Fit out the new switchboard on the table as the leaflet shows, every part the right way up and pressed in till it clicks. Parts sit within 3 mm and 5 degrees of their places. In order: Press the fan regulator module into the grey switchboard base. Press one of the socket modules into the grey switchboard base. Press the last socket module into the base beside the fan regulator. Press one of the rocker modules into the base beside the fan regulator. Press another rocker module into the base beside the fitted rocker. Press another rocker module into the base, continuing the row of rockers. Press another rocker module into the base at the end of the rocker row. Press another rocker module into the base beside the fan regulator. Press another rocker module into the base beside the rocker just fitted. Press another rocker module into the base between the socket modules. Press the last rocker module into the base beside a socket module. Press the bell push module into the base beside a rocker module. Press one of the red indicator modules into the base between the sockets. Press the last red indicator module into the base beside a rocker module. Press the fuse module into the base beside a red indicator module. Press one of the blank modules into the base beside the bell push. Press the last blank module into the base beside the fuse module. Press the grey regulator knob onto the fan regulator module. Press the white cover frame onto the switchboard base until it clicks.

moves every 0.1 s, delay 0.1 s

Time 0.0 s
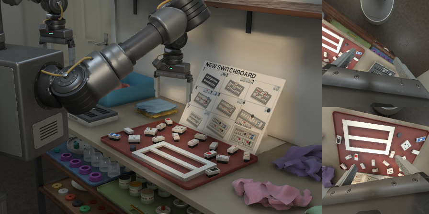C518 R513618626500600500412500547110e521534566 L412591636500600500412500547110e349497632

hold
B500500503
B500500511
B500500523
R498500501 B500500536
L498500501 B500500546
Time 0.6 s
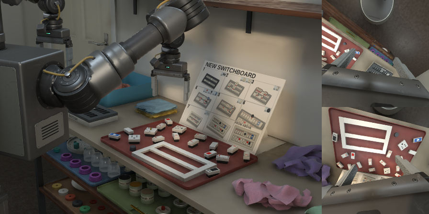C518 R508618634500600500409500542110e519534575 L407591638500600500409500542110e343497629

R498499502 L497500501 B500500555
B500500562
B500500569
R499500500 B500500574
B500500578
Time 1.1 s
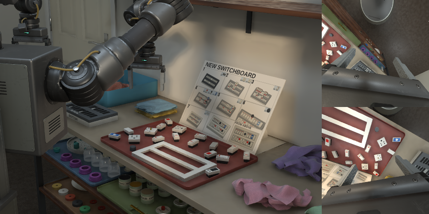C518 R482618662500600500402500519110e507534608 L383591642500600500402500518110e324497618

B500500577
B500500577
B500500575
B500500572
B500500567
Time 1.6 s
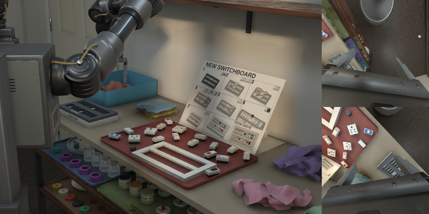C518 R444618686500600500401500490110e484534641 L355591638500600500401500490110e305497598

B500500559
B500500550
B500500541
R502500499 B500500530
B500500519
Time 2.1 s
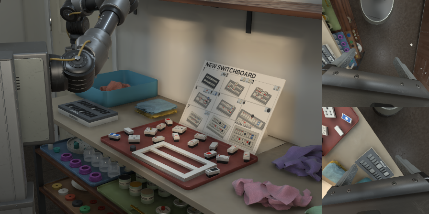C518 R418618695500600500404500472110e466534658 L339591632500600500404500472110e297497584

R502500500 L502500500 B501500508
R502500500 B506500501
B517500499
B529500499
B540500499
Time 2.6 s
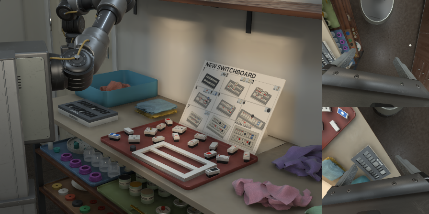C518 R415618701500600501404500471110e463534665 L337590637500600501404500471110e295497590

L497502505 B550500499
B558500499
B562500499
B564500499
B565500499
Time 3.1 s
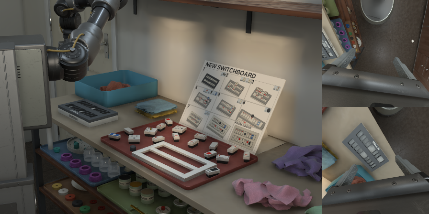C518 R406618732500600500404500471110e454534695 L327591668500600500404500471110e286497620

B561500499
B556500499
B550500499
B540500499
B529500500
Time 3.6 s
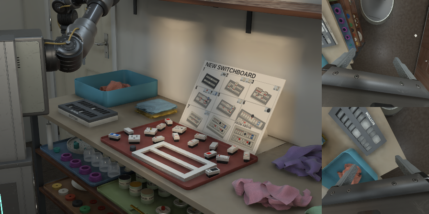C518 R398619760500600500404500472110e446534722 L319591697500600500404500472110e278497648

B517500500
B506500498
B500500489
B499500476
R502500499 L502499500 B500500461
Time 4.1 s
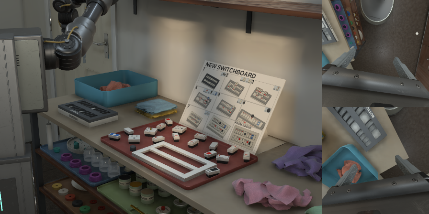C518 R400618762500600500404500474110e446534725 L320591701500600500404500474110e277497653

B500500449
R503501502 L502501502 B500500439
B500500433
L501499498 B500500427
R500499498 B500500426
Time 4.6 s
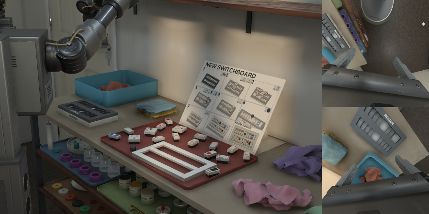C518 R436618748500600500400500498110e472534700 L343591708500600500400500498110e290497673

B500500429
B500500433
B500500440
B500500451
R498499500 B500500464
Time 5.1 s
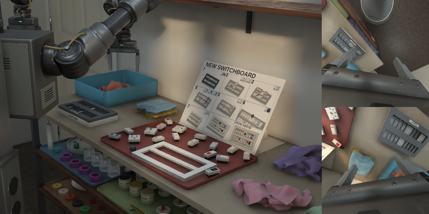C518 R466618727500600500402500522110e490534671 L366591710500600500402500522110e306497688

L498500500 B500500477
hold
R498500502 L497500501
R498500501
L499500500
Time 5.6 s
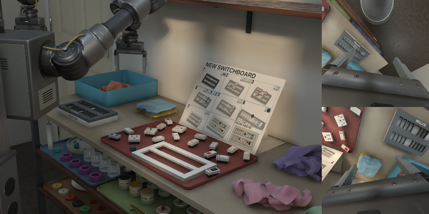C518 R470618723500600500403500526110e491534666 L370591710500600500403500526110e309497690

hold
hold
hold
hold
hold
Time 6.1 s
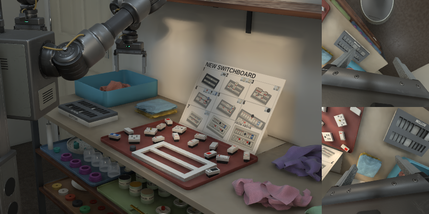C518 R470618723500600500403500525110e491534666 L370591709500600500403500525110e309497690

L500498500
Re501499501 L500496500e500496500
R500501500e502497502 L500493500e500493500
Re502496503 L500491500e500490501
Re503495503 L500489500e500488501
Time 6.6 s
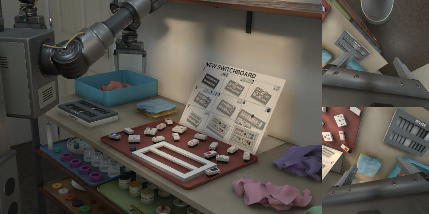C518 R470619723500600500403500525110e492533667 L370588709500600500403500525110e309494690

Re503493503 L500486500e500485500
Re503493504 L500484499e500484500
Re503492504 L500482499e500482500
Re504491504 L499480500e500480500
Re504491505 L499479500e500478500
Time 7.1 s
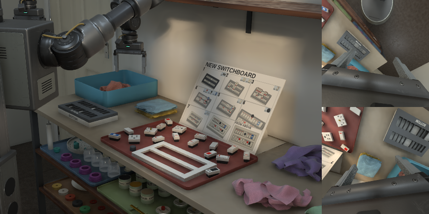C518 R470619723500600500403500526110e493529669 L370580709500600500403500525110e309486690

Re503491505 L500478500e500478500
Re503491505 L500477500e500478500
Re503491505 L500476500e500478500
Re503491505 L500476500e500477500
Re502491505 L500477500e500477500
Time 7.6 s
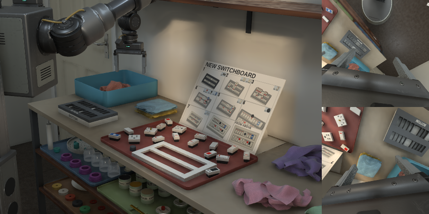C518 R470619723500600500403500525110e494526671 L370569709500600500403500525110e309477690

Re502491505 L500478500e500478500
Re501491505 L500478500e500478500
Re501491505 L500479500e500478500
Re501491505 L500481500e501479501
R500499500e501492504 L500483499e500481501
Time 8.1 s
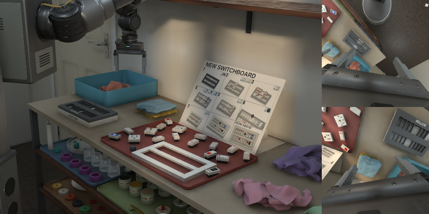C518 R470619723500600500403500525110e495520674 L370557710500600500403500525110e309463690

Re501494503 L499485499e500484501
Re501495503 L499487500e500487500
Re500496502 L500489500e500490500
L500492500e500493500
L500494500e500495500
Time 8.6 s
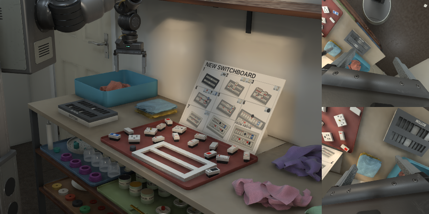C518 R470619723500600500403500525110e495518676 L370551709500600500403500525110e309457690

hold
hold
hold
R501501497500495500460e505506497 L499500501
R503504493500489500460e509511494 L497500502500499500500e496503505
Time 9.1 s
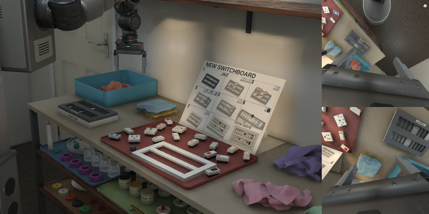C518 R470619722500600500403500523110e496518676 L370550710500600500403500525110e309456690

R505508488500481500460e513516491 L496500503500498500500e494504509
R507511486500475500460e513514489 L496499504500498500500e493504509
R509514482500468500463 L494499506500498500500
R511516478500463500500e516513484 L493500507500497500500
R512515475500460500500e517513481 L492500507500496500500
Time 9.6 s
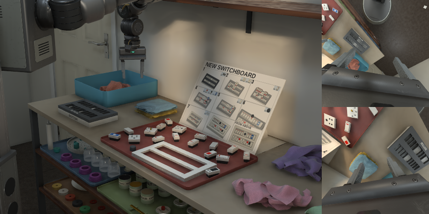C518 R474625714500600500403500476057e503525670 L367550712500600500402500522110e306458694

R512515475500460500500 L492500506500496500500
R512515474500460500500e516513480 L491499506500497500500
R512514475500459500500e516514479 L491499507500497500500
R512515475500459500500e516519477 L491500508500497500500
R513515474500459500500e515518476 L492501507500497500500e493505505
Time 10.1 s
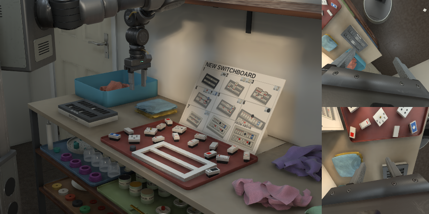C518 R480633702500600500442500418057e511532659 L363550716500600500401500516110e302458695

R513514474500460500500 L492500507500496500500e492506508
R513514475500460500500 L492499506500496500500e492505508
R511515475500460500500e511514477 L491499506501497500500e493503505
R511515475500459500500e511515476 L491500507501497500500
R512516475500459500500 L491500507500497500500
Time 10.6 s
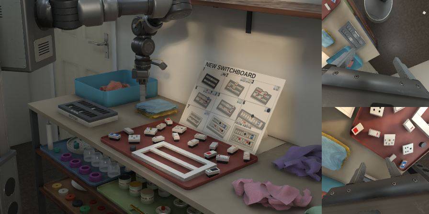C518 R486640689500600500510500400057e517539647 L359550719501600500400501510110e298460698

R512517476500459500500 L491500506500497500500
R512519477500459500500e507515477 L491500506500497501500
R511520478500460500500 L491500506500496501500
R510522480500459500500 L491500506500496500500
R508523483501460500500 L491499505500497500500e491504505
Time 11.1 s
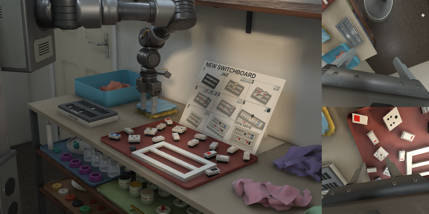C518 R491650677500600499573500431057e520545636 L354550723500600500400500504110e295461698

R506523487501464500500 L491500505500497500500e491506507
R504520492500471500500e500513494 L493500505e493506507
R502516496500478500500 L495500504500498500500
R501512498500484500500 L497500502
R501506500501491500500
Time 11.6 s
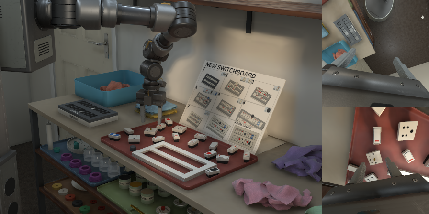C518 R493660673500600499596500473057e520551634 L351550725500600500400500500110e292463701

L499500500
R499500499500500500500
hold
hold
R499509501500501500500
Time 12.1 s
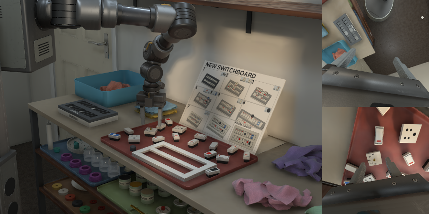C518 R493660673500600500597500475057e520551634 L351550725500600500400500500110e292463701

R497518502500502500500
R497520501
R499515501
R500508500
hold
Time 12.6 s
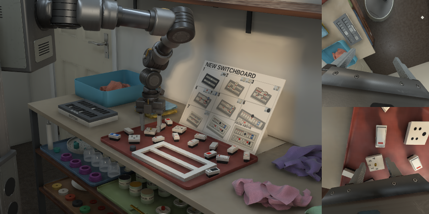C518 R493668674500600500596500474057e518555637 L351550725500600500400500500110e292463701

hold
R500500500500500500475
hold
hold
hold
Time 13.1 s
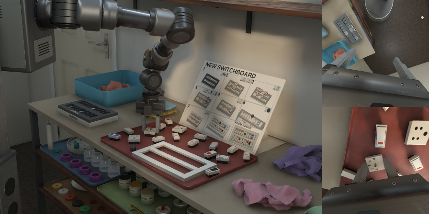C518 R492668673500600500596500474043e518555638 L351550725500600500400500500110e292463701

hold
hold
R500486500
R499473501500502500500
R493467506500509500500
R486470511500518500500
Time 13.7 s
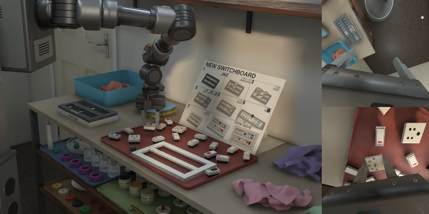C518 R492660674500600500595500469043e520551635 L351550725500600500400500500110e292463701

R478477520500527500500
R470485528499533500500e489496536
R461493536499536500500e482501549 L500500501
R455498541499537500500e475504556
R452500544500537500500
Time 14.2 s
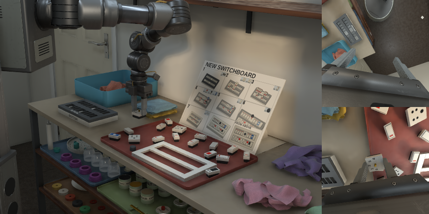C518 R476653689500600500564500423043e513551654 L351550725500600500400500500110e292463701

R451499545500538499500
R451499544500538500500
R452500543500537500500
R452500544501537500500
R452500544501538500500
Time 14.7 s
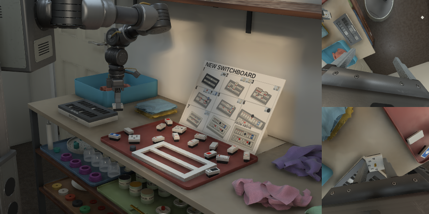C518 R452653712500600500504500400043e494556679 L351550725500600500400500500110e292463701

R452500544500538500500e452506538
R452499543500537500500e449507535
R458499539501537500500e453508528
R465501532501536500500
R474506523501532500500
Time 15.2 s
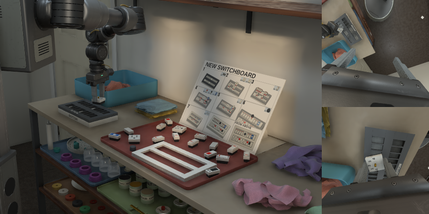C518 R430653733500600500442500419043e471560696 L351550725500600500400500500110e292463701

R482509516500524500500
R491507509500514500500
hold
hold
hold
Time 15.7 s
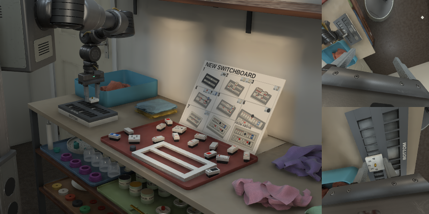C518 R425656738500600500424500434043e464563698 L351550725500600500400500500110e292463701

hold
hold
R501506501
R502512502
R501513501
R500510500
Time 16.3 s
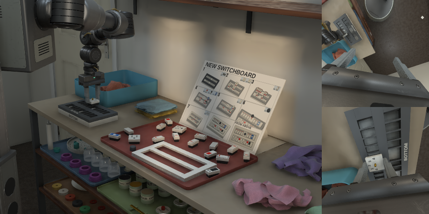C518 R425658738500600500425500434043e463565698 L351550725500600500400500500110e292463701

R500507500
R501506500
hold
hold
R500500500
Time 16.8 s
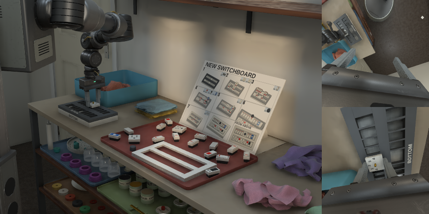C518 R426662738500600500425500434043e462567698 L351550725500600500400500500110e292463701

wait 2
R500503500
R500508500
R500511500
R500513500
R500511500
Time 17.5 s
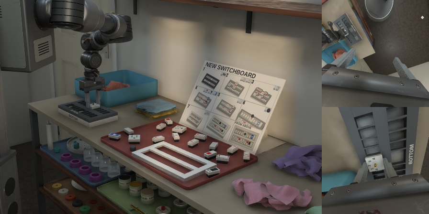C518 R426663738500600500425500434043e461568698 L351550724500600500400500500110e292463701

R500509500
R500506500
R500502500
R500499500
R500497500
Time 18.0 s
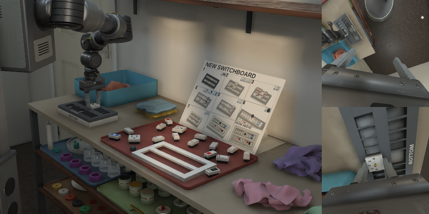C518 R426663738500600500425500434043e462568697 L351550725500600500400500500110e292463701

R500496500
hold
hold
hold
hold
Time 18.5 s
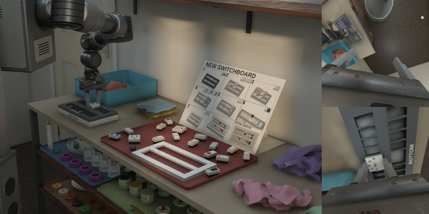C518 R426662738500600500425500434043e462568698 L351550725500600500400500500110e292463701

R500500500500501500507
R500501500500501500511
R500501499
R500499499
R500490499
R501481499500500500503
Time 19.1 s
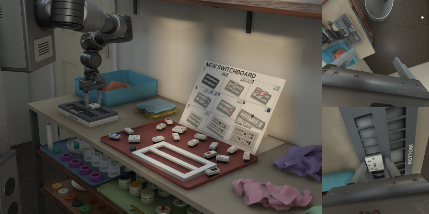C518 R425661738500600500424500435054e462567698 L351550725500600500400500500110e292463701

R508479495500504500500e514485499
R516484490500509500500e520485496
R528491483500514500500e530487490
R537497478500517500500e538493482
R548500472499518500500e546498473
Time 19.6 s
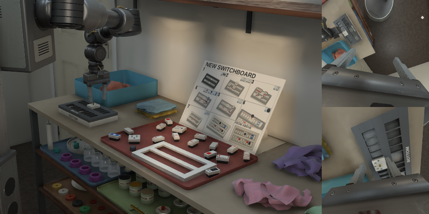C518 R433655733500600501416501446057e471561695 L351550725500600500400500500110e292463701

R556500467499519501500e552499465
R559501464500519501500
R560501464500519500500
R560500464500519500500
R559499465500518500500
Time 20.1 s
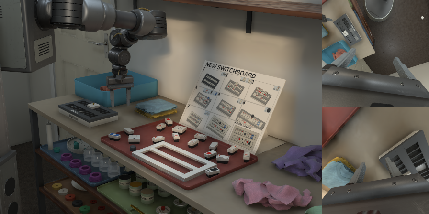C518 R464655714500600501402500480057e500561672 L351550725500600500400500500110e292463701

R560500464499518500500e537492451
R559500465499519500500e531491453
R560500465500519500500e528491451
R559500464500519500500e524496449
R559500463500518500500
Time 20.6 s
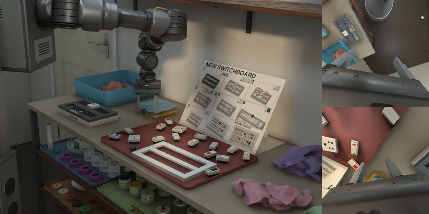C518 R495655696500600500401500513057e515557646 L351550725500600500400500500110e292463701

R559501464500519500500
R552506469500519499500
R543511475500518499500
R532513482500515500500
R523512486500512500500
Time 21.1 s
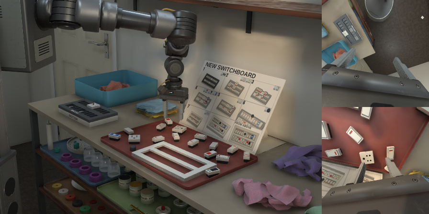C518 R519658681500600500410500543057e520557629 L351550725500600500400500500110e292463701

R512508493500507500500
hold
hold
hold
hold
R500509500
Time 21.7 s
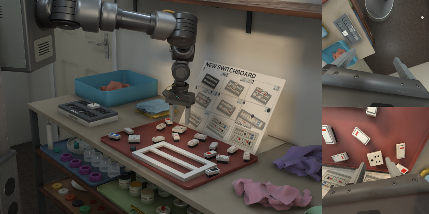C518 R522661679500600500413500549057e520557628 L351550725500600500400500500110e292463701

R500518500
R500520499
R500515500
R500508500
R499503500500500499500
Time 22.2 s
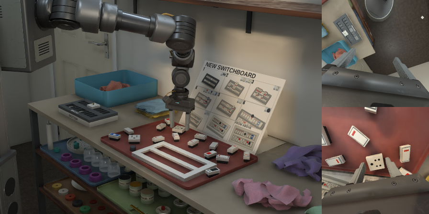C518 R522668679500600500413500549057e519561630 L351550725500600500400500500110e292463701

R499500500
R499500500500500500475
hold
hold
hold
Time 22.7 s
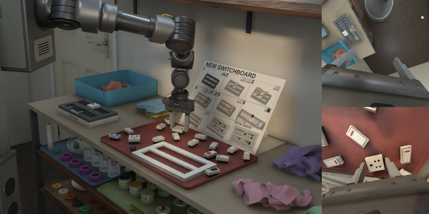C518 R522668679500600500413500549044e519561630 L351550725500600500400500500110e292463701

hold
hold
R500486500
R499473500500499500500e505483494
R492466504500496500500
R483469508500493500500
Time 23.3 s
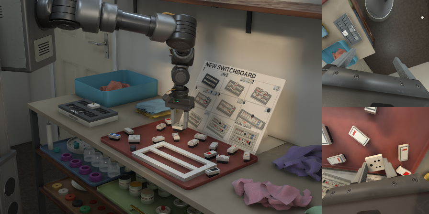C518 R522662679500600500412500548043e520556628 L351550725500600500400500500110e292463701

R471477514500489500500
R463486519499486500500
R452493526499485500500
R444498530500485500500
R438500531500484500500
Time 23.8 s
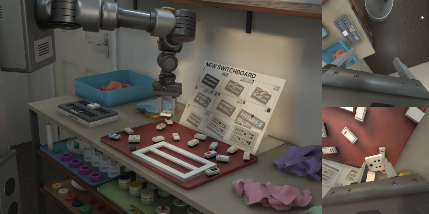C518 R504653689500600500404500528043e518556639 L351550725500600500400500500110e292463701

R437500531500484500500e479507550
R438499531500484500500
R438499532500485501500
R439500531500485501500e467502552
R439500531500485500500e462497554
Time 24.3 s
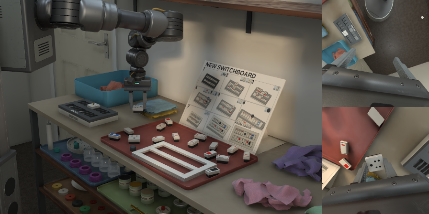C518 R473653705500600500400500501043e505560665 L351550725500600500400500500110e292463701

R439499532500485500500e457499552
R439499531500485500500e454502547
R438499530500484500500e451503543
R438500530501484500500e448502540
R439500531501485500500
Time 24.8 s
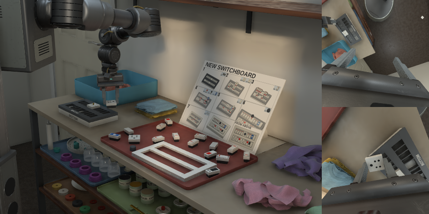C518 R442653721500600500404500474043e482560689 L351550725500600500400500500110e292463701

R439500532500485500500
R439499531500485500500
R440499530500485500500
R447500527501485500500
R455501523501485501500
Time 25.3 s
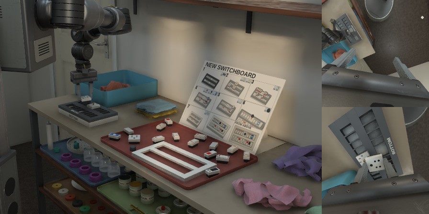C518 R414653736500600499413500451043e457561701 L351550725500600500400500500110e292463701

R467505517501487500500
R477508512501490500500
R488507506501494500500
hold
R500500500
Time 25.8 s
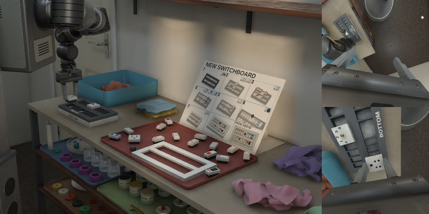C518 R398656745500600500424500435043e437562705 L351550725500600500400500500110e292463701

hold
hold
R500506500499500500500
R500512501e493504499
R500514501
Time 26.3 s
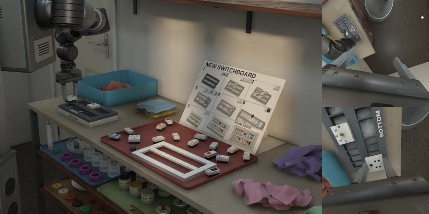C518 R399656745500600500424500435043e437562705 L351550725500600500400500500110e292463701

R500510500
R500508499
R500506500
hold
R500501500
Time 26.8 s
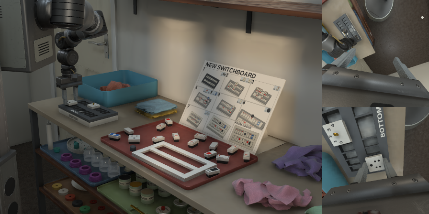C518 R398662745500600500424500435043e434565705 L351550725500600500400500500110e292463701

hold
hold
R500503500
R500507500
R500511500
R500513500
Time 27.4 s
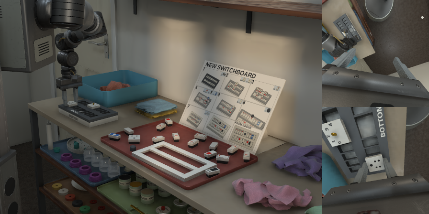C518 R399663745500600500424500435043e434566705 L351550725500600500400500500110e292463701

hold
R500510500
R500506500
R500503500
R500500500
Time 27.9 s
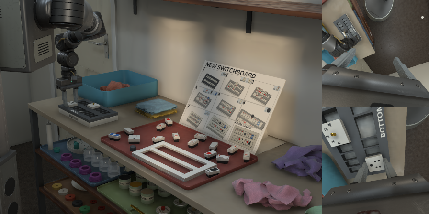C518 R399663745500600500424500435043e434566705 L351550724500600500400500500110e292463701

R500497500
R500496500
hold
hold
R500498499500500499500
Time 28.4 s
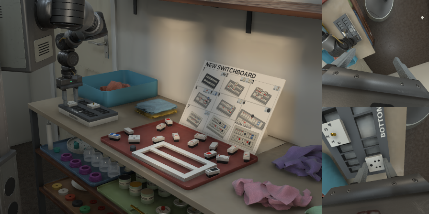C518 R399663745499600500424500435043e435566705 L351550725500600500400500500110e292463701

hold
hold
R500500499499500499507
R500502499499500499511
hold
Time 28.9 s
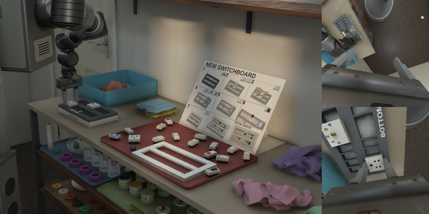C518 R399663745500600500424500435043e435566705 L351550725500600500400500500110e292463701

hold
hold
R501499500
R500490500
R501480499500500500503
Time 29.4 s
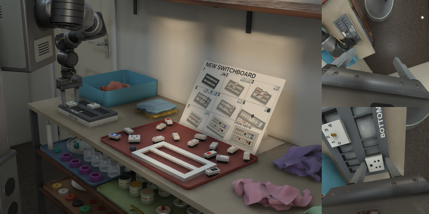C518 R399662745500600500424500435054e434565705 L351550725500600500400500500110e292463701

R506478494500497500500
R512483486500494500500
R520491477500491500500
R527497471500490500500e542492494
R535500462500489500500
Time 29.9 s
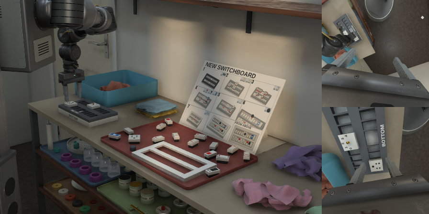C518 R404655738500600500431501428057e445561704 L351550725500600500400500500110e292463701

R541500455499488501500
R544500451499487500500
R544501451499488500500
R544501450500488500500
R543500451500488500500e549496471
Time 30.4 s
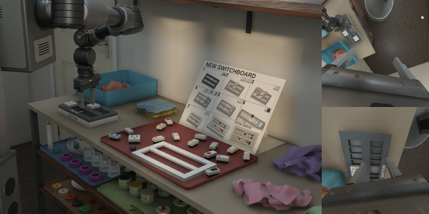C518 R427655712500600501449501414057e477559692 L351550725500600500400500500110e292463701

R543500451499488500500
R543500452499488500500
R544500451499488500500
R544500451499488500500
R544500451499488500500
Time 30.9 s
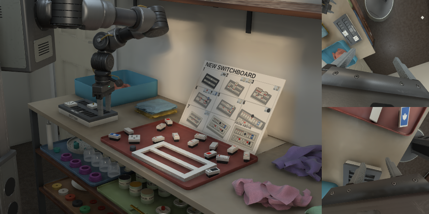C518 R449655687500600500469500405057e501558672 L351550725500600500400500500110e292463701

R543500452500488500500e538494446
R543501451500488500500
R542501452500488500500
R537506457500488500500
R532512465500488500500
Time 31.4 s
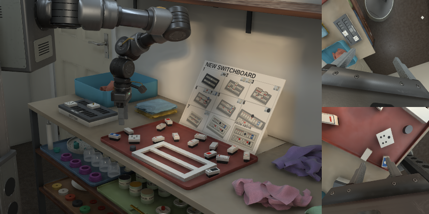C518 R469656663500600501489501401057e518555640 L351550725500600500400500500110e292463701

R524514473499490500500
R517512482500492499500
R509507491
hold
R500500500500500500500
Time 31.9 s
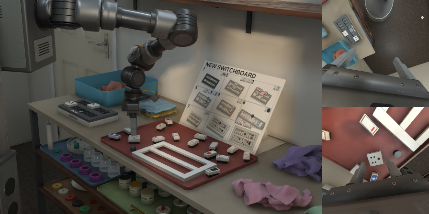C518 R477661654500600500501500400057e520556628 L351550725500600500400500500110e292463701

hold
R500500500
R500505500
R500514500500499500500
R500519500
R500518500
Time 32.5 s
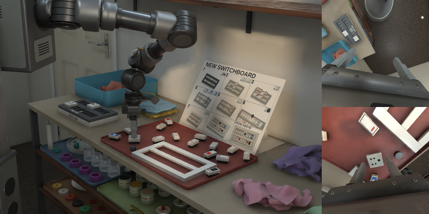C518 R477664654500600500502500400057e520557628 L351550725500600500400500500110e292463701

R500512500
hold
hold
hold
R500499500500499500475
hold
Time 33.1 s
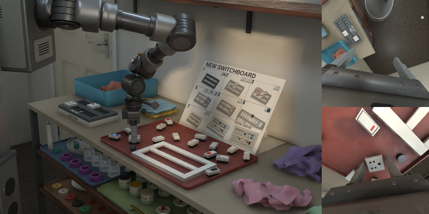C518 R477668654500600500502500400057e519560629 L351550725500600500400500500110e292463701

R500500500
hold
hold
hold
hold
hold
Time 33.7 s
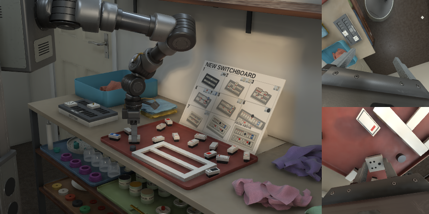C518 R477668654500600500503500400043e519560629 L351550725500600500400500500110e292463701

R499487500e502491500
R498473501500499500500e503484499
R494467507500491500500
R488470514499482500500
R479478523499472500500
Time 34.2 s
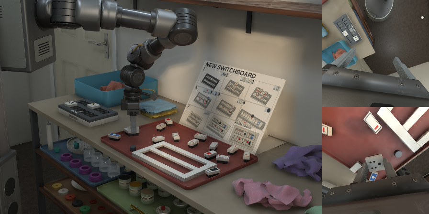C518 R475658656500600501511501401043e520555629 L351550725500600500400500500110e292463701

R472485532500465500500
R464493541500462500500e476500565
R458498548500461500500
R454500551500461500500
R453500551500461500500
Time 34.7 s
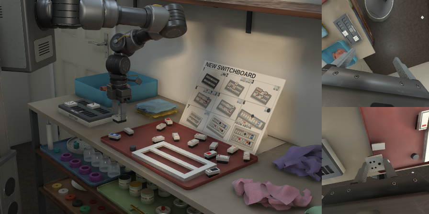C518 R457653678500600500572500431043e508555662 L351550725500600500400500500110e292463701

R453499551500461500500
R454499549500462500500
R455499550501462500500e452495546
R455500551501462500500
R455499551501462500500
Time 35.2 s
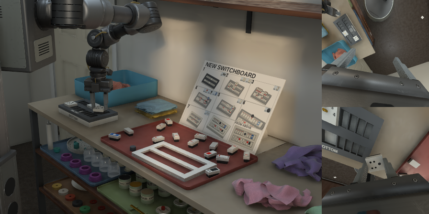C518 R434653704500600500600500492043e484554689 L351550725500600500400500500110e292463701

R455499549500461500500
R460500543500461500500
R467501536501462501500
R476505527501467501500
R484508520501474500500
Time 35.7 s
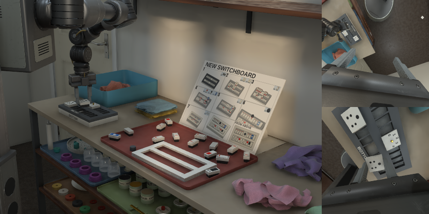C518 R416654725500600500584500554043e462552701 L351550725500600500400500500110e292463701

R491507511500485500500
R497503504
hold
hold
hold
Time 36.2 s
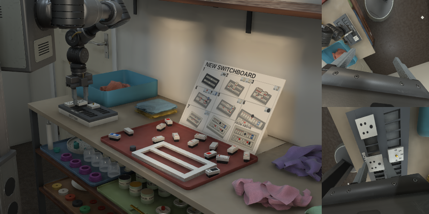C518 R413656728500600500576500565043e457553703 L351550725500600500400500500110e292463701

hold
R499506500
R499512500
R499513499
R500509500
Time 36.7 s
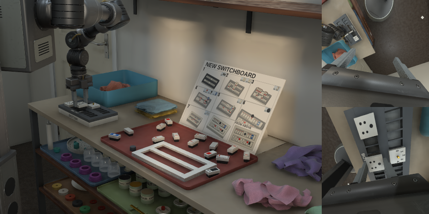C518 R413659728500600500576500565043e457555703 L351550725500600500400500500110e292463701

R500507500
R500506500
R500504500
hold
hold
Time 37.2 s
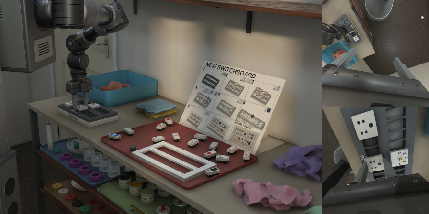C518 R413662728500600500576500565043e456558702 L351550725500600500400500500110e292463701

hold
R500504499
R500508499
R500511500
R500513500
R500512499
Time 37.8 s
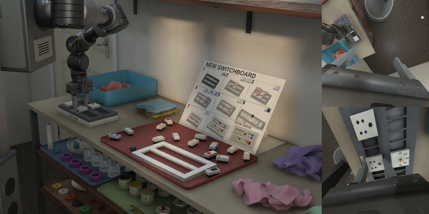C518 R413663728500600500576500565043e456559702 L351550724500600500400500500110e292463701

R500510499
R500507499
R500503499
R500500499
R500497499
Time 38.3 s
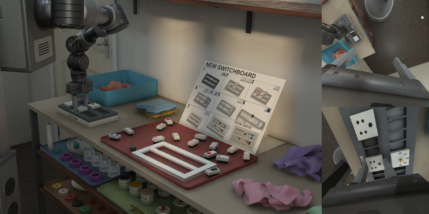C518 R413663728500600500576500565043e456559702 L351550725500600500400500500110e292463701

hold
Re499494501
R500497500
hold
hold
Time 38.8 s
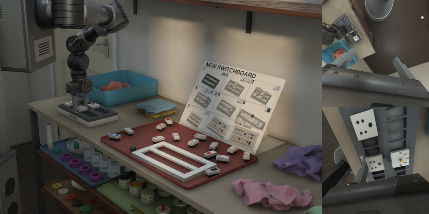C518 R413663728500600499576501565043e456557703 L351550725500600500400500500110e292463701

R500500500501500500507
R500501500501500500511
R500501500
hold
hold
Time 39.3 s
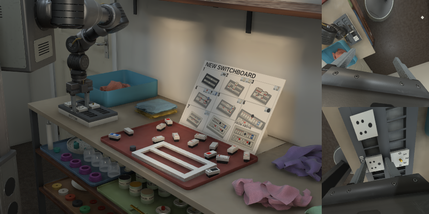C518 R413663728500600500576500565054e456558702 L351550725500600500400500500110e292463701

R500499500
R500490500
R501480499500501500503
R508478495500507500500
R516484489500514500500
R527491483500522500500
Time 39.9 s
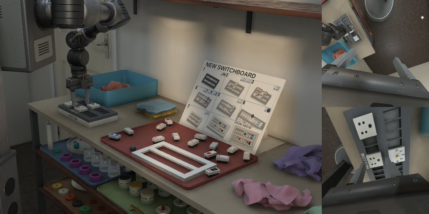C518 R415656727500600500580500560057e461553701 L351550725500600500400500500110e292463701

R535497478500527500500
R546500471499529500500
R554501466499529500500
R558500463500530500500
R558500463500530500500e554498459
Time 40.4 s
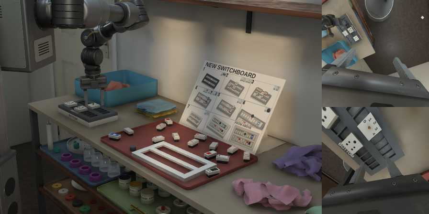C518 R436655713500600500599500517057e486554687 L351550725500600500400500500110e292463701

R557500464500529500500e550496456
R558500464499529500500e548496451
R557500464499529500500e544498447
R558500463500530500500e540496443
R557500463500529500500
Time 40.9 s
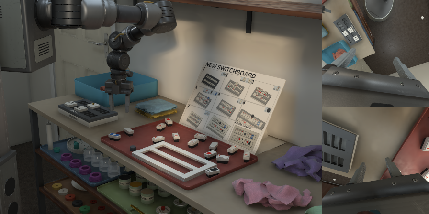C518 R465655694500600500594500465057e509552661 L351550725500600500400500500110e292463701

R557500464500529500500
R557501463500529500500
R558500464500530500500
R558500464500530500500
R557501465499530500500
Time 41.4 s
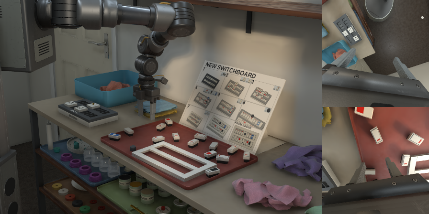C518 R494655675500600500563501423057e521550629 L351550725500600500400500500110e292463701

R550506468499529499500
R541511474500528499500
R531514480500525499500
R522512486500520500500
R512507493500511500500
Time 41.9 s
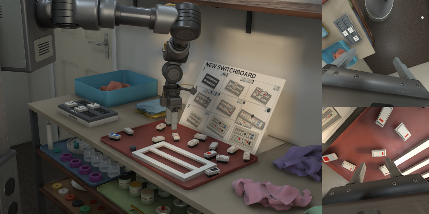C518 R514659662500600500524500403057e522549616 L351550725500600500400500500110e292463701

R504502498
hold
hold
hold
R499509500e500500506
R499518500
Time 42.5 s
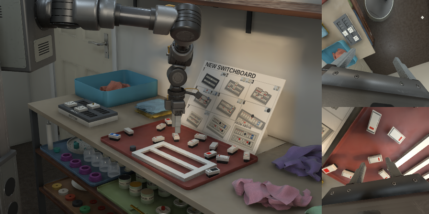C518 R517662660500600500514500401057e522550615 L351550725500600500400500500110e292463701

R500520501
R500515500
R500508500
hold
R500500500
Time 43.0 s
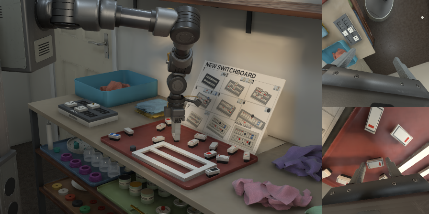C518 R517668660500600500514500401057e522553619 L351550725500600500400500500110e292463701

R500500500500500500475
hold
hold
hold
hold
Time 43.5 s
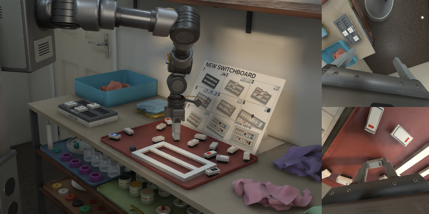C518 R517668660500600500514500401043e522553619 L351550725500600500400500500110e292463701

hold
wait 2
R500486500
R498473501500499500500
R492467506500493500500
R485470512500486500500
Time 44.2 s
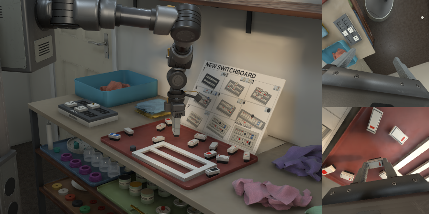C518 R516660661500600500518500402043e522549615 L351550725500600500400500500110e292463701

R475477521500478500500
R467485529500473500500
R457493537500470500500e494501546
R450498543500470500500e490502557
R446500545500471500500e484503565
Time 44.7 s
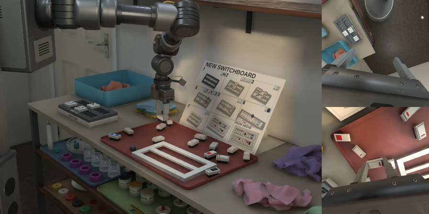C518 R499653677500600500560500420043e521548632 L351550725500600500400500500110e292463701

R445500545500471500500
R445499545500470500500
R445500545500471500500
R446500545500471500500
R445500546500471501500
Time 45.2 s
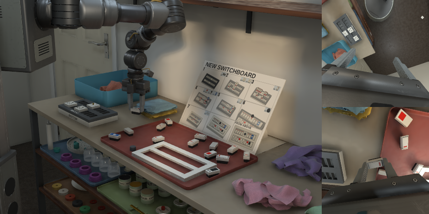C518 R474653697500600500589500455043e511550658 L351550725500600500400500500110e292463701

R446499545500471501500e456499555
R446499545500470500500
R446499546501470500500
R446499545501471500500
R445500545501471500500
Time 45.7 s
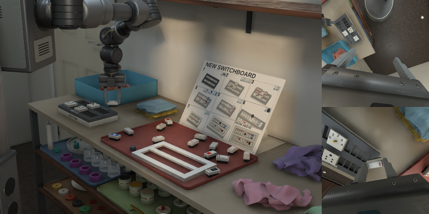C518 R447653721500600500600500506043e489551685 L351550725500600500400500500110e292463701

R447500544501471500500
R453500539500471500500
R461500533500471500500
R471504525501475500500
R479508518501481500500
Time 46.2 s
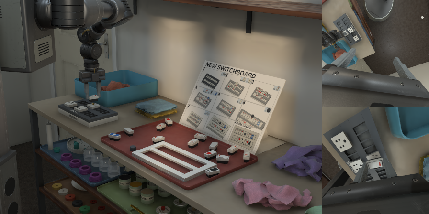C518 R423654742500600500582500557043e456551703 L351550725500600500400500500110e292463701

R490507509501489500500
R496503503
hold
hold
hold
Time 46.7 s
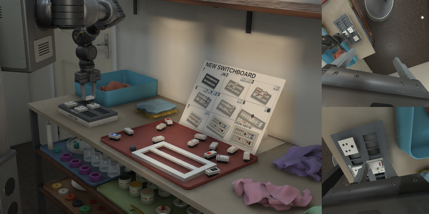C518 R420656745500600500576500565043e452552704 L351550725500600500400500500110e292463701

R500506500
R500512501
R500513500499499500500
R500510500
R500508500
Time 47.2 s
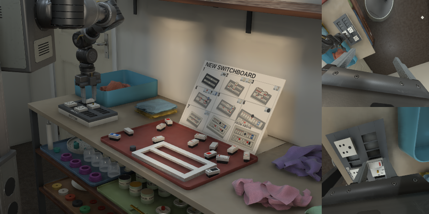C518 R420660745500600499576500565043e450556704 L351550725500600500400500500110e292463701

R500507500
R500504499
hold
hold
hold
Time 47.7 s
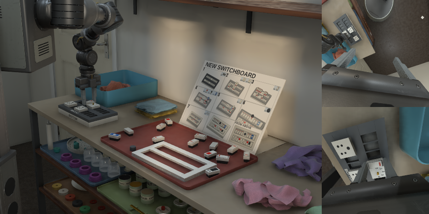C518 R420662745500600500576500565043e450557704 L351550725500600500400500500110e292463701

hold
R500505500
R500509500
R500511500
R501513500
R501510500
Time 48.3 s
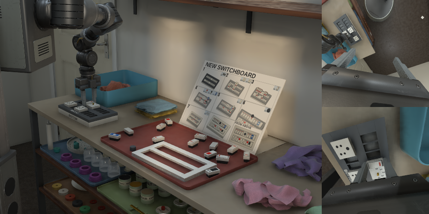C518 R420663745500600500576500565043e449558704 L351550724500600500400500500110e292463701

R501507500
R501504500
R501502500
R501499500
R501497500
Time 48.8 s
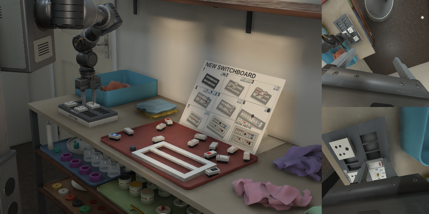C518 R420663745500600500576500565043e449558704 L351550725500600500400500500110e292463701

R501496500
hold
hold
hold
R499498500500500500500
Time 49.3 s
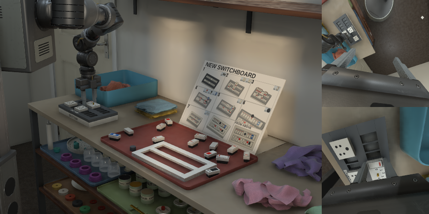C518 R420663745500600500576500565043e450558704 L351550725500600500400500500110e292463701

R499499500500500500507
R499501499
R500502499500500500511
hold
hold
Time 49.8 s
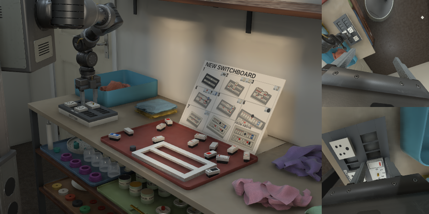C518 R420663745500600500576500565054e449558704 L351550725500600500400500500110e292463701

hold
R500494500
R500484500
R504478498500502500503
R510481492500505500500e518482497
R520487485500509500500
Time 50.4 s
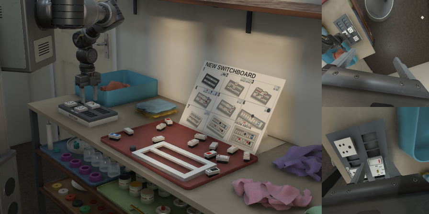C518 R421658745500600500576500565057e452554704 L351550725500600500400500500110e292463701

R530494479500512501500
R540499474500513501500
R549500468499514500500
R553500464499514500500
R555500462500514500500
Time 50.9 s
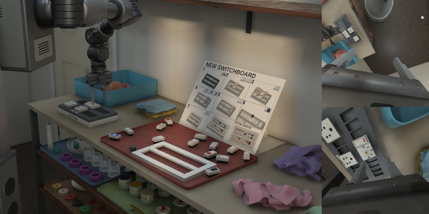C518 R437655733500600500588500548057e472550697 L351550725500600500400500500110e292463701

R555500462500514500500
R555500461499514500500e549495460
R555500462499514500500e545494458
R555500463500514500500e541494457
R554501463500514500500
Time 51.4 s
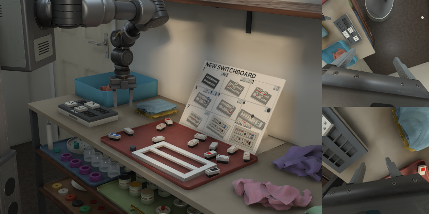C518 R464655714500600500597500525057e498549677 L351550725500600500400500500110e292463701

R555500462500514500500
R555499462500514500500
R555500462500514500500
R554500462499514500500e524503445
R555500462499514500500e520502446
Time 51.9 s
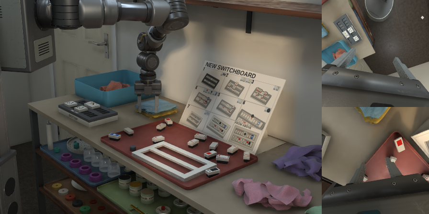C518 R495655692500600501600500498057e517547646 L351550725500600500400500500110e292463701

R556500462500514500500e515500452
R555500462500514499500
R555500462500514499500
R554500463500513500500
R551503465500514500500
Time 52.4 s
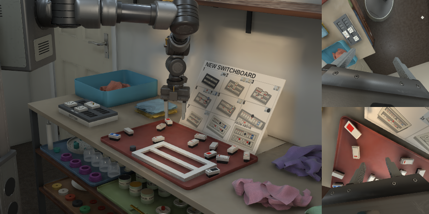C518 R523655672500600500596500473057e522547623 L351550725500600500400500500110e292463701

R544509471500514500500
R535513477500513499500
R525513483500510499500
R516510489500507499500
R507505495
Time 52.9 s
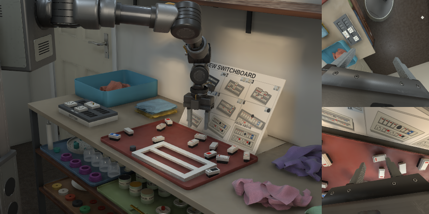C518 R540659660500600500589500455057e522549617 L351550725500600500400500500110e292463701

R501501498500501500500
R500499500
hold
R500501501
R499509501
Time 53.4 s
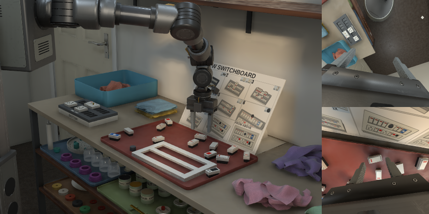C518 R542661659500600500588500452057e522549617 L351550725500600500400500500110e292463701

R499517501500499500500
R499519500
R500515500
R500508500
hold
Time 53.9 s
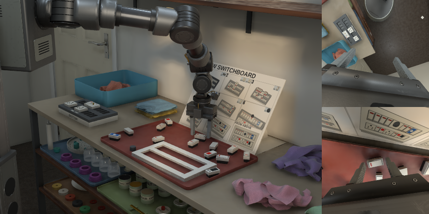C518 R542668659500600500588500453057e522553621 L351550725500600500400500500110e292463701

hold
R500500499500500500475
hold
R500500500
hold
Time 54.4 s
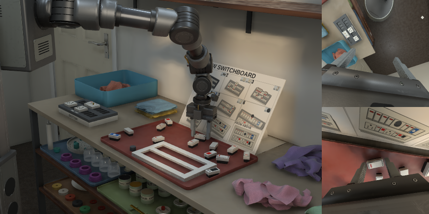C518 R542668659500600500588500453044e522553621 L351550725500600500400500500110e292463701

hold
hold
R500486500
R499473501500501500500
R492467505500505500500
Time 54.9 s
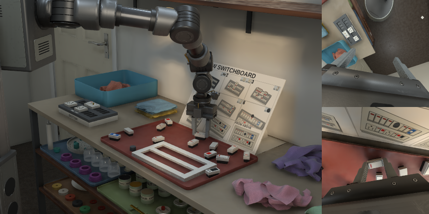C518 R542665659500600500588500453043e522552620 L351550725500600500400500500110e292463701

R483470510499511500500
R474478517499516500500
R466486525500520500500e500493511
R455493533500522500500
R447497537500523500500
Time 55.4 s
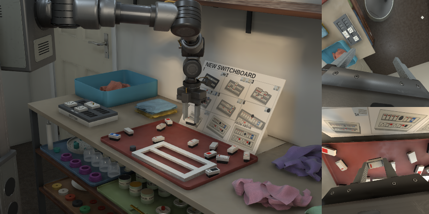C518 R528653669500600500571500429043e522546620 L351550725500600500400500500110e292463701

R443500538499522501500
R443500539500522501500
R443500540500523500500
R443500540500523500500e485505549
R443500539500523500500
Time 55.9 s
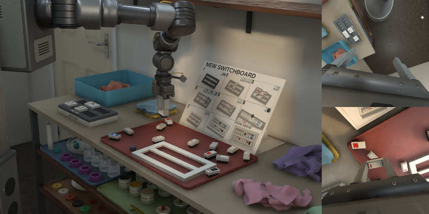C518 R499653690500600500538500408043e518550642 L351550725500600500400500500110e292463701

R443499540500523500500
R443500539500523501500
R443500540500522501500
R444500539500522500500e465509549
R444500539500522500500e460508549
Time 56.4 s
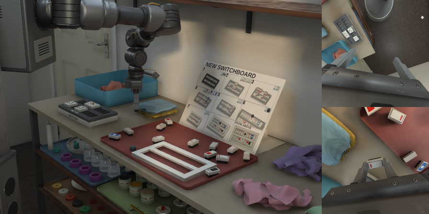C518 R471653710500600500499500400043e504555669 L351550725500600500400500500110e292463701

R444499539500523500500e457507546
R443499539500523500500e453507544
R442499540501523500500
R444500539501522500500
R444500539501522500500
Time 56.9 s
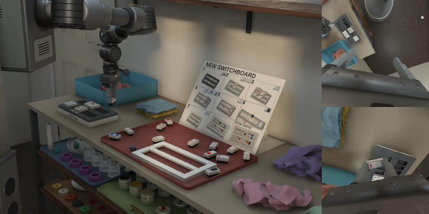C518 R443653731500600500460500408043e480559690 L351550725500600500400500500110e292463701

R444500538500523500500
R450500534500523500500
R458501529501522500500
R469505521501518500500
R478508515501514500500
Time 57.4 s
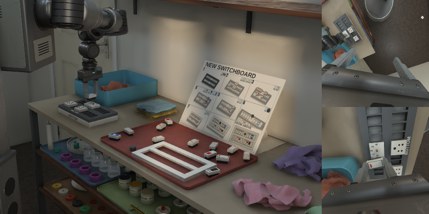C518 R419654747500600500429500430043e453563702 L351550725500600500400500500110e292463701

R489507508500509500500
hold
hold
hold
hold
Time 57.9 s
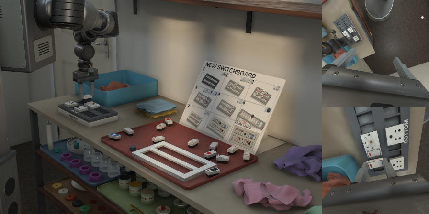C518 R417656749500600500424500435043e448564703 L351550725500600500400500500110e292463701

R500506500
R499511501
R499513500
R500509500501499499500
R500507500
R500506500500500500500
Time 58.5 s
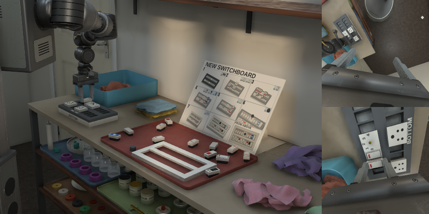C518 R417660750500600500424500435043e446567703 L351550725500600500400500500110e292463701

R500505500
hold
hold
hold
R500506500
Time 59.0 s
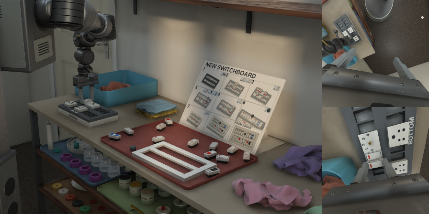C518 R416661750500600500424500435043e445568703 L351550725500600500400500500110e292463701

R501509500
R501511500
R501513500
R500511500
R500506500
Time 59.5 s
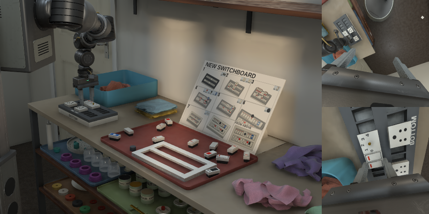C518 R416663750500600500424500435043e444569702 L351550724500600500400500500110e292463701

R500504500
R500501500
R500499500
R500496500
hold
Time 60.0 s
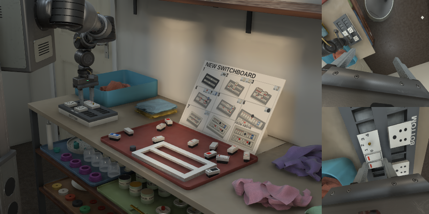C518 R416663750500600500424500435043e444569702 L351550725500600500400500500110e292463701

hold
hold
R500499500500500500507
R500501500500500500511
hold
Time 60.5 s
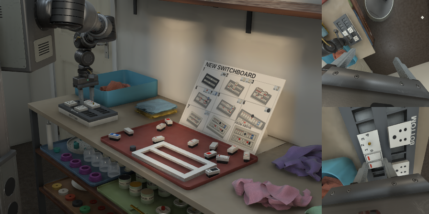C518 R417663750500600500424500435046e445569702 L351550725500600500400500500110e292463701

R500501499
hold
R501499499
R501489500
R501480499500500500503
R507478494e519484501
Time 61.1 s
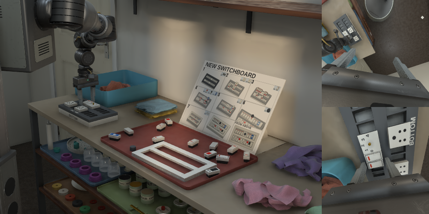C518 R417660750500600500424500435054e447567703 L351550725500600500400500500110e292463701

R514484488500499500500
R525491481
R533497475500498500500e545494487
R544499467e555490481
R551500461499498500500
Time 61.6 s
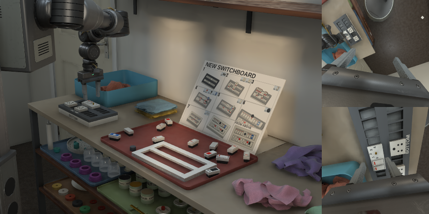C518 R427655741500600501425501434057e467562697 L351550725500600500400500500110e292463701

R554500458
R554500458499498500500
R554500458
R554501458500498500500e550494457
R553501458500498500500e546492455
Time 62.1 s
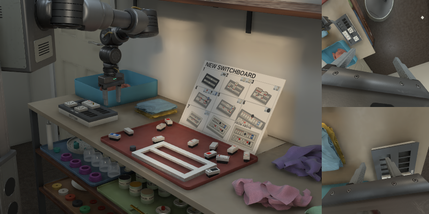C518 R454655720500600500427501432057e495560678 L351550725500600500400500500110e292463701

R554500458499498500500
R554500458499498501500
R554500458
R554500458500498500500
R554500458
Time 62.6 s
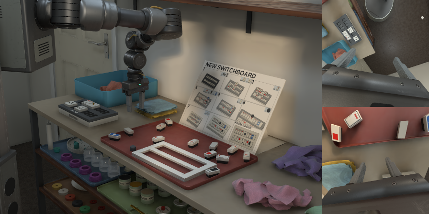C518 R481655698500600500429500429057e514556651 L351550725500600500400500500110e292463701

R553500459500498500500
R553500459
R554500459500498500500
R554500458
R554499458500498499500
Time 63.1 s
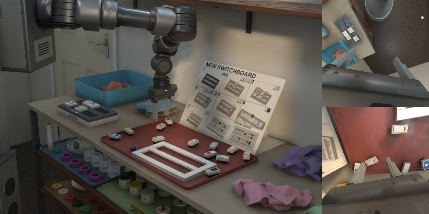C518 R508655676500600500432500427057e522552624 L351550725500600500400500500110e292463701

R553499459
R554500459500498500500
R554500459
R554500458500498500500
R553500458
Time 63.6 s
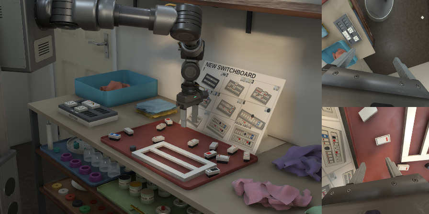C518 R536655655499600501434500425057e522548606 L351550725500600500400500500110e292463701

R554499458500498499500
R552500460
R547506464499498499500
R539512470
R529514478500498500500
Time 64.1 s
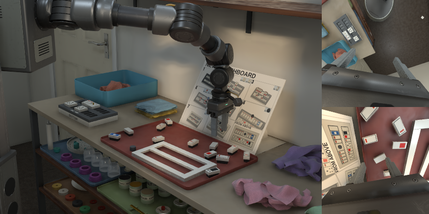C518 R561656634500600500437500423057e522550604 L351550725500600500400500500110e292463701

R521512485
R511507492e499504508
R504502497500500499500
hold
hold
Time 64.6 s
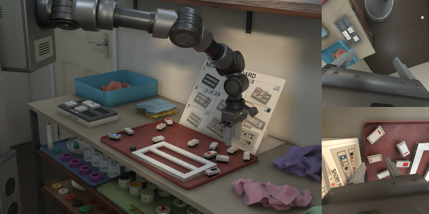C518 R568660629500600500438500422057e522552608 L351550725500600500400500500110e292463701

hold
R501510500
R502519500
R501521500
R500515500
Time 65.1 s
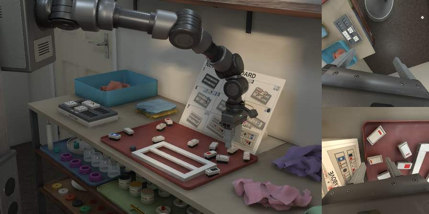C518 R569665628500600500438500422057e521556611 L351550725500600500400500500110e292463701

R500508500
hold
hold
R500499499500500500475
hold
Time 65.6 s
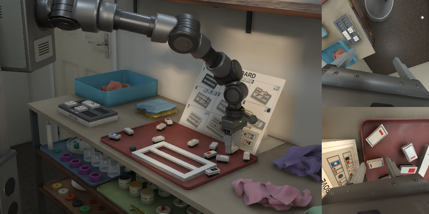C518 R569668628500600500438500422057e521558612 L351550725500600500400500500110e292463701

R500500500
hold
hold
hold
R500487500
R499473501
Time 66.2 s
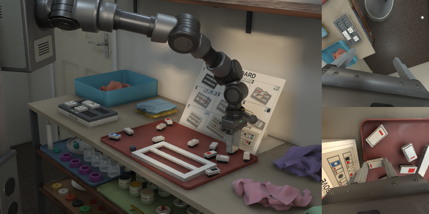C518 R569668628500600500438500422043e521558612 L351550725500600500400500500110e292463701

R492466506500501500500
R483469511
R474477520500501500500
R466485527500502500500
R456493535
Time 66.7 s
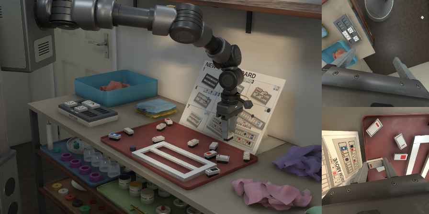C518 R561654634501600500437501423043e522547602 L351550725500600500400500500110e292463701

R449498539500502501500
R445500543500502501500
R444500543
R444500543500501501500e502503528
R443500544500502501500
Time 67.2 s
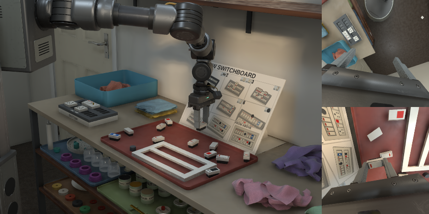C518 R536653655501600500434500425043e522548609 L351550725500600500400500500110e292463701

R445499543500502500500
R445500542500502500500
R444500543
R444500543500502501500
R444500543
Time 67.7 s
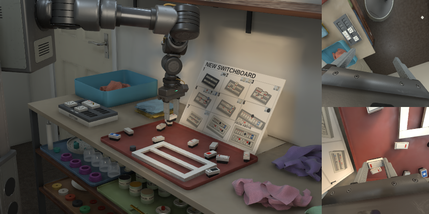C518 R508653678500600500432500427043e521552630 L351550725500600500400500500110e292463701

R444500543500502500500e483507556
R444500543
R445500543500501500500
R444500543500502500500
R444500542500502500500
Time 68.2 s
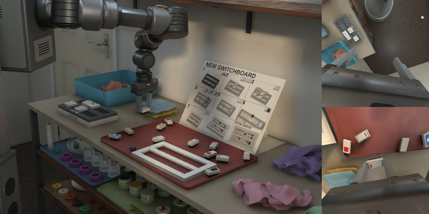C518 R483653698500600500430500429043e513556653 L351550725500600500400500500110e292463701

R444499543500502500500
R444500542e457506550
R444499543500502500500e453503548
R444499543e449502545
R445499543501502500500e446503541
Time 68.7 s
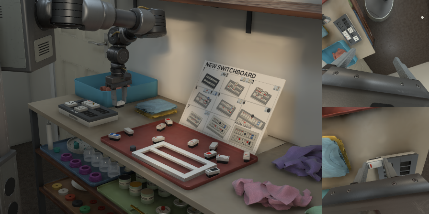C518 R452653722500600499427500431043e487560685 L351550725500600500400500500110e292463701

R444500543501502500500e441504538
R445500543e437502534
R445499542501502500500
R452499537
R460501530501502500500
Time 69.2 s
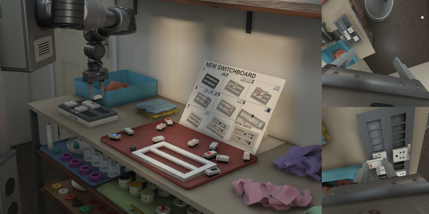C518 R424653744500600500425500434043e456561702 L351550725500600500400500500110e292463701

R471505523
R480509517
R489507509
hold
hold
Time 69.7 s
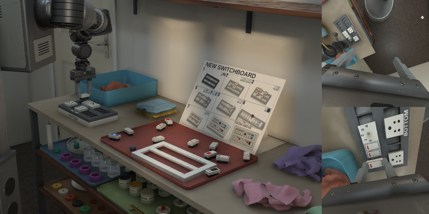C518 R413656754500600500424500435043e439563705 L351550725500600500400500500110e292463701

hold
hold
R500506501500501500500
R500512501
R500513501
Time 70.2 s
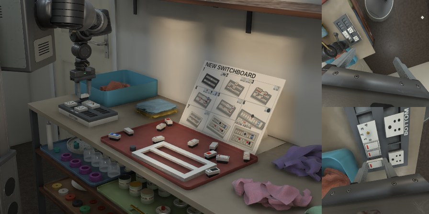C518 R413657754500600500424500435043e438564705 L351550725500600500400500500110e292463701

R500510501
R500508500
R501506499
R500504500500500500500
hold
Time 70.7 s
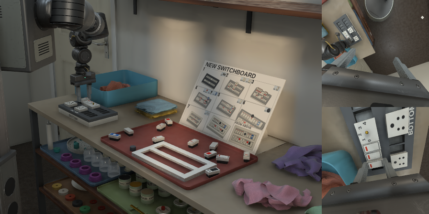C518 R413661754500600501424500435043e436566704 L351550725500600500400500500110e292463701

R500503500
hold
hold
R500505500
R500509500
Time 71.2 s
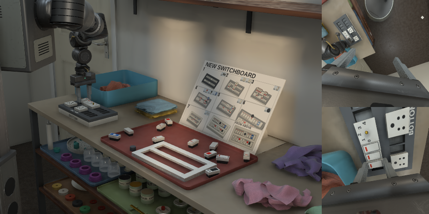C518 R413662754500600500424500436043e435567704 L351550725500600500400500500110e292463701

R500512500
R500513500
hold
R500507500
R500505500
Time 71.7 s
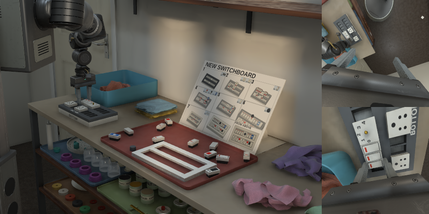C518 R413663754500600500424500436043e434568704 L351550724500600500400500500110e292463701

R500502500
R500500500
R500497500
hold
hold
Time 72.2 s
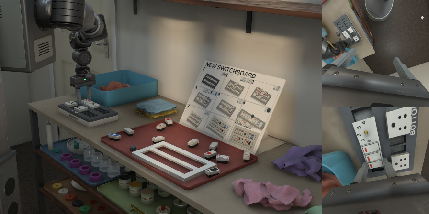C518 R413663754500600500424500436043e435568704 L351550725500600500400500500110e292463701

hold
R500499500500500500507
R500501500500500500511
hold
hold
hold
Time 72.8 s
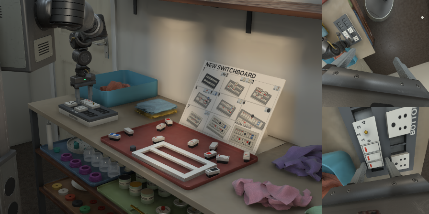C518 R413663754500600500424500436054e435568704 L351550725500600500400500500110e292463701

R500499499
R500490499
R501480499500500500503
R508478495499499500500
R516484489499497500500
R527491481500496500500e545492495
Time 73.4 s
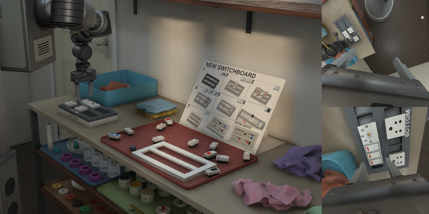C518 R416656752500600500425500434057e443563704 L351550725500600500400500500110e292463701

R535497475500495500500e553495489
R545500468500495500500e560498483
R552501463499495501500e565496476
R556500460499495501500e565495471
R557500459499494500500
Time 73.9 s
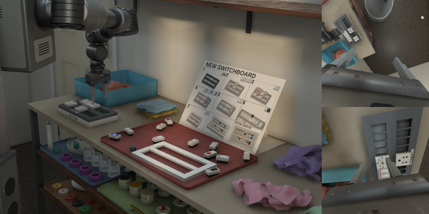C518 R438655735500600500431500428057e474561694 L351550725500600500400500500110e292463701

R556500460500495500500
R556500460500495500500
R556500460500495500500
R556500460499494500500
R557500459499494500500e541491453
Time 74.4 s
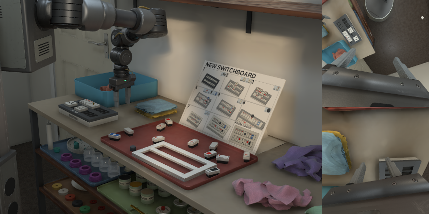C518 R467655715500600500438500421057e500559672 L351550725500600500400500500110e292463701

R555500460499495500500e536489453
R555500460500495500500
R555501461500495500500
R549506465500495500500
R541512471500495500500
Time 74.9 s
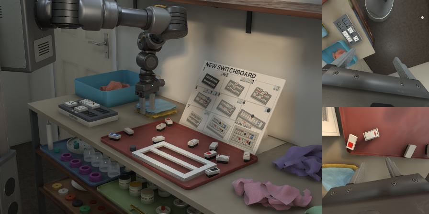C518 R491655696500600500445500417057e513555652 L351550725500600500400500500110e292463701

R531514478500495500500
R522512485
R512507492500498500500
hold
hold
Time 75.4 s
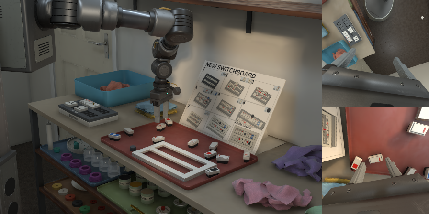C518 R503661687500600500450500413057e518556639 L351550725500600500400500500110e292463701

hold
hold
R499509500500501499500
R499518499
R500520498500501500500
R500515500
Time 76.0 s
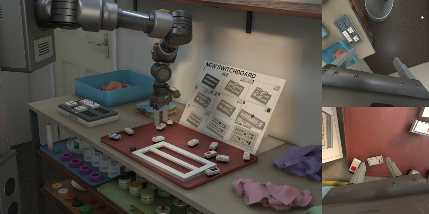C518 R503666687500600500449500414057e517559641 L351550725500600500400500500110e292463701

R500508500e498502505
hold
hold
R499500499500500500475
hold
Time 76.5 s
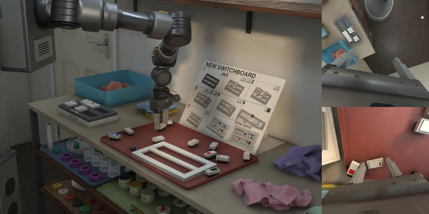C518 R503668687500600500449500414057e516559642 L351550725500600500400500500110e292463701

hold
hold
hold
hold
hold
hold
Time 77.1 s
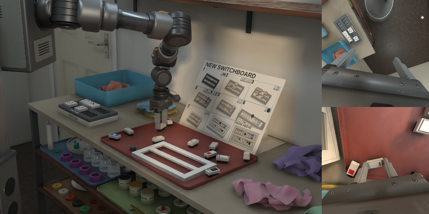C518 R503668687500600500449500414043e516559642 L351550725500600500400500500110e292463701

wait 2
R500486500
R499473501500499500500
R493467505500491500500
R485470510499481500500
R476477518499471500500
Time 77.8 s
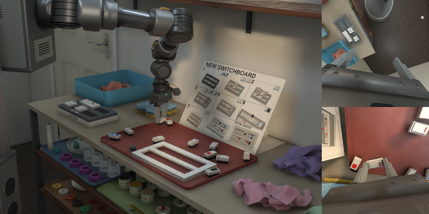C518 R501658688500600500456500410043e518554641 L351550725500600500400500500110e292463701

R468485524499465500500
R458493531500462500500e483497541
R451498535500461500500e477499548
R448500538500461500500e471499552
R447500538500461500500
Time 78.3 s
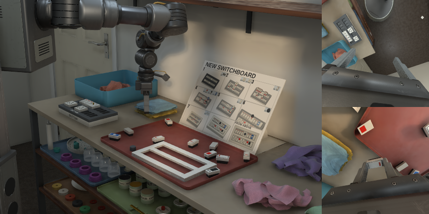C518 R482653703500600500518500402043e509552662 L351550725500600500400500500110e292463701

R448499538501462500500
R448500537500462500500
R448500538500461500500
R448500538500461500500
R448499538501462500500
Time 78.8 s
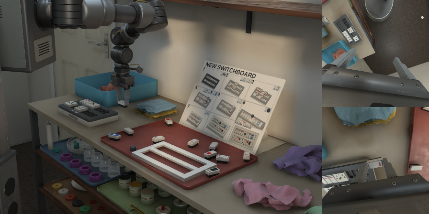C518 R456653723500600500576499435043e488553686 L351550725500600500400500500110e292463701

R447499538501462500500e447495536
R448499537501461500500e443495534
R448499537500461500500e439495529
R448499537500462500500e436497524
R450500537501462500500e434499520
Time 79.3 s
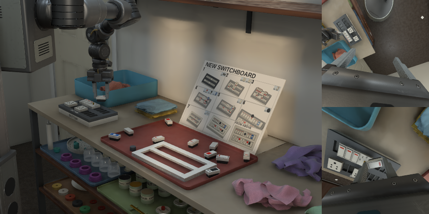C518 R430653742500600500600500498043e458551703 L351550725500600500400500500110e292463701

R455500533501461500500
R462501528501462500500
R472504521501467500500e455513504
R480509514500474500500e463520499
R490508507500485500500e479515498
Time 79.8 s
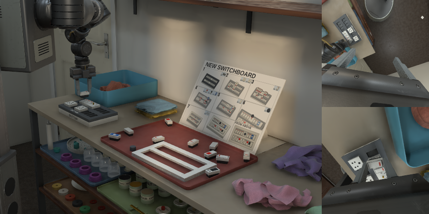C518 R411654757500600500582500558043e431555707 L351550725500600500400500500110e292463701

hold
hold
hold
hold
hold
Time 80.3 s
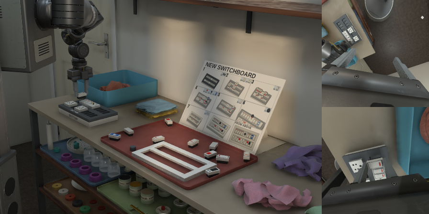C518 R409656758500600500576500565043e429557707 L351550725500600500400500500110e292463701

R500506501
R500511501
R500513500
R500509500
R500508500
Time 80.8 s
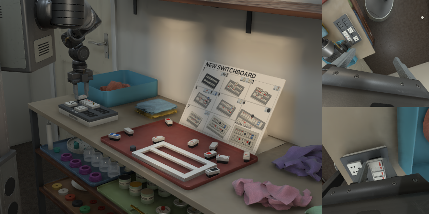C518 R409660758500600500576500564043e427560706 L351550725500600500400500500110e292463701

R500506500
hold
R499503500
hold
hold
hold
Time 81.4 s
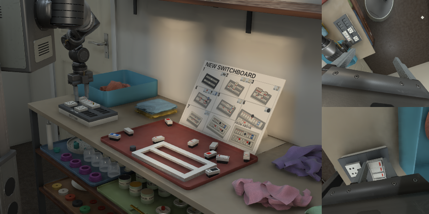C518 R409661758500600500577499564043e426562706 L351550725500600500400500500110e292463701

R500506500
R500510500
R500512500
R499513500
R499510500
R500506500
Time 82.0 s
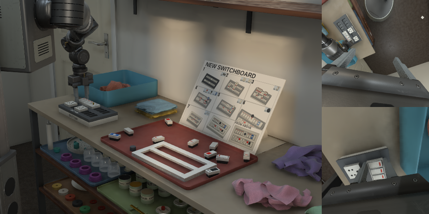C518 R409663758500600500577500564043e423564705 L351550724500600500400500500110e292463701

R500504500
R500501500
R500499500
R499496500
hold
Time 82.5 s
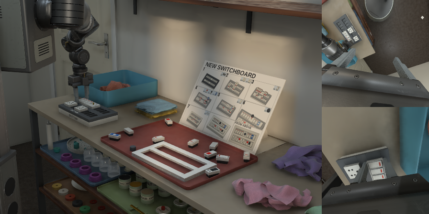C518 R409663758500600500577500564043e425564705 L351550725500600500400500500110e292463701

hold
hold
hold
hold
R500500500500500500507
R500502500500500500511
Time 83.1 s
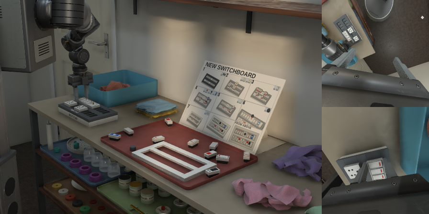C518 R409663759500600500576500564043e425563706 L351550725500600500400500500110e292463701

hold
R500499499
R500489500
R502480499500500500503
R507479493500502500500
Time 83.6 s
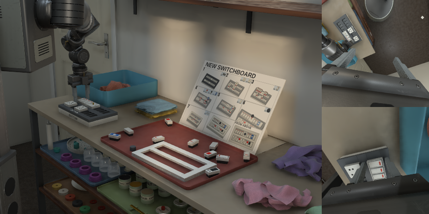C518 R409660759500600500576500565057e428560706 L351550725500600500400500500110e292463701

R514484486500504500500
R523491478499507500500
R531497471499508501500
R540500462500508501500
R546500455500508500500
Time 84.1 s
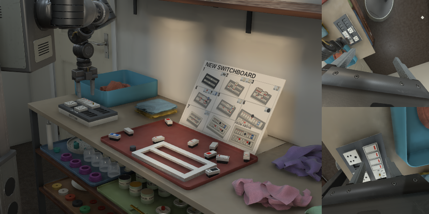C518 R419655748500600500582500557057e453553704 L351550725500600500400500500110e292463701

R549500451500509500500
R549500451499509500500
R549500451499509501500
R549500452499508500500
R549500451499508500500
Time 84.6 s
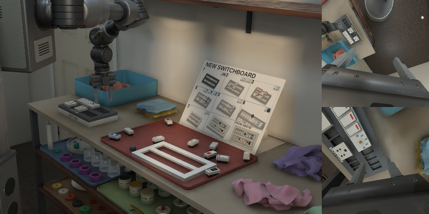C518 R444655724500600501590500543057e485551688 L351550725500600500400500500110e292463701

R549500451499508500500e549495458
R549500452499509500500e546493455
R549500452500509500500e543494451
R549500451500508500500
R549501451499508500500
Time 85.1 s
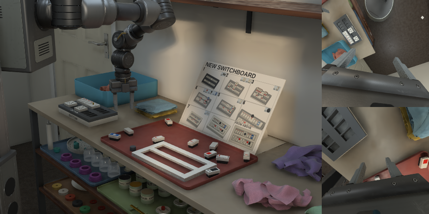C518 R468655699500600501596500530057e508549664 L351550725500600500400500500110e292463701

R549501452499509500500
R550501451500509500500
R549500451500508500500
R549500452500508500500
R549499452500509500500
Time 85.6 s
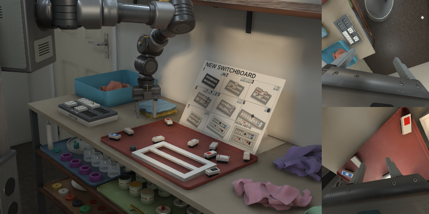C518 R493655674500600501599500515057e521547630 L351550725500600500400500500110e292463701

R549500452500509500500
R549500452499509500500
R548500452499508500500
R549500452500508499500
R549500452500508499500
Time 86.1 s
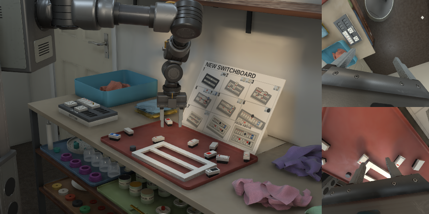C518 R517655649499600500600501500057e522546599 L351550725500600500400500500110e292463701

R549500452500509500500
R549500452500509500500
R549500452500509499500
R548500454500508499500
R542506459500508500500
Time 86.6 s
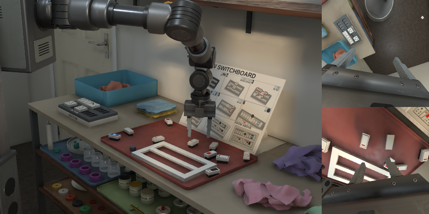C518 R542655624500600501599500485057e518544584 L351550725500600500400500500110e292463701

R535511466500508500500
R527513474500507499500
R520512482499506499500
R510507490
hold
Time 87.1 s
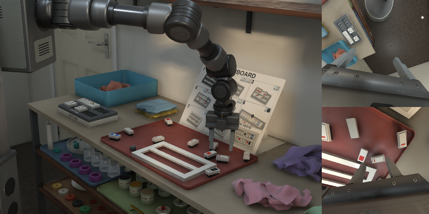C518 R557660609499600500596501473057e519545587 L351550725500600500400500500110e292463701

R500500499
hold
hold
R500509501
R499518501
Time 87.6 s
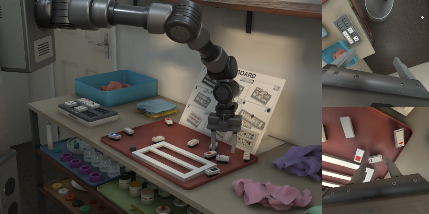C518 R557661609500600500596500473057e519546588 L351550725500600500400500500110e292463701

R499520500
R499515500
R499508500
hold
R500500499
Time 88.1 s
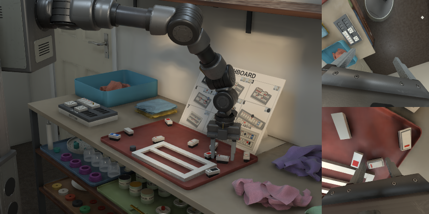C518 R557668609500600500596500473057e521548594 L351550725500600500400500500110e292463701

R500500500501500500475
R500500500
R500500500500500500500
hold
R500499500
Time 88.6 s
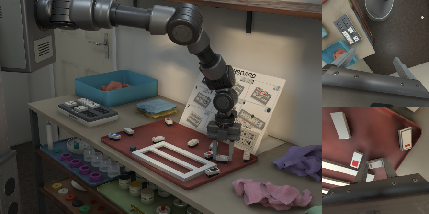C518 R557668609500600500596500473043e521548594 L351550725500600500400500500110e292463701

hold
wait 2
R500487500
R499473501500501500500
R493467506500505500500
R486470512500510500500
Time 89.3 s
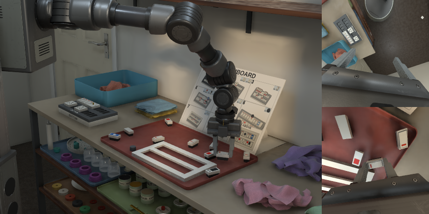C518 R557661610500600500596500471043e519545586 L351550725500600500400500500110e292463701

R477477521500516500500
R470485529500520501500
R462493537500521501500
R455498543499521501500
R451500546500521500500
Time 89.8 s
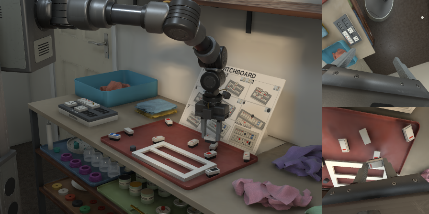C518 R545653621500600501585500447043e518543582 L351550725500600500400500500110e292463701

R451500546500521500500
R451500545500522500500
R451500546500522501500
R451500546500522501500
R452500547500521500500
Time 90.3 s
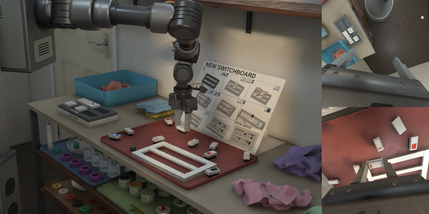C518 R518653647500600500556500417043e522546601 L351550725500600500400500500110e292463701

R451500546500521500500
R450500546500522501500e498508559
R451499546500522501500
R452499547500522500500
R452500546500521500500
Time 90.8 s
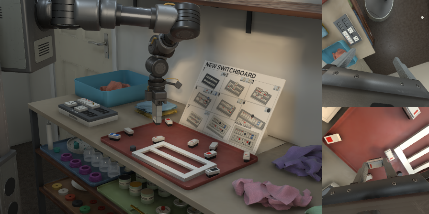C518 R496653669500600500525500403043e522550625 L351550725500600500400500500110e292464701

R451500546500521500500
R451500545500522500500e474506564
R451499546500522500500e469502564
R451499546500522500500e465503560
R451499546500522500500e462506555
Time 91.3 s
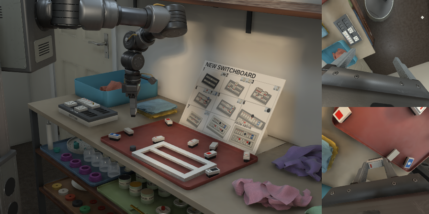C518 R470653695500600500484500401043e507554663 L351550725500600500400500500110e292463701

R451500546500522500500e459509550
R451500546501521500500e456507547
R451500545501521500500
R453499545501521500500
R458499540500522500500
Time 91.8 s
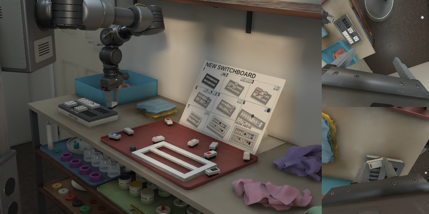C518 R445653719500600500449500414043e485558687 L351550725500600500400500500110e292464701

R465501533500521500500
R474506524501518500500
R481509517501514500500
R490507510501508500500
hold
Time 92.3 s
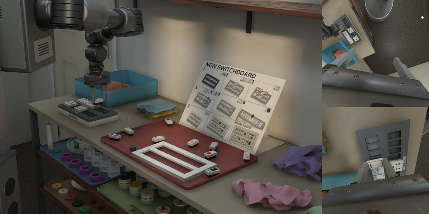C518 R431655733500600500425500434043e471562695 L351550725500600500400500500110e292464701

hold
hold
hold
R501506499
R501512498
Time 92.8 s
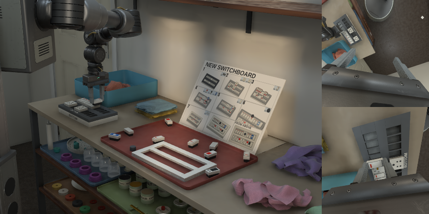C518 R431656733500600500424500435043e471562695 L351550725500600500400500500110e292464701

R501513498500501500500
R500509499
R500507500
R500506500
R500504500
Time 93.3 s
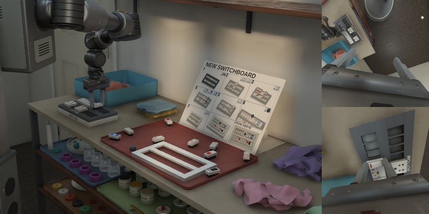C518 R431661733500600500424500435043e470566695 L351550725500600500400500500110e292464701

R500503500
hold
hold
R500506500
R500509500
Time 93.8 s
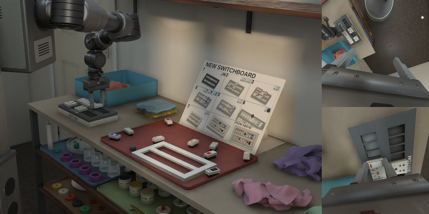C518 R431662733500600500424500436043e470566695 L351550725500600500400500500110e292464701

R500511499
R500512499
hold
R500506500
R500504500
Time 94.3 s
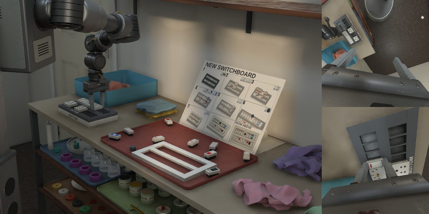C518 R431663733500600500424501436043e469567695 L351550724500600500400500500110e292464701

R500501500
R500499500
R500496500
hold
hold
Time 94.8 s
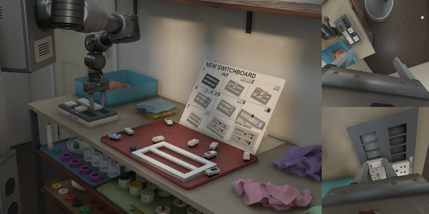C518 R431663733500600500424500436043e469567695 L351550725500600500400500500110e292464701

hold
R500499500500500500507
R500501500500500500511
hold
hold
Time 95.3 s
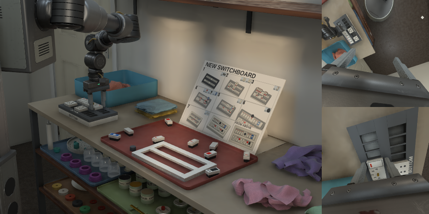C518 R431663733500600500424500436054e469567695 L351550725500600500400500500110e292463701

hold
R500499499e500496501
R500490499
R501480499500499500503
R506479495500498500500
R514484489499497500500
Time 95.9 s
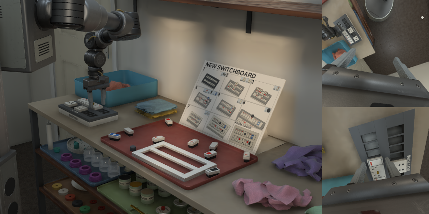C518 R431658733501600500424501435057e472563695 L351550725500600500400500500110e292463701

R524491481499496500500
R533497474500495501500
R543500468500494501500
R550500462500494500500e547493465
R552500459500494500500
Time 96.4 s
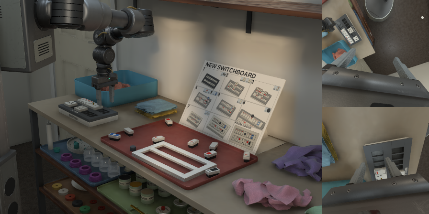C518 R447655720500600500430500429057e490560682 L351550725500600500400500500110e292463701

R552500459500494500500
R552500460499494500500
R552500460499494500500
R552500460500494500500e534490449
R553500459500494500500
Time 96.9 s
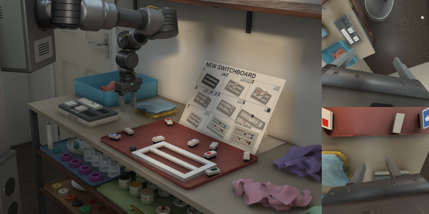C518 R470655701500600500437500422057e507557663 L351550725500600500400500500110e292463701

R553500460500494500500
R552500459500494500500
R552500459500494500500
R552500460500494500500
R552500460500494500500
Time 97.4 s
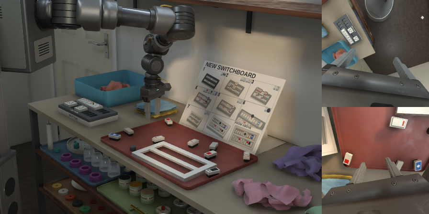C518 R500655678500600500447500415057e521552629 L351550725500600500400500500110e292464701

R553500460500494499500
R553499459500494499500
R553499459500494500500
R552500460500494500500
R553500459500494500500
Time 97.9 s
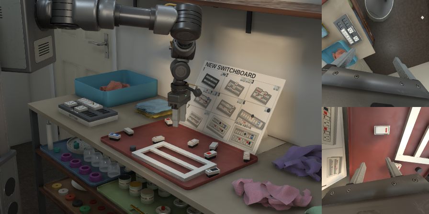C518 R526655657500600500456500410057e522548607 L351550725500600500400500500110e292464701

R553500459500494499500
R553499460500494499500
R552500459499494500500
R553500460500494500500
R552500460500494499500
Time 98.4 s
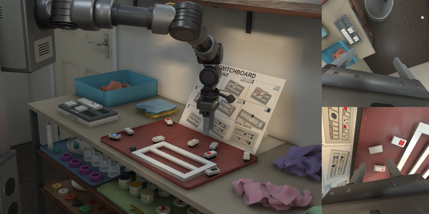C518 R552655636499600500466500406057e522547599 L351550725500600500400500500110e292464701

R551500460500494499500
R546506465500494499500e501510518
R538512471500494499500
R530513480500495499500
R520512484499496499500
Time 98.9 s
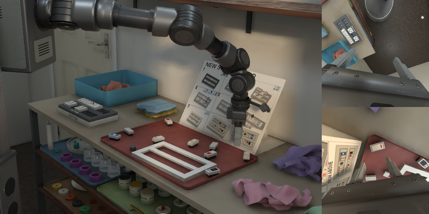C518 R575658618500600500476500403057e522554607 L351550725500600500400500500110e292463701

R510508492
hold
hold
R500499500500500500500
hold
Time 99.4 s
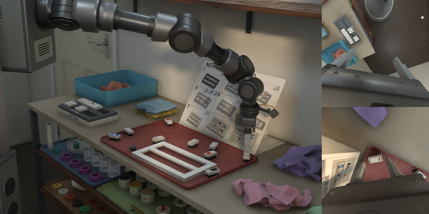C518 R579661615500600500479500402057e521557610 L351550725500600500400500500110e292463701

hold
hold
R499510500
R499518500
R499520500
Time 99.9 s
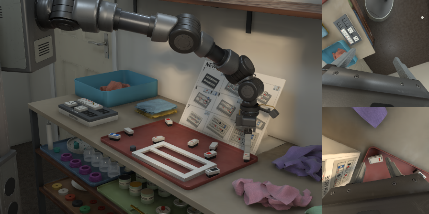C518 R579663615500600500479500402057e521561611 L351550725500600500400500500110e292463701

R500515500
R500509500
hold
hold
R499499500500500500475
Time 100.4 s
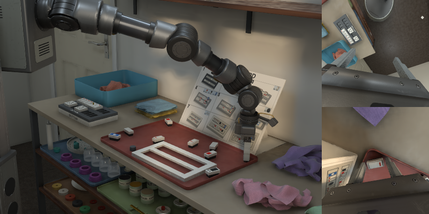C518 R579668615500600500479500402057e520565613 L351550725500600500400500500110e292463701

hold
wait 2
R500500500
hold
hold
R500486500
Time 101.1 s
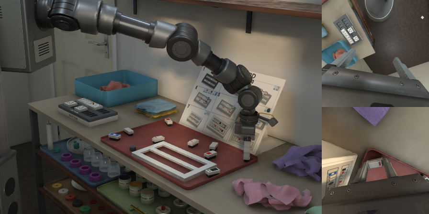C518 R579668615500600500479500402043e520565613 L351550725500600500400500500110e292463701

R499473501500499500500
R493467505501495500500
R484470511500488500500
R473477519500482501500
R465485526500478501500
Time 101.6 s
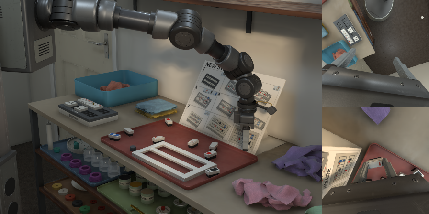C518 R575656618501600500490500401043e522550604 L351550725500600500400500500110e292463701

R456493533500475501500
R449498539500475500500
R445500542500475500500
R444499543500475501500
R444499543500475501500
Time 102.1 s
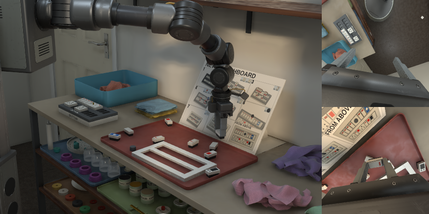C518 R551653636501600500532500405043e521546598 L351550725500600500400500500110e292463701

R444500543500476501500
R444501542500476501500
R445500541500476501500
R444500542500475501500
R444500543500475500500e499505545
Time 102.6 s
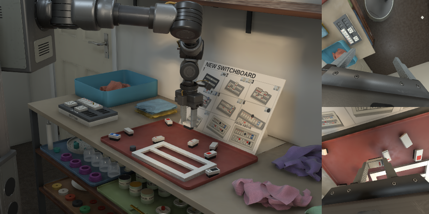C518 R524653658500600500569500428043e523548611 L351550725500600500400500500110e292463701

R444500542500475500500e497503549
R445499542500475500500
R445500542500476501500
R444500542500476501500
R444500542500475500500
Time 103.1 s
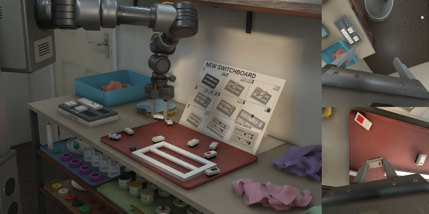C518 R496653680500600500593500464043e519551638 L351550725500600500400500500110e292464701

R444499542500475500500e475504562
R444499542500475500500e470503561
R444499542500476500500e466504558
R444500542500476500500e461505556
R444500542501475501500e457501554
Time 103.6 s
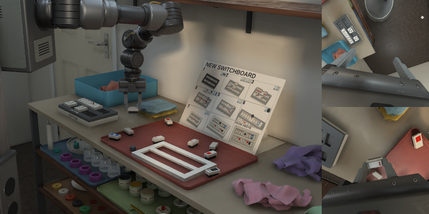C518 R471653700500600500600500503043e508553663 L351550725500600500400500500110e292463701

R445500542501475501500e454500550
R447499541500476500500
R452499536500476500500
R460501530501476500500
R470505522501479500500
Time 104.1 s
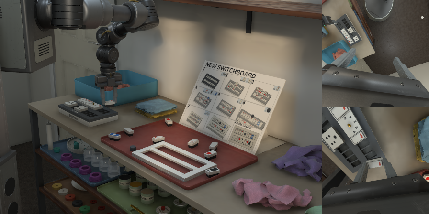C518 R444653721500600499589500545043e485553688 L351550725500600500400500500110e292463701

R479508516501484500500
R489507508500491500500
hold
hold
hold
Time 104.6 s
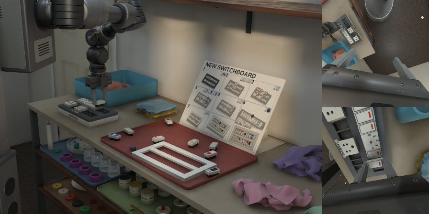C518 R434656729500600500576500565043e474555695 L351550725500600500400500500110e292463701

hold
R501506500
R502512499
R501513499
R501509500
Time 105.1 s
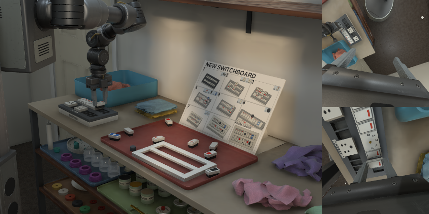C518 R435659728500600500576500565043e474557695 L351550725500600500400500500110e292464701

R500507500
R500506500
R500505499
hold
hold
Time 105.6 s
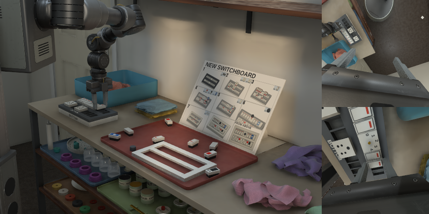C518 R435661729500600500576500565043e473559695 L351550725500600500400500500110e292463701

R500502500
hold
R500503500
R500507500
R500511500
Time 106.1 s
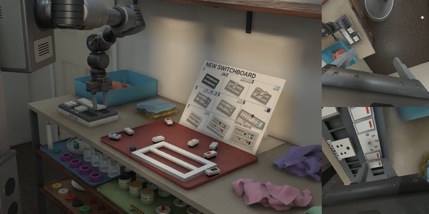C518 R435662729500600500576500565043e473559695 L351550725500600500400500500110e292463701

R500513500
R500512500500499500500
R500508500
R500506500
R500503500
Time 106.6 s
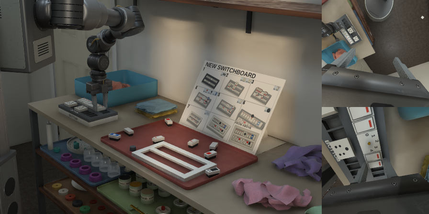C518 R435663729500600500576500565043e473560695 L351550724500600500400500500110e292464701

R500501500
R500498500
R500497500
hold
R500497500
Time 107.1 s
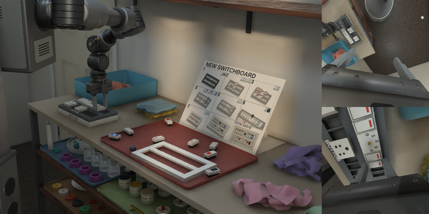C518 R435663729500600500576500565043e473560695 L351550725500600500400500500110e292464701

hold
hold
R500500500500500500507
R500501500500500500511
hold
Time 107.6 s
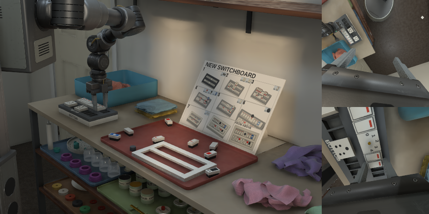C518 R435663729500600500576500565050e473560695 L351550725500600500400500500110e292463701

R500499499
R500490499
R501481499500500500503
R506479493
R513484485500501500500
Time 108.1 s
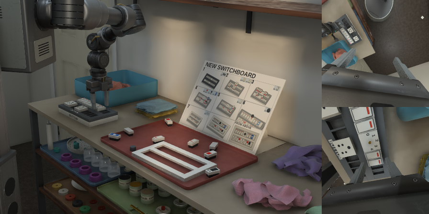C518 R435658728500600500576500565057e475556694 L351550725500600500400500500110e292463701

R521491476500502500500
R529497468
R537500458499502500500
R544500452e547495461
R547500448500502501500e548494454
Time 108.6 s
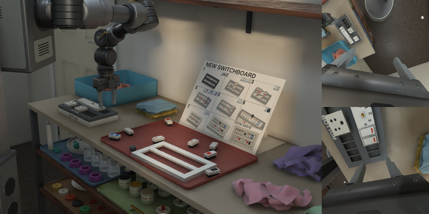C518 R449655713500600500578500563057e494553681 L351550725500600500400500500110e292464701

R547500447
R547500446500502500500
R546500447
R546500448499502500500
R546500448499502500500
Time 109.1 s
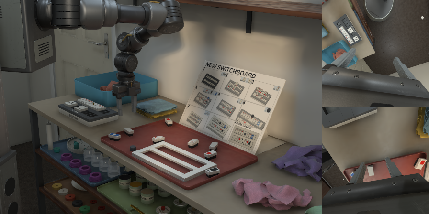C518 R472655685500600501579500561057e514551651 L351550725500600500400500500110e292463701

R547500448
R546501449500502500500
R540507454
R533512461500502500500
R525514472
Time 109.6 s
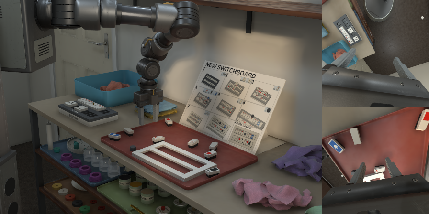C518 R494657660499600500581500558057e522549618 L351550724500600500400500500110e292463701

R519512481
R510507490500501499500
hold
hold
hold
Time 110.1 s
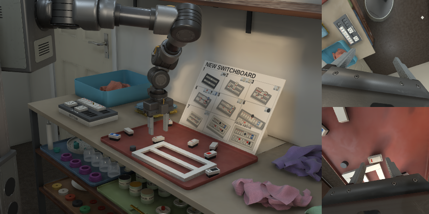C518 R500661653500600500582500557057e522550612 L351550725500600500400500500110e292463701

hold
R500510501
R500518501500499500500
R500520500
R500515500
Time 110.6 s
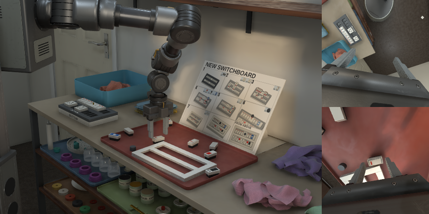C518 R500665653500600500582500558057e522551615 L351550725500600500400500500110e292463701

R500508499
hold
hold
R500500500500500500475
hold
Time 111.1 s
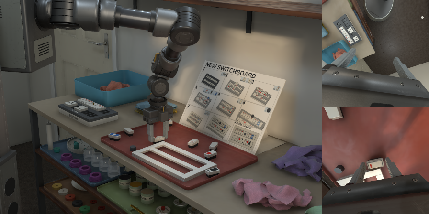C518 R500668653500600500582500558057e522553617 L351550725500600500400500500110e292463701

hold
hold
hold
hold
R499486500
R498473501500502500500
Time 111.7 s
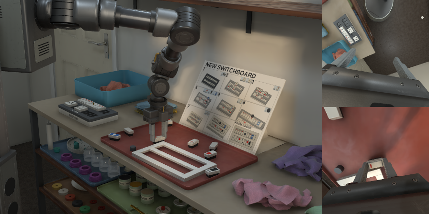C518 R500667653500600500582500558043e522552616 L351550725500600500400500500110e292463701

R493467506500510500500
R485470512499520500500
R475477521499531500500
R467486530500538500500
R458494538500541500500
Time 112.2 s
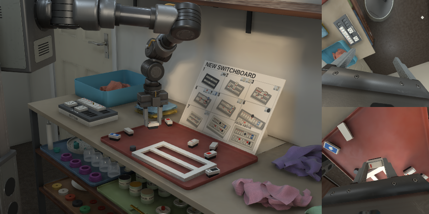C518 R491653661500600500598500521043e522550621 L351550724500600500400500500110e292463701

R451498543500542501500e485507569
R446500546500543500500
R446499547500543500500
R446499546500543500500
R446500546500543500500
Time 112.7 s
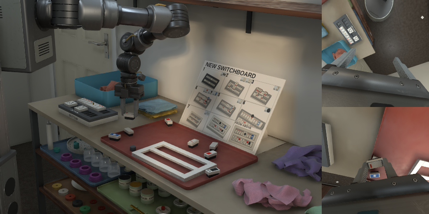C518 R466653684500600500587500450043e511554657 L351550725500600500400500500110e292463701

R446500546500543500500
R446500547500543500500e454507556
R446499547500543500500e451506551
R446499547501543500500e449507545
R446499545501543500500e446501542
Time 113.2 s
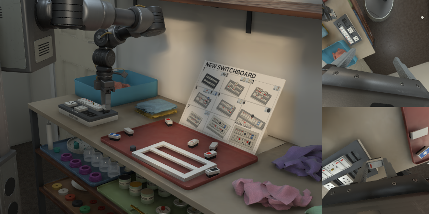C518 R439653709500600500529500404043e488559685 L351550725500600500400500500110e292463701

R446500545501542500500e442498539
R447500546501542500500e441502533
R448499546500543500500e441507526
R454500540500543500500e444506521
R462501533501541500500e451501516
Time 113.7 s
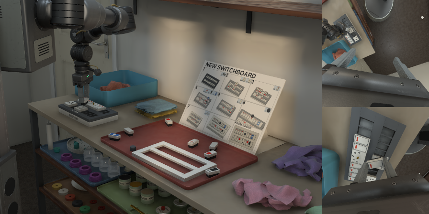C518 R413653732500600499456499410043e459560701 L351550725500600500400500500110e292463701

R471506525501535500500e462504509
R480508518501528500500e472508504
R489507509501517500500e483508502
hold
hold
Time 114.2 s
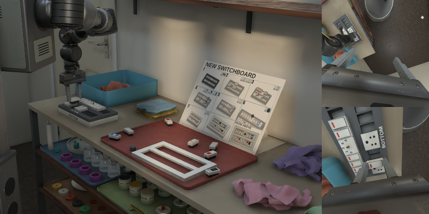C518 R404656740501600500424501435043e446562704 L351550725500600500400500500110e292463701

hold
hold
hold
R501506499
R501512498
R501513498
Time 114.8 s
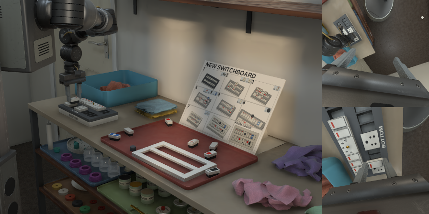C518 R404657740500600500424501435043e446564704 L351550725500600500400500500110e292463701

R500510500
R500508501500500501500
R499506500
R500505500500500500500
hold
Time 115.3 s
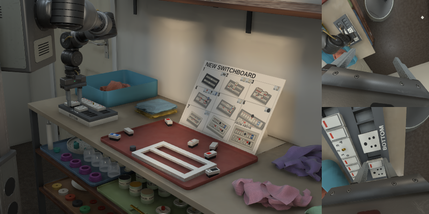C518 R404661739500600500424500435043e445566703 L351550725500600500400500500110e292463701

hold
hold
R500505500
R500509500
R500511500
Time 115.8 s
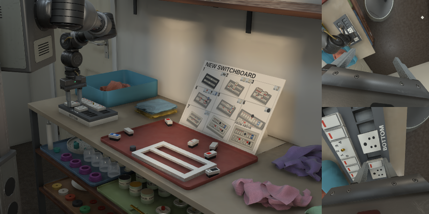C518 R404662739500600500424500435043e444567703 L351550724500600500400500500110e292463701

R500513500
hold
R500507500
R500504500
R500502500
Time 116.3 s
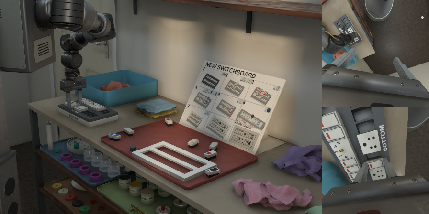C518 R404663739500600500424500435043e444567703 L351550724500600500400500500110e292463701

R500499500
R500497500
hold
R500496500
R500497500
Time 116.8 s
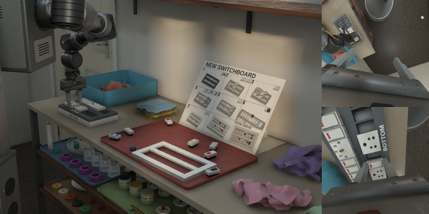C518 R404663739500600500424500435043e444567703 L351550725500600500400500500110e292463701

hold
hold
R500500500500500500507
R500501500500500500511
hold
hold
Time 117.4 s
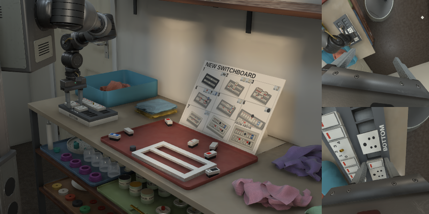C518 R404663740500600500424500435054e444567703 L351550725500600500400500500110e292463701

hold
R500499500
R500490500
R501481499500500500503
R507479494
R515484489500499500500
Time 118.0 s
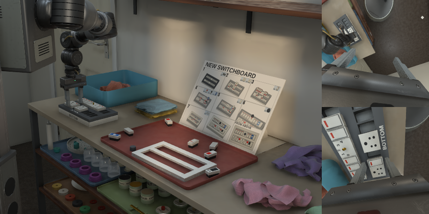C518 R404659740500600500424500435054e446565703 L351550725500600500400500500110e292463701

R525491482500498500500e533492494
R533496477e540494490
R543500470499498500500
R550500465499498500500
R554500461499498500500
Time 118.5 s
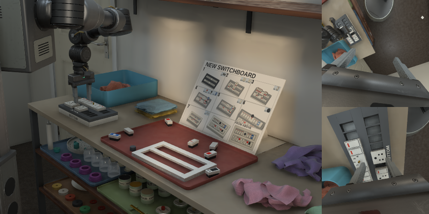C518 R420655728500600500426500433057e469562696 L351550725500600500400500500110e292463701

R554500461500498500500
R554501462500498500500e553495465
R553501462499498500500e550493462
R554500462499498500500e547494458
R553499462e545493454
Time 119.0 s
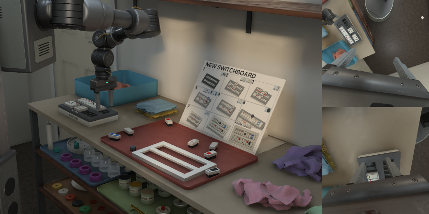C518 R447655708500600500428500430057e496559677 L351550725500600500400500500110e292463701

R554500462500498500500
R553500462500498500500
R553500461500498500500
R554500461
R554500462499498500500
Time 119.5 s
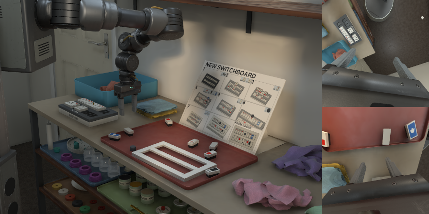C518 R474655688500600500431500428057e515556648 L351550725500600500400500500110e292463701

R553500463e520489445
R554500462500498500500e517486443
R553500462500498500500
R553500462500498499500
R553500462500498499500
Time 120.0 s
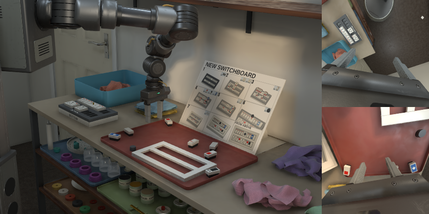C518 R501655668499600500433499426057e522550620 L351550725500600500400500500110e292463701

R553500462
R552500463500498500500
R547505468500498500500
R539512472500498500500
R529514480
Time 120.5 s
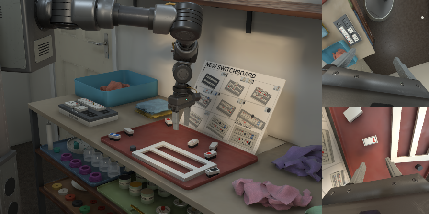C518 R526656650500600500436500423057e522548603 L351550725500600500400500500110e292463701

R521512485500499499500
R511507493
R504502497
hold
R499499500500500500500
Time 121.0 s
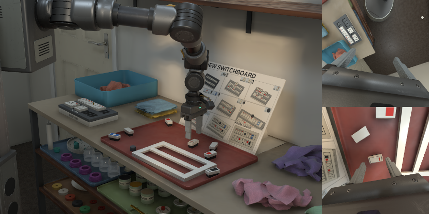C518 R534661644500600500437500422057e522548602 L351550725500600500400500500110e292463701

R499500500
R500505500
R500514499500501500500
R499519499
R499518500
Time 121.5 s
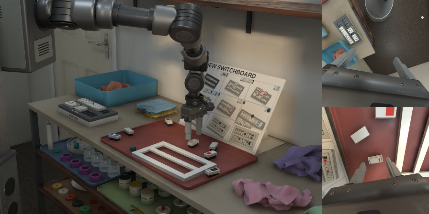C518 R533664644500600500436500423057e522550604 L351550725500600500400500500110e292463701

R500512500
R500505500
hold
hold
R500499500500500500475
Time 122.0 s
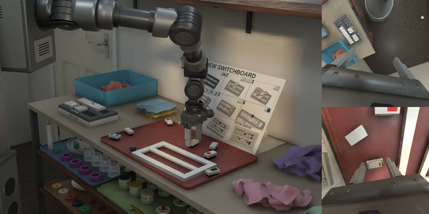C518 R533668644500600500436500423057e522551606 L351550725500600500400500500110e292463701

R500500500
hold
hold
hold
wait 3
R500487500
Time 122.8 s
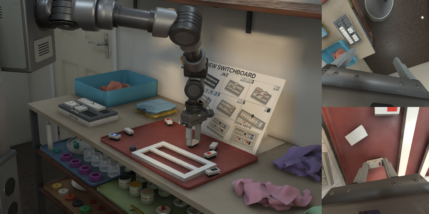C518 R533668644500600500436500423043e522551606 L351550725500600500400500500110e292463701

R498473501500499500500
R492467505500492500500
R484470510500482500500
R474477517500472500500
R465485524500466500500
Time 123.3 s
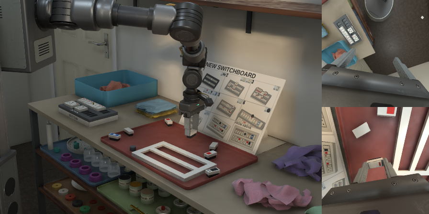C518 R529656647500600500450500414043e522547600 L351550725500600500400500500110e292463701

R455493530499463500500e503501526
R447498536499462500500
R444499538500463500500
R442500537500463501500
R442500537500463501500
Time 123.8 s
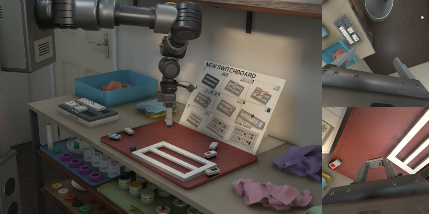C518 R508653662501600500506500400043e522548614 L351550725500600500400500500110e292463701

R442500536500463501500e489508560
R443500537500463500500e484507564
R443500537500463500500e479506565
R443500538500463500500
R443499538500463500500
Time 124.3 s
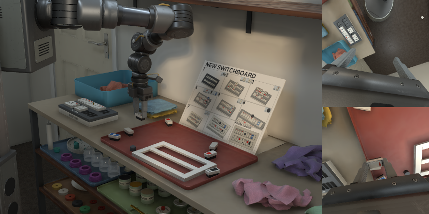C518 R476653683500600500571500430043e514553652 L351550725500600500400500500110e292463701

R443499537500463500500
R442499537500463501500
R442500537500463501500e453501556
R443500537500463500500
R443500537501462500500
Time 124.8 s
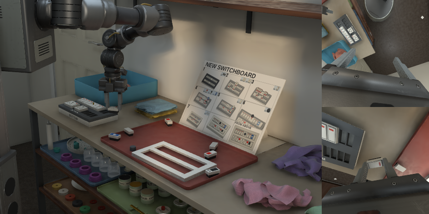C518 R447653703500600499599500488043e492555682 L351550725500600500400500500110e292463701

R443499537501462500500
R450500532501463500500
R459501526500464500500
R470505520500469501500
R478508515500475501500
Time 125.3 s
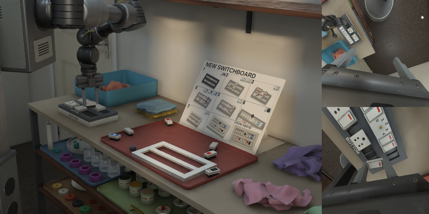C518 R423653720500600500586500551043e469555698 L351550725500600500400500500110e292463701

R488507507501486500500
hold
hold
hold
hold
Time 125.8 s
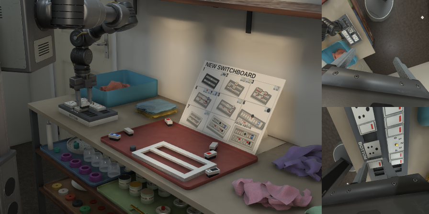C518 R418656722500600501576499565043e466556699 L351550725500600500400500500110e292463701

R501506500499500500500
R501512500
R501513500
R500510500
R500508500
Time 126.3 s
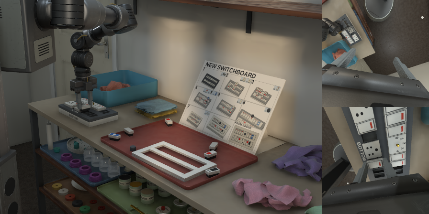C518 R419659722500600499576500565043e465558699 L351550725500600500400500500110e292463701

R500506500
R500504499
hold
hold
hold
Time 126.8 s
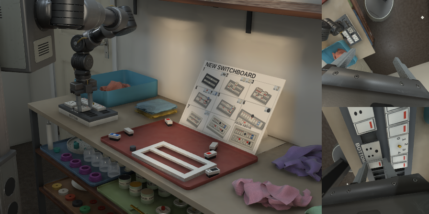C518 R419662722500600500576500565043e464560699 L351550725500600500400500500110e292463701

hold
R500505500
R500509500
R500512500
R500513500
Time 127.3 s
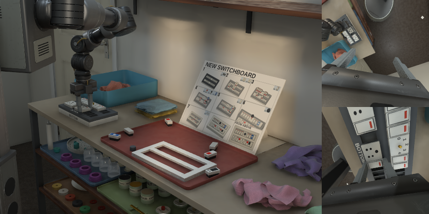C518 R419662722501600500576500565043e464561699 L351550724500600500400500500110e292463701

hold
R500507500
R500505500
R500502500
R500499500
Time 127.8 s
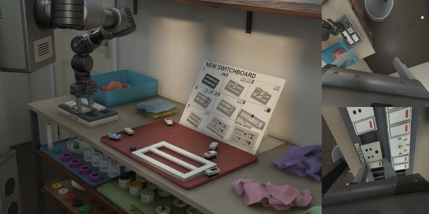C518 R419663722500600500576500565043e464561699 L351550725500600500400500500110e292464701

R500497500e500495501
Re500494501
R500497500
hold
hold
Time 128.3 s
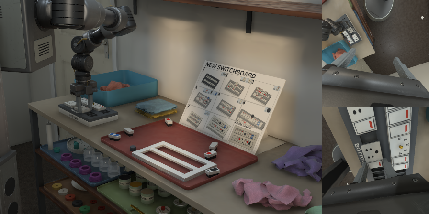C518 R419663722500600499576500565043e464560699 L351550725500600500400500500110e292463701

hold
R500499500500500500507
R500501500500500500511
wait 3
R500499500
R500490500
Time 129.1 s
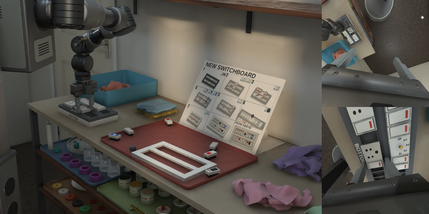C518 R419663723500600499576500565054e464560699 L351550725500600500400500500110e292463701

R501480499500501500503
R505478493500505500500
R509484485500511500500
R515492477500517500500
R519497469500521500500
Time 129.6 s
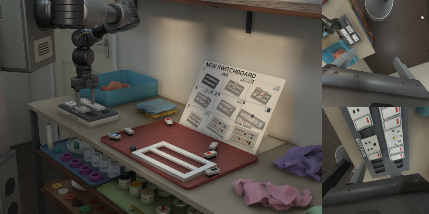C518 R422655717500600500584500554057e470556697 L351550725500600500400500500110e292463701

R526500460500523500500
R530500454500524500500
R532501450500524500500
R532501449499523500500
R532500449499523500500e537502468
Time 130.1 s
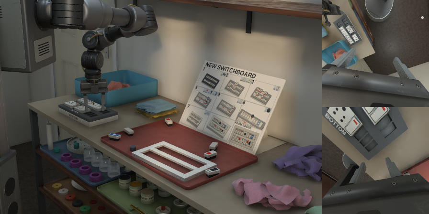C518 R436655694500600500599500515057e489559683 L351550725500600500400500500110e292463701

R532500450500523500500e536501465
R532500449500523500500e535501461
R531501450499523500500
R527506456499523500500
R523512464500523500500
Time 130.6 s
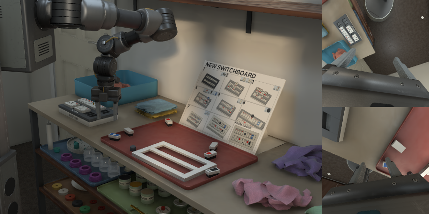C518 R451656669500600500597500474057e506560663 L351550725500600500400500500110e292463701

R518514472500520500500
R513513481500515500500
R506508490500508500500
hold
hold
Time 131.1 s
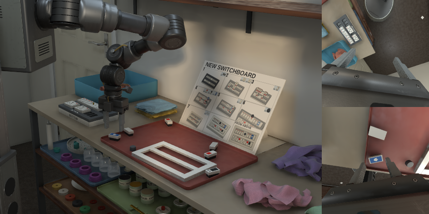C518 R457661661500600500588501453057e512563651 L351550725500600500400500500110e292463701

R500500500
hold
hold
R501509500
R501517500
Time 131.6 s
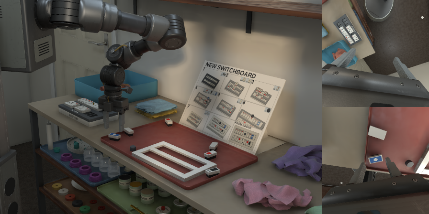C518 R457662661500600500589500454057e512564651 L351550725500600500400500500110e292463701

R501519499
R500515500
R500509500
R500503500500500500500
hold
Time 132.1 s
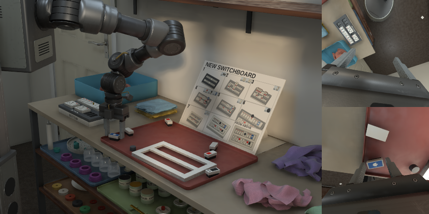C518 R457668660500600500589500454057e511568650 L351550725500600500400500500110e292463701

R500499500500500500475
hold
hold
hold
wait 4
R500487500
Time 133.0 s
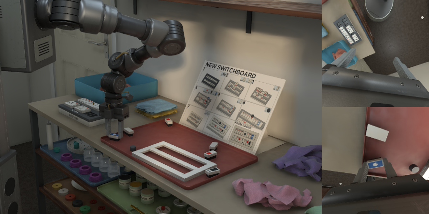C518 R457668660500600500589500454043e511568650 L351550725500600500400500500110e292463701

R499473501500502500500
R497467507500509500500e499477515
R495470514499518499500
R492478524499528499500
R490485533499535500500
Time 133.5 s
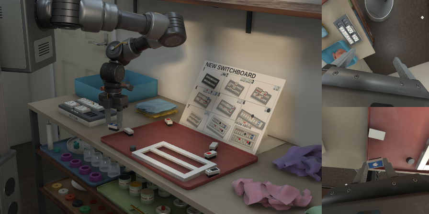C518 R456655664500600500579500439043e510559657 L351550725500600500400500500110e292463701

R487493542500538500500
R485497548500538500500
R484500552500538500500
R484500553500538500500e476496531
R483500553501538500500e474497530
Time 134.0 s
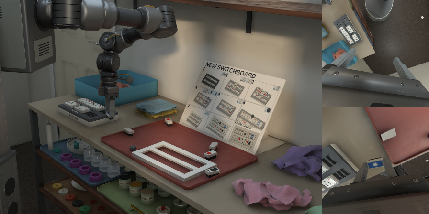C518 R450653687500600499525499403043e500556673 L351550725500600500400500500110e292463701

R483499552501538500500
R484499551501538500500
R485500551500538500500
R486501546500539500500
R488501538501537500500
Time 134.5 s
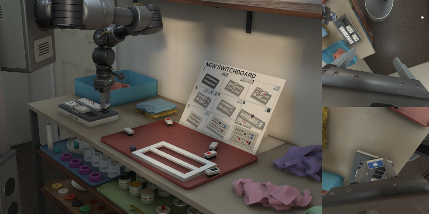C518 R442653714500600499459499409043e487558686 L351550725500600500400500500110e292463701

R491505528501532500500
R494508519501525500500
R497507510500515500500
hold
hold
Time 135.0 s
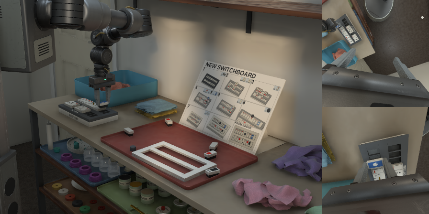C518 R439656725500600500424499435043e481561689 L351550725500600500400500500110e292463701

hold
R500506500e498501501
R500512499e497504501
R500513499
R500510500
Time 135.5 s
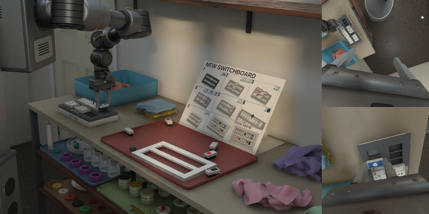C518 R439659724500600500424499435043e480563690 L351550725500600500400500500110e292463701

R500507500
R500506500
hold
R500503500
hold
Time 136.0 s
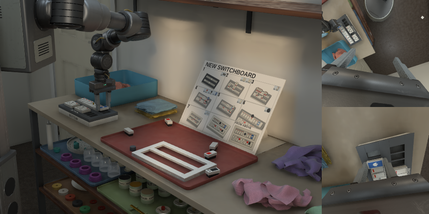C518 R439661725500600500424500435043e479564690 L351550725500600500400500500110e292463701

hold
R500505500
R500509500
R500511500
R500513500
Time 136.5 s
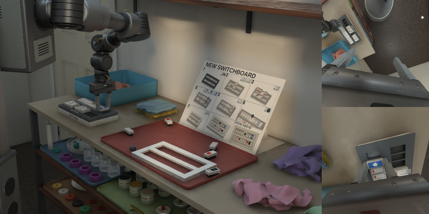C518 R439663725500600500424500435043e479565690 L351550724500600500400500500110e292463701

R500510500500500500500
R500507500
R500504500
R500502500
R500499500
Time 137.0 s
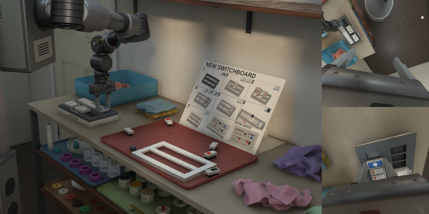C518 R439663725500600500424500435043e479565690 L351550725500600500400500500110e292464701

R500497500
R500496500
hold
hold
hold
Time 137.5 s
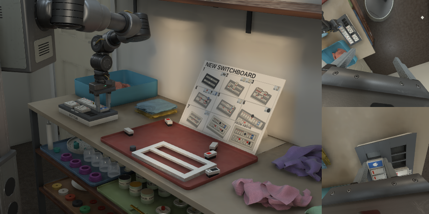C518 R439662725500600500424500435043e479565690 L351550725500600500400500500110e292463701

R500500499500500500507
R500502499500500500511
hold
R500499500
R500490500
R501480499500500500503
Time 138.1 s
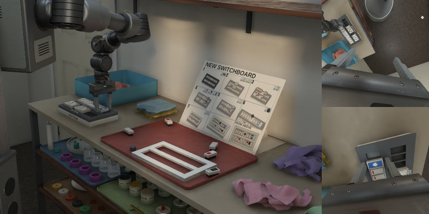C518 R439662725500600500424500435054e479564689 L351550725500600500400500500110e292463701

R506479494
R513483487
R523492478
R531497471e532494476
R540500463500501500500e539493467
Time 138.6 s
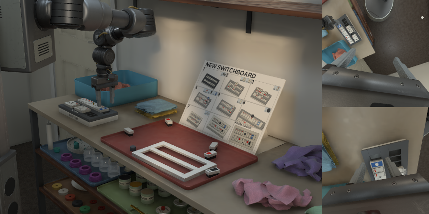C518 R445655718500600500424500435057e490560683 L351550725500600500400500500110e292464701

R546500457
R549500453
R549500452
R549500453500501500500
R549500453
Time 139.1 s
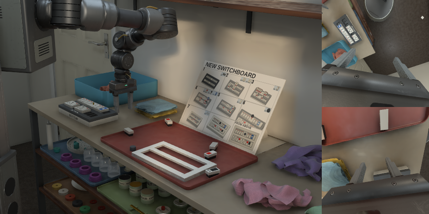C518 R468655696500600501423501436057e511557657 L351550725500600500400500500110e292464701

R548500453
R548500453499501500500e523489440
R549500453e519487438
R550500453e514487438
R550500452
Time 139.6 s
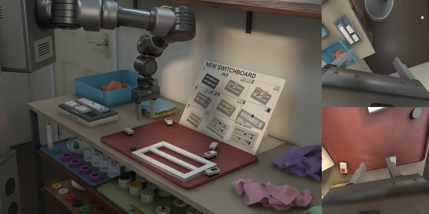C518 R493655671500600500422500437057e521552625 L351550725500600500400500500110e292463701

R549500453500501500500
R549500453
R549500453
R549499453
R549499454500501500500
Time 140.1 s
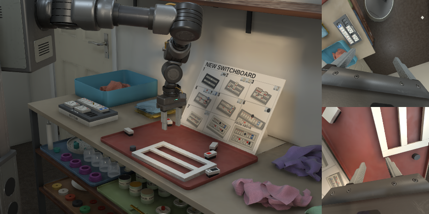C518 R515655649500600500422500438057e522547602 L351550725500600500400500500110e292463701

R549500453
R548501454
R543506459
R536511466500501499500
R527514475
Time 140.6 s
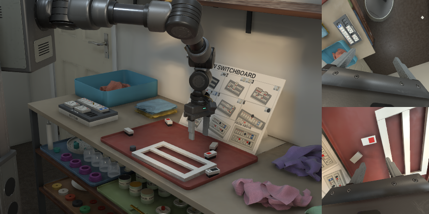C518 R540656624499600500421500438057e519543587 L351550725500600500400500500110e292463701

R519512482
R510507491
hold
R500500500
hold
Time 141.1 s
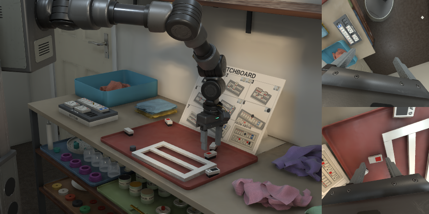C518 R547661618500600500421500439057e519543588 L351550725500600500400500500110e292463701

hold
R500509500
R500518500
R500520500
R499515500
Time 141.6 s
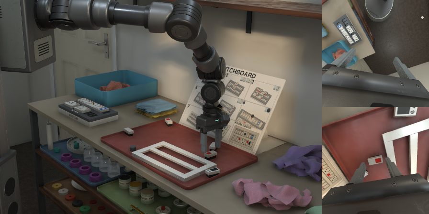C518 R547664618500600500421500439057e520545590 L351550725500600500400500500110e292463701

R499508500
hold
hold
R500500500500500500475
R500500500
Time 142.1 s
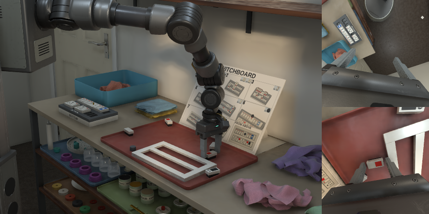C518 R547668618500600500421500439057e520547593 L351550725500600500400500500110e292463701

hold
hold
hold
hold
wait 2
R500486500
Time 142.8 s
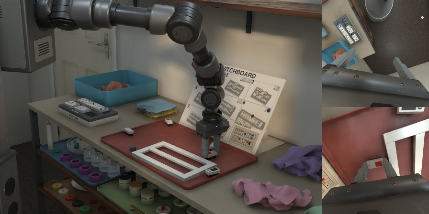C518 R547668618500600500421500439043e520547593 L351550725500600500400500500110e292463701

R499473501500499500500
R493467505500493500500e493489476
R484470511500485500500
R475477520500476500500
R467485527500471501500
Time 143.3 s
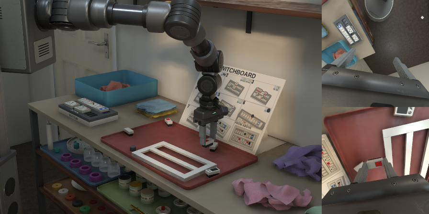C518 R543656621501600500430501428043e518543585 L351550725500600500400500500110e292464700

R458494536500469501500
R451498541500468500500
R446500543500468500500
R445500544500468501500
R446500544500468501500e508512544
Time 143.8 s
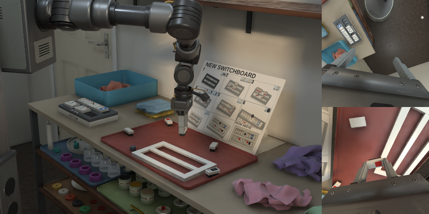C518 R518653642500600500484500401043e521545594 L351550725500600500400500500110e292464700

R446500543500469500500e505511550
R447499544500469500500
R446500543500468500500
R446500544500468501500
R446500543500468500500
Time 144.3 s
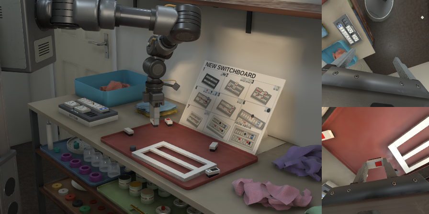C518 R494653663500600500534500406043e522550616 L351550725500600500400500500110e292463701

R446500544500469500500e483510572
R446500543500469500500
R446499544500469500500
R447500543500469500500
R446500543500468500500
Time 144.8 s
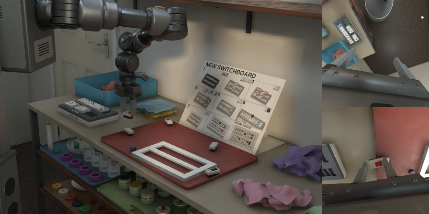C518 R464653688500600500582500443043e510557658 L351550725500600500400500500110e292463701

R447500543500468500500
R446499543500468500500e453500556
R446499544500469500500
R446499544501469500500
R447500543501469501500
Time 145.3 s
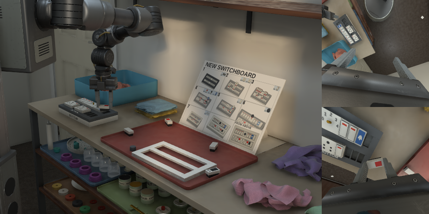C518 R437653710500600499600500495043e486558686 L351550725500600500400500500110e292463701

R447499543501469501500
R448499542500469500500
R453500537500468500500
R461501531501469500500
R472505523501473500500
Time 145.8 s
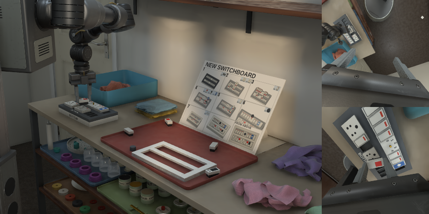C518 R413653731500600499587500549043e459557702 L351550725500600500400500500110e292463701

R480508517501479500500
R490507509501488500500
hold
hold
hold
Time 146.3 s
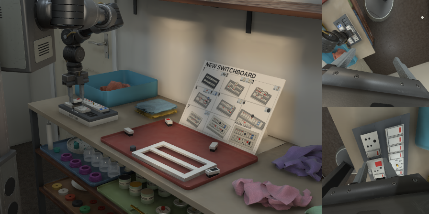C518 R408656735500600500576500565043e451557704 L351550725500600500400500500110e292463701

hold
R500506499
R500512499499500500500
R500513499
R500510500
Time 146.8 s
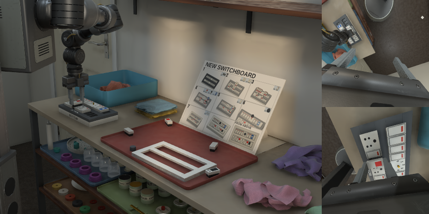C518 R408659735500600499576500565043e450559704 L351550725500600500400500500110e292464701

R500507500
R500506500
hold
hold
hold
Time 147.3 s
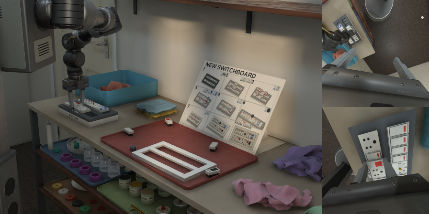C518 R408661735500600500576500565043e449561704 L351550725500600500400500500110e292463701

R500506499
R500510499
R500512499
R500513499
R500510500
R500507500
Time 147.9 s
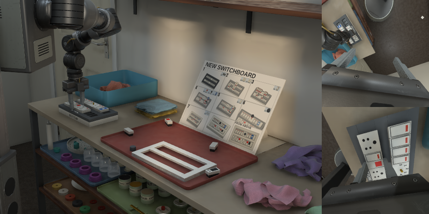C518 R408663735500600500576500565043e448563703 L351550724500600500400500500110e292463701

R500504499
R500502499
R500499499
R500497499
R500496500
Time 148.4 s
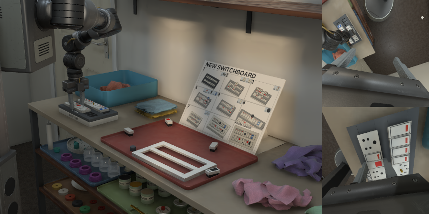C518 R408663735500600500576500565043e449563703 L351550725500600500400500500110e292464701

hold
hold
hold
R500499500501500500507
R500501500500500500511
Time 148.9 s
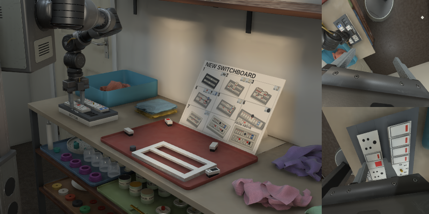C518 R408663735500600500576501565043e449562703 L351550725500600500400500500110e292463701

R500501499500500500500
R500500499
R500490499e500490503
R502480500500501500503
R508479498500507500500
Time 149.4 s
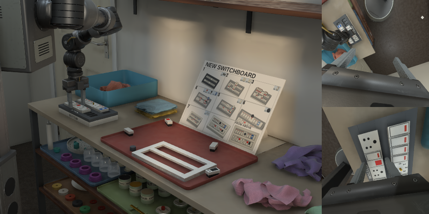C518 R408659735500600500576500565057e450559704 L351550725500600500400500500110e292463701

R517484494500515500500
R529491490500523500500
R540496488500528500500
R552500485500530500500
R560501482500531500500
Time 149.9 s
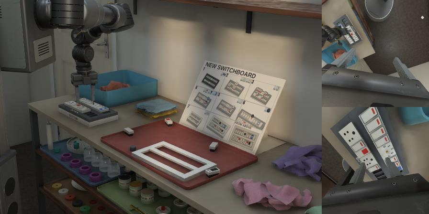C518 R424655730500600500595500531057e467558698 L351550725500600500400500500110e292463701

R564501480500531500500
R563500480499530500500
R564500481499530500500
R563500481500531500500
R564500481500531500500
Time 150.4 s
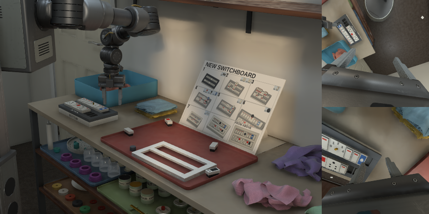C518 R453655721500600500598500482057e488558684 L351550725500600500400500500110e292463701

R564500480500530500500e536495463
R564500481500530500500
R564500481500531500500
R564500481500531500500
R563500481500530500500
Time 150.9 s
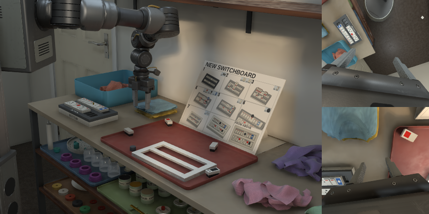C518 R485655710499600500575501434057e507557664 L351550725500600500400500500110e292463701

R556506483500530499500
R546512486500530499500
R534514489500526500500
R525512493500520500500
R513507496500511500500
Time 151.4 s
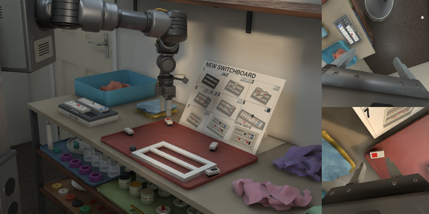C518 R510660702499600500531501405057e513559650 L351550725500600500400500500110e292463701

R504503499
R500500500500501499500
hold
hold
hold
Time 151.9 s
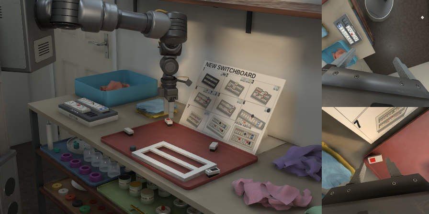C518 R511661702500600500527500404057e513560650 L351550725500600500400500500110e292463701

R500509500
R500518500500499500500
R500520500
R500515500
R499508500
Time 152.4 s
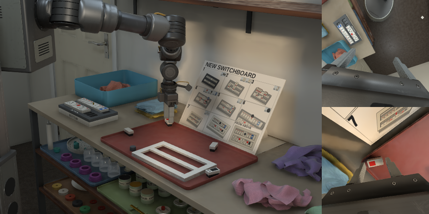C518 R511667702500600500528500404057e512563652 L351550725500600500400500500110e292463701

hold
hold
R500499500500500500475
hold
hold
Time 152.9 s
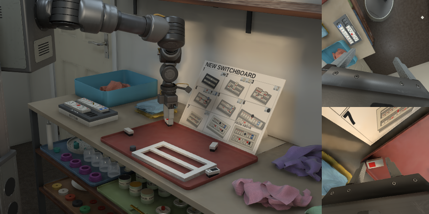C518 R511668702500600500528500404050e512564652 L351550725500600500400500500110e292463701

hold
R500500500
hold
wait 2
R500487500e504488497
R499473500500501500500
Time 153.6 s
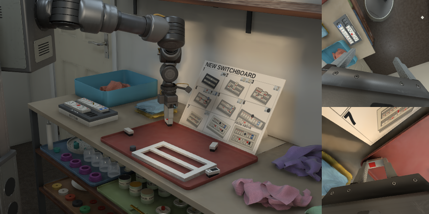C518 R511667702500600500528500404043e512563652 L351550725500600500400500500110e292464701

R492467501500505500500
R482470502500509500500
R471477504500514500500
R461484507500518500500
R450493509499520501500
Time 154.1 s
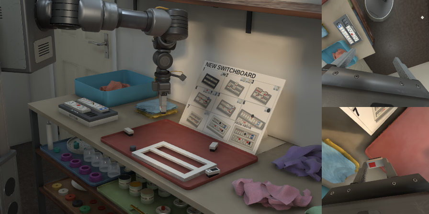C518 R501653704500600501510501400043e514557651 L351550725500600500400500500110e292464701

R442498510499520501500
R438500510499519500500
R436500510500519500500e478505534
R436500510500520500500e475500537
R436500510500520500500e471494541
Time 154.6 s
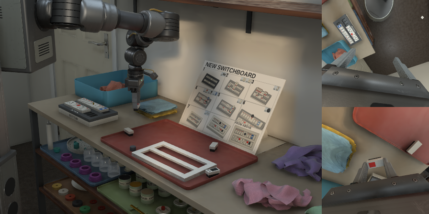C518 R470653710500600500476500403043e504560666 L351550725500600500400500500110e292463701

R437500510500520501500e467499540
R437499510500520501500e463497540
R438500510500520500500e459498539
R440500510500520500500e456495538
R445500509500520500500e458498532
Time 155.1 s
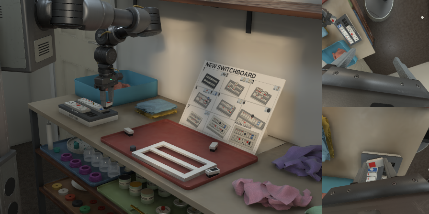C518 R438653715500600500444500417043e485558687 L351550725500600500400500500110e292463701

R455501507500519500500e463502524
R466505505500516501500
R476508503500513501500
R487507502500508500500
R496503501500503500500
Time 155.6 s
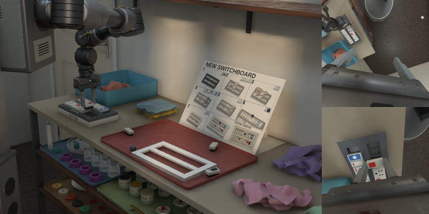C518 R422655718500600500425500434043e472561695 L351550725500600500400500500110e292463701

R500500500
hold
hold
R500506500
R501512500
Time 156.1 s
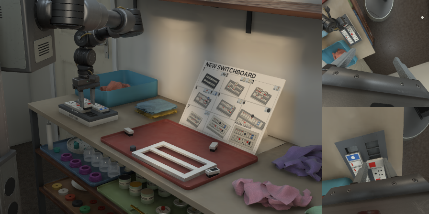C518 R422656718500600500424500435043e472562695 L351550725500600500400500500110e292463701

R500513499
R500510500
R500507500
R500506500
hold
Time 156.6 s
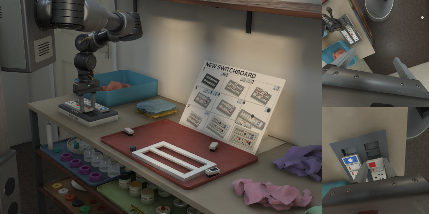C518 R422661718500600500424500435043e471565694 L351550725500600500400500500110e292463701

R500503499
hold
hold
R500506500
R500509500
R500511500
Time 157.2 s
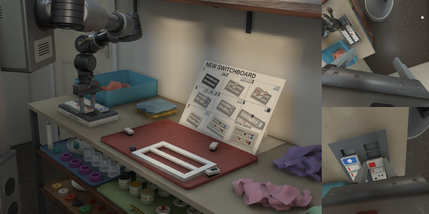C518 R422662718500600500424500434043e471566694 L351550725500600500400500500110e292463701

R500513500
R500510500
R500506500
R500504500
R500502500
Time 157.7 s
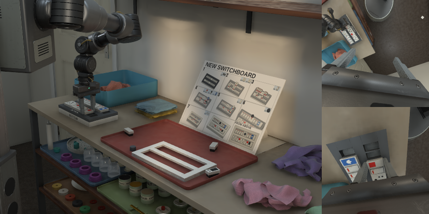C518 R422663718500600500424500434043e470567694 L351550724500600500400500500110e292463701

R500499500
R500497500
R500496500
hold
hold
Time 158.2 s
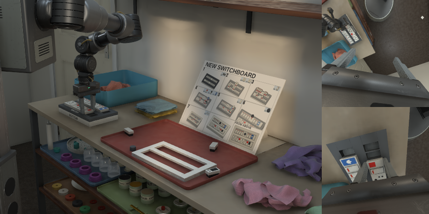C518 R422663718500600500425500434043e471567694 L351550725500600500400500500110e292464701

hold
R500500499501500500507
R500501499500500500511
R500501500
hold
hold
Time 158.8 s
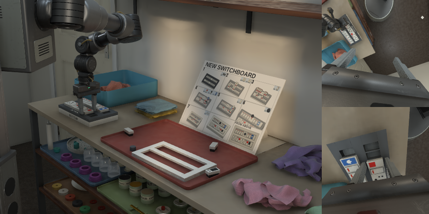C518 R422663718500600500424500435054e471567694 L351550725500600500400500500110e292463701

R500499499
R500490499
R501480499501501500503
R506479493
R513484485500501500500
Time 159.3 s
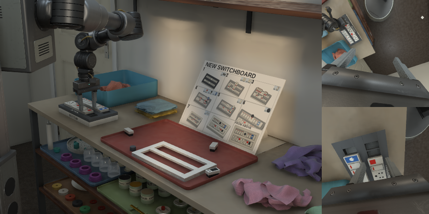C518 R423657717500600501424501435057e473563694 L351550725500600500400500500110e292463701

R522491477499502500500e525490488
R529497470499502500500
R538501460500503500500
R544501454500503500500
R547500450
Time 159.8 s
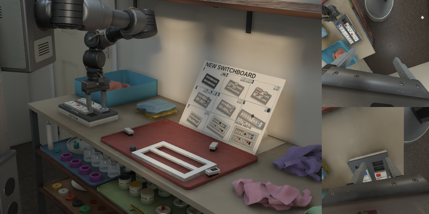C518 R439655701500600501421501438057e491561681 L351550725500600500400500500110e292464701

R548500449499502500500
R547500449499503500500
R547500450500503500500e542492441
R547500449500503500500
R547500449
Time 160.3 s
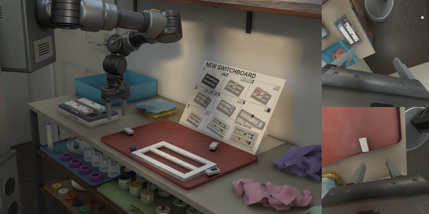C518 R462655675500600501419500442057e513559652 L351550725500600500400500500110e292463701

R547500449500502500500
R548500449500503500500
R547500450500503500500
R547500450500503500500
R547500450
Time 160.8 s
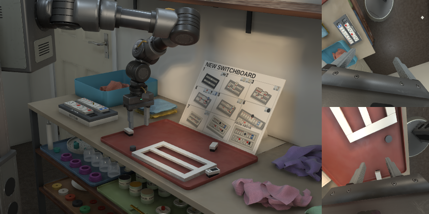C518 R486655648500600501416500446057e522551611 L351550725500600500400500500110e292463701

R547500450499503500500
R547499450500503500500
R547499450500503500500e487478441
R548500449e486482448
R547500450500502499500e484485456
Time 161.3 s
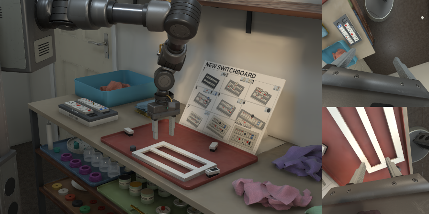C518 R507655625499600500414500449057e518542585 L351550725500600500400500500110e292464701

R547500451500503499500
R548500450500503500500
R548500450500503500500
R546500451
R541505456500503499500e497501494
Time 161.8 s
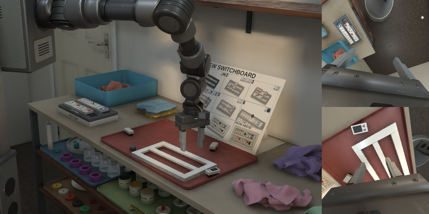C518 R531655599500600500412500453057e511535569 L351550725500600500400500500110e292463701

R534511463e501507501
R526514474500502499500
R518512481
R510507490500501500500
hold
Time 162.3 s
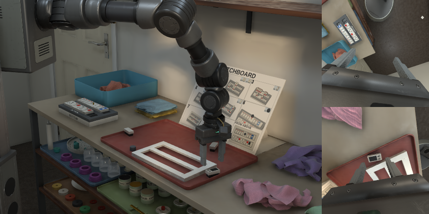C518 R545660583500600501410500456057e512538570 L351550725500600500400500500110e292464701

hold
hold
hold
R500510501
R499519501499501499500e508508518
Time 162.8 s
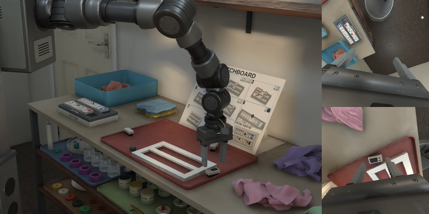C518 R545662583500600501410500456057e513539571 L351550725500600500400500500110e292464701

R499520502e510508522
R499515500e508506519
R500508500
hold
hold
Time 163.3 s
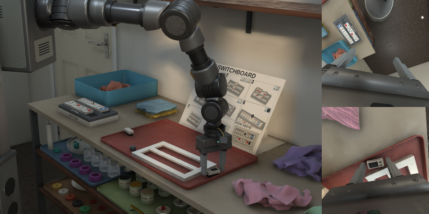C518 R545668584501600500410500457057e516542578 L351550725500600500400500500110e292463701

R499500500500500500475
hold
hold
hold
hold
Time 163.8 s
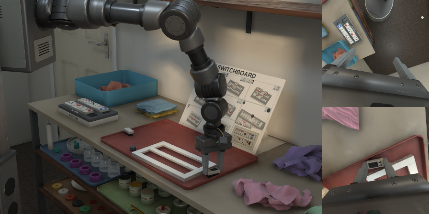C518 R545668584501600500410500457043e516542578 L351550725500600500400500500110e292463701

hold
R500486500
R499473501e492480482 Le500500499
R494466505500499500500
R486470512
R479477522500498501500
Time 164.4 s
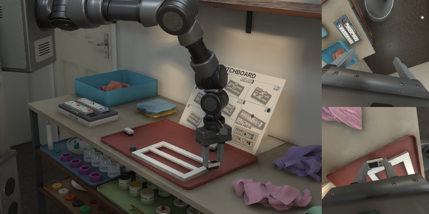C518 R544660584501600500410500456043e513536573 L351550725500600500400500500110e292463701

R472486530500497501500
R464494539
R458498546500498500500
R455500548500497500500
R453500549501497500500
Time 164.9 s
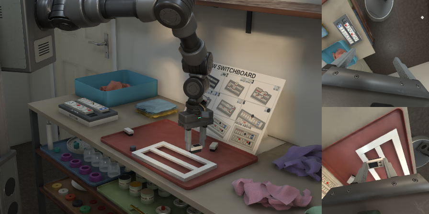C518 R529653601501600500412500453043e512532571 L351550725500600500400500500110e292463701

R453500549501497501500
R454500549500497501500
R454500549
R454500549500498500500
R454500548500497500500
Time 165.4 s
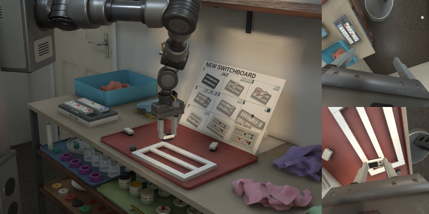C518 R504653629500600500414500449043e519542588 L351550725500600500400500500110e292463701

R453500549500497500500
R454500549500497500500e505528566
R454500549500497500500e498527574
R454500549500497500500e493522578
R453500548499498500500e486521580
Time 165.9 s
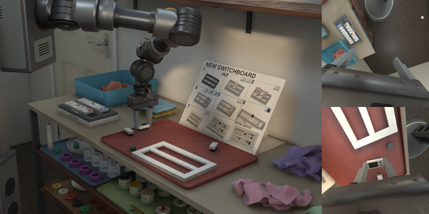C518 R481653654500600500417501444043e521556622 L351550725500600500400500500110e292463701

R454500548500498500500e479517578
R454500548500497500500e473512576
R453499548500497500500e467501577
R454499548500497500500e462495573
R454499549500498500500e459498564
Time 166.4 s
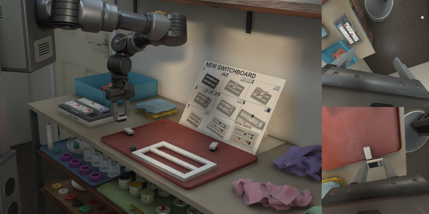C518 R458653679500600500420500441043e507560662 L351550725500600500400500500110e292463701

R454500548500498500500e455492560
R454500548500497500500e453492554
R456499547501497500500e453495545
R460500541501497500500
R466501535
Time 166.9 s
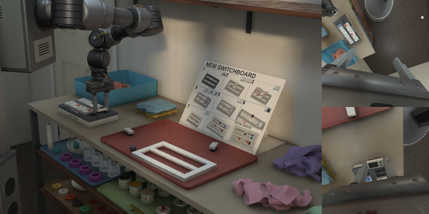C518 R435653703501600500422500437043e485558687 L351550725500600500400500500110e292463701

R475505526500498501500
R483508519500498501500
R491507510
hold
R500500500
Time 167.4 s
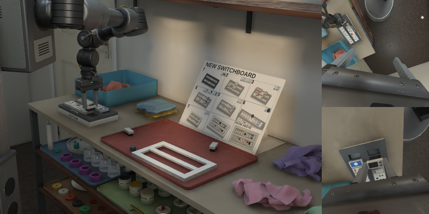C518 R426656714500600500424500435043e476560693 L351550725500600500400500500110e292463701

hold
hold
R501506499
R501512499
R501513499
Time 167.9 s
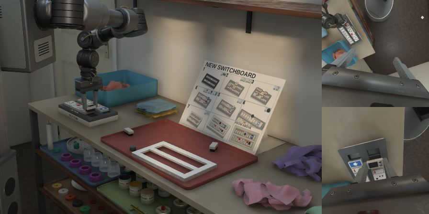C518 R426658714500600500424500435043e476562692 L351550725500600500400500500110e292463701

R500509500
R500507500
R500506500
R500504500
hold
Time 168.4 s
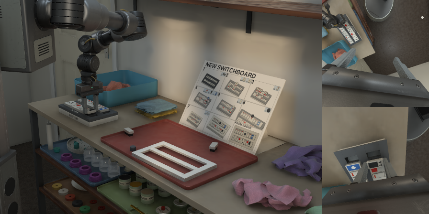C518 R426661714500600500424500435043e475564692 L351550725500600500400500500110e292463701

hold
R500506500
R500509500
R500511500
R500513500
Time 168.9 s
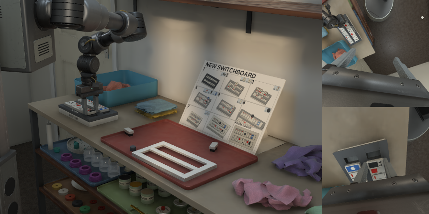C518 R426663714500600500424500435043e475565692 L351550724500600500400500500110e292463701

R500509500500500500500
R500507500
R500504500
R500502500
R500499500
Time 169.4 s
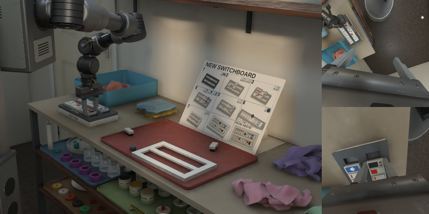C518 R426663714500600500424500435043e475566692 L351550725500600500400500500110e292463701

R500497500e501495501
hold
hold
R499497499
hold
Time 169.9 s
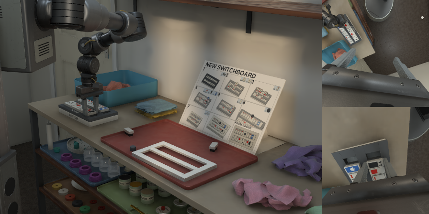C518 R426663714500600500424500435043e475565692 L351550725500600500400500500110e292463701

hold
R500500500500500500507
R500501500500500500511
R500501500
R500499499
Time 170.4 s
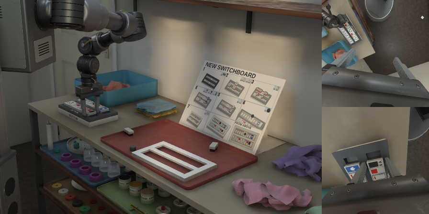C518 R426663714500600500424500435054e475565692 L351550725500600500400500500110e292463701

R500490500
R501481499500500500503
R508479496500499500500
R516483490500497500500
R526490484500496500500
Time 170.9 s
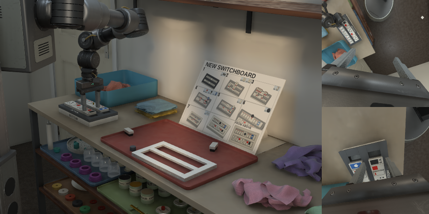C518 R429655712500600500425500433057e479560691 L351550725500600500400500500110e292463701

R535497479500495500500
R546501473500495500500e540493470
R553501469499495500500
R556500466499495500500
R557499466500495500500
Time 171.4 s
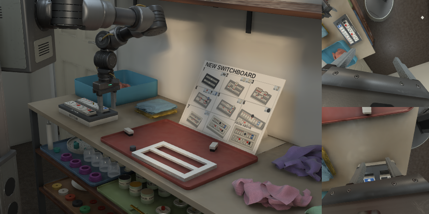C518 R452655698500600500431500427057e499556674 L351550725500600500400500500110e292463701

R557500466500494500500
R557500466500494500500e537491443
R557500466500495500500e531489443
R557500466500495500500
R557500466500495500500
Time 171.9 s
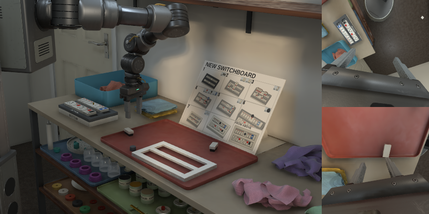C518 R480655681500600500439500421057e517552644 L351550725500600500400500500110e292463701

R557500466500495500500
R557500467500495499500
R557500467500494499500
R557500466500494500500
R557500466500495500500
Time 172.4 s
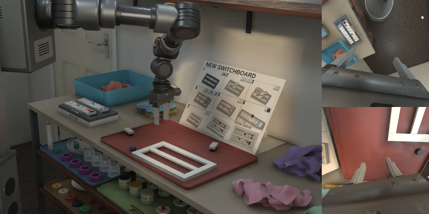C518 R509655663500600500447500415057e522548616 L351550725500600500400500500110e292463701

R557500466500495500500
R556499467500495499500
R556499467500495499500
R555501468500495499500
R550506471500494500500
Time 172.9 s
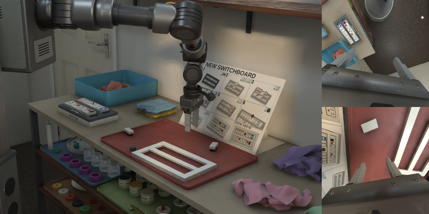C518 R537655645500600500454500411057e522546600 L351550725500600500400500500110e292463701

R542511476500494500500
R531514481500495499500
R522512487500497499500
R511507493
hold
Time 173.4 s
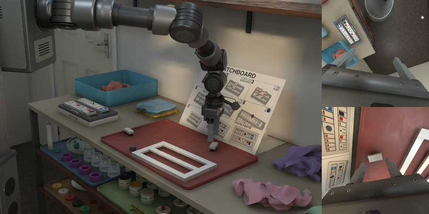C518 R552661636500600500461500408057e522548602 L351550725500600500400500500110e292463701

hold
hold
hold
R500510501500499500500
R500518501
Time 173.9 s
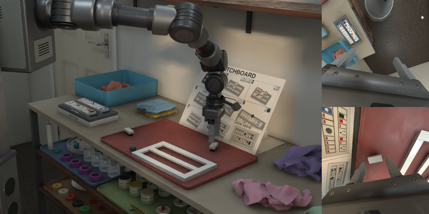C518 R552662636500600501461501408057e522549603 L351550725500600500400500500110e292463701

R500520500
R500515500
R500508500
hold
hold
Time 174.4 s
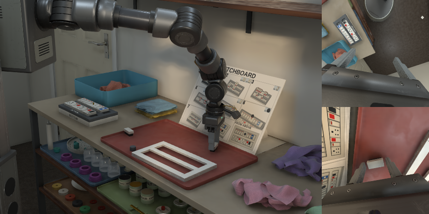C518 R552668637500600500462500408057e522552607 L351550725500600500400500500110e292463701

R499499500500500500475
hold
R500500500
hold
hold
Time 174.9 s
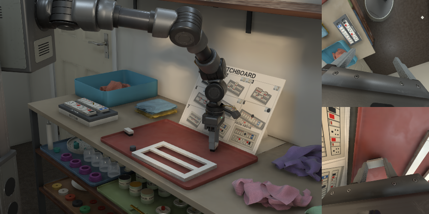C518 R552668637500600500462500408043e522552607 L351550725500600500400500500110e292463701

hold
R500487500
R499473501
R493467506500502500500
R484470511500503500500
R474477518500504500500
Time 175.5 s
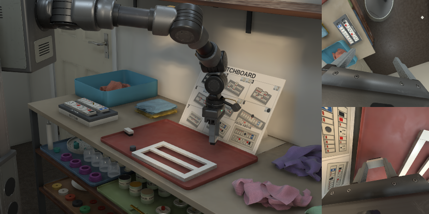C518 R550658638500600500460501408043e522547600 L351550725500600500400500500110e292463701

R466485525500505500500
R457493532499506501500
R450498538499506501500
R446500540500506500500
R445500540500506500500e501505534
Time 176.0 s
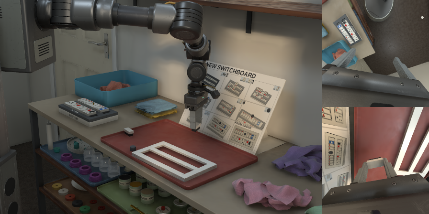C518 R533653651500600500453500412043e522547603 L351550725500600500400500500110e292463701

R444500540500505500500e500505540
R444500541500505501500e498506545
R445500540500506501500e495508548
R446499540500506500500e491508553
R445500540500506500500
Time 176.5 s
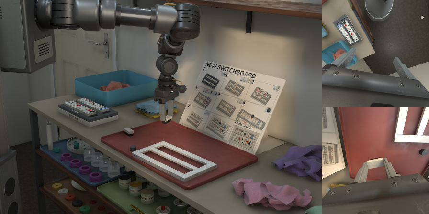C518 R506653672500600500444500417043e522550624 L351550725500600500400500500110e292463700

R445500541500506500500
R445500540500506501500
R445499540500505501500
R445499540500505500500e470506558
R445500540500506500500
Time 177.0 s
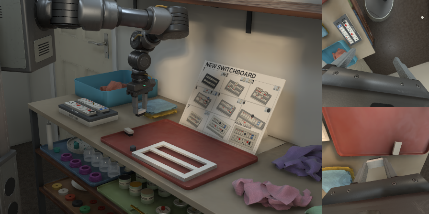C518 R476653695500600500435500424043e510556658 L351550725500600500400500500110e292463701

R445500540500506500500
R446500540500506500500
R452500535501506500500
R460501529501505500500
R470505521500504500500
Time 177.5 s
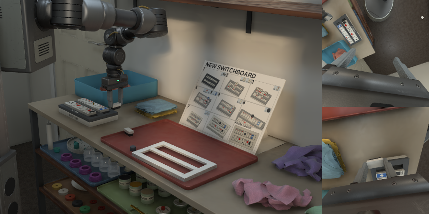C518 R450653715500600500427500431043e491560682 L351550725500600500400500500110e292463700

R479508515500504500500e478504517
R489507508
hold
hold
hold
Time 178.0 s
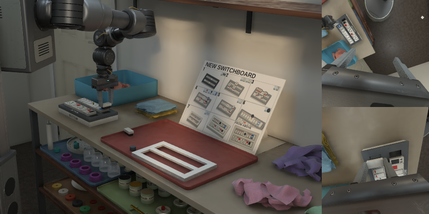C518 R442656721500600500424500435043e485561686 L351550725500600500400500500110e292463701

hold
R500506499
R500512499
R500513499
R500509500
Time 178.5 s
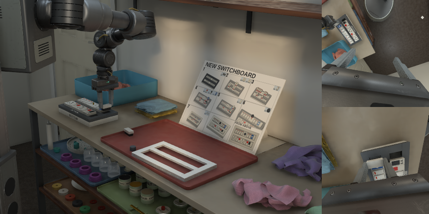C518 R442659720500600500424500434043e484564686 L351550725500600500400500500110e292463701

R500507500
R500507500
hold
hold
hold
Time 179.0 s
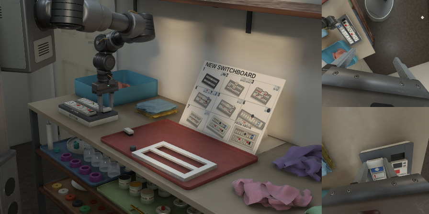C518 R442661720500600500424500434043e484565686 L351550725500600500400500500110e292463701

hold
R500505500
R500509500
R500511500
R500513500
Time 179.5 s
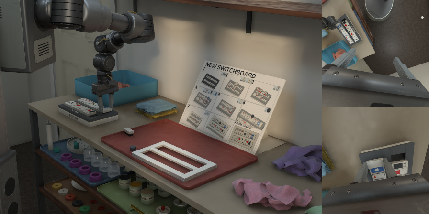C518 R442662720500600500424500434043e483566686 L351550724500600500400500500110e292463701

R500509500
R501507500
R501504500
R501502500
R500499500
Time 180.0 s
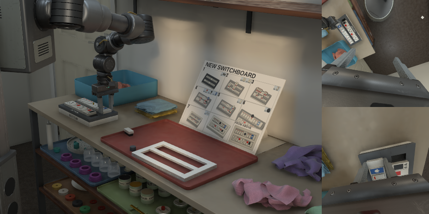C518 R442663720500600500425500434043e484566686 L351550725500600500400500500110e292464701

R500497500
hold
R500496500
R500497500
hold
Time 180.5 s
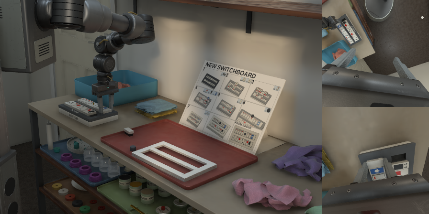C518 R442663720500600500425500434043e484566686 L351550725500600500400500500110e292463700

hold
R500500500500500500507
R500502500500500500511
hold
hold
hold
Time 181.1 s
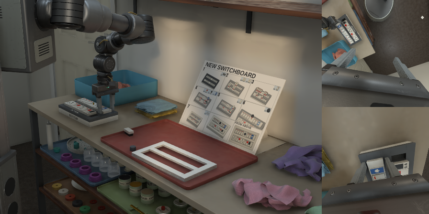C518 R442663721500600500425500434054e483566686 L351550725500600500400500500110e292463701

R500498500
R500490500
R501481498500499500503
R505479492500491500500
R510484484500482500500
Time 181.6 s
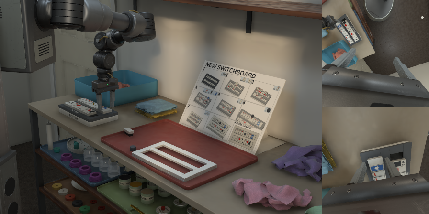C518 R443657719500600500428500431055e486563685 L351550725500600500400500500110e292463701

R516491474500472500500e522488485
R522497465500465500500e527489479
R528500456500462500500
R533500448499462500500
R535500444499461500500
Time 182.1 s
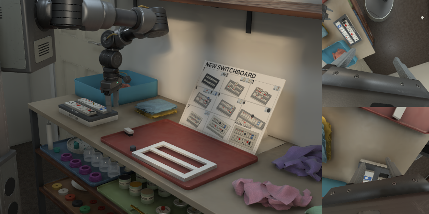C518 R454655701500600501478501402057e500558672 L351550725500600500400500500110e292464700

R534501444499461500500
R530506450500461500500
R526512458500462500500e522500460
R519514470500468500500
R513513479499474500500
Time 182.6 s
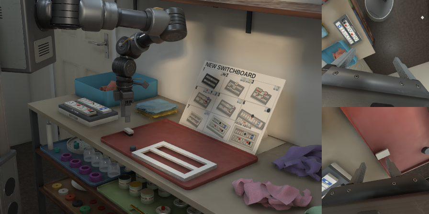C518 R469659677500600501542501409057e514557651 L351550725500600500400500500110e292464700

R507508488499485500500
R503503496500494500500
hold
hold
hold
R499509500
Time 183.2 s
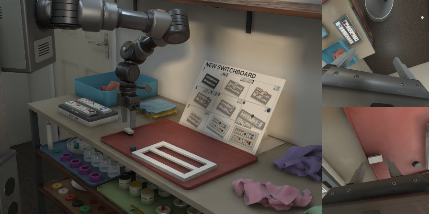C518 R470661674500600500554500416057e515558647 L351550725500600500400500500110e292464700

R499517499
R500519499
R500515500
R500508500
hold
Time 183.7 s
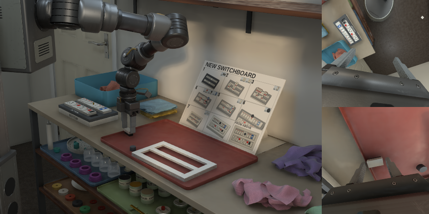C518 R470667674500600500554500416057e514562648 L351550725500600500400500500110e292464700

R500500500
R500500500500500500475
hold
hold
hold
hold
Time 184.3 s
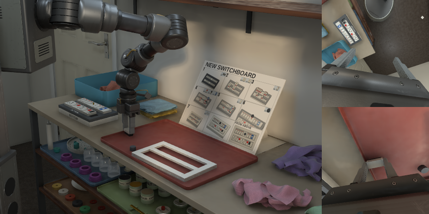C518 R470668674500600500554500416043e514563648 L351550725500600500400500500110e292464700

hold
R500486500
R499473501500502500500
R493467506500509500500
R485470511499519500500
R476478519499528500500e488489531
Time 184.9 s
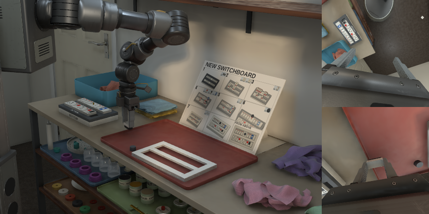C518 R469660675500600501549501413043e515558648 L351550725500600500400500500110e292464700

R469485527500535500500
R460493534500538500500
R454498540500539500500
R449500543499539500500
R450500542500539500500e454505549
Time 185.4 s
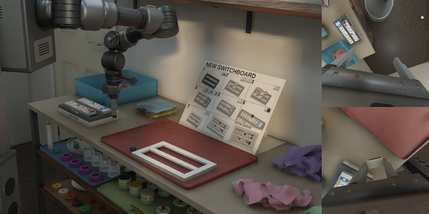C518 R450653692500600500486500401043e499558674 L351550725500600500400500500110e292463701

R455500536500539500500
R462501530501538500500e464500531
R473505523501533500500e471498523
R482508516500526500500e479501515
R490506509500515500500
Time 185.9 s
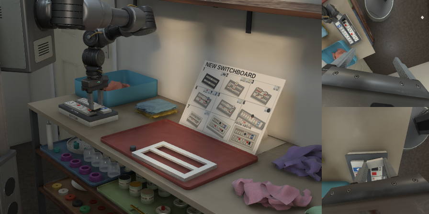C518 R431654708500600500430500428043e481559690 L351550725500600500400500500110e292463700

hold
hold
hold
hold
R500507500
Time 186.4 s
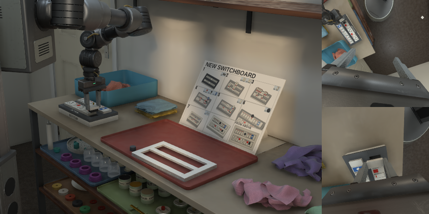C518 R430655709500600500424500435043e480559690 L351550725500600500400500500110e292463701

R501513500
R501514500
R500510500
R500507500
R499506500
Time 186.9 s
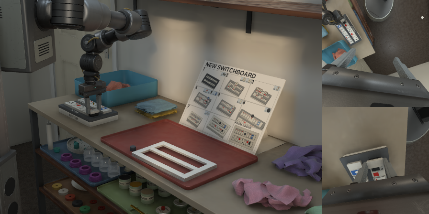C518 R430660710500600500424500434043e479563690 L351550725500600500400500500110e292463701

R500504500
R500503500
hold
hold
hold
R500505500
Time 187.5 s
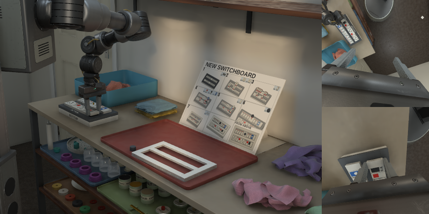C518 R430661710500600500424500434043e479564690 L351550725500600500400500500110e292463701

R500509500
R500511500
R500513500
R500509500500501501500
R500507500
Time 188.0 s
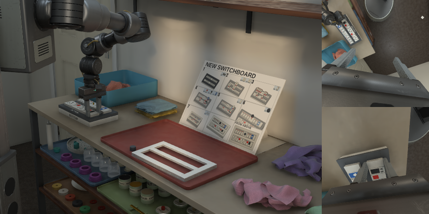C518 R430663710500600500425500434043e479565690 L351550724500600500400500500110e292463701

R500505500
R500502500
R500499500
R500497500
hold
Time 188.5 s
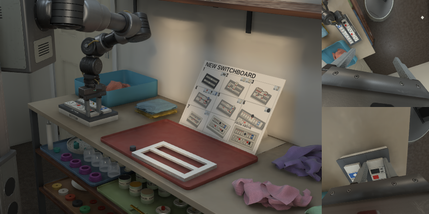C518 R430663710500600500424500435043e479565689 L351550725500600500400500500110e292464700

R500497500500500500500
R500497500
hold
hold
R500499500500500500507
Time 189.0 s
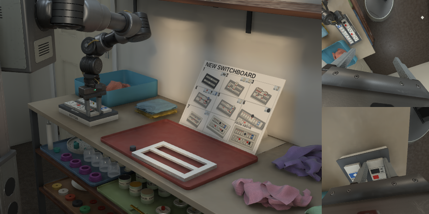C518 R430663710500600500424500435043e479565690 L351550725500600500400500500110e292463700

R500500500
R500501500500500500511
R499501500
R499499499
R500490499
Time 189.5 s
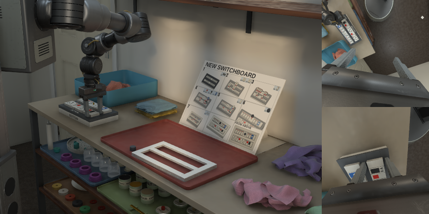C518 R430663710500600500424500435054e479565690 L351550725500600500400500500110e292463701

R501481499500500500480
R505479493
R509484485e514487494
R516491476e520491488
R521497469e525497482
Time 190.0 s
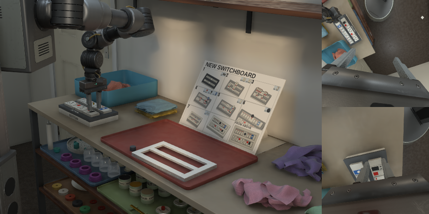C518 R433655704500600500424500435034e485559687 L351550725500600500400500500110e292463701

R527501459e533502473
R531501452e537501467
R534500449e538500462
R534500448e537500458
R533500448e536501453
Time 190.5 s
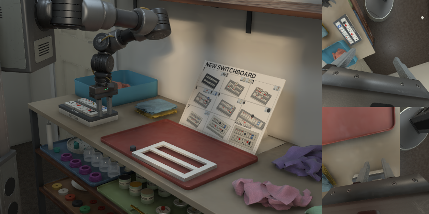C518 R448655681500600500424500435034e502559670 L351550725500600500400500500110e292464701

R533500449e536500447
R534500449e535498441
R534500449e532496435
R533500448e529492429
R533501449
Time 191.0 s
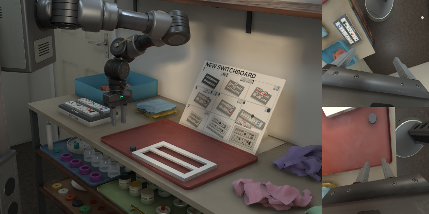C518 R463655657500600500424500435034e515559646 L351550725500600500400500500110e292463701

R529507455
R525512463
R519514472
R513512481
R507507490
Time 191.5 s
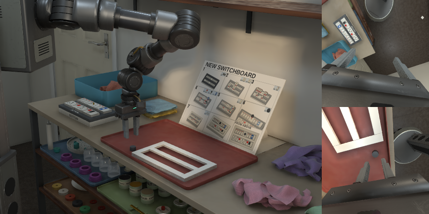C518 R476660637500600500424500435034e522555612 L351550725500600500400500500110e292463701

hold
hold
hold
hold
R499510500
R499520500
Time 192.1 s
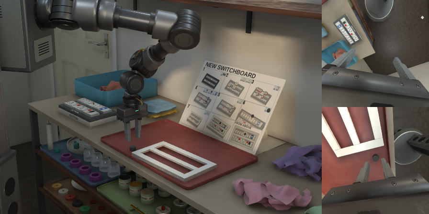C518 R477661636500600500424500435034e522555611 L351550725500600500400500500110e292463701

R499522500
R500517500
R500512500
R500508499
R500504500
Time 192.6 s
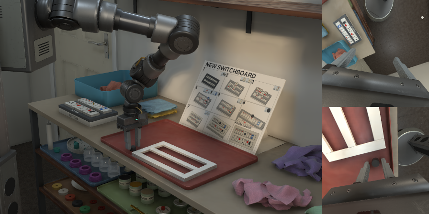C518 R476670636500600500424500435034e521560614 L351550725500600500400500500110e292463701

hold
hold
R499500500500500501466
hold
R500499500500500500500
hold
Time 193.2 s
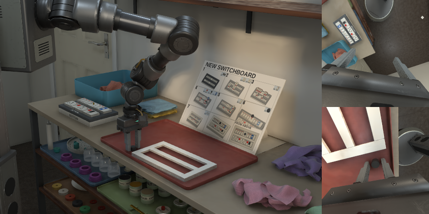C518 R476671636500600500424500435023e521560613 L351550725500600500400500500110e292463701

R500500500
hold
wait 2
R500486500
R499473501
R495467508
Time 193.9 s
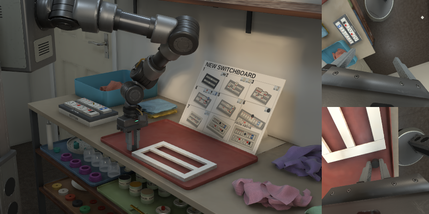C518 R476667636500600500424500435022e521557611 L351550725500600500400500500110e292463701

R490471517
R485477529e499499538
R481486540e495503557
R475493552
R470498559
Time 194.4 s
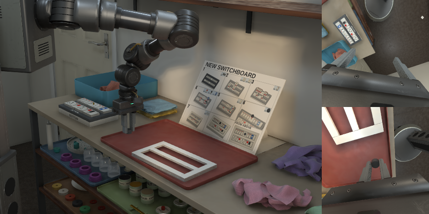C518 R470656649500600500424500435022e520557632 L351550725500600500400500500110e292463701

R468499563
R467499564
R467499563e465500564
R467500562e463498558
R468500563
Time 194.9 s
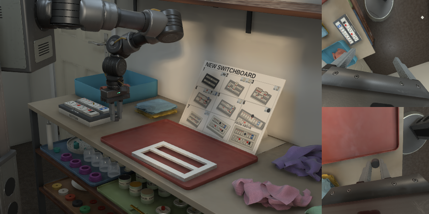C518 R454655681500600500424500435022e504558667 L351550725500600500400500500110e292463700

R468500563
R468499563
R468499562
R467499563
R468500561e451497534
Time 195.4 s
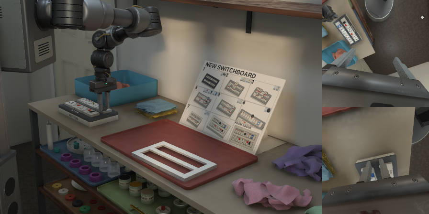C518 R439655714500600499424499435022e483559689 L351550725500600500400500500110e292463701

R472500554
R477500545
R483501534
R488502524
R494502513
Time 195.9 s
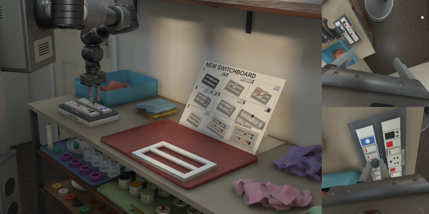C518 R427656738500600499424499435022e463559700 L351550725500600500400500500110e292463700

hold
hold
hold
hold
R501501500
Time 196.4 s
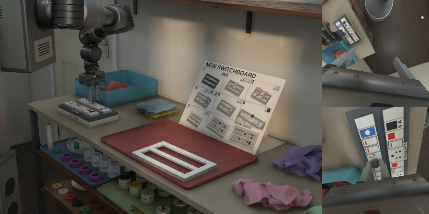C518 R426656740500600500424500435022e462559700 L351550725500600500400500500110e292463700

R501503500
R501504499
R500503499
R500503500
R500503500
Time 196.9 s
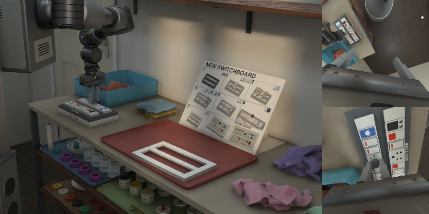C518 R426658739500600500424500435022e462560700 L351550725500600500400500500110e292463701

hold
hold
hold
R500504500
R500508500
R500511499
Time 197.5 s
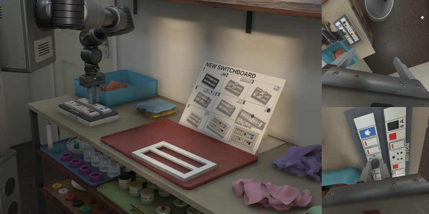C518 R426659740500600500424500435022e462561700 L351550725500600500400500500110e292463701

R500510500
hold
R501507499
R501504499
R501501499
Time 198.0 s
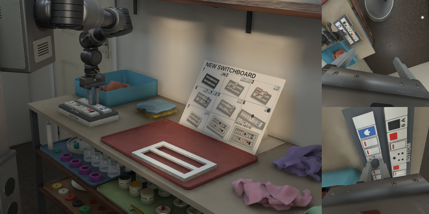C518 R426660740500600501424500435022e461562700 L351550724500600500400500500110e292463701

R500499499
R500496499
hold
hold
R500496500
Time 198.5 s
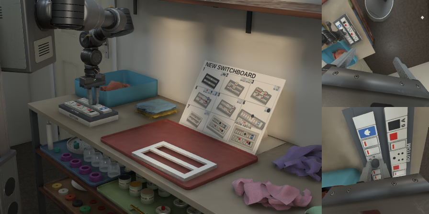C518 R426660739500600500424500435022e462561700 L351550725500600500400500500110e292464700

hold
hold
R499498499500500500506
R499499499
R499500499499500501510
R499501499
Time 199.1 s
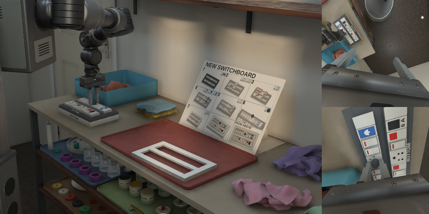C518 R426659740500600500424501435030e462561700 L351550725500600500400500500110e292463700

R500500499500500500500
R501490500
R502480499
R505481493
R511488484e519490494
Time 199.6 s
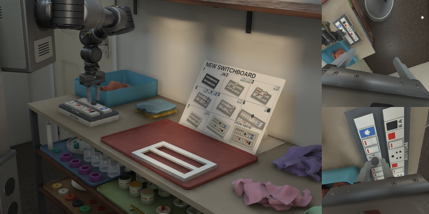C518 R426654739500600500424500435032e465558699 L351550725500600500400500500110e292463701

R518494474e529492488
R525498465
R533500455
R538500448
R540500443
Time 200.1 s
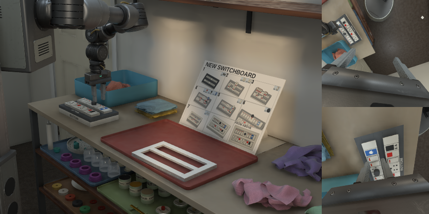C518 R436652725500600501424500435032e479556692 L351550725500600500400500500110e292463701

R540500442
R540500442499499500500e545496456
R540500443e542495453
R539500444e539496449
R540501443e538497442
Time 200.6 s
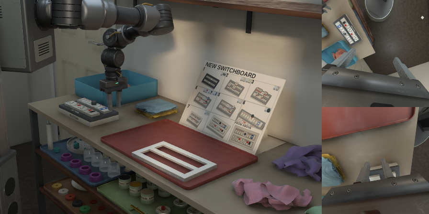C518 R458652693500600501425500434032e507555664 L351550725500600500400500500110e292464701

R540500443
R539500444
R540500443
R540500443
R540500443
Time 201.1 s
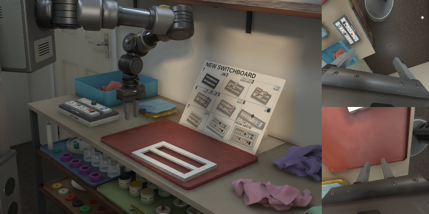C518 R475652667500600500425500434032e519553636 L351550725500600500400500500110e292463701

R539500444
R539500444
R540500443
R540499443
R539501444500499500500e482483433
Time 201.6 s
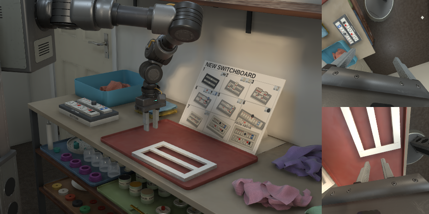C518 R497652635500600500425500434032e519544588 L351550725500600500400500500110e292463701

R534507451e484488450
R528514460e488493469
R522516469e493496483
R516514478
R509507488
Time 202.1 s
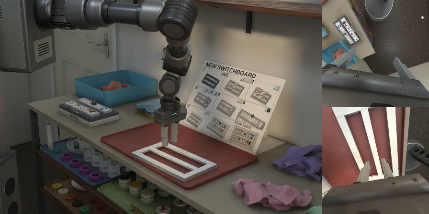C518 R512657613500600500425500433032e514540573 L351550725500600500400500500110e292463701

R503502496
hold
hold
hold
R500511500
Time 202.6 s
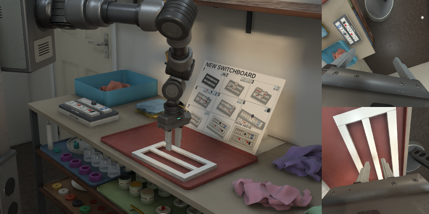C518 R513659611500600500425500433032e513540572 L351550725500600500400500500110e292463701

R500522500e510505523
R500524501e511505525
R500518501e507506520
R500511501e505504513
R500507500e503503510
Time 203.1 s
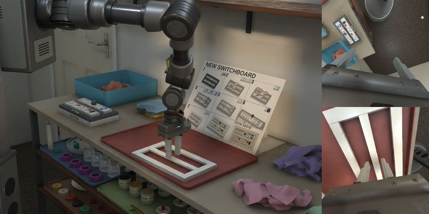C518 R513668611500600500425500433032e517543582 L351550725500600500400500500110e292463701

R499504499e502501506
hold
R500500500
R500500500500500500467
hold
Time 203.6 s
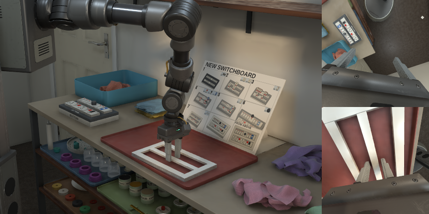C518 R513669611500600500425500433032e518543584 L351550725500600500400500500110e292463701

R500499500
hold
hold
R500500500
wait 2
R500486500
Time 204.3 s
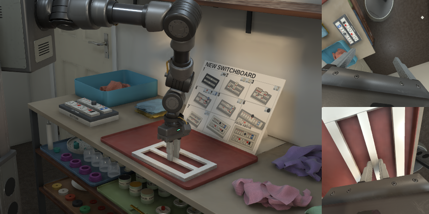C518 R513669611500600500425500433019e518543584 L351550725500600500400500500110e292463701

R499473501e494485481 Le500500499
R494467507
R487468514
R480471525
R474476534
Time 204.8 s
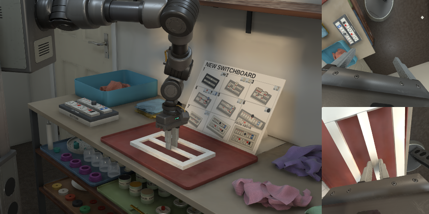C518 R510656615500600500425500434019e515537577 L351550724500600500400500500110e292463700

R466486544
R461495550
R457500555
R457500555
R456499555500500500500
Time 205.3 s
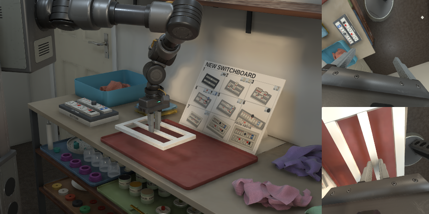C518 R492651639500600500425500434019e522548601 L351550725500600500400500500110e292463700

R456499554e499522580
R456500554e491517585
R458499555
R457499555
R456499554e472509574
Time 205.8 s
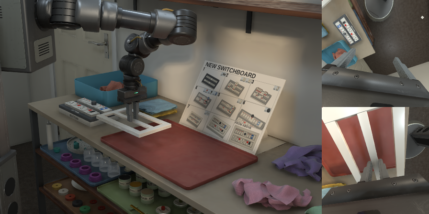C518 R471651667500600500425500434019e517558642 L351550725500600500400500500110e292463700

R457499554e466503571
R457499553e462494568
R457499554e459492562
R457499554e457495554
R457499554e456499547
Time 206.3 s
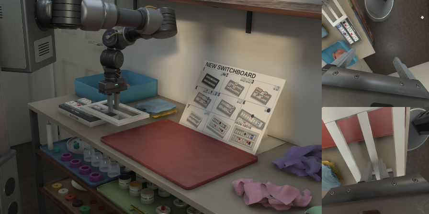C518 R450651695500600500425500434019e498557676 L351550725500600500400500500110e292463700

R457499554e454501542
R458499554e450502539
R459499552e450500534
R463503546501501500500e453501528
R468507539
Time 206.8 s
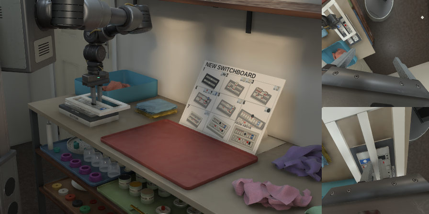C518 R429651722500600499425499434019e473557695 L351550725500600500400500500110e292463700

R477510529
R484510521
R492507510
hold
hold
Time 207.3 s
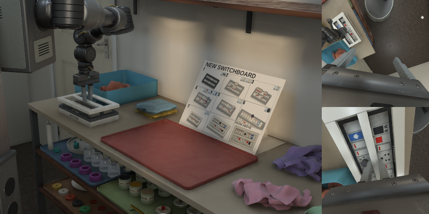C518 R420656734500600500425500434019e462560700 L351550725500600500400500500110e292463700

R501499500
hold
hold
R500504500
R500508500
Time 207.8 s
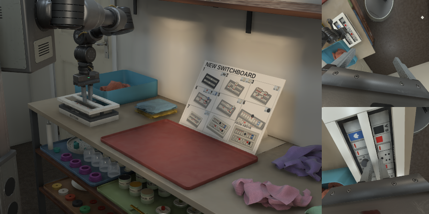C518 R420656734500600500425500434019e462560700 L351550725500600500400500500110e292463700

R500509499
R500507500
R500505500
R499503500
R500502499
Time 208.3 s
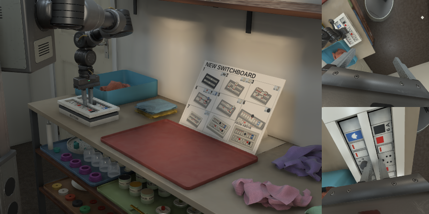C518 R420660734500600500425500434019e461563699 L351550725500600500400500500110e292463700

hold
R501502500
R500503500
hold
hold
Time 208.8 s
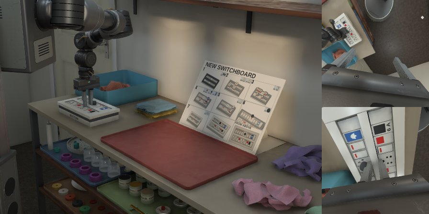C518 R420661734500600500425500434019e461564699 L351550725500600500400500500110e292463700

hold
R500500500500500500510
R500500500500500500503
R500499500
R501498501
R501497501
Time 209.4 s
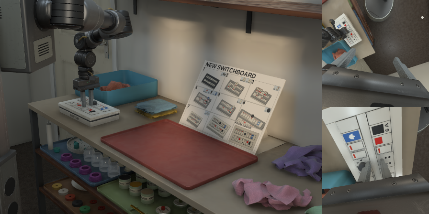C518 R420661734500600500425500434022e461564699 L351550725500600500400500500110e292463700

R500497500
hold
hold
R500500500500500500478
hold
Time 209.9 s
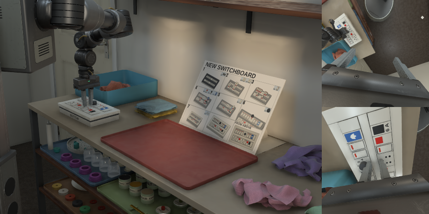C518 R420660734500600500425500434022e461563699 L351550725500600500400500500110e292463700

hold
hold
hold
hold
hold
hold
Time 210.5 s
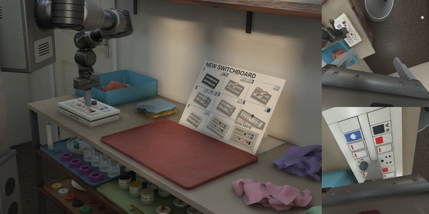C518 R420660734500600500425500434000e461563699 L351550725500600500400500500110e292463700

R500501500
R501503500
R501505500
R500505500
R500506500
R500508500
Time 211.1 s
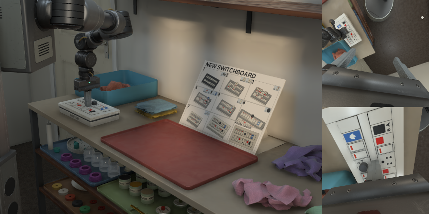C518 R420661734500600500425500434000e461564699 L351550725500600500400500500110e292463700

R500511500
R500514500
R500514500
hold
hold
R500493500
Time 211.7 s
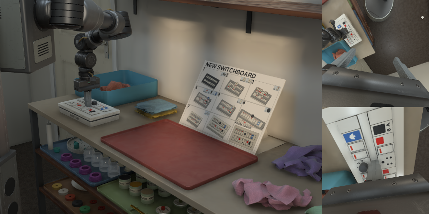C518 R420662734500600500425500434000e460565699 L351550724500600500400500500110e292463700

R500474498500500500540e508481502
R501460492500500500540e517472499
R501458481500500500540e519468498
R502462474500500500540e517468498
R502463474500500500540e516463497
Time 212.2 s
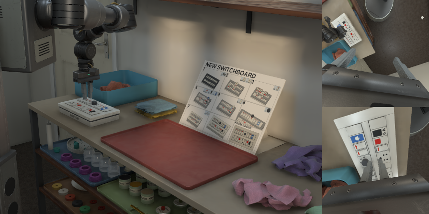C518 R420647730500600500425500434032e467552699 L351550725500600500400500500110e292463700

R503464476499500500540e513463497
R503467478499500500540e511462497
R502479485499500500540e507473498
R500491493499500500527e503490499
Re501500500
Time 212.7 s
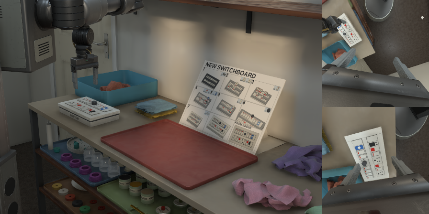C518 R421633719500600500425500434104e472538698 L351550725500600500400500500110e292463701

hold
hold
hold
hold
hold
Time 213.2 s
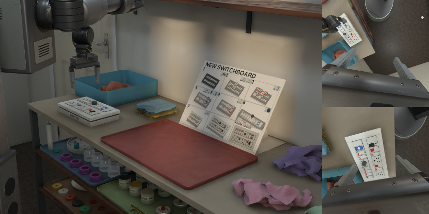C518 R421633719500600500425500434109e472539697 L351550725500600500400500500110e292464700

hold
hold
hold
hold
hold
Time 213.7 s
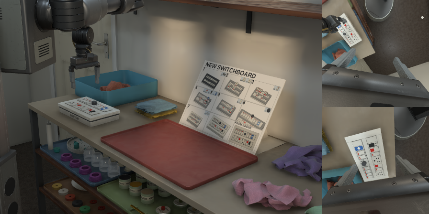C518 R421633719500600500425500434109e472539698 L351550725500600500400500500110e292464700

hold
hold
hold
hold
hold
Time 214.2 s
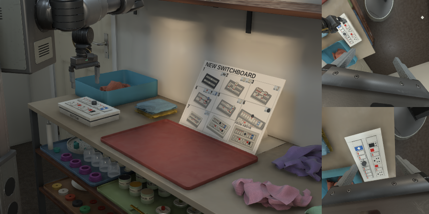C518 R421633719500600500425500434109e472539698 L351550725500600500400500500110e292464700

done
